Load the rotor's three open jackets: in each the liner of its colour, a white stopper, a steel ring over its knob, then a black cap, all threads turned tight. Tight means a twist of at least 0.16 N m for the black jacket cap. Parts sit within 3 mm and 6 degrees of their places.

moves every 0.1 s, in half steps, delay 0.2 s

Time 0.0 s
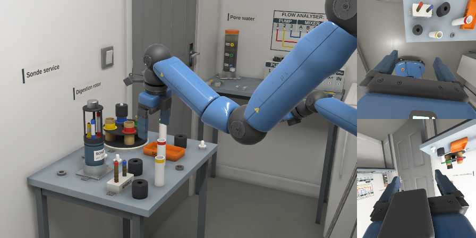C519 R591637657452552570418503442094e656606545 L485619570496598522558484580094e544591509

hold
B501500500
B503499499
B507497498
B510495497
B513493497
B516492496
B520491495
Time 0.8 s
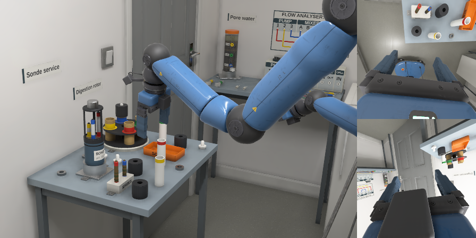C519 R591637659452552571418503443094e655606547 L484619572496597522559484580094e542591512

B522490494
B525489493
B527488492
B529487492
B531485492
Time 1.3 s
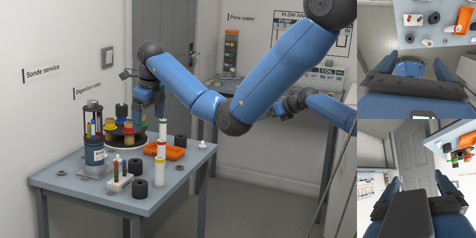C519 R588637671454552572417503445094e649606557 L479619586497597522560484578094e537591524

B533484491
B535484490
B536484490
B537483490
B538482490
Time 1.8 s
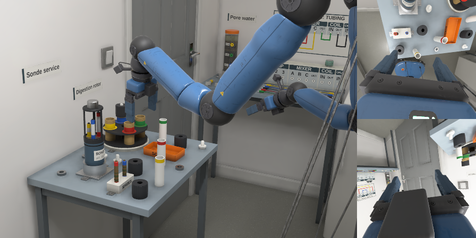C519 R583637692457552573415503448094e640606577 L472619611497598522563484576094e526591549

B538482490
B538482490
B538482489
B538482489
B538483490
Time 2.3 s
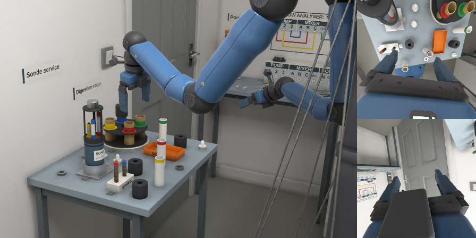C519 R579637714460552575413503451094e631606597 L464619637498598522566484574094e516591573

B537484491
B535484490
B533484490
B532485491
B530486492
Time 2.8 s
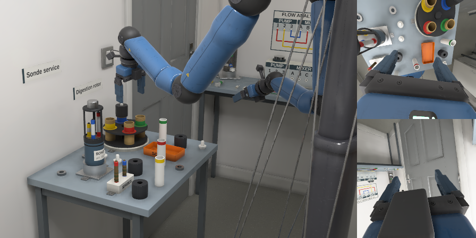C519 R576637735463553576411503455094e624606616 L458619663499598522569484571094e508591597

B527487493
B525489493
B523490494
B520491495
R500498498 B517492496
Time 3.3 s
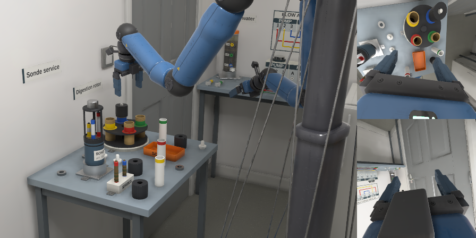C519 R575638750465553577410503457094e619606628 L455619681500598522571485569094e503591611

B514494496
B511495497
B507496498
B504498499
hold
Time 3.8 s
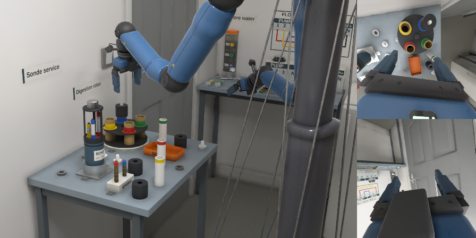C519 R574637760466553578409503459094e616606637 L453619693500598522572485568094e500591623

hold
hold
hold
hold
hold
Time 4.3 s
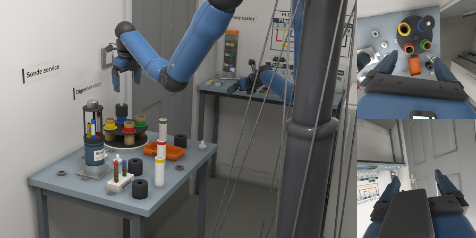C519 R574637760466552578409503459094e616606637 L453619693500597522572484568094e500591623

R500508500e500508500 L500508500e500508500
R500522500e500522500 L500522500e500522500
R500532498e500534500 L500532498e500534500
R500532500e500536500 L500532500e500534500
R500522500e500524500 L500522500e500524500
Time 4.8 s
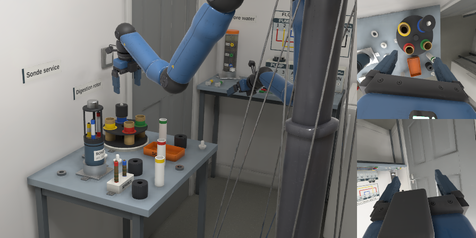C519 R574640760466553578409503459094e616608638 L453621694500598522572484568094e500593623

hold
hold
hold
hold
hold
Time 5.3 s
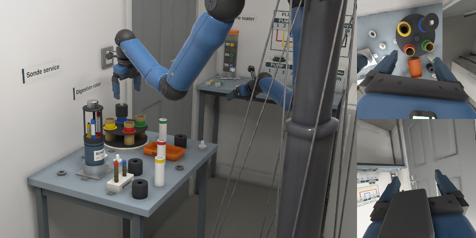C519 R574645760466552578409503459094e616613637 L453626694500598522572484568094e500598623

L505502487500500500460
L515504468500498500460
L527510442502494502460
L536514420505490503500
L539514406507486506470
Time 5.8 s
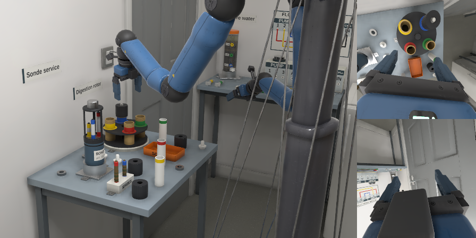C519 R574645760466553578409503459094e616613637 L454627691500597522572484568094e501600620

L542514401507484508500
L542516399508482512500
L541518398507478514500
L540518400505476515500
L540516400502476517500
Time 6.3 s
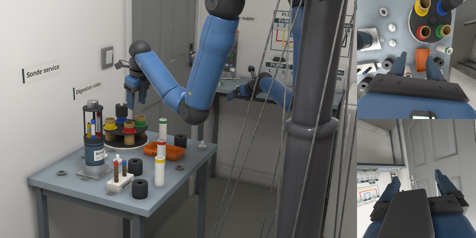C519 R574645760466552578409503459094e616613637 L466631663488595529562485577052e523614592

L539516396501474516500
L539516396496472518500
L539518396494470517500
L539520396495468515500
L541530396493466513500
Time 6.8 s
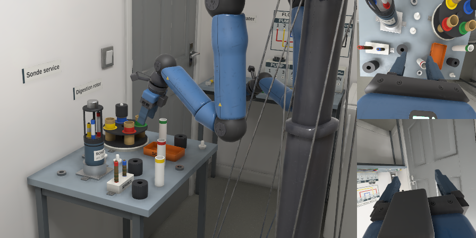C519 R574645760466552578409503459094e616613637 L476635634466591524542492590052e550612564

L539538404492468510500
L528548426495476505500
L519554449498484502500
L510544473500490500500
L504528491500496500500
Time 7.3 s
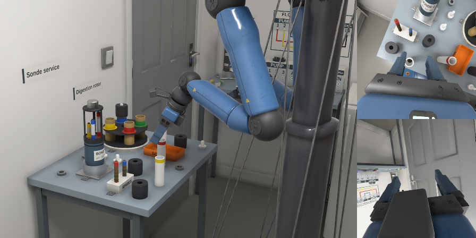C519 R574644760466552578409503459094e616613637 L486646610453588508517500599052e566601544

L502512498
hold
L500500500
hold
L500502502500500500494
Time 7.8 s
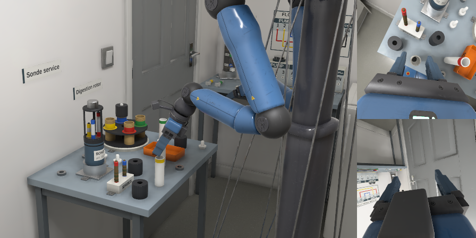C519 R574645760466552578409503459094e616613637 L487651607453588507514500599052e567600543

L500510502
L500520502
L500526502
L500526500
L500520500
L500512500
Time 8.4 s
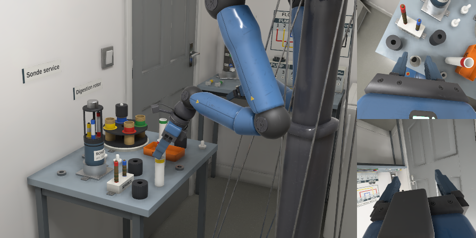C519 R574645760466552578409503459094e616613637 L486655608453588507514500599046e566600543

hold
hold
L500500500500500500479
hold
hold
hold
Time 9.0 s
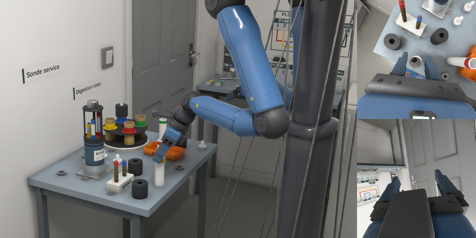C519 R574645760466552578409503459094e616613637 L486658608453588507514500599046e566600544

hold
hold
L502496500500500500493
L500484500500500500504
L497468505500502500500
L487448524500506500500
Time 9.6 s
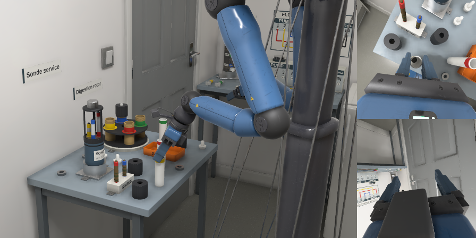C519 R574645760466552578409503459094e616613637 L487657608453588507514500599031e566600543

L474432544500512500500
L461436565500516500500
L452448582500516500500
L446458590500516500500
L445464592500516500500
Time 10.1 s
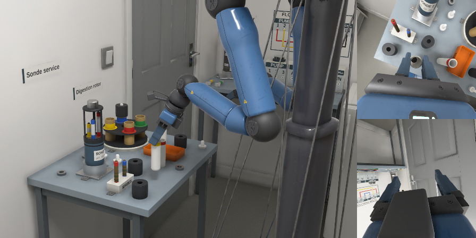C519 R574644760466552578409503459094e616613637 L482644617454588510522500598031e560606551

L445468592500514500500
L445470592500512500500
L445470592502510500500
L445470592502508500500
L446470590500508500500
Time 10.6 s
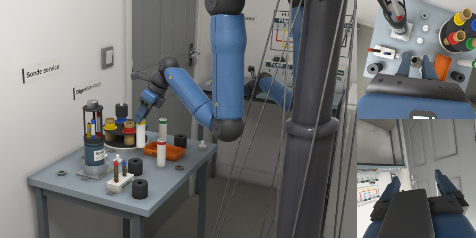C519 R574645760466552578409503459094e616613637 L465633645456588517536500593031e534616581

L446470590500508500500
L445470592502508500500
L445470592502506502500
L446472590500504502500
L446474590500504500500
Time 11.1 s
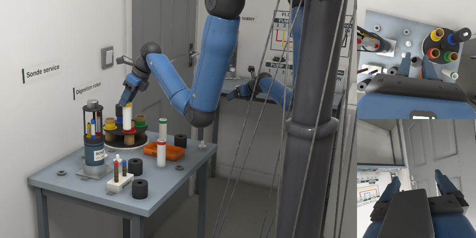C519 R574645760466552578409503459094e616613637 L452626668457588520542500591031e519613600

L443482592502506500500
L446492589
L458512571502502500500
L471528551502502500500
L484532527
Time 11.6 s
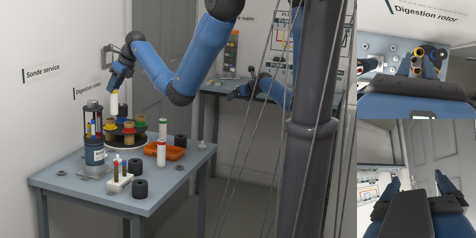C519 R574645760466553578409503459094e616613637 L435621695458588521546500589031e503599624

L494524509
L500514500
hold
hold
hold
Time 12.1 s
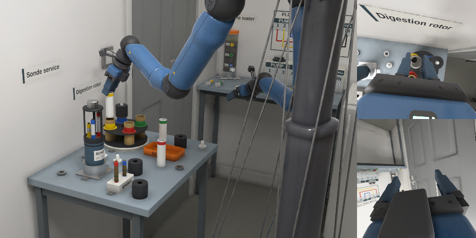C519 R574645760466552578409503459094e616613637 L432627701458588522547500588031e502598625

L502504500
L504508501
L504512499
L502516498
L500524500
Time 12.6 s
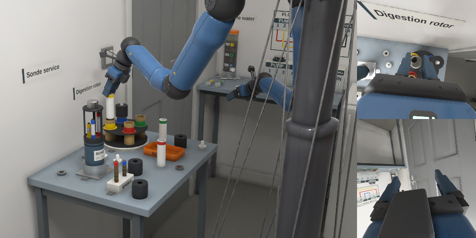C519 R574645760466552578409503459094e616613637 L433629701458588522547500588031e502598625

L500536500498500500500
L500552500
L500560500
L498560498
L498554498
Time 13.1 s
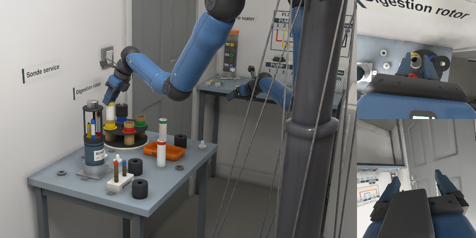C519 R574645760466553578409503459094e616613637 L432641701458588521547501589031e503599624

L500540498
L500526498
L500516498
L500510500
hold
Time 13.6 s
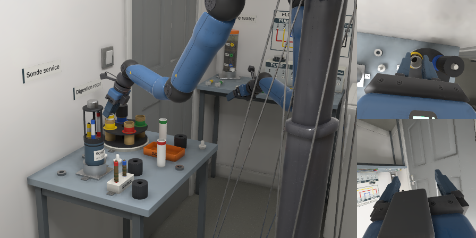C519 R574645760466552578409503459094e616613637 L432651701458588522547500588031e504600623

hold
L500500498500500500513
hold
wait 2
R500498500
hold
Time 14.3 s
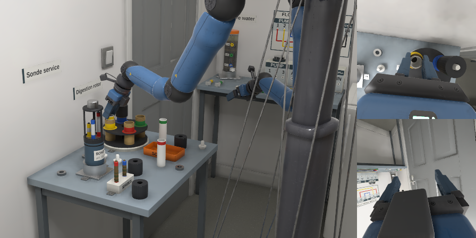C519 R574645760466552578409503459094e616613637 L432652700458588522547500589042e504600623

L500496500
L500484500
L504468501500502500508
L516452503
L534448505500506500500
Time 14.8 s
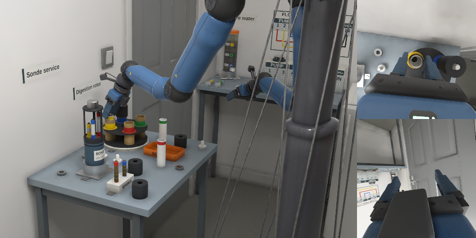C519 R574644760466552578409503459094e616613638 L432650700458588522547500588044e504600623

L561470511502510502500
L587496515502514502500
L602510518502518502500
L608514519502520502500
L610508520502520502500
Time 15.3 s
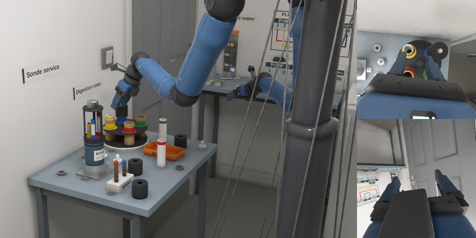C519 R574644760466552578409503459094e616613638 L445642703459587526553500585052e510604620

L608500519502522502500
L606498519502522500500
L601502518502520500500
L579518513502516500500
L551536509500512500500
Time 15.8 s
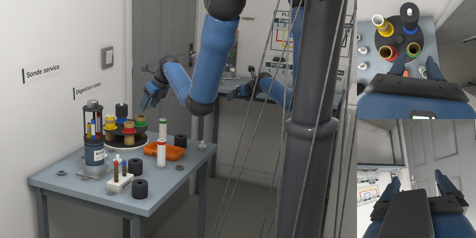C519 R574644760466552578409503459094e616613638 L478643708463586536570500571052e524610612

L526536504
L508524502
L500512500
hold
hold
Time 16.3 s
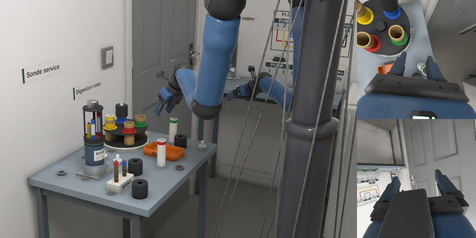C519 R574644760466552578409503459094e616613638 L488651710466586538575501566052e526611610

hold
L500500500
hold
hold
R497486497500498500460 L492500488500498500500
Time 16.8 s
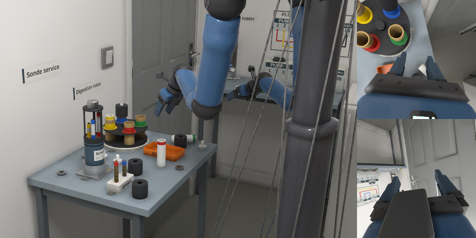C519 R574644760466552578409503459094e616613638 L488651710466586538575501566052e526611610

R492470492498496500500 L482500471500494500500
R474466478496486499500 L468500450500488498500
R455470464495476497500 L456498431500484498500
R443486453491468494500 L446500417498480498500
R439506450489466494500 L442500410498476498500
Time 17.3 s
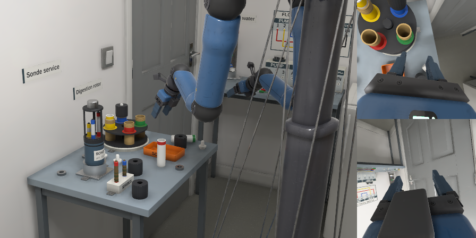C519 R570639757461554574412502452067e617613637 L482651702464586536571500571052e526613604

R441518452489464494500 L442500410498474500500
R442522455490464492500 L443502412496476499500
R446522456490464492500 L451502424498478500500
R451522454490464492500 L462500441498482500500
R453522455490466490500 L474500460498488500500
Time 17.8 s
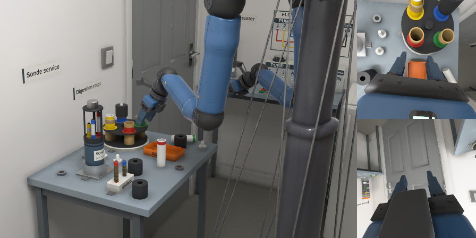C519 R553642744444564553433502426054e618614641 L467651678459587526554500584052e528615592

R452522457492466488500 L484500478500494500500
R452522457492464488500 L494500490
R452522457492464488500 L498498498500498500500
R453522455494464489500
R453522455495466487500
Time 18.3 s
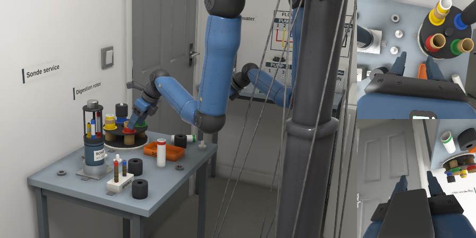C519 R540648732438574527461501408054e616615648 L461651670457587523547500588052e528615590

R451522454497466487500
R449526452497464487500
R447538450497464487500 L500500500
R447548452498466489500
R459554462499476494500
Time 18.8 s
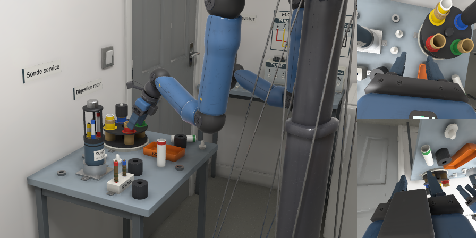C519 R527654721442581507490501401054e612616655 L461651670457588523546500589052e528615590

R473556474500486498500
R486544487500494500500
R495526495500498500500
R500510500
hold
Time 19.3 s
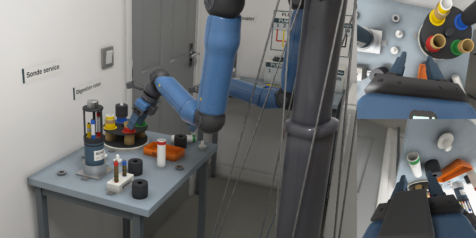C519 R517669712447584495510500400054e607615660 L461651670457588523546500589052e528615590

R500500500
hold
R500500500500500500494
R500504500
R500510502
R500520502
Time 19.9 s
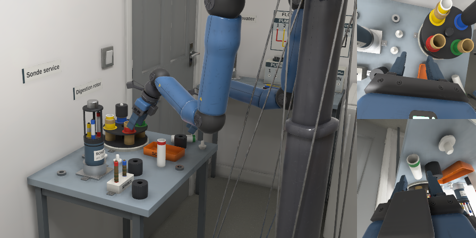C519 R517670712447584495510500400054e607615660 L461651670457588523546500589052e528615590

R500530502
R500538500
R500538500
R502530500
R502518500500500500476
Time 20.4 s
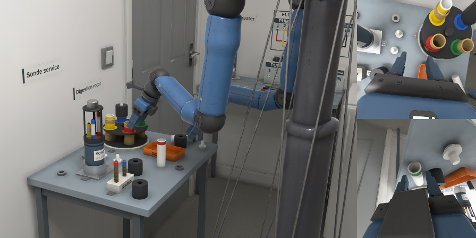C519 R517678712446584495510500400048e606615661 L461651670457588523546500589052e528615590

R500508498
hold
hold
hold
hold
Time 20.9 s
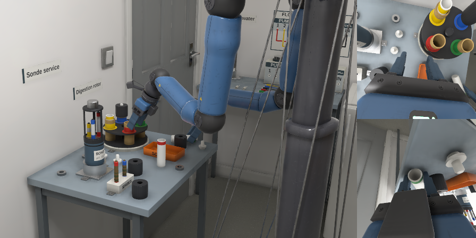C519 R517681712446584495510500400032e606615661 L461651670457588523546500589052e528615590

R500498500
R500486500500500500492
R500468500502498500500
R498446500510492502500
R494430501519482506500
R483438502541462511500
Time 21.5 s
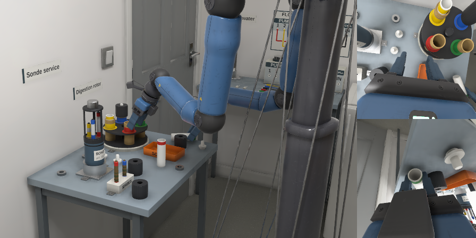C519 R517676712446584495511502401031e607615660 L461651670457588523546500589052e528615590

R473454502563444514500
R469468501576440510500
R467474503579442505500
R469480503580444499500
R469482503581446493500
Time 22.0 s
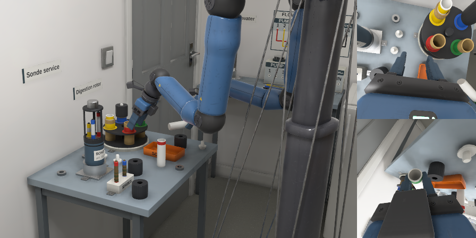C519 R512663713439579510544544422031e610616657 L461651670457588523546500589052e528615590

R471482504583450485500
R472484504583454477500
R472484504582458471500
R471482504581460466500
R471482504578464460500
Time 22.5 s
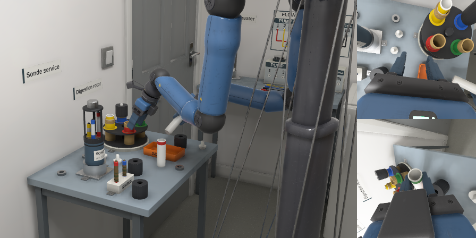C519 R503658714437567539575565509031e612616656 L461651670457588523546500589052e528615590

R469484501575468457500
R469494501562474458500
R471508502546482467500
R482528500527490481500
R492544498508496493500
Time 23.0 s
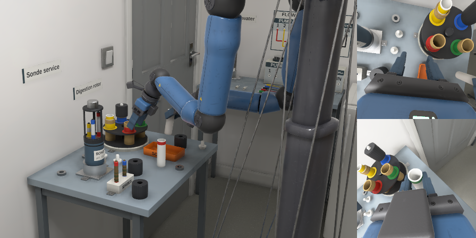C519 R495655715444556561579514559031e605615658 L461651670457588523546500589052e528615590

R498538500
R502522500
R502510500500500500500
hold
hold
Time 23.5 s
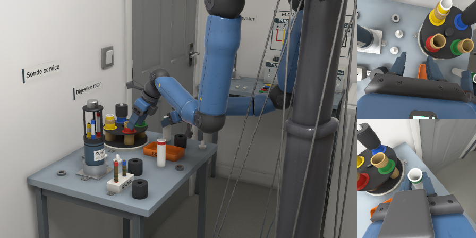C519 R492664715446554565577500564031e600615659 L461651670457588523546500589052e528615590

R500500500500500500519
hold
hold
hold
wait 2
R500498500
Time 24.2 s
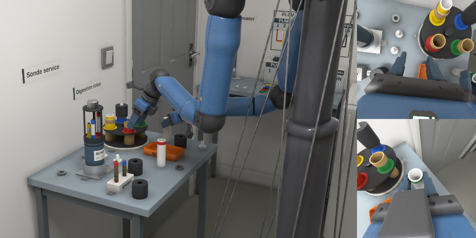C519 R492664715446554565577500564042e600615659 L461651670457588523546500589052e528615590

R500490500
R500482500
R500472500
R500466500
R500462500
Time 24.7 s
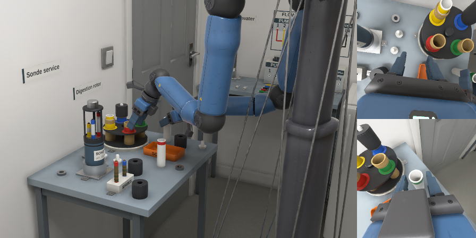C519 R492662715446554565577500564050e601615659 L461651670457588523546500589052e528615590

R502464498
R500478500
R500494500
hold
hold
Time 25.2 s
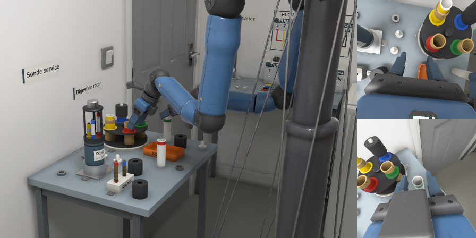C519 R492654715446554565577500564050e602615659 L461651670457588523546500589052e528615590

R507488506500502500500 L508496512500504500500
R516478512 L519490527500508500500
R535476526 L534488550500514502500
R555476541 L548490572502520502500
R571480552500496500500 L557490586502524502500
R578486556500492500500 L562488591502526502500
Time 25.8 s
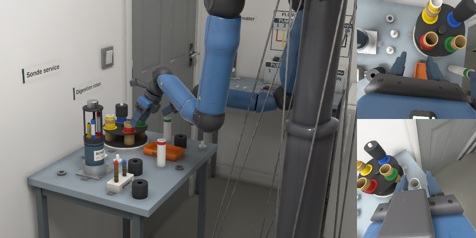C519 R498649719446554565577500564050e608615658 L467649678459587526553500585052e527614594

R579492558500492500500 L562482591502526502500
R579494558502494500500 L560478591502524500500
R577498558502496500500 L559482588502522500500
R576504557500500500500 L556490582502520500500
R565506549500506500500 L542510560502514500500
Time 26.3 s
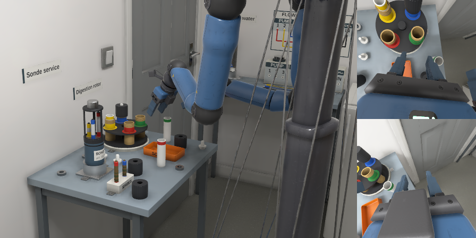C519 R519647734442554562573500568050e619615651 L484645703464586536571501570052e526611608

R551508538500508500500 L528528539502510500500
R532506523500508498500 L514532519
R518506512502506498500 L503522505
R507504506 L500510500
R503500503500502500500
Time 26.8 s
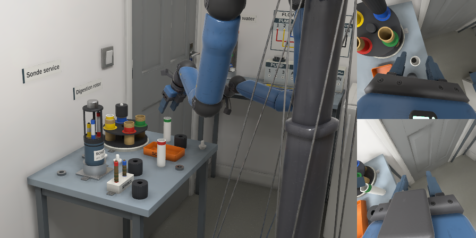C519 R533648744445554564576500565050e619615647 L492650715467586540578501563052e527609614

L500500500
R500500500
L500502498500500500494
L500512498
L498522498
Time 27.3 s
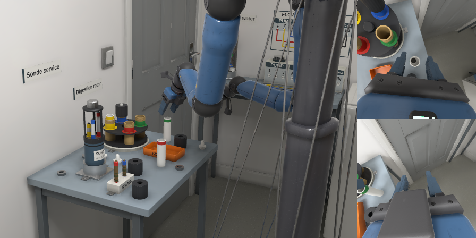C519 R534649745446554565577500564050e619615647 L492651715467585540578500563052e527610614

L498526498
L500524500
L500520500
L500512500
hold
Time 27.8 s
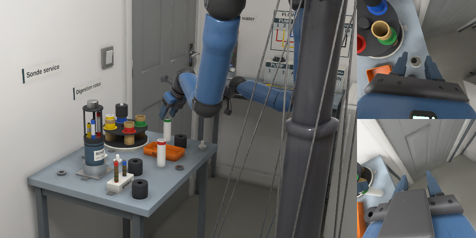C519 R534649745446554565577500564050e619615647 L492657715467585540578500563046e527610613

hold
L500498500500500500478
hold
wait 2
L500500500
hold
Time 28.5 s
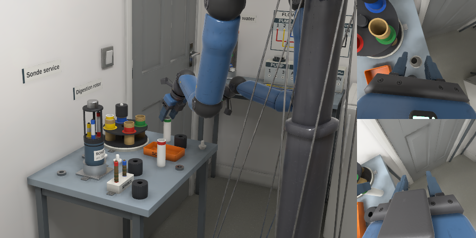C519 R534649745446554565577500564050e619615647 L492658715467585540578500563042e527610613

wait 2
L500498500500500500492
L500486500
L500468500
L498442500
L492418498500498500500
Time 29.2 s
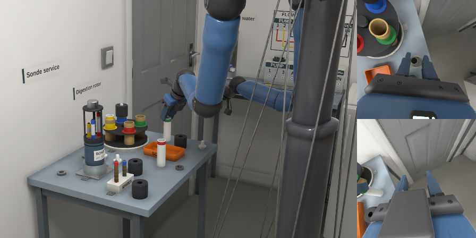C519 R534649745446554565577500564050e619615647 L492656715467586540578500563031e527610613

L480404498500496500500
L464404496500492500500
L442416494500488500500
L424430492500486500500
L414446490500484500500
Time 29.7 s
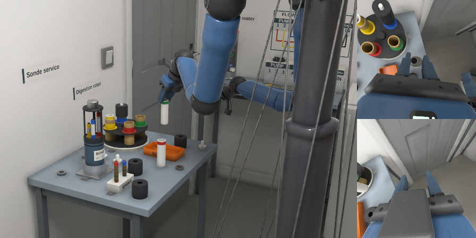C519 R534649745446554565577500564050e619615647 L486633714466585539575500566031e524607619

L414462490500482500500
L430490491500486500500
L452514494500490500500
L476524497
L490518498
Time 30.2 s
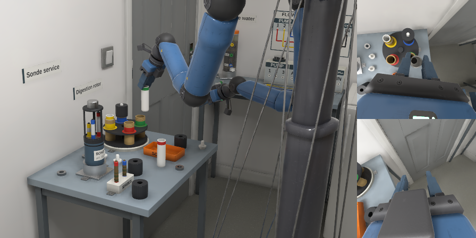C519 R534649745446554565577500564050e619615647 L465624712461586534565500576031e516603624

L500510498
L502502500
hold
hold
L502504500
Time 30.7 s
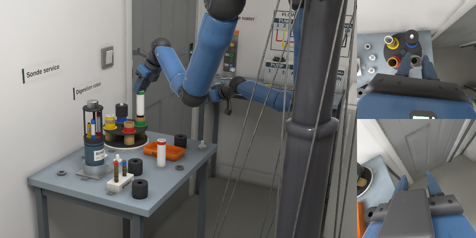C519 R534649745446554565577500564050e619615647 L463627712461586533564500577031e516604623

L502508500
L502512500
L500516500
L500526500
L500536500
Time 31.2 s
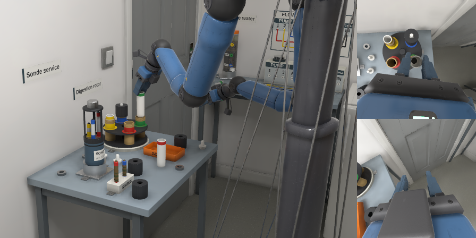C519 R534649745446554565577500564050e619615647 L463630712461586533564500576031e516604622

L500550500
L500560500
L500560498
L500556498
L500540500
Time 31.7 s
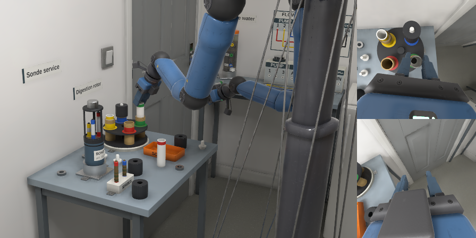C519 R534649745446554565577500564050e619615647 L463643712461586533564500576031e517605620

L500526500
L502516498
L502510498
hold
L500500500
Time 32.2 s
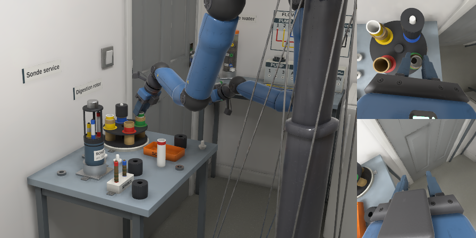C519 R534649745446554565577500564050e619615647 L463652712460586533564500576031e518606619

L500500500500500500500
hold
L500500500500500500513
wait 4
L500500500
L500498500
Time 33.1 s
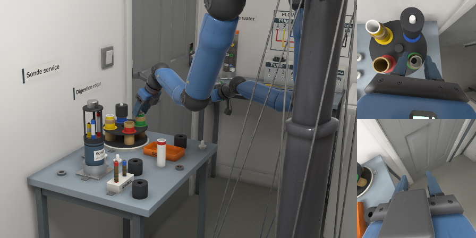C519 R534649745446554565577500564050e619615647 L463652712460586533564500576044e518606619

L500484500
L500468498500500500508
L505452485
L513446468
L523464442498498500500
R500498498 L532488419498496500500
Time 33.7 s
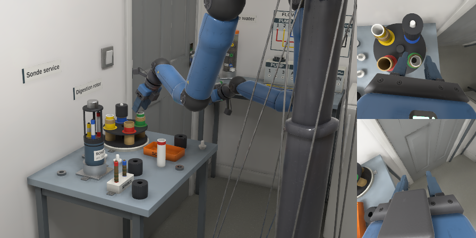C519 R534649745446554565577500564050e619615647 L464644710460585534564500576046e518607617

L539508404498496498500
L541518398498496498500
L541516396498496498500
L541508398498496498500
L541500398497496497500
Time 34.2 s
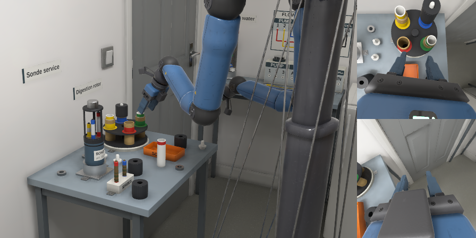C519 R534648745446554565577500564050e619615647 L472643689461586532562500578052e526613600

L541496396496494499500
L541498398498494500500
L537506406498494498500
L528524428498494498500
L518540455
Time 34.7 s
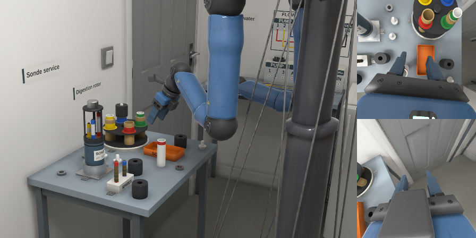C519 R534649745446554565577500564050e619615647 L484643658461587529559500581052e539615569

L509538477
L502526492
hold
L500504500
hold
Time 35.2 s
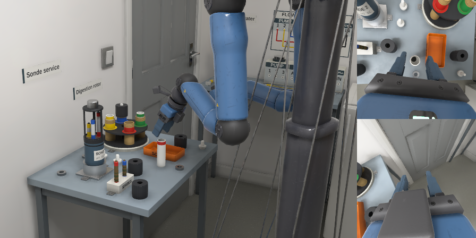C519 R534649745446554565577500564050e619615647 L487651649461588527557500582052e542613561

hold
L500510500500498500494
L500522500
L500526500
L500524500
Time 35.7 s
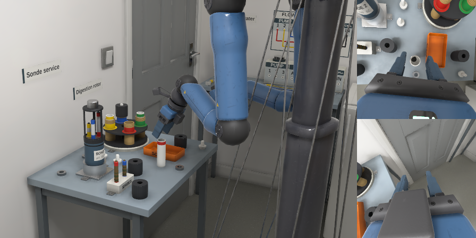C519 R534648745446554565577500564050e619615647 L487653649460588527556500583052e542613561

L500520500
L500512498
hold
L500500500
L500500500500500500478
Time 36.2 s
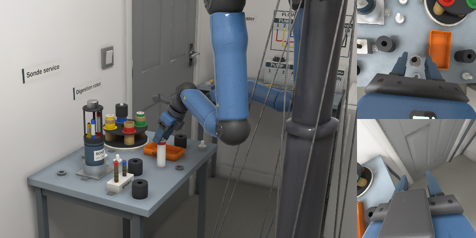C519 R534648745446554565577500564050e619615647 L487658649460588527556500583046e543613560

hold
hold
hold
hold
hold
L500496500
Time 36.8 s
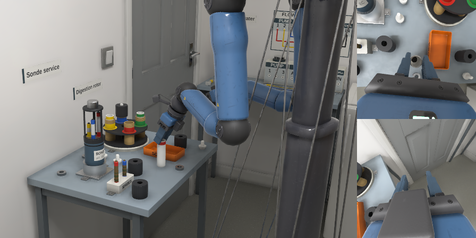C519 R534648745446554565577500564050e619615647 L487658649460588527556500583031e543613560

L500484502
L497466505
L486442517
L473424531
L456424550500498500500
L445434566
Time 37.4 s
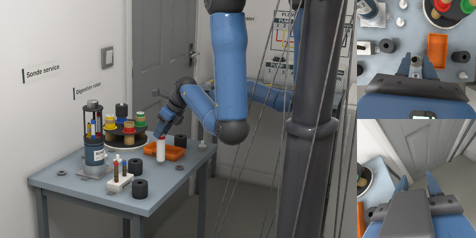C519 R534648745446554565577500564050e619615647 L485648652460588527556500583031e540614567

L439442575500498502500
L436446576500496502500
L436446576
L436446576502498500500
L437452574
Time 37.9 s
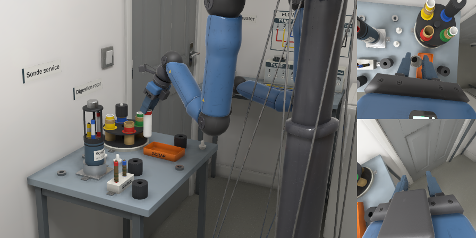C519 R534649745446554565577500564050e619615647 L470632671459588525554501584031e526614595

L440462571
L453488557500498500500
L467516540
L483526521
L495520505
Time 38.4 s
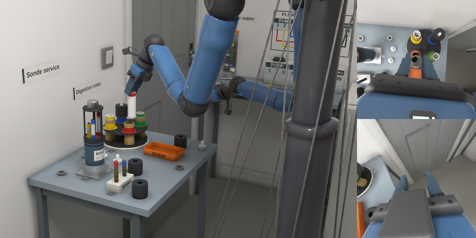C519 R534649745446554565577500564050e619615647 L454624689459588525553500585031e514608613

L502512498
L502504498
hold
hold
L502504500
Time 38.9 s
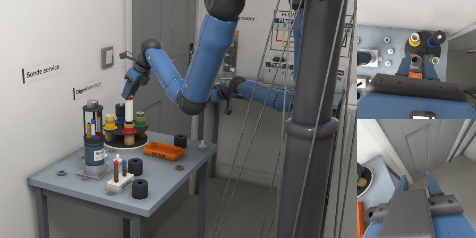C519 R534648745446554565577500564050e619615647 L453627691459588525553500585031e515608613

L504508499
L504512499
L502516498
L500524500
L500536500
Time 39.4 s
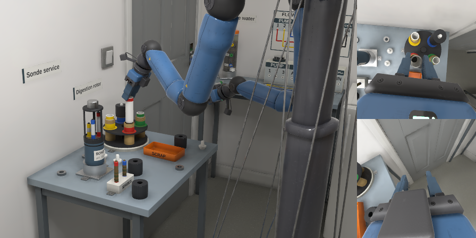C519 R534649745446554565577500564050e619615647 L454630691459588525553500585031e515608612

L500550500
L500560500
L500560500
L500554498
L500542498
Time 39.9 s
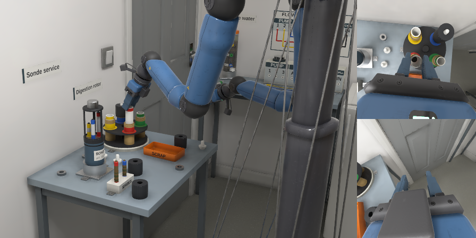C519 R534649745446554565577500564050e619615647 L453643691459588525553500585031e517610609

L500528498
L500516500
L500508500
L500502500
hold
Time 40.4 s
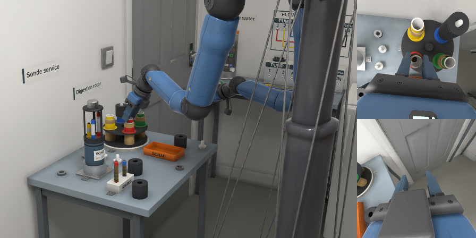C519 R534649745446554565577500564050e619615647 L453652691459588525553500585031e518610608

hold
L500500500500500500513
hold
hold
hold
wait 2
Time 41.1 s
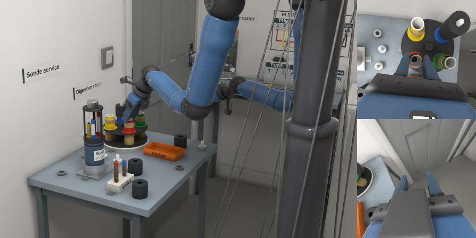C519 R534649745446554565577500564050e619615647 L453652691459588525553500585042e518610608

L500492500
L500476500
L493464496
L477462493500496500500
L454478484502490500500
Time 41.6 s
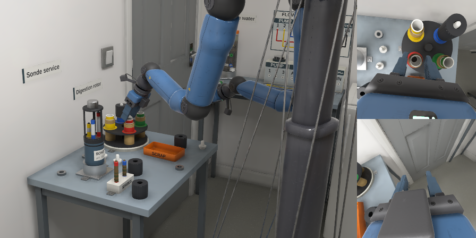C519 R534649745446554565577500564050e619615647 L453648691459588525553500585044e517610608

L432508475502486502500
L423534461502482502500
L426546443502480502500
L445554425501480504500
L468556411501482504500
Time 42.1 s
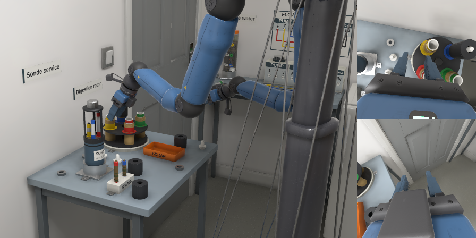C519 R534649745446554565577500564050e619615647 L437650684455587521542500591044e513609609

L485554419500486502500
L493556439500490502500
L495550464500492502500
L499536485
L498518498
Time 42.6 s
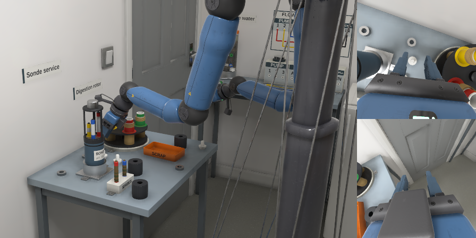C519 R534648745446554565577500564050e619615647 L430666664451586515529500596044e516612599

hold
hold
hold
hold
L500514500500500500485
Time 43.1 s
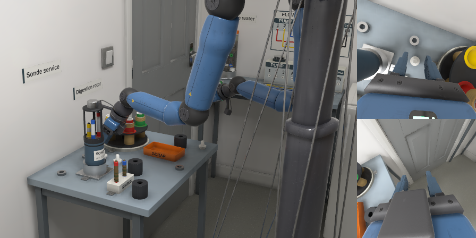C519 R534648745446554565577500564050e619615647 L430669663451586514529500596044e516612599

L500528500
L500532500
L500530502
L502522500
L502514500
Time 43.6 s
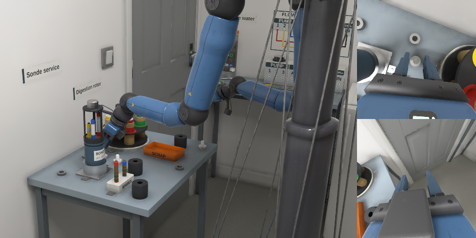C519 R534649745446554565577500564050e619615647 L430675663451586514528500596029e515612600

hold
hold
L500500500500500500478
hold
hold
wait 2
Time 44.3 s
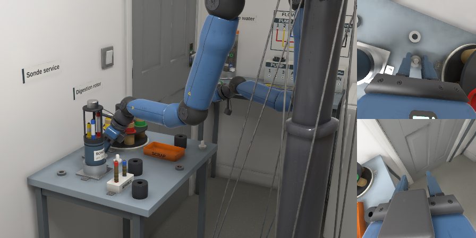C519 R534649745446554565577500564050e619615647 L430677664451586514528500596029e515612600

hold
L500496498
L500486498
L500470500
L501446504500502500500
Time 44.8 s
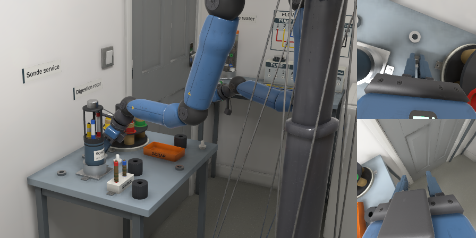C519 R534649745446554565577500564050e619615647 L430677663451586514528500596013e515612599

L502424511
L505412524500504500500
L508410539500508500500
L512420558500512500500
L517432573500514500500
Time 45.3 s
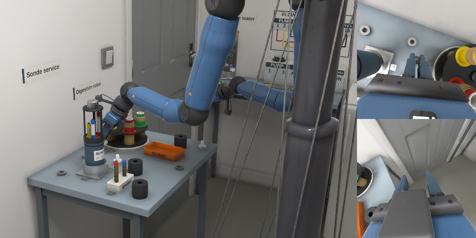C519 R534648745446554565577500564050e619615647 L431658667451586516531500595013e515612601

L523446585500516500500
L530458588500516500500
L540464589500518498500
L552466583502520498500
L563468575502520500500
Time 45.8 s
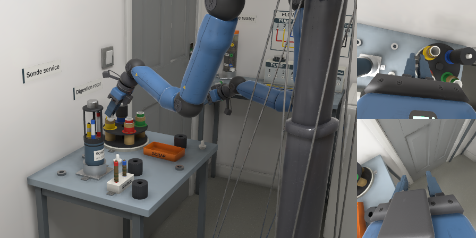C519 R534649745446554565577500564050e619615647 L438643688454586522544501590013e511607613

L573472567500520500500
L577484560500518500500
L572498553500518500500
L555518539500514500500
L534532524500508500500
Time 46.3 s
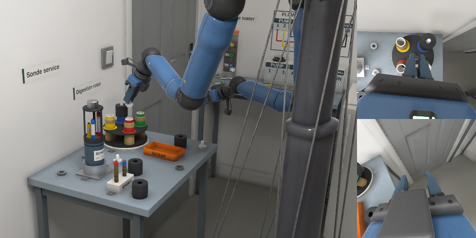C519 R534649745446554565577500564050e619615647 L456636707458586531560500580013e515605620

L516532510500504498500
L505522503
L502510500
L500502500
hold
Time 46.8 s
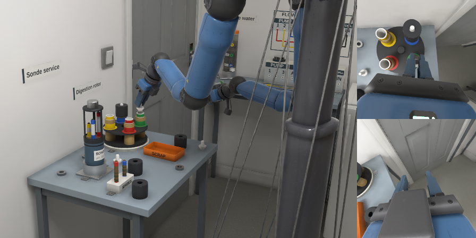C519 R534649745446554565577500564050e619615647 L463643712461586533564500577013e517605620

hold
L500504498
L500508498
L500514500
L500514500
L500512500
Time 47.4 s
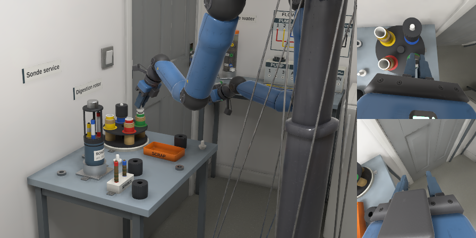C519 R534649745446554565577500564050e619615647 L463644712461586533564500577013e517606620

L500510500
hold
hold
hold
L500510500
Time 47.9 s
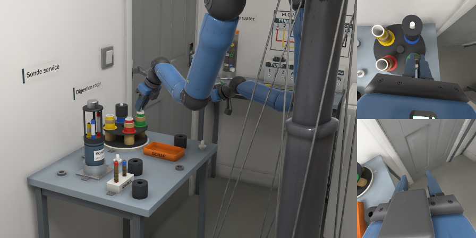C519 R534648745446554565577500564050e619615647 L463646712461586533564500577013e517606620

L500516500
L500522500
L500524500
hold
L498522500
L498512500
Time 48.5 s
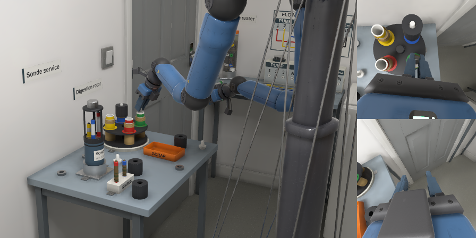C519 R534648744446553565577500564050e619615647 L463647712460585534564500577013e517606620

L500502498
L500500498
hold
L500500498500500500500
hold
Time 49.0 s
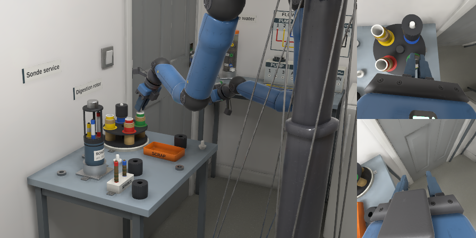C519 R534649745446554565577500564050e619615647 L463647712461586533564500577013e517606619

L500500500498500500514
L500500500498500500500
hold
hold
L500496500
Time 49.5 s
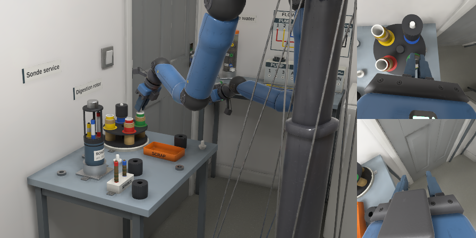C519 R534648745446554565577500564050e619615647 L463647712460586533564500577024e517606619

L500486500
L500472500
L501454494
L502444482500498500518
L503460458500496500500
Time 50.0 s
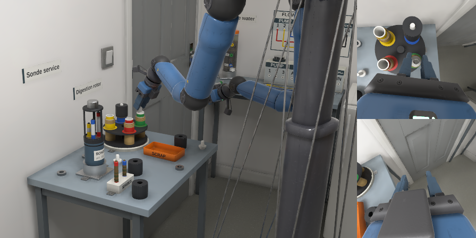C519 R534648745446554565577500564050e619615647 L463644712460586533564500577027e517606620

L504484435500494500500
L504510415500492500500
L502528404498490500500
L497538403498488500500
L488542405500486500500
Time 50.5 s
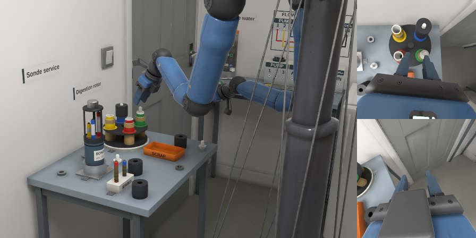C519 R534649745446554565577500564050e619615647 L464638696459586531560500580045e521611606

L477544407500482498500
L466542411498480498500
L455542416498478500500
L448544419498478500500
L449552425498478500500
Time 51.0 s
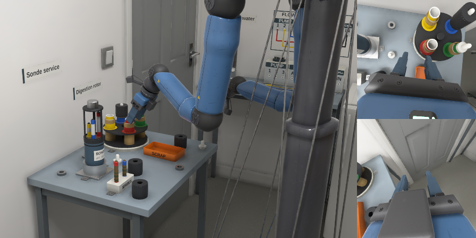C519 R534648745446554565577500564050e619615647 L458649670456586524547500588045e527615590

L455558435500480500500
L469560454500486500500
L481554473500490502500
L492538488
L499522496
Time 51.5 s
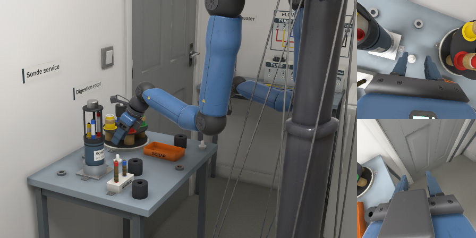C519 R534648745446554565577500564050e619615647 L446664654453587516531500595045e529615587

L500510498
hold
hold
hold
L500514502500500498485
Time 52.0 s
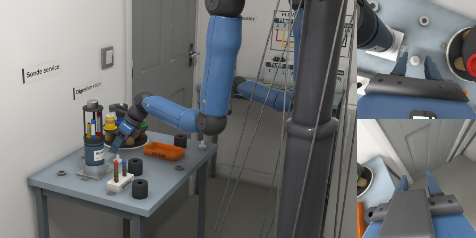C519 R534648745446554565577500564050e619615647 L445669653452586515530500595045e529615586

L500528502
L498532500
L500530500
L500522500
L500514500
hold
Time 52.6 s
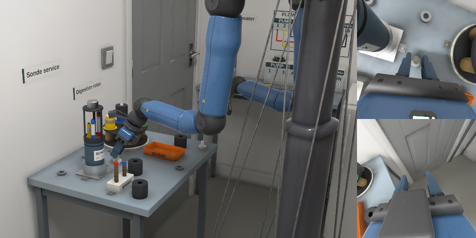C519 R534649745446554565577500564050e619615647 L445676653453587515530500595030e528615587

hold
L500498500500500500477
hold
L500500500
hold
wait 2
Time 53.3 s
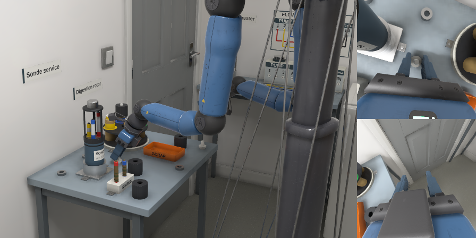C519 R534649745446554565577500564050e619615647 L445677653453587515530500596023e528615587

L500498500
L500486500
L502468500
L502442502
L502420509500502500500
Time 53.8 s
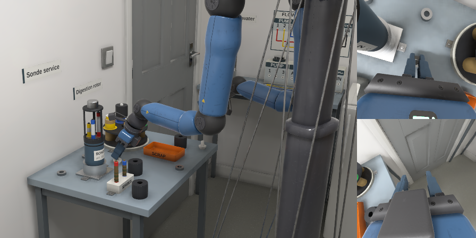C519 R534649745446554565577500564050e619615647 L445675653453587515530500595012e528615587

L504408519498504500500
L505406532498508500500
L509412553500512500500
L513424570500514500500
L516438585500516500500
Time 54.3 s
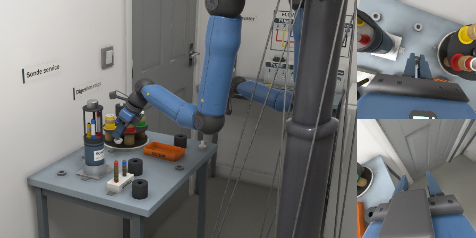C519 R534648745446554565577500564050e619615647 L446655657453587516533500594012e527615589

L517450592500518500500
L518462594500518500500
L517476590500516500500
L514502568502512500500
L511522545502508498500
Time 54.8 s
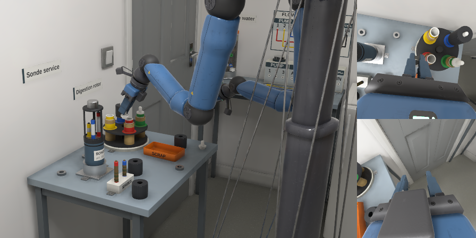C519 R534649745446554565577500564050e619615647 L451638682456587523548501588012e518611606

L506526522
L501520506500502500500
L500512500
hold
hold
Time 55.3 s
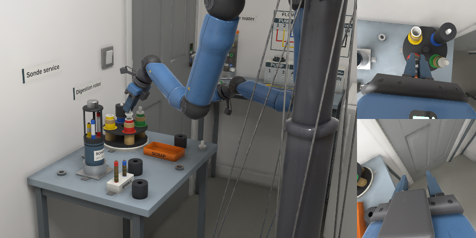C519 R534649745446554565577500564050e619615647 L453643691458587526553500585012e517610609

hold
L500504500
L500508500
L500512498
L500514498
L500514500
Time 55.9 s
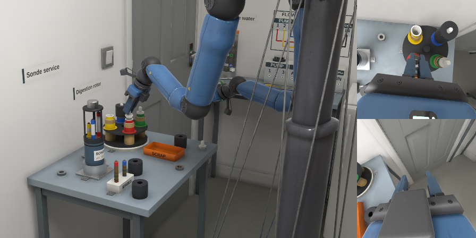C519 R534649745446554565577500564050e619615647 L453644691458587526553500585012e518610608

L500510500
hold
hold
hold
hold
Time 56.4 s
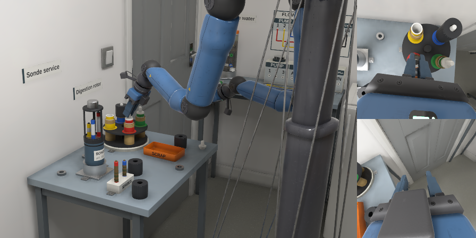C519 R534648745446554565577500564050e619615647 L453647691458587526553500585012e518610608

L500488500
L500476502
L490464506
L479462510500498500500
L457476517500496500500
L439494526500494500500
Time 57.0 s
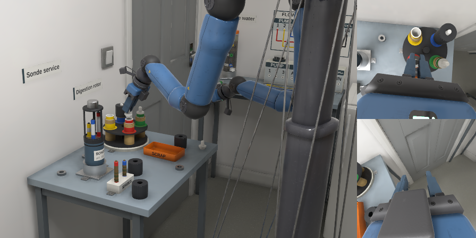C519 R534648745446554565577500564050e619615647 L452641692458587526553500585012e517610609

L430496532500492500500
L432492530502494500500
L448502523502496500500
L468516514
L486520507500498502500
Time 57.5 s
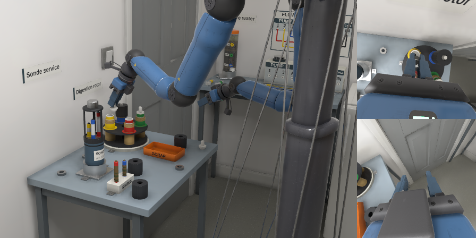C519 R534649745446554565577500564050e619615647 L435639699457587524548500588012e507603620

L496516501
L500508500
hold
hold
L500504500
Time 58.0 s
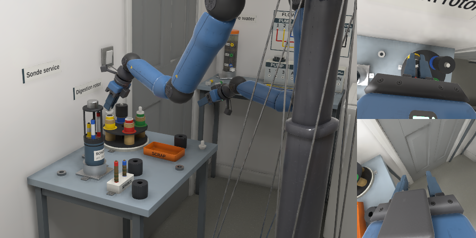C519 R534649745446554565577500564050e619615647 L432643701456587523547500588012e504601622

L500508500
L500512498
L500514498
L500514500
L500510500
hold
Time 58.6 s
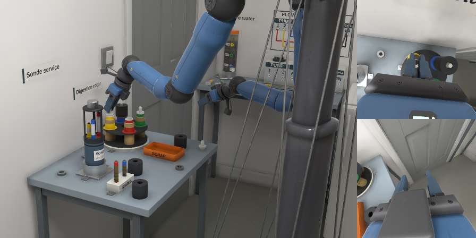C519 R534648745446554565577500564050e619615647 L432646701456587523547500588012e504601622

hold
L500508500
hold
L500508500
L500512498
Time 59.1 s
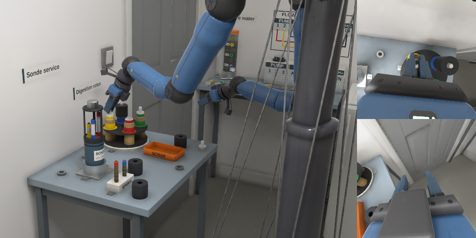C519 R534648745446554565577500564050e619615647 L432646701455586523547500588012e504601622

L500518498
L500524500
L500528500
hold
L500524498
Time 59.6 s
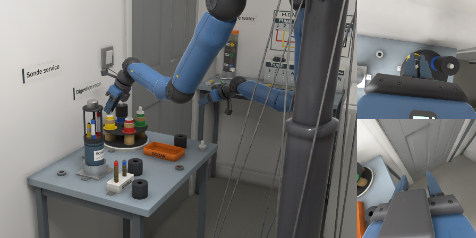C519 R534648744446553565577500564050e619615647 L432647701455586524547500588012e504601622

L500514498
L500504498
L500502498
hold
hold
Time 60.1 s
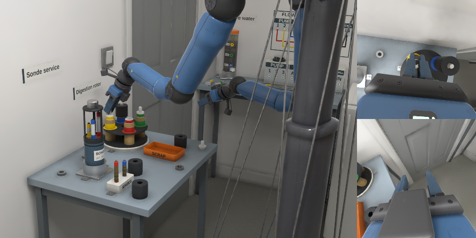C519 R534649745446554565577500564050e619615647 L432647701455586524547500588012e505601622

L502502498500500498514
hold
L500502500
hold
L500496500
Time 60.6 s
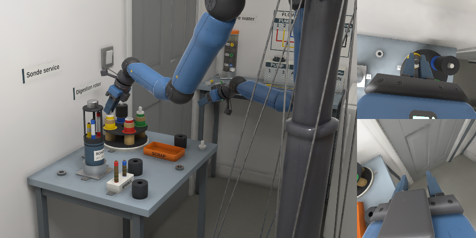C519 R534648745446554565577500564050e619615647 L432647700456587524547500588026e504601622

L500484500
L502468500
L510450500500502500500
L527444500500504500518
L556460498500508500500
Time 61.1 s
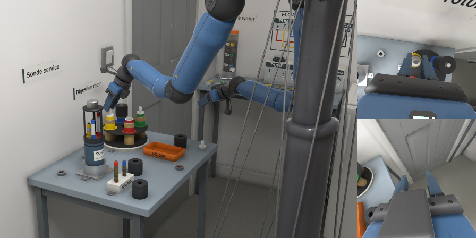C519 R534648745446554565577500564050e619615647 L433641701456587524547500588026e505601622

L583480495498512500500
L599500495498514500500
L605516496500516500500
L607526497500518500500
L605530496500518500500
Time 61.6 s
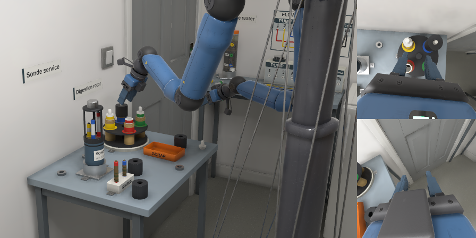C519 R534648745446554565577500564050e619615647 L455637699459587528557500582044e515607615

L605530496500520500500
L607530497500520500500
L605530496500522498500
L605530496500522498500
L605530496500522500500
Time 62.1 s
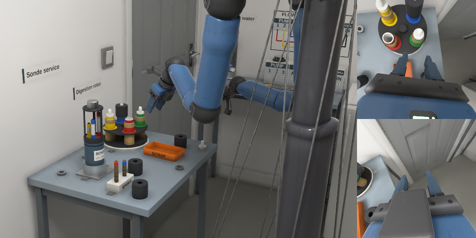C519 R534648745446554565577500564050e619615647 L482644698464587535570501572044e525612605

L605530496500524500500
L607532497500526498500
L605534496500526498500
L601542495500524500500
L593552496500522500500
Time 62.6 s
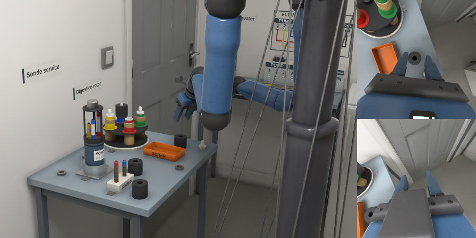C519 R534648745446554565577500564050e619615647 L514653697474587543585500552044e533615593

L568556498500518498500
L543556499500512498500
L523542499
L508524500
L502510500500502500500
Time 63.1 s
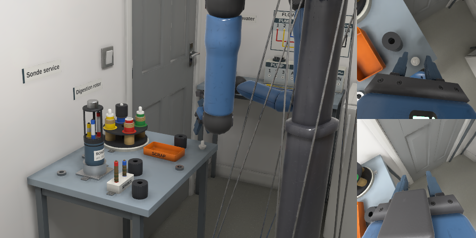C519 R534648745446554565577500564050e619615647 L530667696480587546592500540044e534615589

hold
hold
L500514500500500500485
L498528500
L498532500
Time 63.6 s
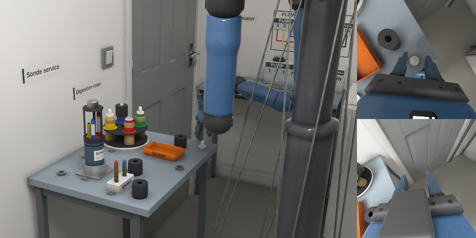C519 R534648745446554565577500564050e619615647 L530670696480587546592500539044e534615590

L500530500
L500522500
L500514500
hold
hold
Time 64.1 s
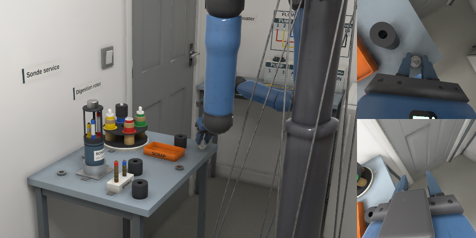C519 R534649745446554565577500564050e619615647 L530677696480587546592500539029e534615590

L500500500500500498477
hold
hold
hold
L500498500
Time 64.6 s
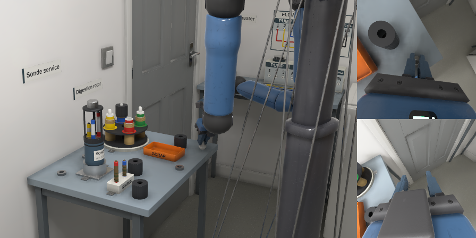C519 R534648745446554565577500564050e619615647 L530677696481587546592499539012e534615590

L500484500
L496466499500498500500
L480446498500494500500
L460430497500490500500
L435428496500484502500
L415436494500478502500
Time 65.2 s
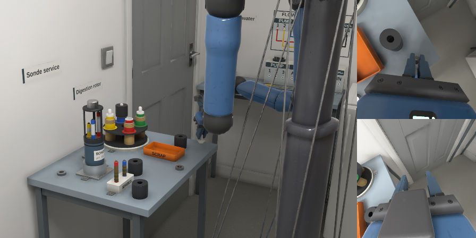C519 R534648745446554565577500564050e619615647 L526666696479587545590499543012e534615589

L403446493500476500500
L397452492500474500500
L397456492500474502500
L397458492498474502500
L397458494500476500500
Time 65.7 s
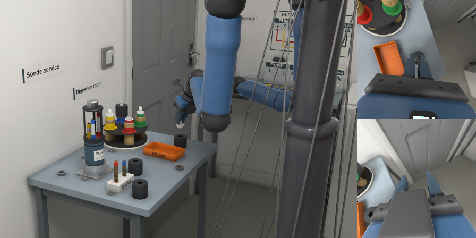C519 R534649745446554565577500564050e619615647 L503652694471587540580499560012e532615592

L397456492500476500500
L397458492500476502500
L397460492500478502500
L397468492500480502500
L401478493500480500500
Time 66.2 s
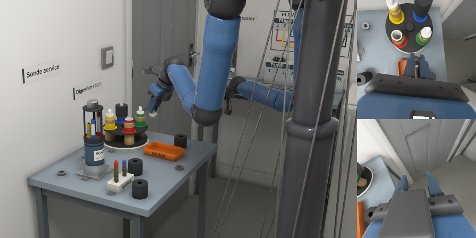C519 R534649745446554565577500564050e619615647 L471640692462587532563500578012e524612603

L424504494500484500500
L450524495500490502500
L474528496
L492520498500498500500
L500512500
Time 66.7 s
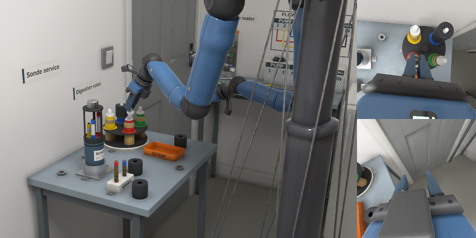C519 R534649745446554565577500564050e619615647 L453642691458587526553500585012e517610609

hold
hold
hold
L500504500
L500508500
L500512500
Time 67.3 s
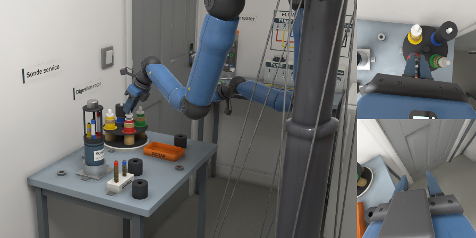C519 R534649745446554565577500564050e619615647 L453644691458587526553500585012e517610609

L500514500
L500512500
L500510500
hold
hold
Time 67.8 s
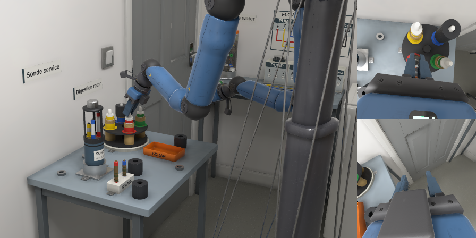C519 R534648745446554565577500564050e619615647 L453646691458587526553500585012e518610608

L502510498
L502516498
L500520498
L500524498
hold
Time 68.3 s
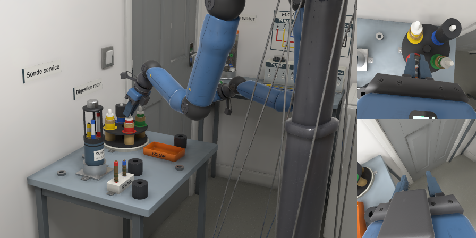C519 R534648745446554565577500564050e619615647 L453647691458586527553500585012e518610608

hold
L500514500
L500504500
L500502498
hold
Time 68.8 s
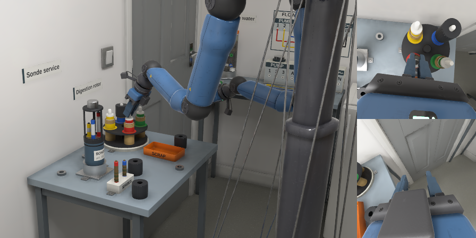C519 R534649745446554565577500564050e619615647 L453647691457586527553500585012e518610608

hold
L500502498500500500514
hold
L500502500
hold
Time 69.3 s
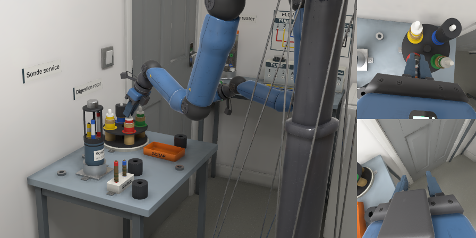C519 R534648745446554565577500564050e619615647 L453647691458586527553500585012e518610608

hold
hold
L500496500
L500484500
L498470500
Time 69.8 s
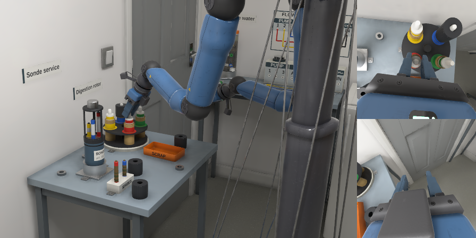C519 R534649745446554565577500564050e619615647 L453647691458587527553500585026e518610608

L495458497
L486454491500496500526
L470472479500492500500
L451500469500488500500
L437528460500484502500
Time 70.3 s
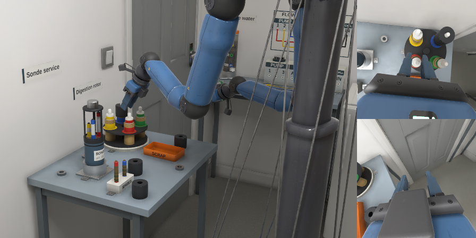C519 R534648745446554565577500564050e619615647 L449638689457587526550500586026e516610609

L430548454500482502500
L427556451500482502500
L426556453502484502500
L428556454502484502500
L431558452502482502500
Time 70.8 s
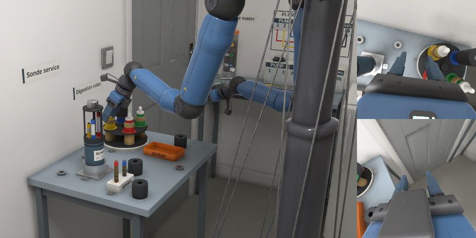C519 R534648745446554565577500564050e619615647 L430650677453586519536500593052e511609607

L434562455501484504500
L443566461500488502500
L459564473500492502500
L477556485500494502500
L491538494
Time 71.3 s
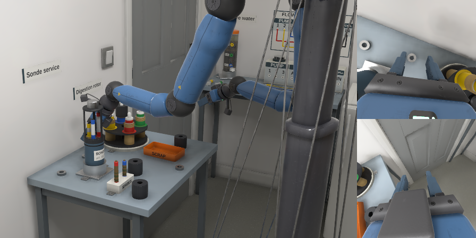C519 R534648745446554565577500564050e619615647 L415666667450585513525500597052e505607607

L498522498
hold
L500502500
hold
hold
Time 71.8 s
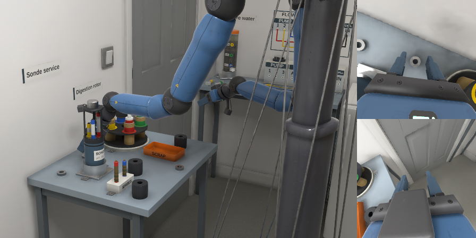C519 R534648745446554565577500564050e619615647 L413674665449585512523500597052e502606608

L500510500500500500495
L500522502
L500528500
L500528500
L500522498
L500512500
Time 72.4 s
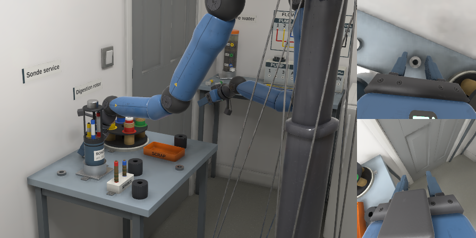C519 R534649745446554565577500564050e619615647 L412679665449585512523500597047e501605609

hold
L502500500
L502498500502500500476
L500500500
hold
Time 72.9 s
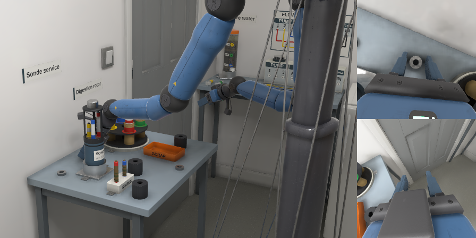C519 R534649745446554565577500564050e619615647 L412681665449585512523500597047e500605609

hold
hold
hold
L500496500
L500484500
L501470504
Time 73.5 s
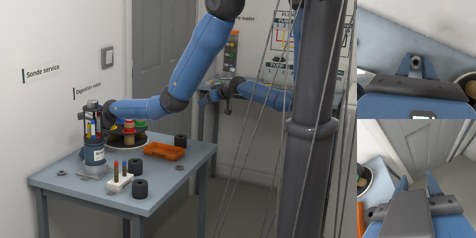C519 R534649745446554565577500564050e619615647 L412681665449585512523500597032e500605609

L501446516500502500500
L501428533498504500500
L499422553498508500500
L499424569500510500500
L508424577500512500500
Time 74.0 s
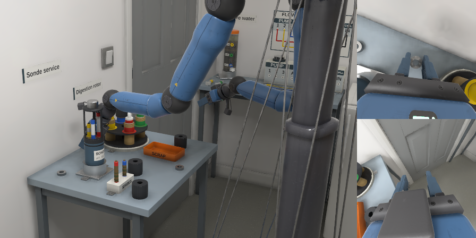C519 R534648745446554565577500564050e619615647 L412668671449585513525500597032e501604611

L518426578500514500500
L532428568500514500500
L544428561500514500500
L556432553502514500500
L562442544500514498500
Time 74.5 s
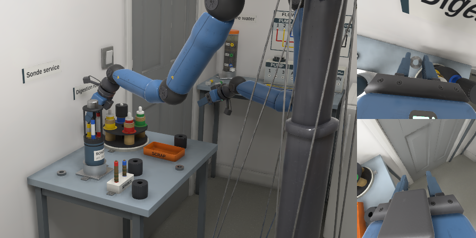C519 R534649745446554565577500564050e619615647 L418648690451585519537500593032e500600620

L554470534500512498500
L539496527500508500500
L523512515500504500500
L509516506500502500500
L502512500
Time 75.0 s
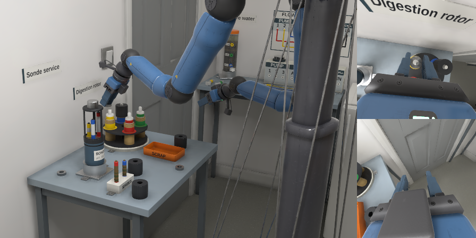C519 R534649745446554565577500564050e619615647 L431639700453585524546500589032e505601622

hold
hold
hold
hold
L500502500
L500506500
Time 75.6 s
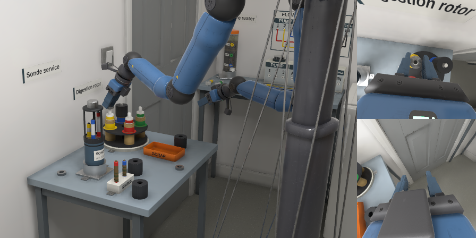C519 R534648745446554565577500564050e619615647 L432641701453585525547500588032e505601622

L500510500
L500514500
L500520500
L502522500
L502518498
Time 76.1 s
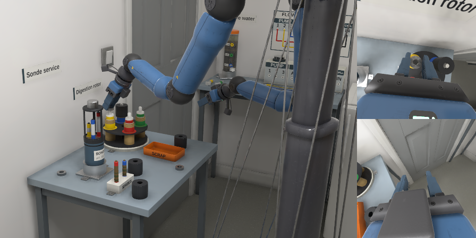C519 R534649745446554565577500564050e619615647 L432643701453585525547500588032e505601622

L500512498
L500506500
hold
L500500500
hold
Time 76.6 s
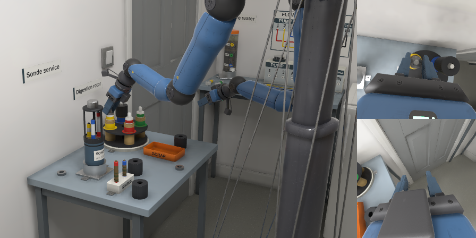C519 R534648745446554565577500564050e619615647 L432647701453585525547500588032e505602621

L500500500500500500512
hold
hold
hold
L500496500
L500484500
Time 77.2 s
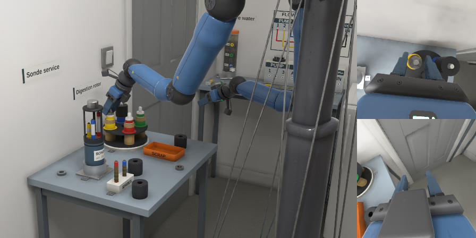C519 R534649745446554565577500564050e619615647 L432647701453585525547500588044e505602621

L500468498
L508452493504496499500
L519446486510486494508
L537460473524462485500
L552482460540438476500
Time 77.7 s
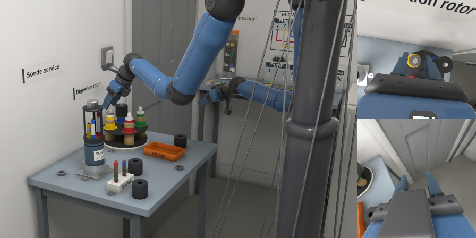C519 R534649745446554565577500564050e619615647 L434638699454585526542496591044e506602620

L556500457548424469500
L556510459548420466500
L551516464548418466500
L546518467547418463500
L541518470545418461500
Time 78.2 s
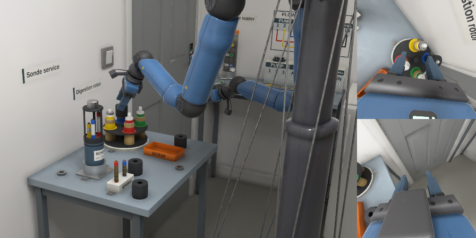C519 R534648745446554565577500564050e619615647 L448637689458585532471454584052e516610607

L539518472543416460500
L539518472544416458500
L539516472542418458500
L539516472540416456500
L538516474538416455500
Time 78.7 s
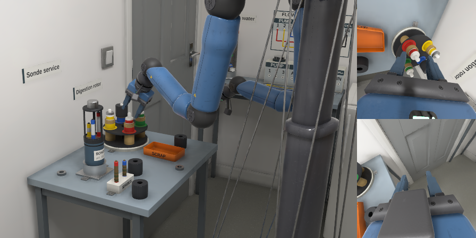C519 R534649745446554565577500564050e619615647 L459642681464586537411457513052e524614596

L537516473537416453500
L537516473535416452500
L537516473533416452500
L538516474533416452500
L538516474531416450500
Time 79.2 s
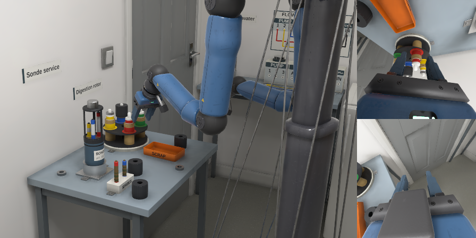C519 R534649745446554565577500564050e619615647 L469647673472587541425506435052e531615586

L539516472529416449500
L539516472528418449500
L541516472526416446500
L541516472522416445500
L541518470520416445500
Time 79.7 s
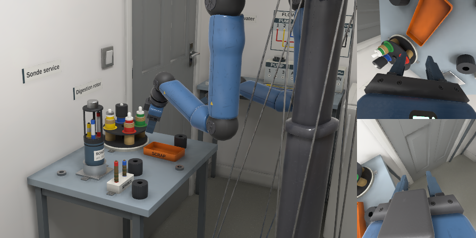C519 R534649745446554565577500564050e619615647 L479651666479587545496545411052e537615577

L544518469518416445500
L546520465516416444500
L549524464514416444500
L554530460512418443500
L558540457510422443500
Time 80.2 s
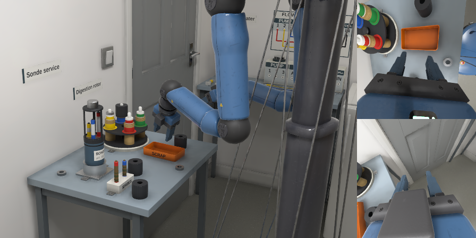C519 R534649745446554565577500564050e619615647 L492657656490588547585533458052e546613565

L561550456507430448500
L549556464502460470500
L532556474500490490500
L517542487
L507526495500504500500
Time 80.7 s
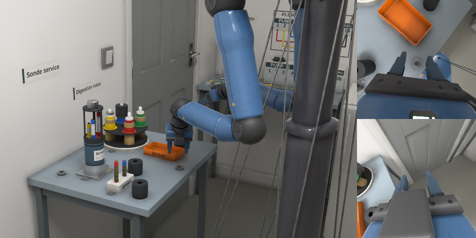C519 R534648745446554565577500564050e619615647 L506670646498588548600500504052e554609554

hold
L500502500
hold
hold
L498512500500500500495
L498524502
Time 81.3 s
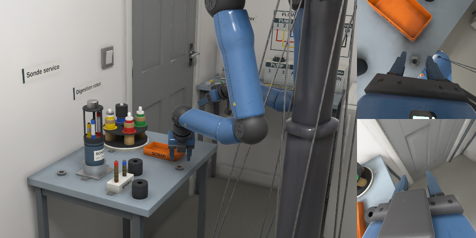C519 R534648745446554565577500564050e619615647 L507674645499588548600500503052e554609553

L500528502
L500526502
L500520500
L500514498
hold
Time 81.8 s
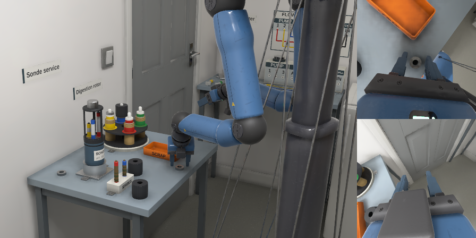C519 R534649745446554565577500564050e619615647 L507680646499588548600500503047e553609555

hold
L500500500500500500478
L500500500
hold
hold
hold
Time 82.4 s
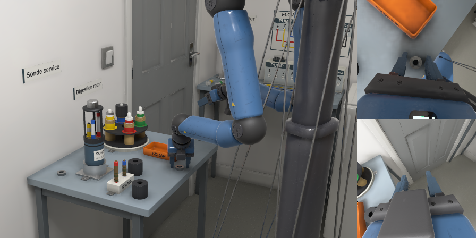C519 R534649745446554565577500564050e619615647 L507681645499588548600500502036e553609555

hold
L500496500500500500492
L500486500
L497470503
L491448514500498500500
L481432529
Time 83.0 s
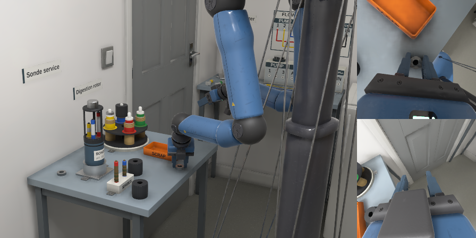C519 R534649745446554565577500564050e619615647 L507680645499588548600500503032e553609555

L471428547500498500500
L462434563498496500500
L453442574
L450450577500496500500
L450452579
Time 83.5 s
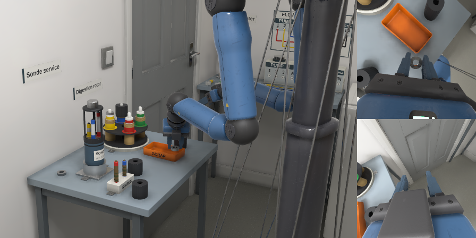C519 R534648745446554565577500564050e619615647 L499662657498588548600500505032e544614566

L450452579502498500500
L450454577500498500500
L450454577500498500500
L450454579500496500500
L450454579
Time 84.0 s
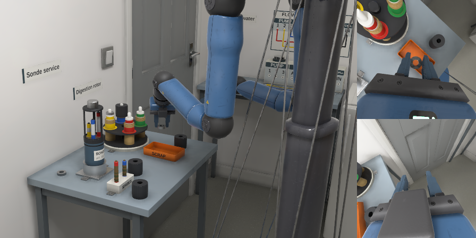C519 R534648745446554565577500564050e619615647 L486649679497588548600500508032e529615589

L450454579
L450458579
L450466579502498502500
L451478575
L463502557
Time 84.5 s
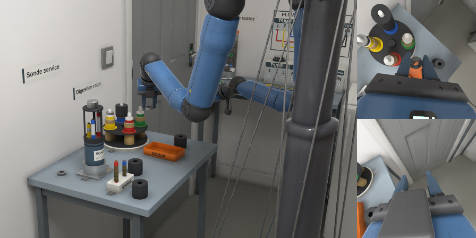C519 R534649745446554565577500564050e619615647 L472637701496588547600499509032e514608611

L475522538500498500500
L488526518
L497520505
hold
L500504498
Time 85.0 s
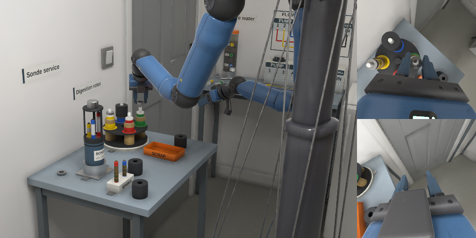C519 R534649745446554565577500564050e619615647 L464640713495588547599500511032e509604619

hold
L500500500
hold
L500502500
L500506500
L500510500
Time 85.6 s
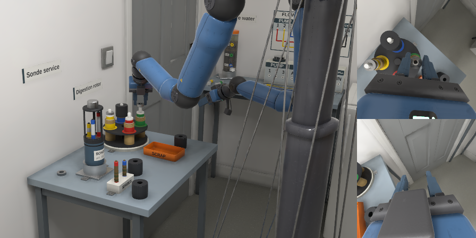C519 R534649745446554565577500564050e619615647 L464641713495588547599500511032e510604619

L500514498
L500518498
L500522500
L500518500
L500512500
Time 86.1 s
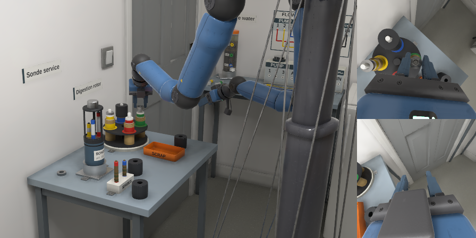C519 R534649745446554565577500564050e619615647 L464645713495588547599500511032e510604619

L500506500
hold
hold
L500500500500502500513
hold
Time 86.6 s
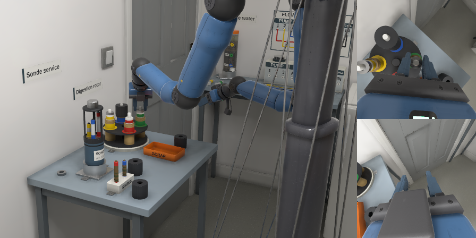C519 R534648745446554565577500564050e619615647 L464647713495588548599500511032e510604618

L500500500500500500500
hold
hold
hold
L502490498
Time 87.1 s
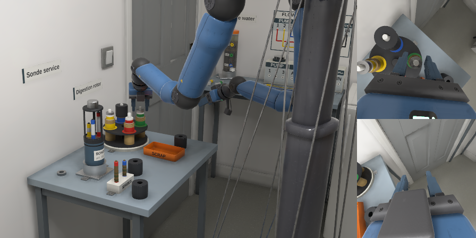C519 R534649745446554565577500564050e619615647 L464648713495588547599500510045e510604618

L500476498
L498454500
L496424499
L493406492500500500508
L485398484
L469404471500498500500
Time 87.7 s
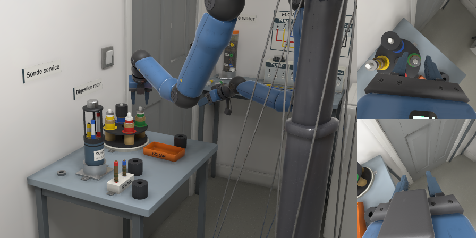C519 R534649745446554565577500564050e619615647 L464637713495588548599500510045e509604620

L454416457500496500500
L439438444500492500500
L427464433500490498500
L420488425502490498500
L419504423502488500500
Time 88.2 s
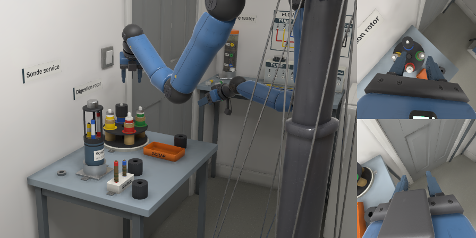C519 R534649745446554565577500564050e619615647 L452613702493588548599500515053e500600619

L423514422500488500500
L425520420500490502500
L427524421500490502500
L427528421500490500500
L429532421502490500500
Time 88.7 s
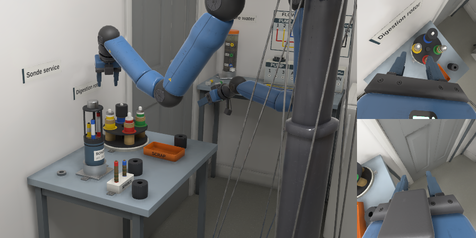C519 R534649745446554565577500564050e619615647 L430616681488587548597500525053e494602609

L432536420502490500500
L433538420500490500500
L433540420500492502500
L437542421500492502500
L441546422500490502500
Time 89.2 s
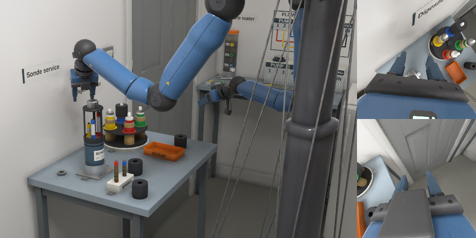C519 R534648745446554565577500564050e619615647 L411625659484587548594499533053e489602600

L445554423500490502500
L451562424502492500500
L468574430502494500500
L488584442
L507594457500498502500
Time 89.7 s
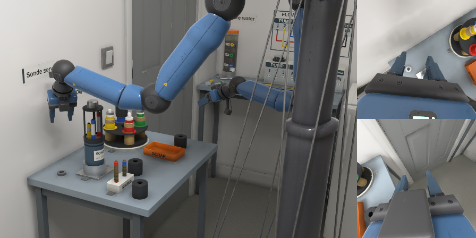C519 R534649745446554565577500564050e619615647 L395640638480586547592499540053e485601592

L521600470
L525594481
L517580489
L510562494
L504538499
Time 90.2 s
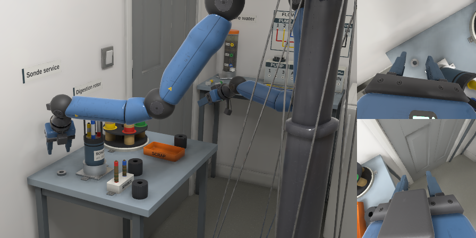C519 R534648745446554565577500564050e619615647 L398666628479586547591500541053e489604589

L500518500
L500506500
hold
hold
hold
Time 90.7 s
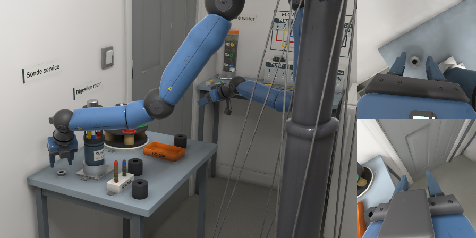C519 R534649745446554565577500564050e619615647 L399674628479586547591500541053e488603589

L500510500500498500495
L500524500
L500528500
L500526500
L500520500
L500512500
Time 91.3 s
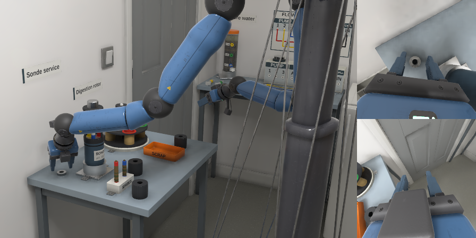C519 R534649745446554565577500564050e619615647 L399678628478586547591500542050e487603589

L500504500
hold
L500500500498500500477
hold
L500498500
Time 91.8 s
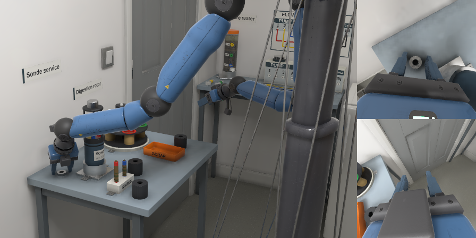C519 R534649745446554565577500564050e619615647 L399681628478586547591500542048e486602589

hold
hold
hold
L500496500502500500492
L500484500
L500466500
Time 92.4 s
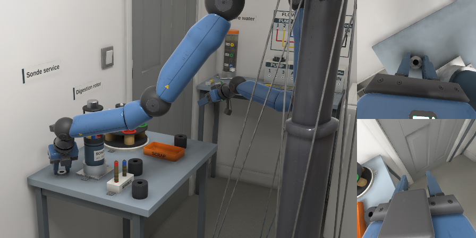C519 R534649745446554565577500564050e619615647 L399681628478586546591500542032e486602589

L500440500
L502416500
L502398500
L502392502500502498500
L501390506
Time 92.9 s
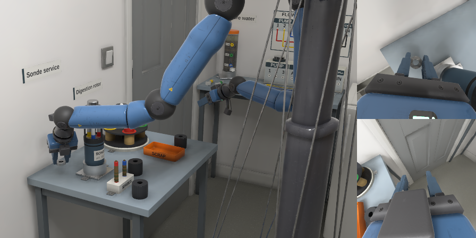C519 R534649745446554565577500564050e619615647 L399666628478586547591500542032e491605588

L500390508
L502390511500502500500
L501392513500504500500
L504400521500506500500
L506414530500506498500
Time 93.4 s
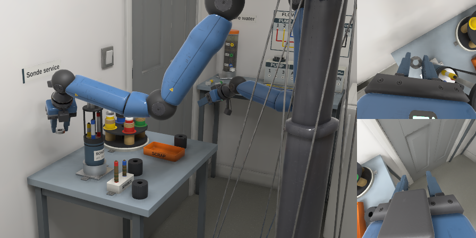C519 R534649745446554565577500564050e619615647 L400635630479586547591500541032e488603590

L510444547500508498500
L518472567500512500500
L533492583500512500500
L546498592500510500500
L555500594500508500500
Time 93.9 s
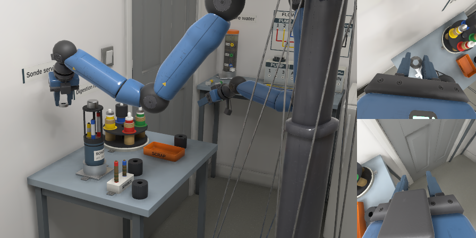C519 R534648745446554565577500564050e619615647 L403619643483586548594500534032e485600596

L562498591502506500500
L567498588502504500500
L570498585
L574500582500504500500
L580500577
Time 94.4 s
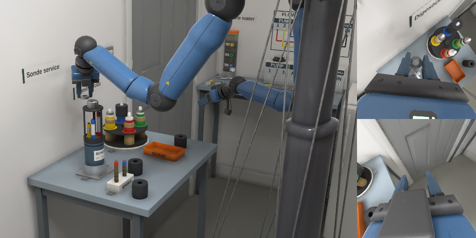C519 R534649745446554565577500564050e619615647 L420619668486586549596500528032e493603605

L582498573500504500500
L586500566500504500500
L583504553502506498500
L576514537
L558546523
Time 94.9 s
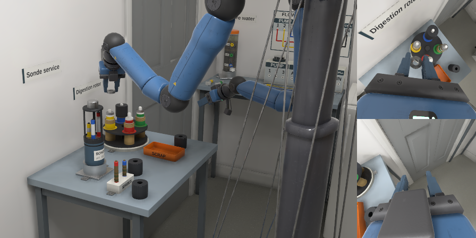C519 R534649745446554565577500564050e619615647 L442620687487586549597500525032e503606610

L540572515500498500500
L521578507
L508570502
L502550500
L500528500
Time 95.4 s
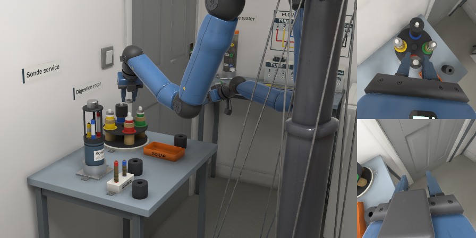C519 R534648745446554565577500564050e619615647 L454635692488586550597500524032e512610606

hold
L502502498
hold
hold
hold
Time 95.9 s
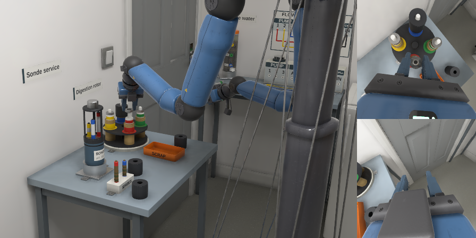C519 R534649745446554565577500564050e619615647 L454641692488586550597500524032e513610605

hold
L498502500
L498506500
L500510500
L500514500
L500518500
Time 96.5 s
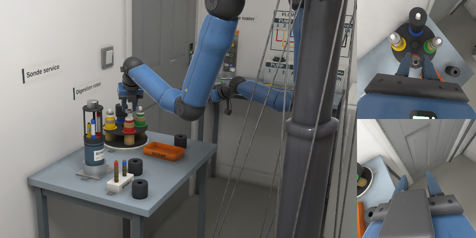C519 R534649745446554565577500564050e619615647 L454642692488586550597500524032e513610605

L500520500
L500518500
L500514500
hold
hold
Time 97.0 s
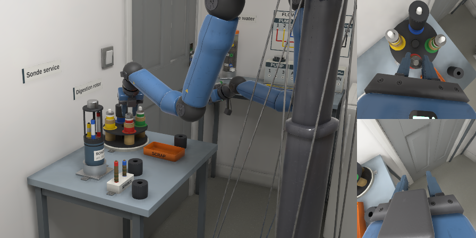C519 R534649745446554565577500564050e619615647 L454647692488586550597500524032e513610604

hold
L500500498500500500512
hold
hold
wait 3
L502490500
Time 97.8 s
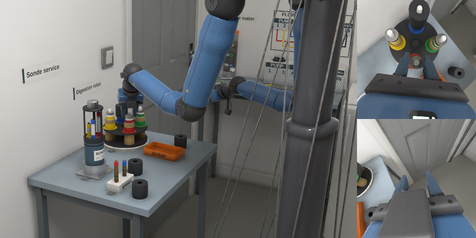C519 R534649745446554565577500564050e619615647 L454647692488586550597500524044e514611604

L502476500
L501458496
L503444486496500499500
L506450464492498500528
L512476437488498499500
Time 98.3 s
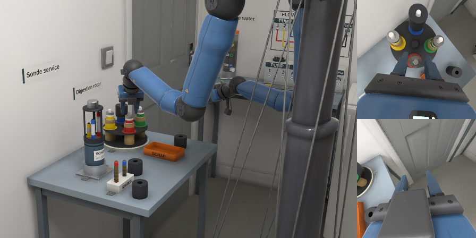C519 R534649745446554565577500564050e619615647 L454641691488586550597500524044e513610605

L517508414480496496500
L520530400475496494500
L521542394471496494500
L521546392469496491500
L521546392468494489500
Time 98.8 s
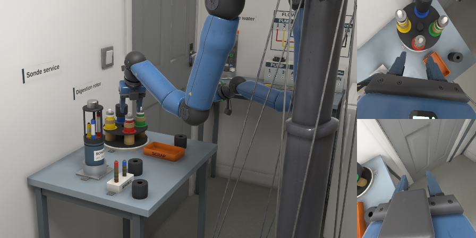C519 R534648745446554565577500564050e619615647 L458640671489593534596502527068e518613596

L523546393468492489500
L523550394472492490500
L522558398476490489500
L518562416482490490500
L512564445489492495500
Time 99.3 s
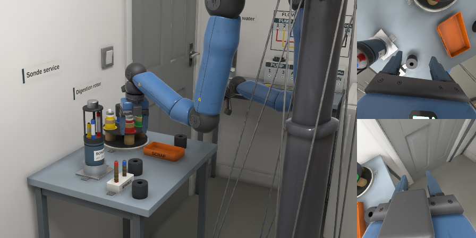C519 R534649745446554565577500564050e619615647 L464653642496600507594501533072e526615587

L506554473494494499500
L503536488
L501518496
hold
hold
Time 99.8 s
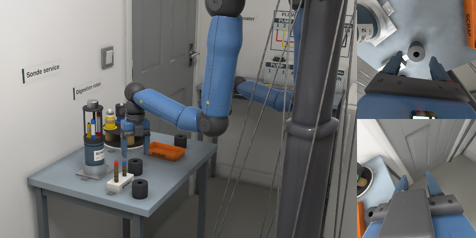C519 R534649745446554565577500564050e619615647 L466667631500600500592500538072e530615584

hold
hold
L500516502500500500494
L500534502
L500540500
L500536500
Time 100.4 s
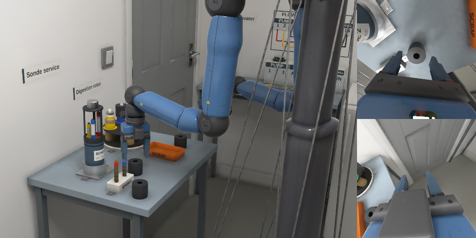C519 R534649745446554565577500564050e619615647 L466671631500600499592500538072e530615584

L500526500
L500516500
L500508500502500500500
hold
hold
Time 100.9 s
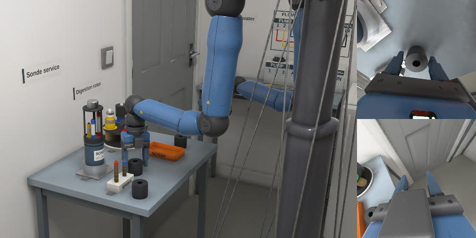C519 R534648745446554565577500564050e619615647 L466677631500600500592500538066e530615584

L500498500500500500480
hold
hold
hold
hold
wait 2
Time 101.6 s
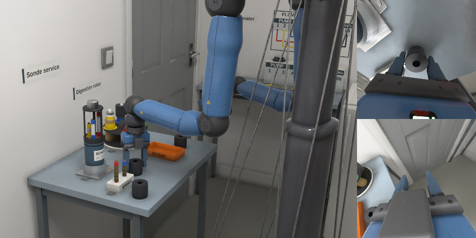C519 R534649745446554565577500564050e619615647 L466677631500600500592500538052e530615584

hold
L502498500500500500493
L502486500500500500504
L500468500
L498442502503498505500
L495418503507496508500
L492404507508494510500
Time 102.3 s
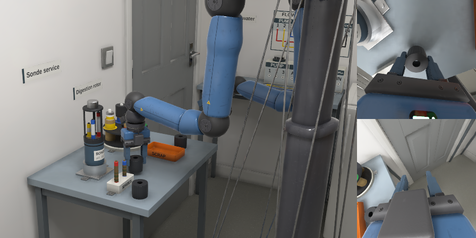C519 R534649745446554565577500564050e619615647 L466670631498600501592501539051e531616583

L490398510508492512500
L484396517510492512500
L474400525510492510500
L464418535508492508500
L453436547507494508500
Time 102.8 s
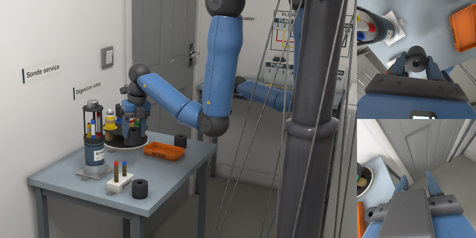C519 R534648745446554565577500564050e619615647 L462643635487599510589507546051e528615585

L441464563505494505500
L434486576506494501500
L437494584502496498500
L444492588499498496500
L453492592495498493500
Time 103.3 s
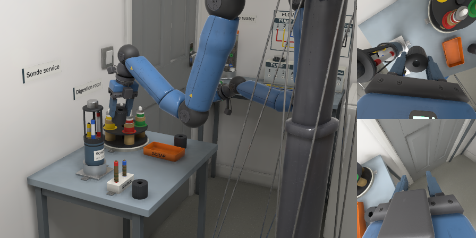C519 R534648745446554565577500564050e619615647 L447634653484598513586507551051e511611600

L459490593494500490500
L471488596492502488500
L484486595492502488500
L511484580492506490500
L538484561493508492500
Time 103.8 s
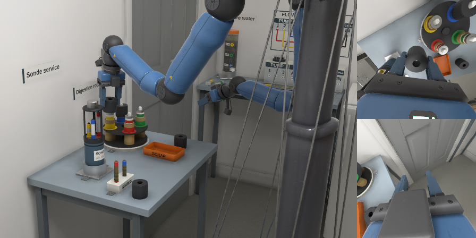C519 R534649745446554565577500564050e619615647 L437631679494600506586502550051e494597621

L563492540493510494500
L577502523493512494500
L565520512497510495500
L540536507498506498500
L518536502
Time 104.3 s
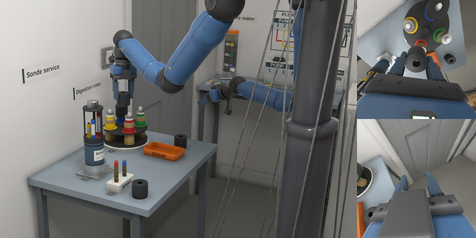C519 R534648745446554565577500564050e619615647 L453631689500600500591500542051e499595628

L506524501
L502512500
hold
hold
hold
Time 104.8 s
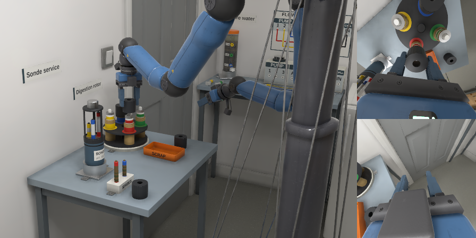C519 R534649745446554565577500564050e619615647 L455637690500600500591500541051e501596627

hold
hold
hold
hold
L500508498500502500500
L498520498
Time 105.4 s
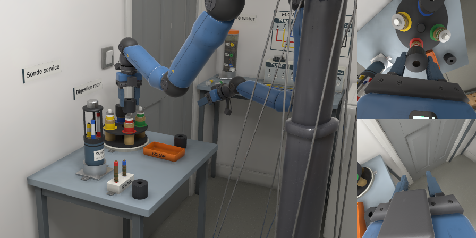C519 R534649745446554565577500564050e619615647 L455637690500600500591500541051e501596627

L498534500
L500542500
L500538500
L500528500502500500500
L502518500
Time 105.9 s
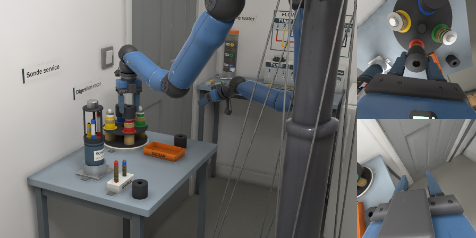C519 R534649745446554565577500564050e619615647 L455645690500600500592500540051e501597626

L502514498
L500512500
L500510500
hold
hold
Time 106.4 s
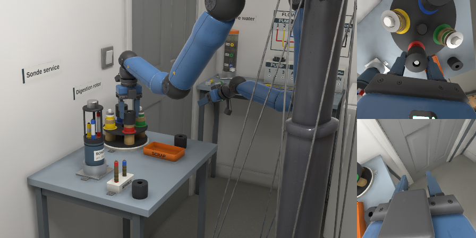C519 R534648745446554565577500564050e619615647 L455650690500600500592500540051e502598625

L500500498500548500500
L500498500500598500500
L500498500500616500500
L500498500500618500500
L500498500500618500500
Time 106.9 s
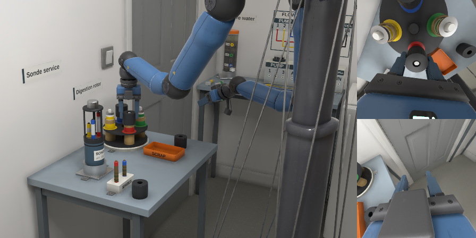C519 R534649745446554565577500564050e619615647 L455650690500600500600500494051e502598625

L500498500500618500500
L500498500500618500500
L500498500500618500500
L500498500500618500500
L500498500500618500500
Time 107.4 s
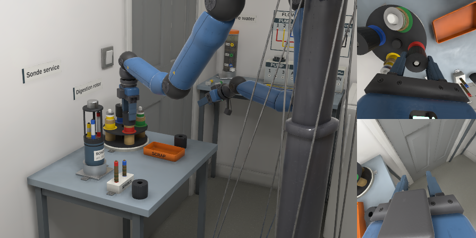C519 R534649745446554565577500564050e619615647 L455650690500600500528500404051e502598625

L500498500500618500500
L500498500500616500500
L500498500500616500500
L500498500500618500500
L500498500500618500500
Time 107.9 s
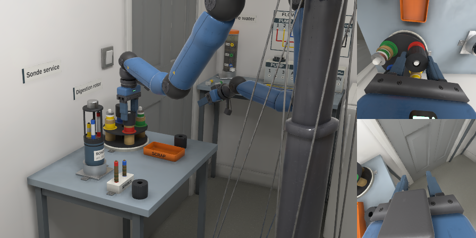C519 R534649745446554565577500564050e619615647 L455650690500600500427500432051e502598625

L500498500500618500500
L500498500500618500500
L500498500500618500500
L500498500500618500500
L500498500500618500500
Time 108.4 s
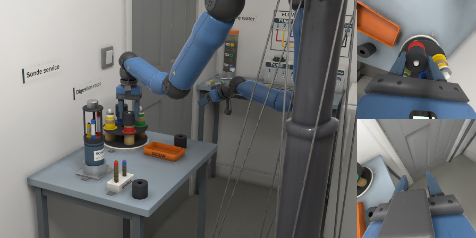C519 R534649745446554565577500564050e619615647 L455650690500600500407500536051e502598625

L500498500500618500500
L500498500500616500500
L500498500500616500500
L500498500500618500500
L500498500500618500500
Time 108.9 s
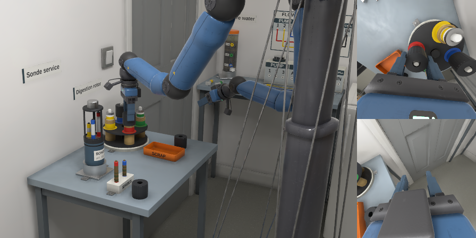C519 R534649745446554565577500564050e619615647 L455650690500600500490500600051e502598625

L500498500500610500510
L500498500500570500508
L500498500500518500500
L500498500500456500500
L502500498500408500500
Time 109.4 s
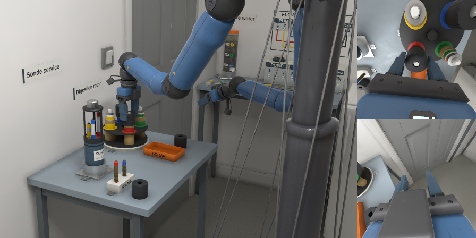C519 R534649745446554565577500564050e619615647 L455650690500600500561500579061e502598625

L502500498500386500500
L500500498500382500500
L500500500500382500500
L500500500500382500500
L500500500500384500500
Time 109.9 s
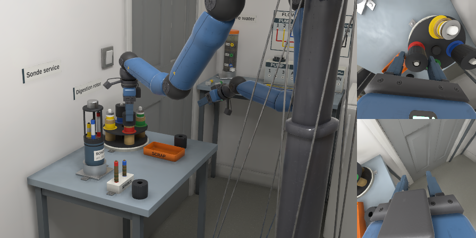C519 R534649745446554565577500564050e619615647 L455650690499600500475500597059e502598625

L500500500500384498500
L500500500500382498500
L500498500500382500500
L500498500500382500500
L502500498500382500500
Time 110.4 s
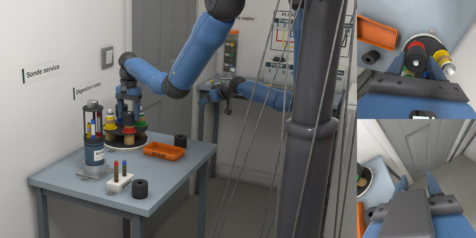C519 R534649745446554565577500564050e619615647 L455650690500600500400500510059e502598625

L500500498500382500500
L500500500500384500500
L500498500500382500500
L500500500500382500500
L500500500500384500500
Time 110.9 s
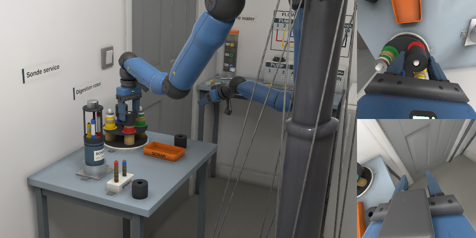C519 R534649745446554565577500564050e619615647 L455650690500600500448500415059e502598625

L500500500500384500500
L500498500500382500500
L500498500500382500500
L500500500500382500500
L502500498500382500500
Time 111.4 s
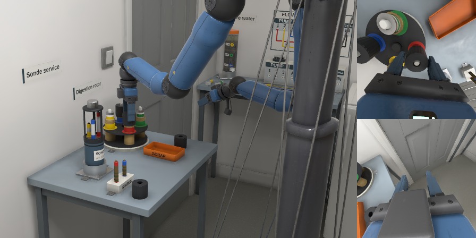C519 R534649745446554565577500564050e619615647 L455650690500600500553500415059e501598626

L502500498502384500500
L500500500500392500486
L500498500500430500500
L500498500500482500500
L500500500500544500500
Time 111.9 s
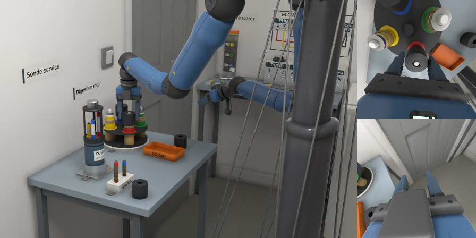C519 R534648745446554565577500564050e619615647 L455650690500600500600500495059e502598625

L500500500500594500500
L500500500500614500500
L500500500500618500493
L500500500500618500504
L500500500500616500500
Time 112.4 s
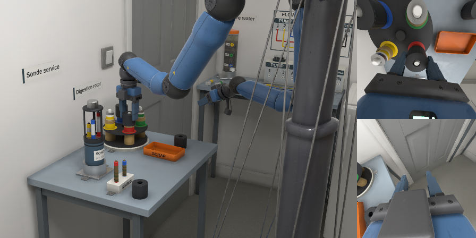C519 R534649745446554565577500564050e619615647 L455650690500600500567500426052e502598625

L500500500500616500500
L500500500500618500500
L500500500500618500500
L500500500500618500500
L500500500500618500500
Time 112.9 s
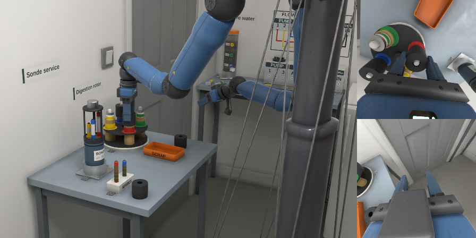C519 R534649745446554565577500564050e619615647 L455651690500600500463500407052e502598625

L500500500500618500500
L500500500500618500500
L500500500500618500500
L500500500500618500500
L500500500500616500500
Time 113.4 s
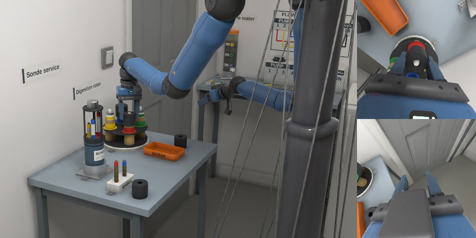C519 R534649745446554565577500564050e619615647 L455651690500600500400500492052e502598625

L500500500500618500500
L500500500500618500500
L500500500500618500500
L500500500500610500500
L500500500500568500500
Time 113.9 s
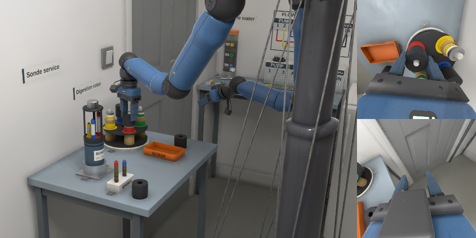C519 R534648745446554565577500564050e619615647 L455651690500600500449500586052e502598625

L500500500500524500500
hold
hold
L500500500500548500500
L500500500500598500500
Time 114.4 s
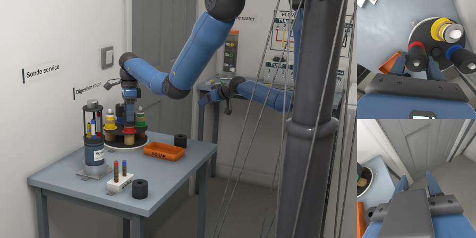C519 R534648745446554565577500564050e619615647 L455651690500600500477500597052e502598625

L500500500500616500500
L500500500500610500510
L500500500500570500507
L500500500500518500500
L500500500500458500500
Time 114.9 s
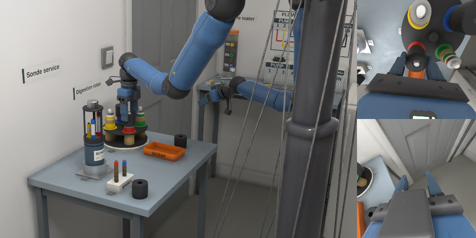C519 R534648745446554565577500564050e619615647 L455651690500600500558500581052e502598625

L500500500500410500500
L500498500500390500500
L500498500500388500500
L500500500500388500500
L500500500500388500500
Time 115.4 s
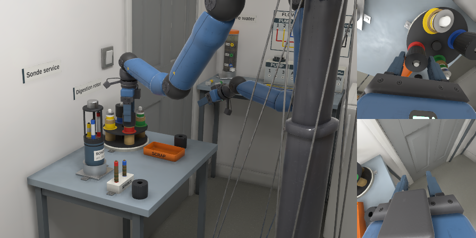C519 R534649745446554565577500564050e619615647 L455651690500600500489500599059e502598625

L500500500500388500500
L500500500500388500500
L500500498500388500500
L500498498500388500500
L500498500500388500500
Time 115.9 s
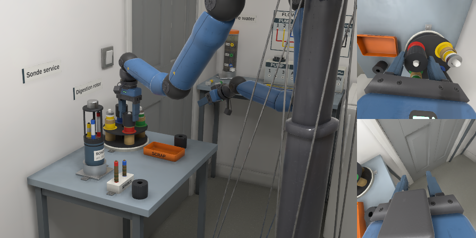C519 R534649745446554565577500564050e619615647 L455651690500600500408500539059e502598625

L500498500500388500500
L500500500500388500500
L500500500500388500500
L500500500500388500500
L502500500500388500500
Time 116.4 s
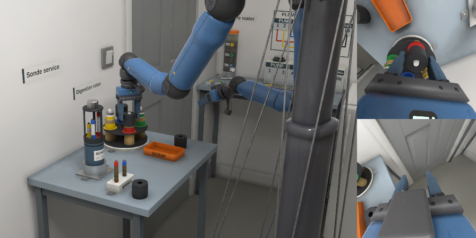C519 R534649745446554565577500564050e619615647 L455651690500600500415499447059e502598625

L502500500500388500500
L500500498500388500500
L500498498502386500500
L500498500502386500500
L500500500500388500500
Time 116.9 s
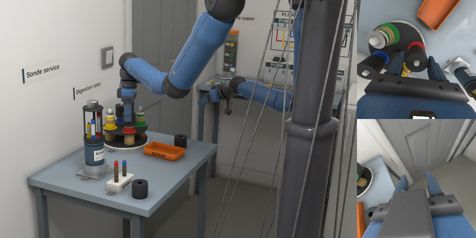C519 R534649745446554565577500564050e619615647 L455651690500600500515500401059e502598625

L500500500500388500500
L500500500500388500500
L500500500500388500500
L500498500500388500500
L500498500500396500486
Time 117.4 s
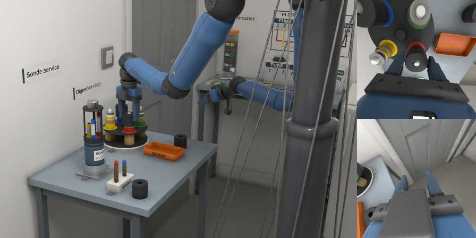C519 R534649745446554565577500564050e619615647 L455651690500600500590500456059e502598625

L500500500502434500500
L500500500500484500500
L500500498500544500500
L500498500500590500500
L500498500500610500500
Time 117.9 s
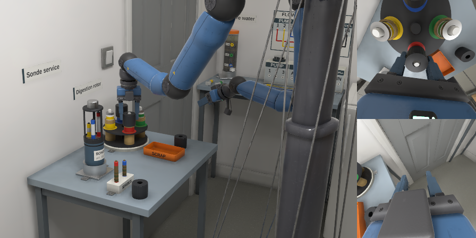C519 R534649745446554565577500564050e619615647 L455651690500600500600500509052e502598625

L500498500500614500500
L500498500500616500500
L500498500500616500500
L500498500500614500500
L500498500500614500500
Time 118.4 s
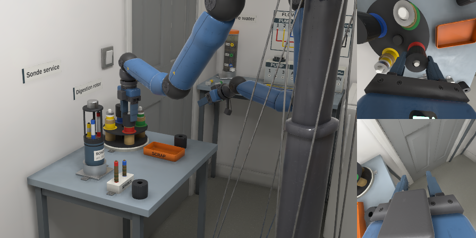C519 R534649745446554565577500564050e619615647 L455651690500600500549500413052e502598625

L500498500500614500500
L500498500500616500500
L500498500500616500500
L500498500500614500500
L500498500500614500500
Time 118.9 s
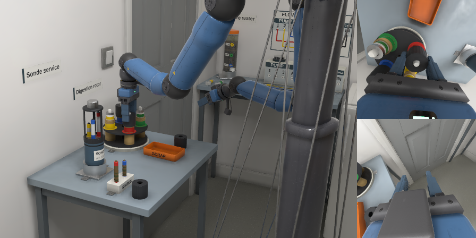C519 R534649745446554565577500564050e619615647 L455651690500600500446500416052e502598625

L500498500500614500500
L500498500500616500500
L500498500500616500500
L500498500500614500500
L500498500500614500500
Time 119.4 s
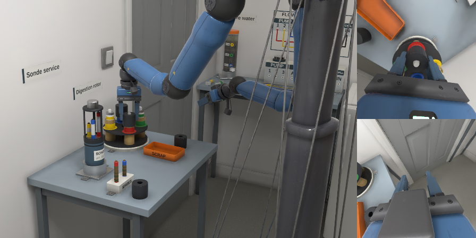C519 R534649745446554565577500564050e619615647 L455652690500600500400500509052e502598625

L500498500500614500500
L500498500500612500500
L500498500500594500500
L500498500500576500500
L500498500500568500500
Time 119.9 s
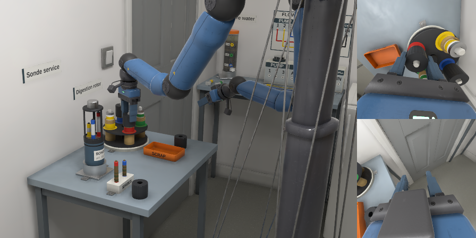C519 R534649745446554565577500564050e619615647 L455652690500600500455500589052e502598625

L500498500500568500500
L500498500500568500500
L502498500500566500500
L502498500500552500500
L500500500500480500500
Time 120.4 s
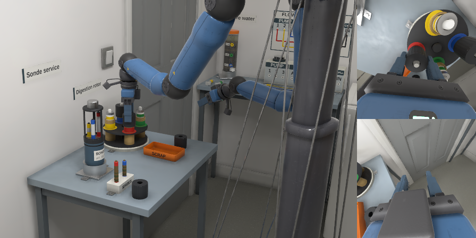C519 R534649745446554565577500564050e619615647 L455652690500600500514500599052e502598625

hold
hold
L500500500
hold
L500500500500506500500
L500500500500520500500
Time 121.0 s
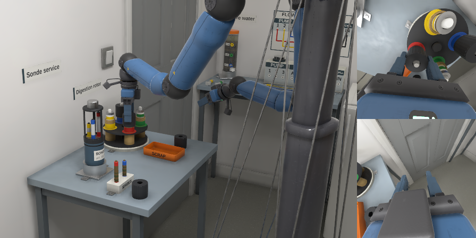C519 R534649745446554565577500564050e619615647 L455652690500600500506500600052e502598625

L500502500500534500500
L500502500500538500500
L500502500500532500510
hold
L500502500500508500500
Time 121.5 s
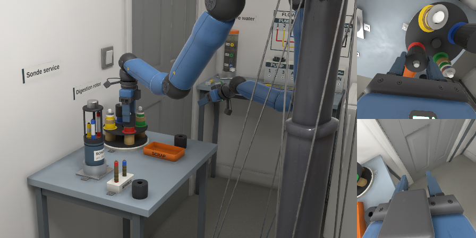C519 R534648745446554565577500564050e619615647 L455652690500600500529500596052e502598625

hold
hold
L502500500
hold
hold
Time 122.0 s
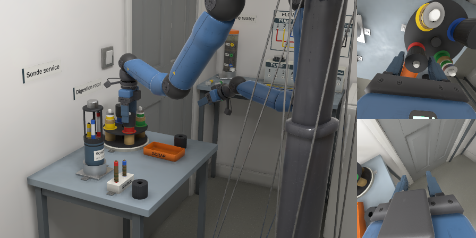C519 R534649745446554565577500564050e619615647 L455652690500600500532500595062e502598625

hold
L500484500
L500466500
L504444501500498500500
L512432501500490500510
L532448505500472500500
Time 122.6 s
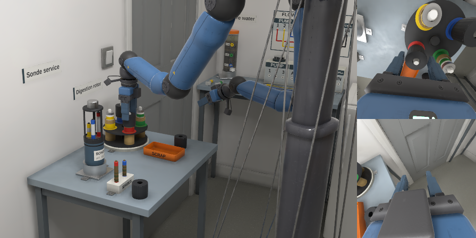C519 R534649745446554565577500564050e619615647 L455647690500600500533500595062e502598626

L556476508500450500500
L572504509498424500500
L579522511498406500500
L577532511500398498500
L572532509502396500500
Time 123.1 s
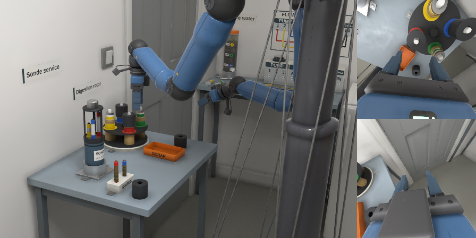C519 R534649745446554565577500564050e619615647 L468639692500600500487500599072e509601625

L568530509500396500500
L567530511500396498500
L569532511500394498500
L574536510500394500500
L577544511500398500500
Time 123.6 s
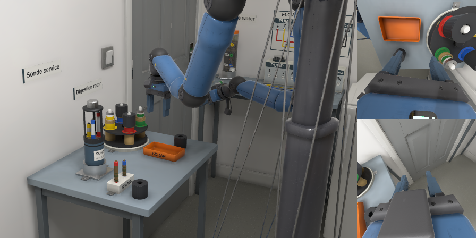C519 R534648745446554565577500564050e619615647 L486647694500600500415500552072e516604622

L577554511500408498500
L561558509500438498500
L540558505500468500500
L518544502
L506526501
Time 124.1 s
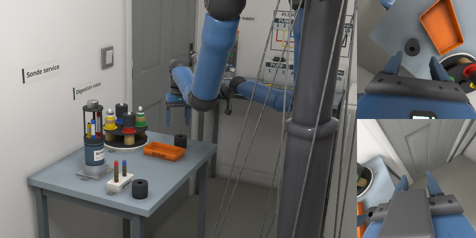C519 R534648745446554565577500564050e619615647 L507662697500600500405500469072e525607619

L502512502
L500502500
L500498500
hold
L500502500500500500494
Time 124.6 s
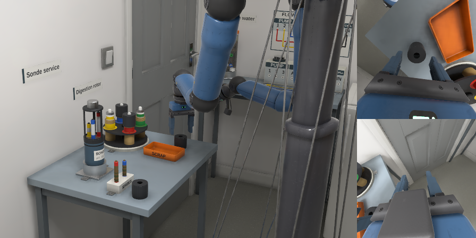C519 R534649745446554565577500564050e619615647 L508667697500600500406500466072e525607619

L500516500
L500530500
L500536500
L500536500502500500500
L500528500
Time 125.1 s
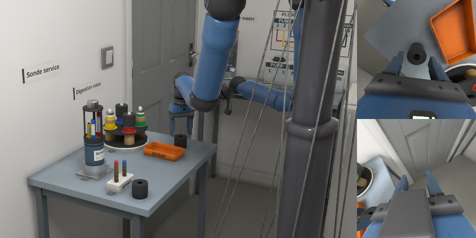C519 R534649745446554565577500564050e619615647 L508672697500600500406500466066e525607620

L500516498500500500479
L500506500
hold
hold
L500500500
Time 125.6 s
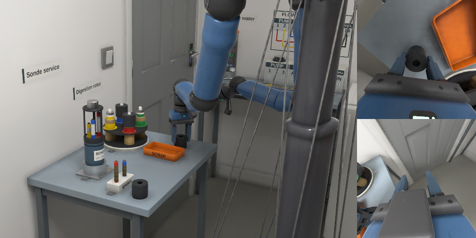C519 R534648745446554565577500564050e619615647 L508677697500600500406500466052e525607620

L500486500
L496470499500494500500
L484448497500466500500
L471432494500436500500
L460434493500414500500
L455444492500402500500
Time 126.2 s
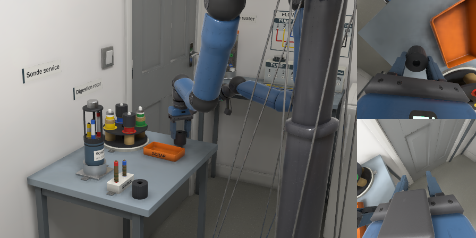C519 R534649745446554565577500564050e619615647 L506669697500600500413500450052e524607619

L453454492500398500500
L454460494500396500500
L456464497500396500500
L455464498500396500500
L456462503500396500500
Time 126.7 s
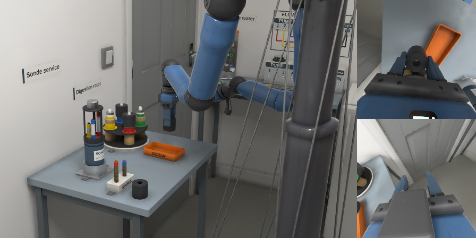C519 R534649745446554565577500564050e619615647 L495656695500600500479500402052e520606620

L458462505500398500500
L459462511500398500500
L457462517500396500500
L456458523500396500500
L457456529500398500500
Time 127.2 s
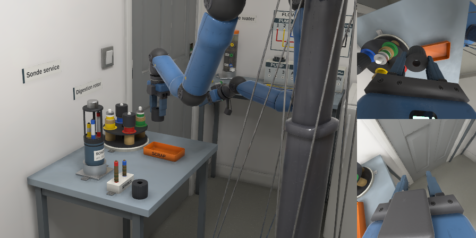C519 R534648745446554565577500564050e619615647 L481645697500600500577500436052e513601626

L453454539500400500500
L449458544500408500500
L456478542500438502500
L464500533500472502500
L477514520502490500500
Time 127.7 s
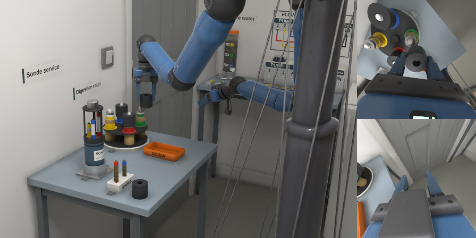C519 R534648745446554565577500564050e619615647 L470634706500600500599500515052e505592636

L492516507
L500510500
hold
hold
hold
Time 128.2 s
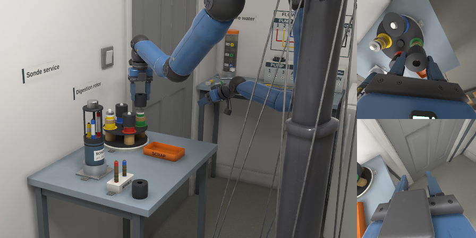C519 R534649745446554565577500564050e619615647 L465637710500600500596500528052e502587640

hold
hold
L500508500
L500520500
L500534500
L500542498
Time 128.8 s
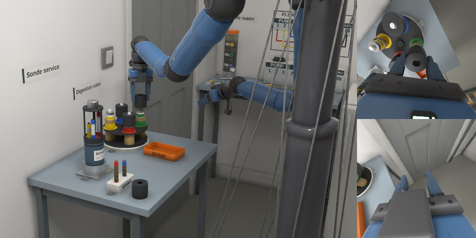C519 R534649745446554565577500564050e619615647 L465639711500600500596500528052e502587640

L500538500
L500528500500500500500
L500518500
L500512500
L500510500
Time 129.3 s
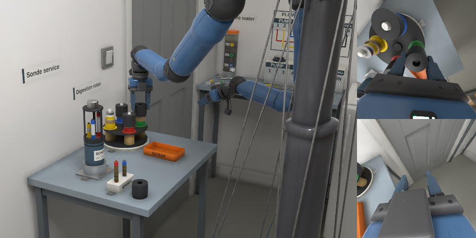C519 R534649745446554565577500564050e619615647 L465648711500600500596500528052e502587640

L500508500
L500506500
hold
hold
hold
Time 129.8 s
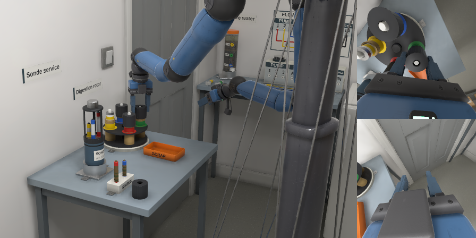C519 R534648745446554565577500564050e619615647 L465650711500600500596500528052e502587640

L500502500500550500500
L500500500500598500500
L500500500500616500500
L500500500500616500500
L500500500500618500500
L500500502500618500500
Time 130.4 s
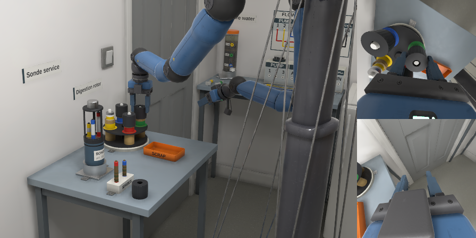C519 R534649745446554565577500564050e619615647 L465650711500600500591500460052e502587640

L500500502500616500500
L500500500500618500500
L500500500500618500500
L500500500500618500500
L500500500500618500500
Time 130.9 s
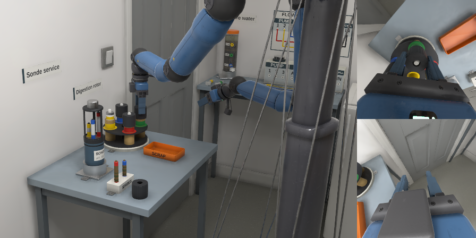C519 R534648745446554565577500564050e619615647 L465650711500600500504500400052e502587640

L500500502500618500500
L500500502500616500500
L500500500500618500500
L500500500500618500500
L500500500500618500500
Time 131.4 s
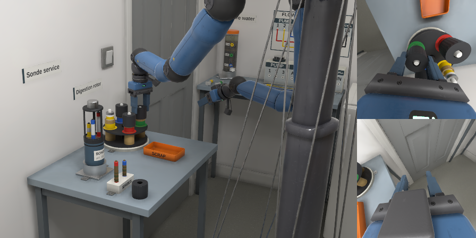C519 R534648745446554565577500564050e619615647 L465650711500600500418500442052e502587640

L500500500500618500500
L500500500500618500500
L500500500500618500500
L500500500500618500500
L500500500500618500500
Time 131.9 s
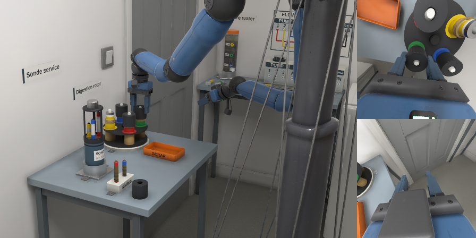C519 R534648745446554565577500564050e619615647 L465650711500600500418500558052e502587640

L500500500500616500500
L500500500500616500500
L500500500500618500500
L500500500500618500500
L500500500500610500510
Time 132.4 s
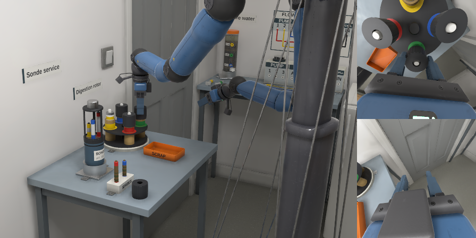C519 R534648745446554565577500564050e619615647 L465650711500600500515500599052e502587640

L500500500500570500508
L500500500500518500500
L500500500500456500500
L500500500500406500500
L500498500500386500500
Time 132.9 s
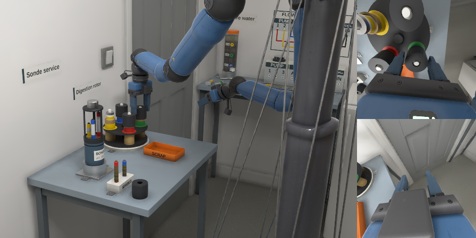C519 R534649745446554565577500564050e619615647 L465650711500600500567500574062e502587640

L502498500500384500500
L502500500500384500500
L500500500500382500500
L500500500500382500500
L500498500500382500500
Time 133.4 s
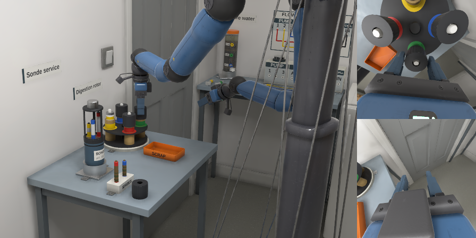C519 R534649745446554565577500564050e619615647 L465650711500600500478500597060e502587640

L500500498500382500500
L500500498500382500500
L500500500500384500500
L500498500500384500500
L500498500500382500500
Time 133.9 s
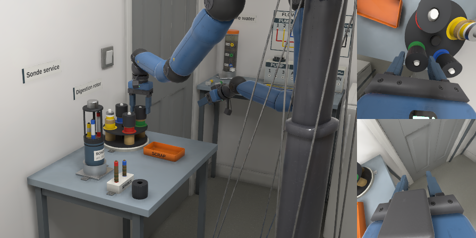C519 R534649745446554565577500564050e619615647 L465650711500600500401500512060e502587640

L500500500500382500500
L500500500500382500500
L500500500502382500500
L500498500502382500500
L500498498500382500500
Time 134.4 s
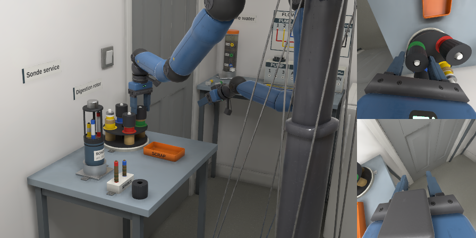C519 R534649745446554565577500564050e619615647 L465650711500600500445500416060e502587640

L500498500500382500500
L500500500500382500500
L500500500500384500500
L500500500500384500500
L500500500502382500500
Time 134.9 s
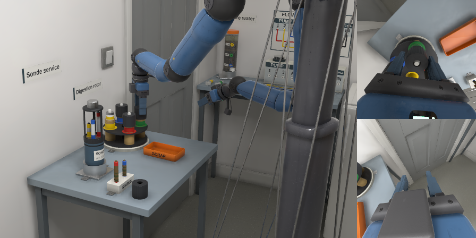C519 R534649745446554565577500564050e619615647 L465650711500600500551500414060e502587640

L500500498502390500485
L500500498500430500500
L500498500500482500500
L500498500500546500500
L500498500500594500500
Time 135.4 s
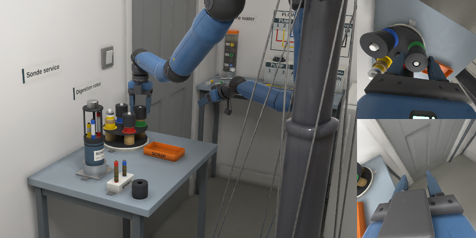C519 R534648745446554565577500564050e619615647 L465650711500600500598500483051e502587640

L500500500500614500500
L500500500500618500500
L500498500500618500500
L500498500500618500500
L500498500500616500500
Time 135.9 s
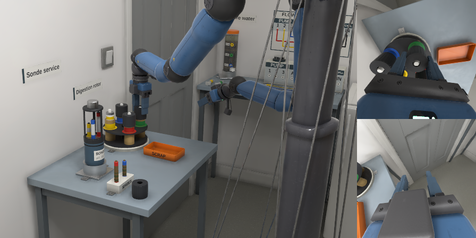C519 R534648745446554565577500564050e619615647 L465650711500600500547500412051e502587640

L500498500500616500500
L500498502500618500500
L500498502500618500500
L500498502500618500500
L500498502500618500500
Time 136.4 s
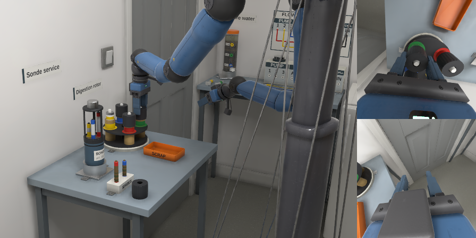C519 R534648745446554565577500564050e619615647 L465651711500600500441500419051e502587640

L500498500500618500500
L500498500500618500500
L500498500500618500500
L500498502500618500500
L500498502500618500500
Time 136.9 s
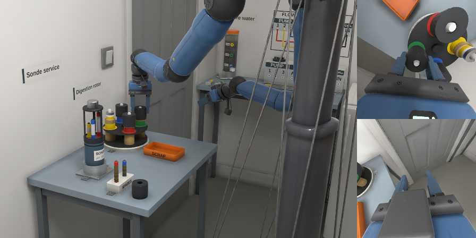C519 R534649745446554565577500564050e619615647 L465651711500600500401500517051e502587640

L502498502500616500500
L502498500500616500500
L500498500500610500500
L500498500500570500500
hold
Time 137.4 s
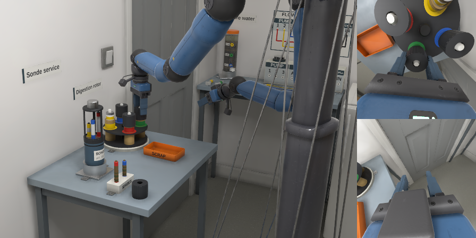C519 R534649745446554565577500564050e619615647 L465651711500600500470500595051e502587640

hold
L502498500500500500500
L502498500500508500500
L502498500500550500500
L500498500500594500500
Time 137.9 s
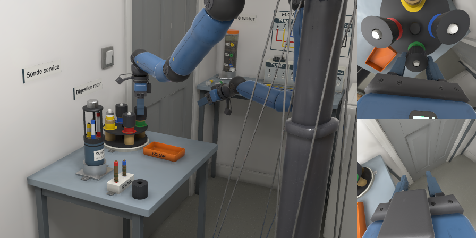C519 R534649745446554565577500564050e619615647 L465651711500600500491500600051e502587640

L500498500500614500500
L500498500500608500510
L500498500500568500508
L500498500500518500500
L502498500500458500500
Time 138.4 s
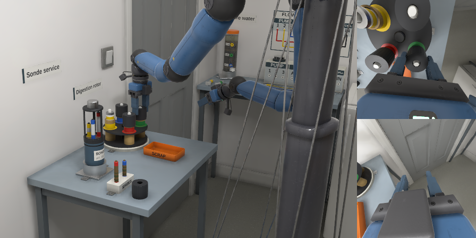C519 R534649745446554565577500564050e619615647 L465651711500600500570500571055e502587640

L502500500500412500500
L500502498500392500500
L500500498500388500500
L500500500500386500500
L500500500500388500500
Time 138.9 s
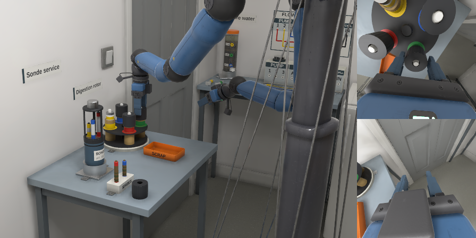C519 R534649745446554565577500564050e619615647 L465651711500600500503500600059e502587640

L500500500500388500500
L500500498500388500500
L500498500500388500500
L500498500500388500500
L500498500500388500500
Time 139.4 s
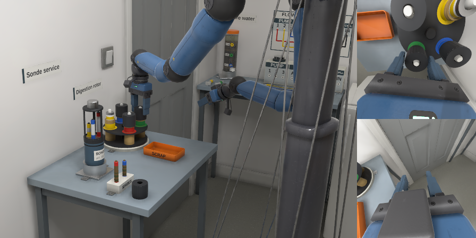C519 R534649745446554565577500564050e619615647 L465651711500600500414500551059e502587640

L500500498500388500500
L500500500500388500500
L500500500500388500500
L500498500500388500500
L500500500500388500500
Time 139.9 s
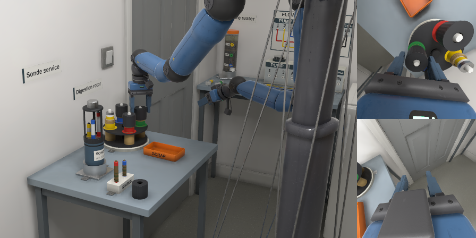C519 R534649745446554565577500564050e619615647 L465651711500600500414500450059e502587640

L500500500502388500500
L500500498502388500500
L500500498500386500500
L500498500500386500500
L500498502500388500500
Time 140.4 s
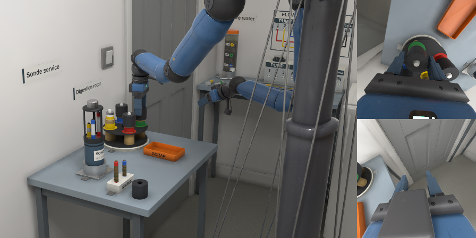C519 R534649745446554565577500564050e619615647 L465651711500600500502500400059e502587640

L500500500500388500500
L500498500500388500500
L500500498500388500500
L500500500500388500500
L500500498500396500486
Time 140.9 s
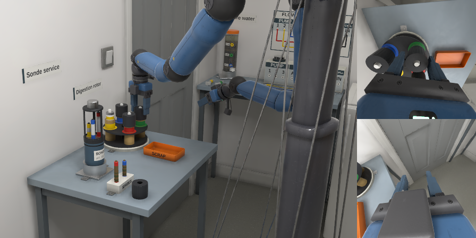C519 R534649745446554565577500564050e619615647 L465651711500600500583500444059e502587640

L500498500500434500500
L502500500500484500500
L502500500502544500500
L500500500500590500500
L500500500500610500500
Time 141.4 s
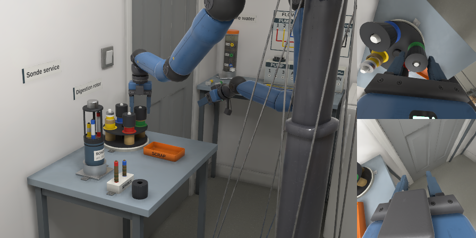C519 R534649745446554565577500564050e619615647 L465651711500600500600500495054e502586641

L500500500500614500500
L500500500500614500493
L500500500500614500500
L498500500500616500500
L498500500500616500500
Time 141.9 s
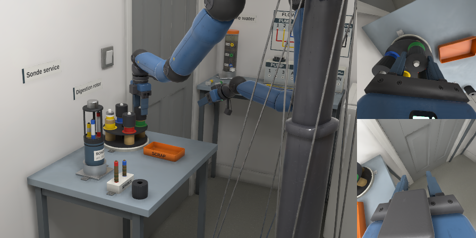C519 R534648745446554565577500564050e619615647 L465651711500600500537500407052e502587640

L498500500500616500500
L498500502500614500500
L500500502500614500500
L500500502500614500500
L500500502500616500500
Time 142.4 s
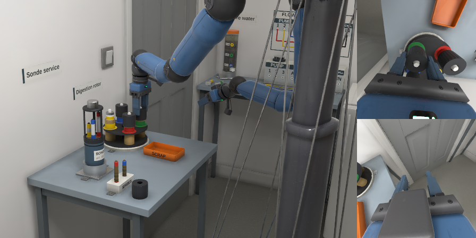C519 R534648745446554565577500564050e619615647 L465651710500600500435500424052e502587640

L500500502500616500500
L500500502500614500500
L500500502500614500500
L500500502500614500500
L502500502500616500500
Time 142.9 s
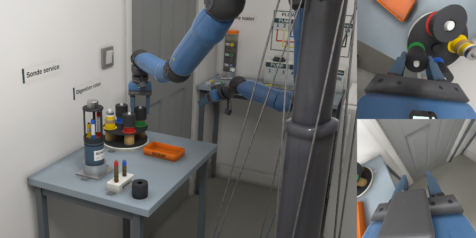C519 R534648745446554565577500564050e619615647 L465651710500600500402500522052e502587640

L502500502500616500500
L502500502500612500500
L502500502500594500500
L502500502500576500500
L502500502500568500500
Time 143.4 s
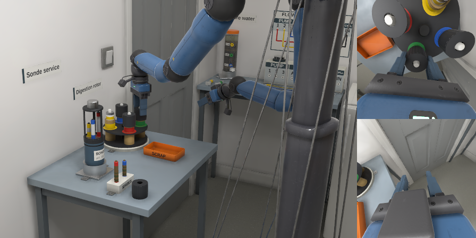C519 R534648745446554565577500564050e619615647 L464651711500600500468500595052e502587640

L502500500500566500500
L502500500500568500500
L502498500500566500500
L500500500500488500500
hold
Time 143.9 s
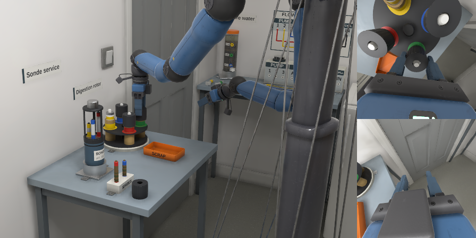C519 R534648745446554565577500564050e619615647 L465651711500600500528500596052e502587640

hold
hold
hold
L498500502500514500500
L498500502500528502500
L498500502502536502500
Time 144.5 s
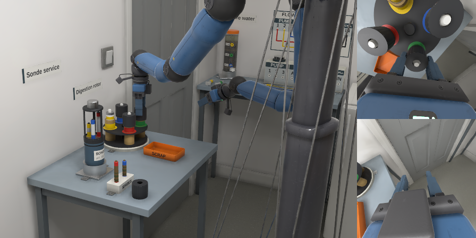C519 R534648745446554565577500564050e619615647 L465651711500600500513500599051e502587640

L498500502500536500511
L498500502500524500500
hold
hold
hold
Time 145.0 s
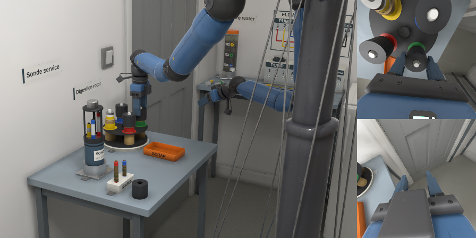C519 R534649745446554565577500564050e619615647 L464651711500600500537500593062e502586641

hold
hold
L500484500
L498466498
L499444487502494502500
L500430471503486503500
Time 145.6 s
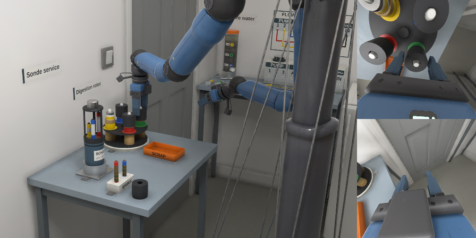C519 R534649745446554565577500564050e619615647 L464649711500600500538500593062e502587640

L499442449506476501500
L495464427506466501510
L495484421505462503500
L495496427505462503500
L494502431508462502500
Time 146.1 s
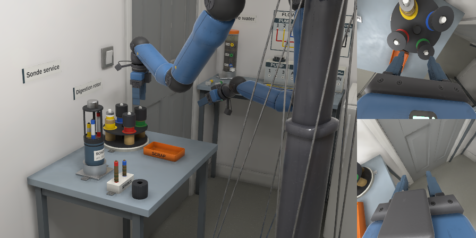C519 R534649745446554565577500564050e619615647 L464635698497600505518496598062e505598627

L496504436508464502500
L495506438506464501500
L495506440506462501500
L496508442506462501500
L496508444506464499500
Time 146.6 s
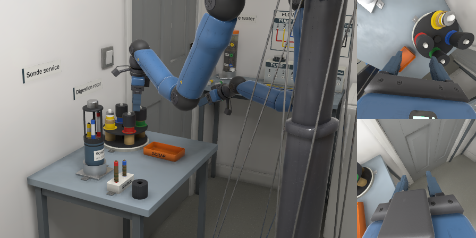C519 R534649745446554565577500564050e619615647 L462636680493599510483489598072e511607612

L496508444506464499500
L497506446506464499500
L497506448506464499500
L497508450506462499500
L497508450506462499500
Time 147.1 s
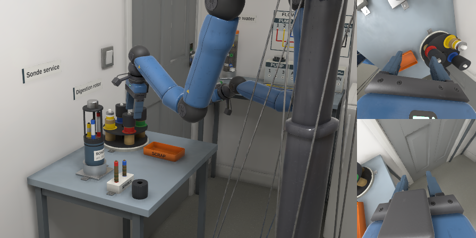C519 R534649745446554565577500564050e619615647 L461638665489598513450483585072e516612601

L497508450504464499500
L497506450504464499500
L496506452506464499500
L496508452505462497500
L498508453505462497500
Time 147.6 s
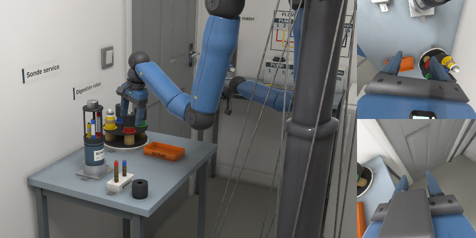C519 R534649745446554565577500564050e619615647 L460640651485598514423479561072e523614591

L498506453505464497500
L498506453503464497500
L498506454503464497500
L498506454503464497500
L498506454503462497500
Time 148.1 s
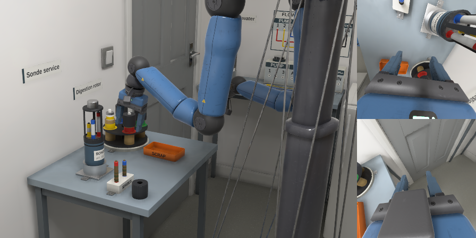C519 R534648745446554565577500564050e619615647 L459642638483598513407480529072e528615585

L498506454503462497500
L498508454503464495500
L498506454503464495500
L497506456503462497500
L500506455501462496500
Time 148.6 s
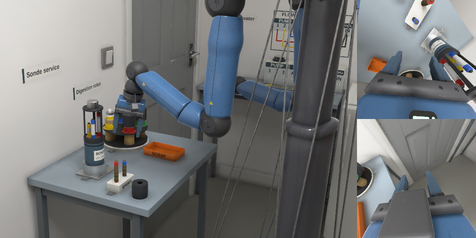C519 R534648745446554565577500564050e619615647 L458644626483598510402483494072e533616582

L500506455501464494500
L498506454501464494500
L498506454501464494500
L500506455501462494500
L499506457501462494500
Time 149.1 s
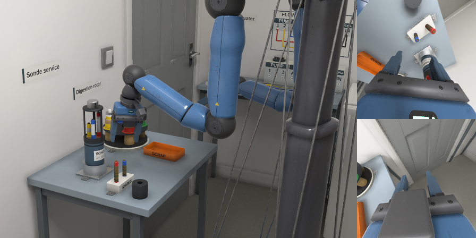C519 R534648745446554565577500564050e619615647 L457646613485599506409489460072e536616581

L499506457501464496500
L500506455501464496500
L500506455501464494500
L498508454501462494500
L498508453499462494500
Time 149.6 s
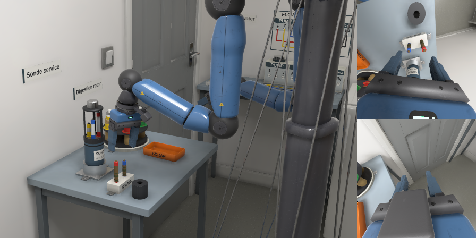C519 R534648745446554565577500564050e619615647 L457648601488599503429494430072e537615581

L500506453499464494500
L500506453501464494500
L498506453501462496500
L498506451499462496500
L499506449499464494500
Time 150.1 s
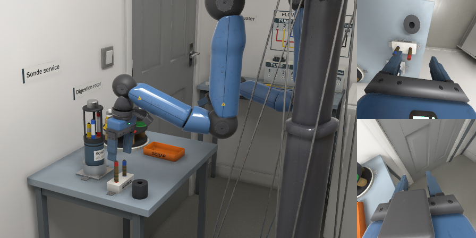C519 R534649745446554565577500564050e619615647 L457650588493600501457498410072e536615581

L499508449501464494500
L498508444501464496500
L499508440499462496500
L499508438499462496500
L498510436501464496500
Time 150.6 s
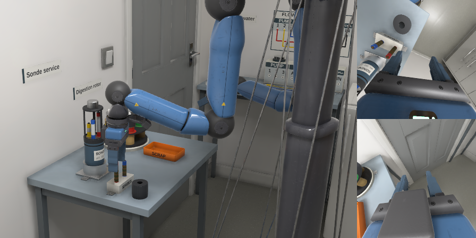C519 R534649745446554565577500564050e619615647 L456652573498600500491500400072e533616582

L496510432500470498500
L496508434498476500500
L498506451498484500500
L500504471500490500500
L501500488
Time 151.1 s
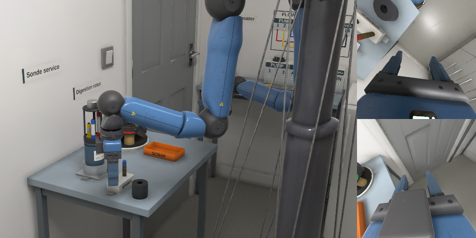C519 R534648745446554565577500564050e619615647 L455654556500600500520500402072e528615580

hold
L500500500
hold
B500499500
B503492500
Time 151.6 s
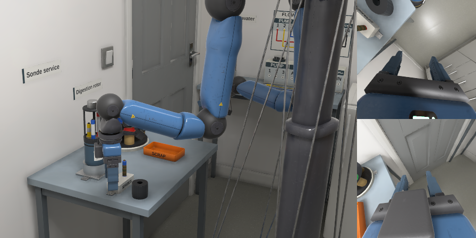C519 R534649745446554565577500564050e619615647 L455655553500600500523500403072e528615580

B507479500
B512464499
B516453499
B518447499
B517447499
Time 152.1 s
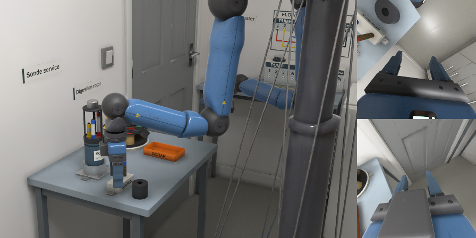C519 R540648757447554565577499564050e626615660 L461655565500600501523501403072e534615593

B515452499
B512463499
B508477499
B503492500
hold
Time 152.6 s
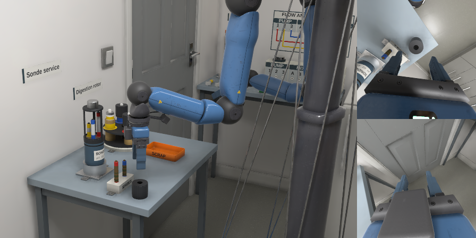C519 R554649781446554565577501563050e637615682 L473654590500600500523500403072e546615615

hold
hold
hold
hold
hold
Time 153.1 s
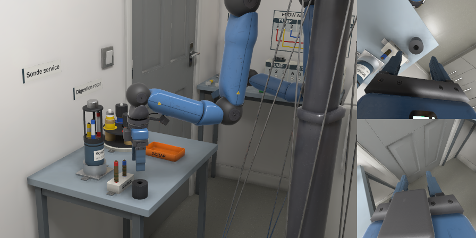C519 R552648779447554565577500563050e637615682 L472655588500600500523500403072e545615614

hold
hold
hold
L500506498500486500500
L502510500500470500500
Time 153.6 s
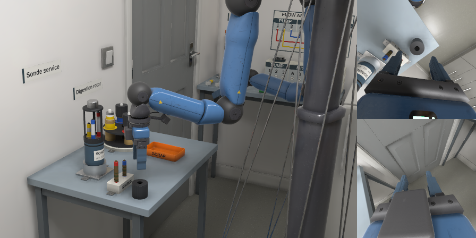C519 R553648780447554565577500563050e637615682 L473655588500600500523500403072e546615615

L502516500500448500500
L502520500500426500500
L502522498500412500500
L500522498500404500500
L500520498500402500500
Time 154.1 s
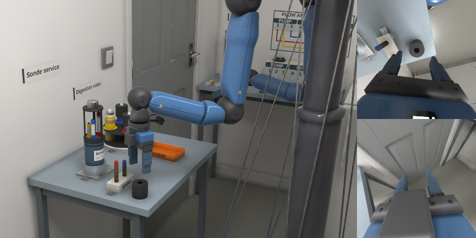C519 R553649780447554565577500563050e637615682 L473660588500600500571500429072e547615615

L502520498500404500500
L502520500500418500500
L502520500500436500500
L500518500500456500500
L500514500500474502500
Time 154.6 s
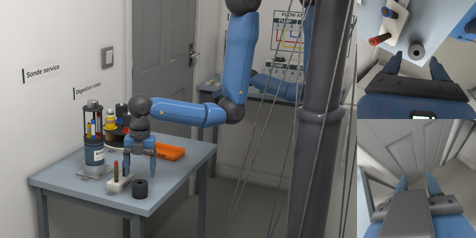C519 R553649780447554565577500563050e637615682 L473665588500600500600500502072e548615615

hold
L502502500500498500500
hold
hold
hold
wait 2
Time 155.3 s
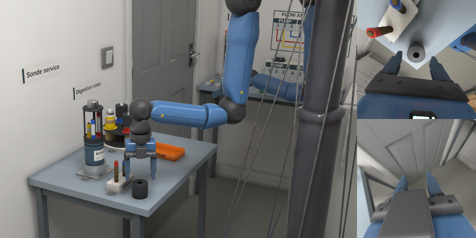C519 R553648780447554565577500563050e637615682 L473667588500600500599500514072e548615616

hold
L500500502
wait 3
L500516500500500500494
L498532502
L498538502
L500536500
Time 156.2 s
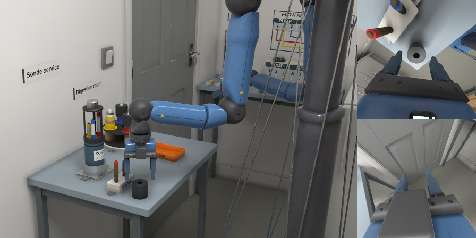C519 R553648780447554565577500563050e637615682 L473670588500600500599500514071e548616616

L500526500
L500516500
L500506500
hold
L500500500500500500479
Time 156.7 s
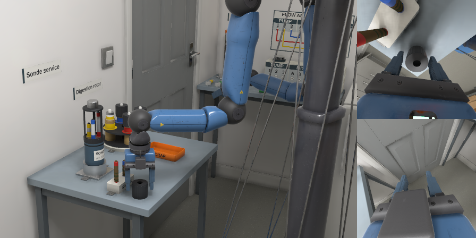C519 R553648780447554565577500563050e637615682 L473677588500600500599500514066e548615616

hold
hold
hold
hold
hold
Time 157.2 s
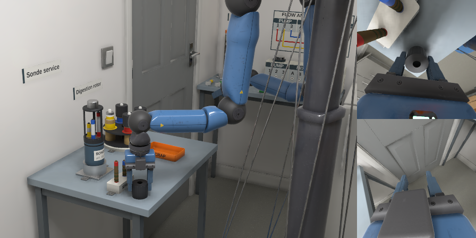C519 R553649780447554565577500563050e637615682 L473677589500600500599500514052e548615616

L500496500
L500484500500498500493
L500466500498498502500
L498440500496496507500
L498416502495494513500
L495398503494492517500
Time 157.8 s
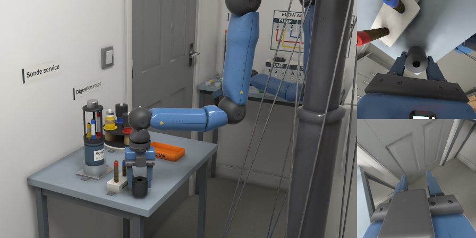C519 R553648780447554565577500563050e637615682 L473672589499600499599502515052e550616616

L492392507494492519500
L489392514495494521500
L485398521495496523500
L482418535497500522500
L477444550500506518500
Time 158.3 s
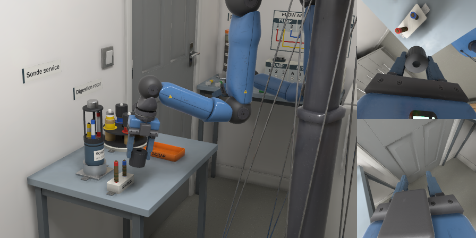C519 R553648780447554565577500563050e637615682 L471644591480598493596521521052e554616617

L468472573501512516500
L462490592502518517500
L459498604505520515500
L461500606508518512500
L463500606509516506500
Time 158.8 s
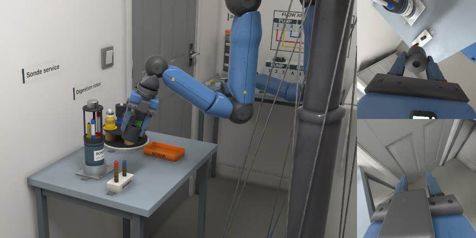C519 R553648780447554565577500563050e637615682 L463634610463593496592537512052e555615617

L463500606508516500500
L463500606508514493500
L464502607505512489500
L465502605503512484500
L467502603500510480500
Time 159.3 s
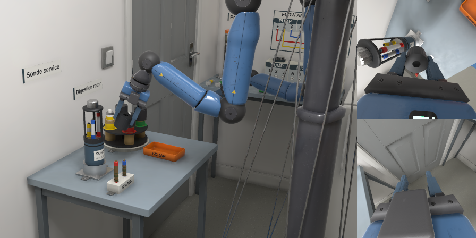C519 R553648780447554565577500563050e637615682 L453634639463593507593537501052e542615619

L469500604499508477500
L469498604497506477500
L468496601495506476500
L468492600493506478500
L471484598492506480500
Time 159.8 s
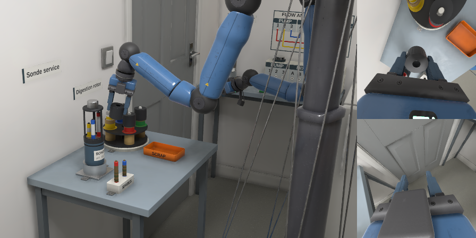C519 R553648780447554565577500563050e637615682 L444634668483598508598517493052e518608633

L471478596491506484500
L471478588494506489500
L475486576497506493500
L482510553498504498500
L489534530500504500500
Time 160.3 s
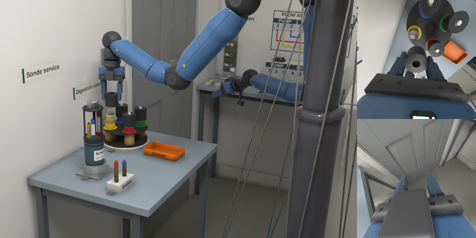C519 R553649780447554565577500563050e637615682 L436630693499600500599501487052e500591652

L495536513
L497524503
hold
L500502498
hold
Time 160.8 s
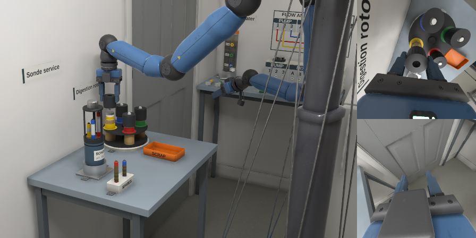C519 R553649780447554565577500563050e637615682 L434636700500600500599500485052e499589654

hold
L500510500
L498520498
L498534498
L500542500
L502538500
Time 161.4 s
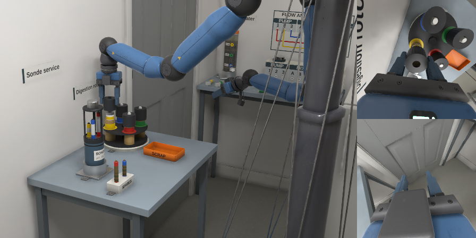C519 R553649780447554565577500563050e637615682 L434640700500600500599500485052e499589654

L502528500
L500518500
L500512500
L500510500
L500510498
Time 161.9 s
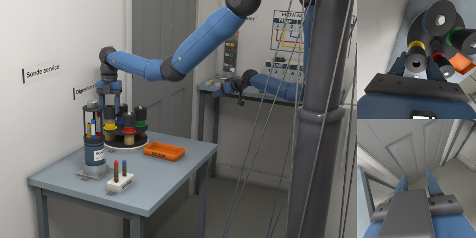C519 R553649780447554565577500563050e637615682 L434648700500600500599500485052e499590653

hold
hold
hold
L500500498500548500500
L500500498500594500500
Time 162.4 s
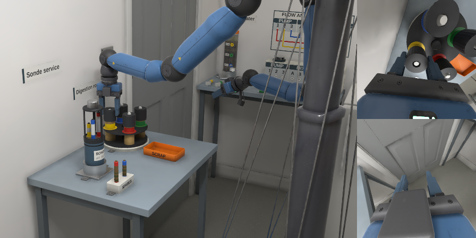C519 R553649780447554565577500563050e637615682 L434650700500600500599500485052e499590653

L500500498500610500500
L500500498500614500500
L500500498500614500500
L500500498500612500500
L500500500500612500500
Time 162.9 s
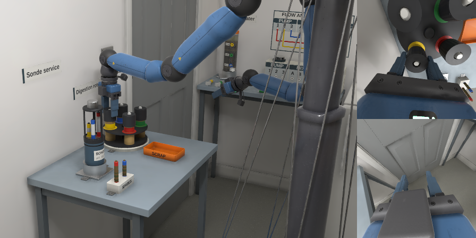C519 R553649780447554565577500563050e637615682 L434650700500600500551500414052e499590653

L500500500500614500500
L500500500500614500500
L498500500500612500500
L500500500500612500500
L500500500500614500500
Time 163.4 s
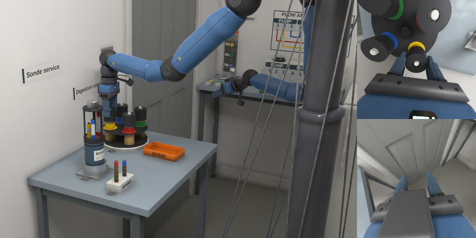C519 R553648780447554565577500563050e637615682 L434650700500600500449500414052e499590653

L500500500500614500500
L500500500500612500500
L500500500500614500500
L500500500500614500500
L500500500500612500500
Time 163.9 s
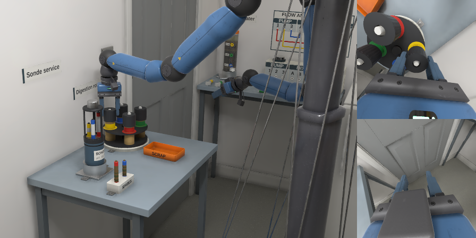C519 R553648780447554565577500563050e637615682 L434650699500600500400500503052e499590653

L500500500500612500500
L502500500500614500500
L502502500500606500510
L502500500500566500507
L502500500500516500500
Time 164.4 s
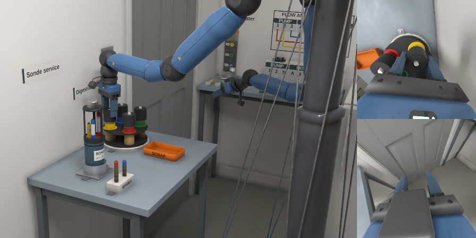C519 R553649780447554565577500563050e637615682 L434651700500600500454500589052e499590653

L502500500500456500500
L502500500500408500500
L502500500500386500500
L502502500500382500500
L500502500500382500500
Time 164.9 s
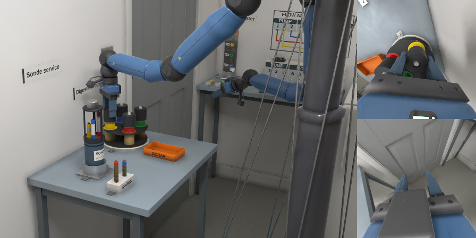C519 R553648780447554565577500563050e637615682 L434651699500600500433500574052e499590653

L500498500500382500500
L500498500500382500500
L500500500500382500500
L500498500500382500500
L500498500500382500500
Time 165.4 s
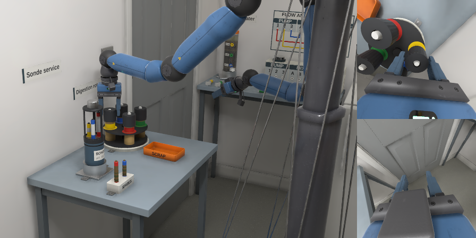C519 R553649780447554565577500563050e637615682 L434651700500600500404500472059e499590654

L500500500500384500500
L500500498500384500500
L500498498500382500500
L500500500500382500500
L500500500500382500500
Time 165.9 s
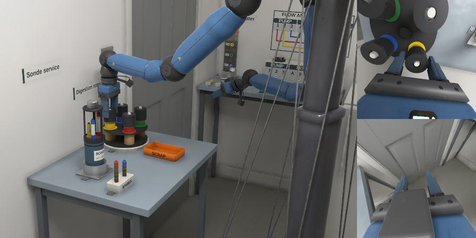C519 R553649780447554565577500563050e637615682 L434651700500600500472500404059e499590653

L500498500500384500500
L500498500500384500500
L500500500500390500486
L500500500500430500500
L500500500500482500500
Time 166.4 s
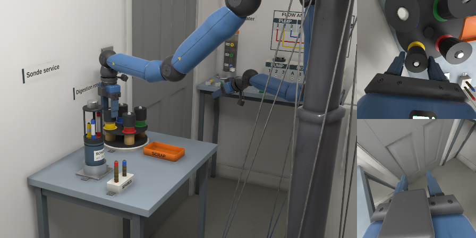C519 R553649780447554565577500563050e637615682 L434651700500600500580500440059e499590653

L500500500500544500500
L500500500500594500500
L500498500500614500500
L500498500500618500500
L500498500500618500500
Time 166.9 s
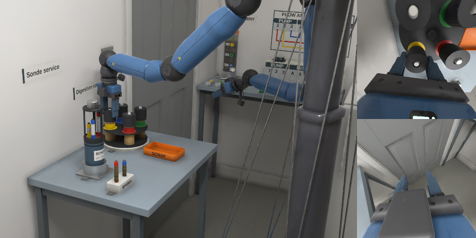C519 R553649780447554565577500563050e637615682 L434651700500600500562500421052e499589654

L500498500500616500500
L500498500500618500500
L500498500500618500500
L500498500500618500500
L500498500500616500500
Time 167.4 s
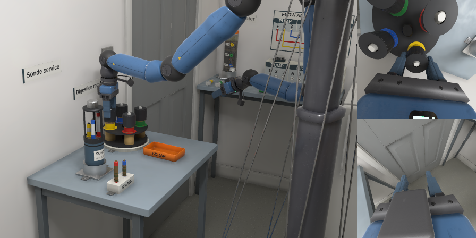C519 R553649780447554565577500563050e637615682 L434651700500600500467500405051e499589654

L500498500500618500500
L500498500500618500500
L500498500500618500500
L500498498500610500500
L500498498500568500500
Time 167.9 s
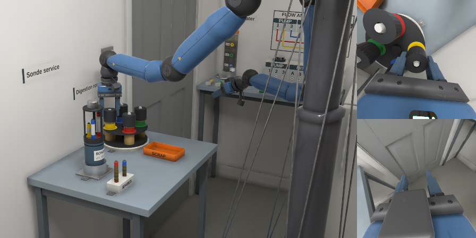C519 R553649780447554565577500563050e637615682 L434651700500600500400500498051e499590653

L500498500500524500500
hold
hold
L500498500500548500500
L500498500500598500500
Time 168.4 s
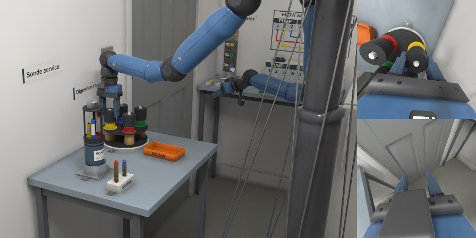C519 R553648780447554565577500563050e637615682 L434651700500600500408500539051e499590653

L500498498500616500500
L500498498500610500510
L500498500500568500508
L500498500500518500500
L500498500500458500500
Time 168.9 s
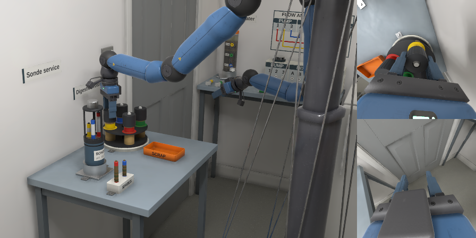C519 R553649780447554565577500563050e637615682 L434651700500600500468500595051e500590653

L500500498500410500500
L502500498500390498500
L502500500500388498500
L500500500500388500500
L500500500500388500500
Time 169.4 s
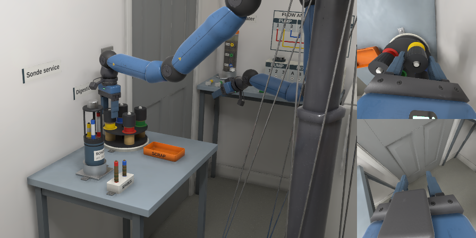C519 R553649780447554565577500563050e637615682 L434651699500600500419500559059e499590653

L500500500500386500500
L500500500500386500500
L502498500500388500500
L502498500500388500500
L500500500500386498500
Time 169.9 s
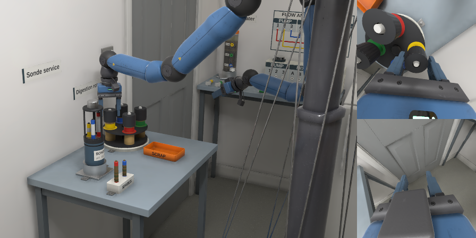C519 R553649780447554565577500563050e637615682 L434651700500600500406500467059e499590653

L500500498500386498500
L500498498500388500500
L500500500500388500500
L500500500500386500500
L500498500500388500500
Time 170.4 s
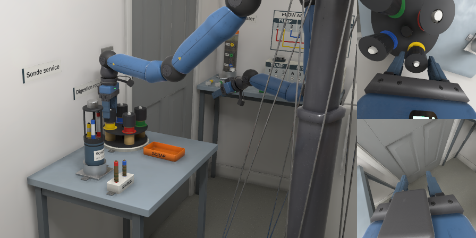C519 R553649780447554565577500563050e637615682 L434651699500600500483500401059e499590653

L500498500500388500500
L500500500500386500500
L500500500500386500500
L500498500500396500486
L500498500500434500500
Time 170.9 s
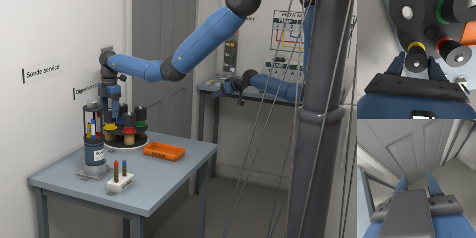C519 R553649780447554565577500563050e637615682 L434651700500600500579500438059e499590653

L500500500500482500500
L500500500500542500500
L500500500500590500500
L500500500500610500500
L500500500500612500500
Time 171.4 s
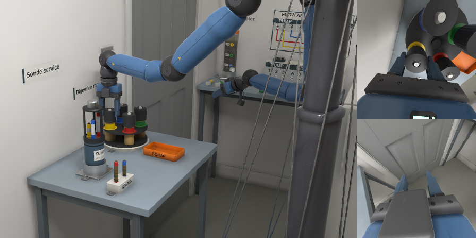C519 R553649780447554565577500563050e637615682 L434651700500600500592500461052e499589654

L500500500500612500493
L500500500500614500504
L500500500500614500500
L500500500500614500500
L500500500500612500500
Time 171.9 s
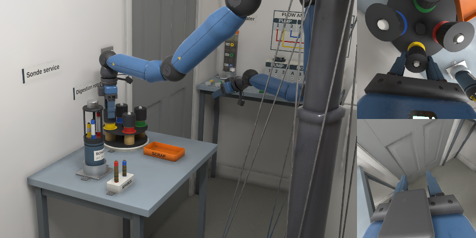C519 R553649780447554565577500563050e637615682 L434651700500600500511500401051e499589654

L500500500500612500500
L500500500500614500500
L500500500500614500500
L500500500500612500500
L500500500500614500500
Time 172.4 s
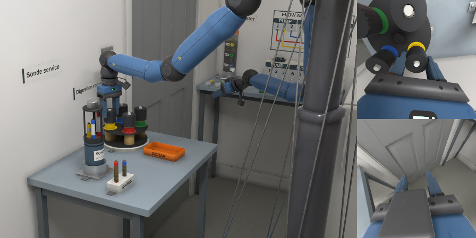C519 R553649780447554565577500563050e637615682 L434652700500600500418500443051e499590654

L500500500500614500500
L500500500500612500500
L500500500500612500500
L500500500500614500500
L500500500500614500500
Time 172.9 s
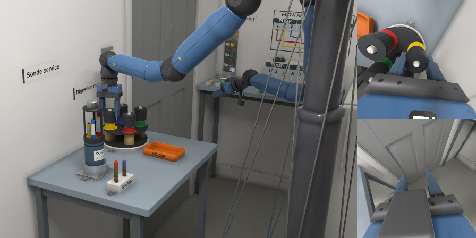C519 R553648780447554565577500563050e637615682 L434652700500600500410500544051e499590653

L500500500500606500510
L500500500500566500508
L500498500500516500500
L500498500500458500500
L500500498500412500500
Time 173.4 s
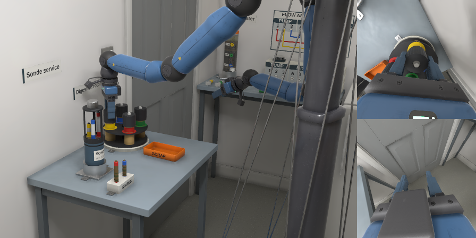C519 R553649780447554565577500563050e637615682 L434652700500600500472500596062e499590653

L500500498500394500500
L500500500500390500500
L502500500500390500500
L502498500500390500500
L500498500500390500500
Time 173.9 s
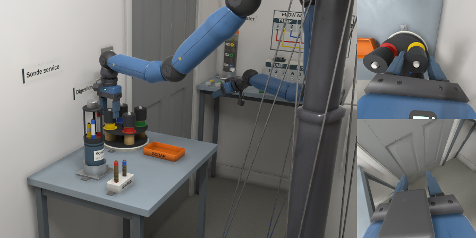C519 R553648780447554565577500563050e637615682 L434652700500600500409500542059e499590653

L500500500500390500500
L500500500500390500500
L500500500500390500500
L500498500500390500500
L500498498500390500500
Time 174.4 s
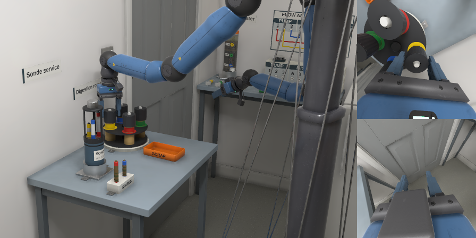C519 R553649780447554565577500563050e637615682 L434652700500600500412500452059e499590653

L500500498502390500500
L500500500502390500500
L500500500500390500500
L500500500500390500500
L500500500500390500500
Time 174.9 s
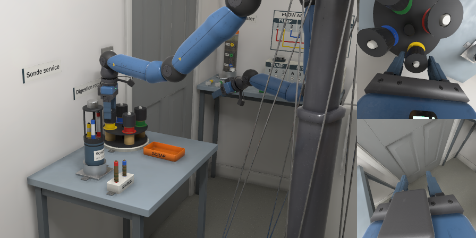C519 R553648780447554565577500563050e637615682 L434652700500600500508500400059e499590653

L500498500500390500500
L500498500500390500500
L500500500502398500486
L502500500502436500500
L502500498500482500500
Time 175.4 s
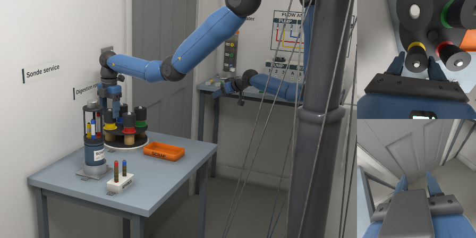C519 R553649780447554565577500563050e637615682 L434652700500600500590500456059e499590653

L500498500500542500500
L500500500500590500500
L500500500500610500500
L500500500500612500493
L500500500500612500500
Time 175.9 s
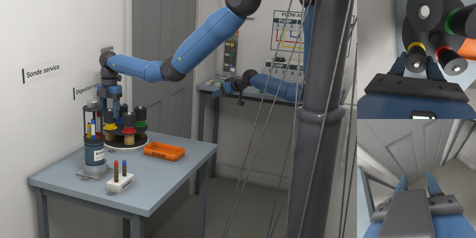C519 R553649780447554565577500563050e637615682 L434652700500600500582500443052e499590653

L500500500500612500504
L500500500500614500500
L500500500500604500500
L500498500500564500500
L500498500500524500500
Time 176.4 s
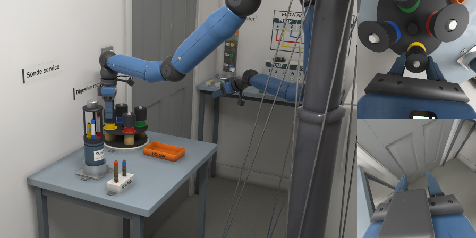C519 R553649780447554565577500563050e637615682 L434652700500600500480500402052e499589653

hold
hold
hold
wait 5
L502498500500546500500
L502498500500594500500
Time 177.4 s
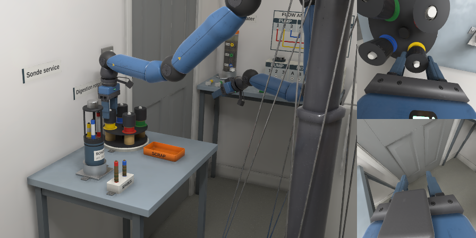C519 R553649780447554565577500563050e637615682 L434652700500600500462500408052e499590653

L502498500500612500500
L502498500500612500500
L500498500500612500500
L500498500500610500500
L500498500500594500500
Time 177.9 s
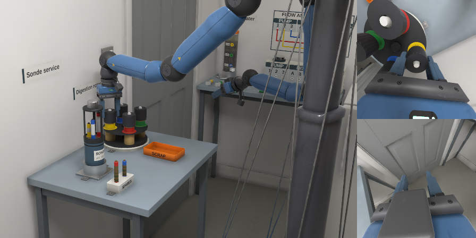C519 R553649780447554565577500563050e637615682 L434652700500600500402500481052e499589654

L502498500500576500500
L502498500500568500500
L502498500500566500500
L502498500500566500500
L502498500500566500500
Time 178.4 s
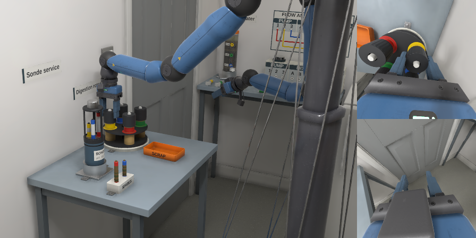C519 R553649780447554565577500563050e637615682 L434652700500600500415500553052e499590654

L502498500500566500500
L502498500500562500500
L502496500500538500500
L500496500500516500500
L500498500500494500500
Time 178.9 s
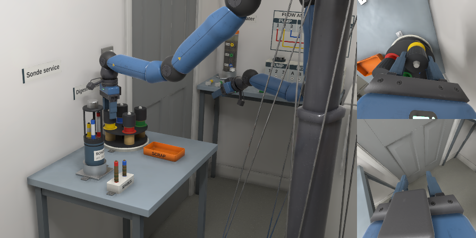C519 R553649780447554565577500563050e637615682 L434652700500600500452500588052e499590653

hold
hold
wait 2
L502498500500512500500
L502498500500528500500
L502498500500538500500
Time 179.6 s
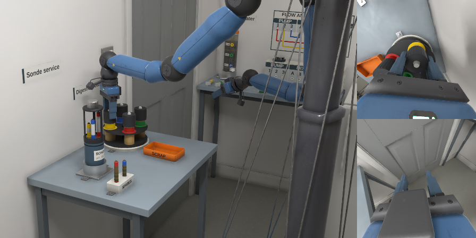C519 R553649780447554565577500563050e637615682 L434652700500600500451500587052e499590654

L500498500500538500510
L500498500500524500500
hold
L500498500500506500500
hold
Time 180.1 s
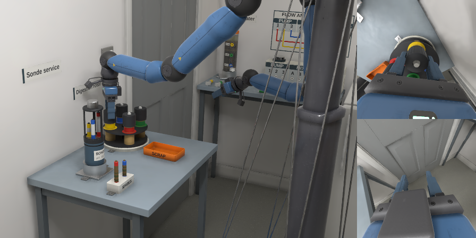C519 R553648780447554565577500563050e637615682 L434652700500600500473500596053e500590653

hold
hold
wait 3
L498502498
hold
hold
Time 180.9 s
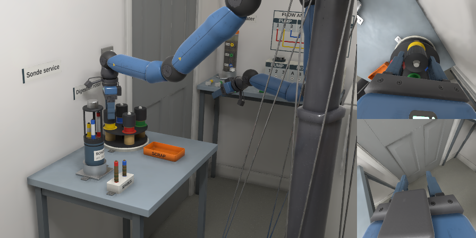C519 R553649780447554565577500563050e637615682 L434652700500600500476500597062e500590653

hold
L500482500
L502464500
L505442497502500502500
L510430492505500507500
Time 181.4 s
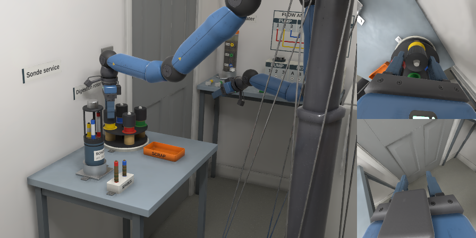C519 R553649780447554565577500563050e637615682 L434648700500600500476500597062e500590653

L524442483511500515500
L541462472516500522518
L553476462519500527500
L558484459520500529500
L558488461517500526500
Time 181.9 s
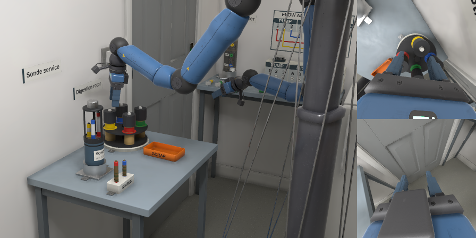C519 R553649780447554565577500563050e637615682 L442635694484598512477485596062e514603643

L553490464514500519500
L538494474508500510500
L524498483
L510500492
hold
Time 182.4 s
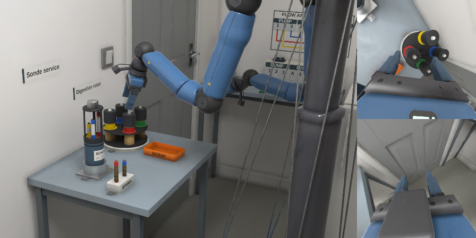C519 R553648780446554565577500563050e637615682 L454633686469593522480471594080e530612632

hold
hold
hold
hold
hold
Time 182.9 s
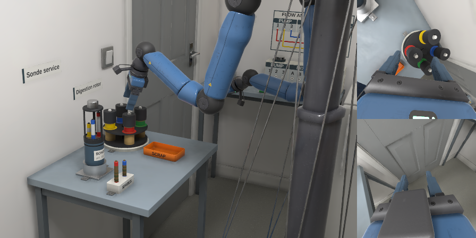C519 R553649780447554565577500563050e637615682 L454633685470593522480472594080e531612631

hold
hold
hold
hold
hold
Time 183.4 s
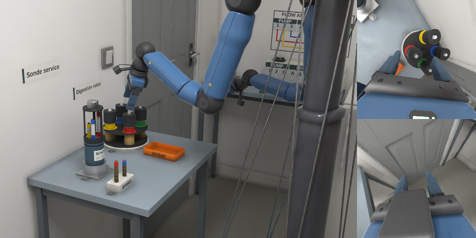C519 R553649780447554565577500563050e637615682 L454633685470593522480472594080e531612631

hold
hold
hold
hold
hold
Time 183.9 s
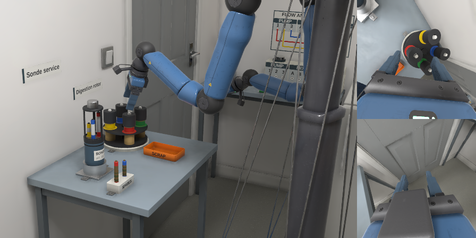C519 R553649780447554565577500563050e637615682 L454633685470593522480472594080e531612631

done
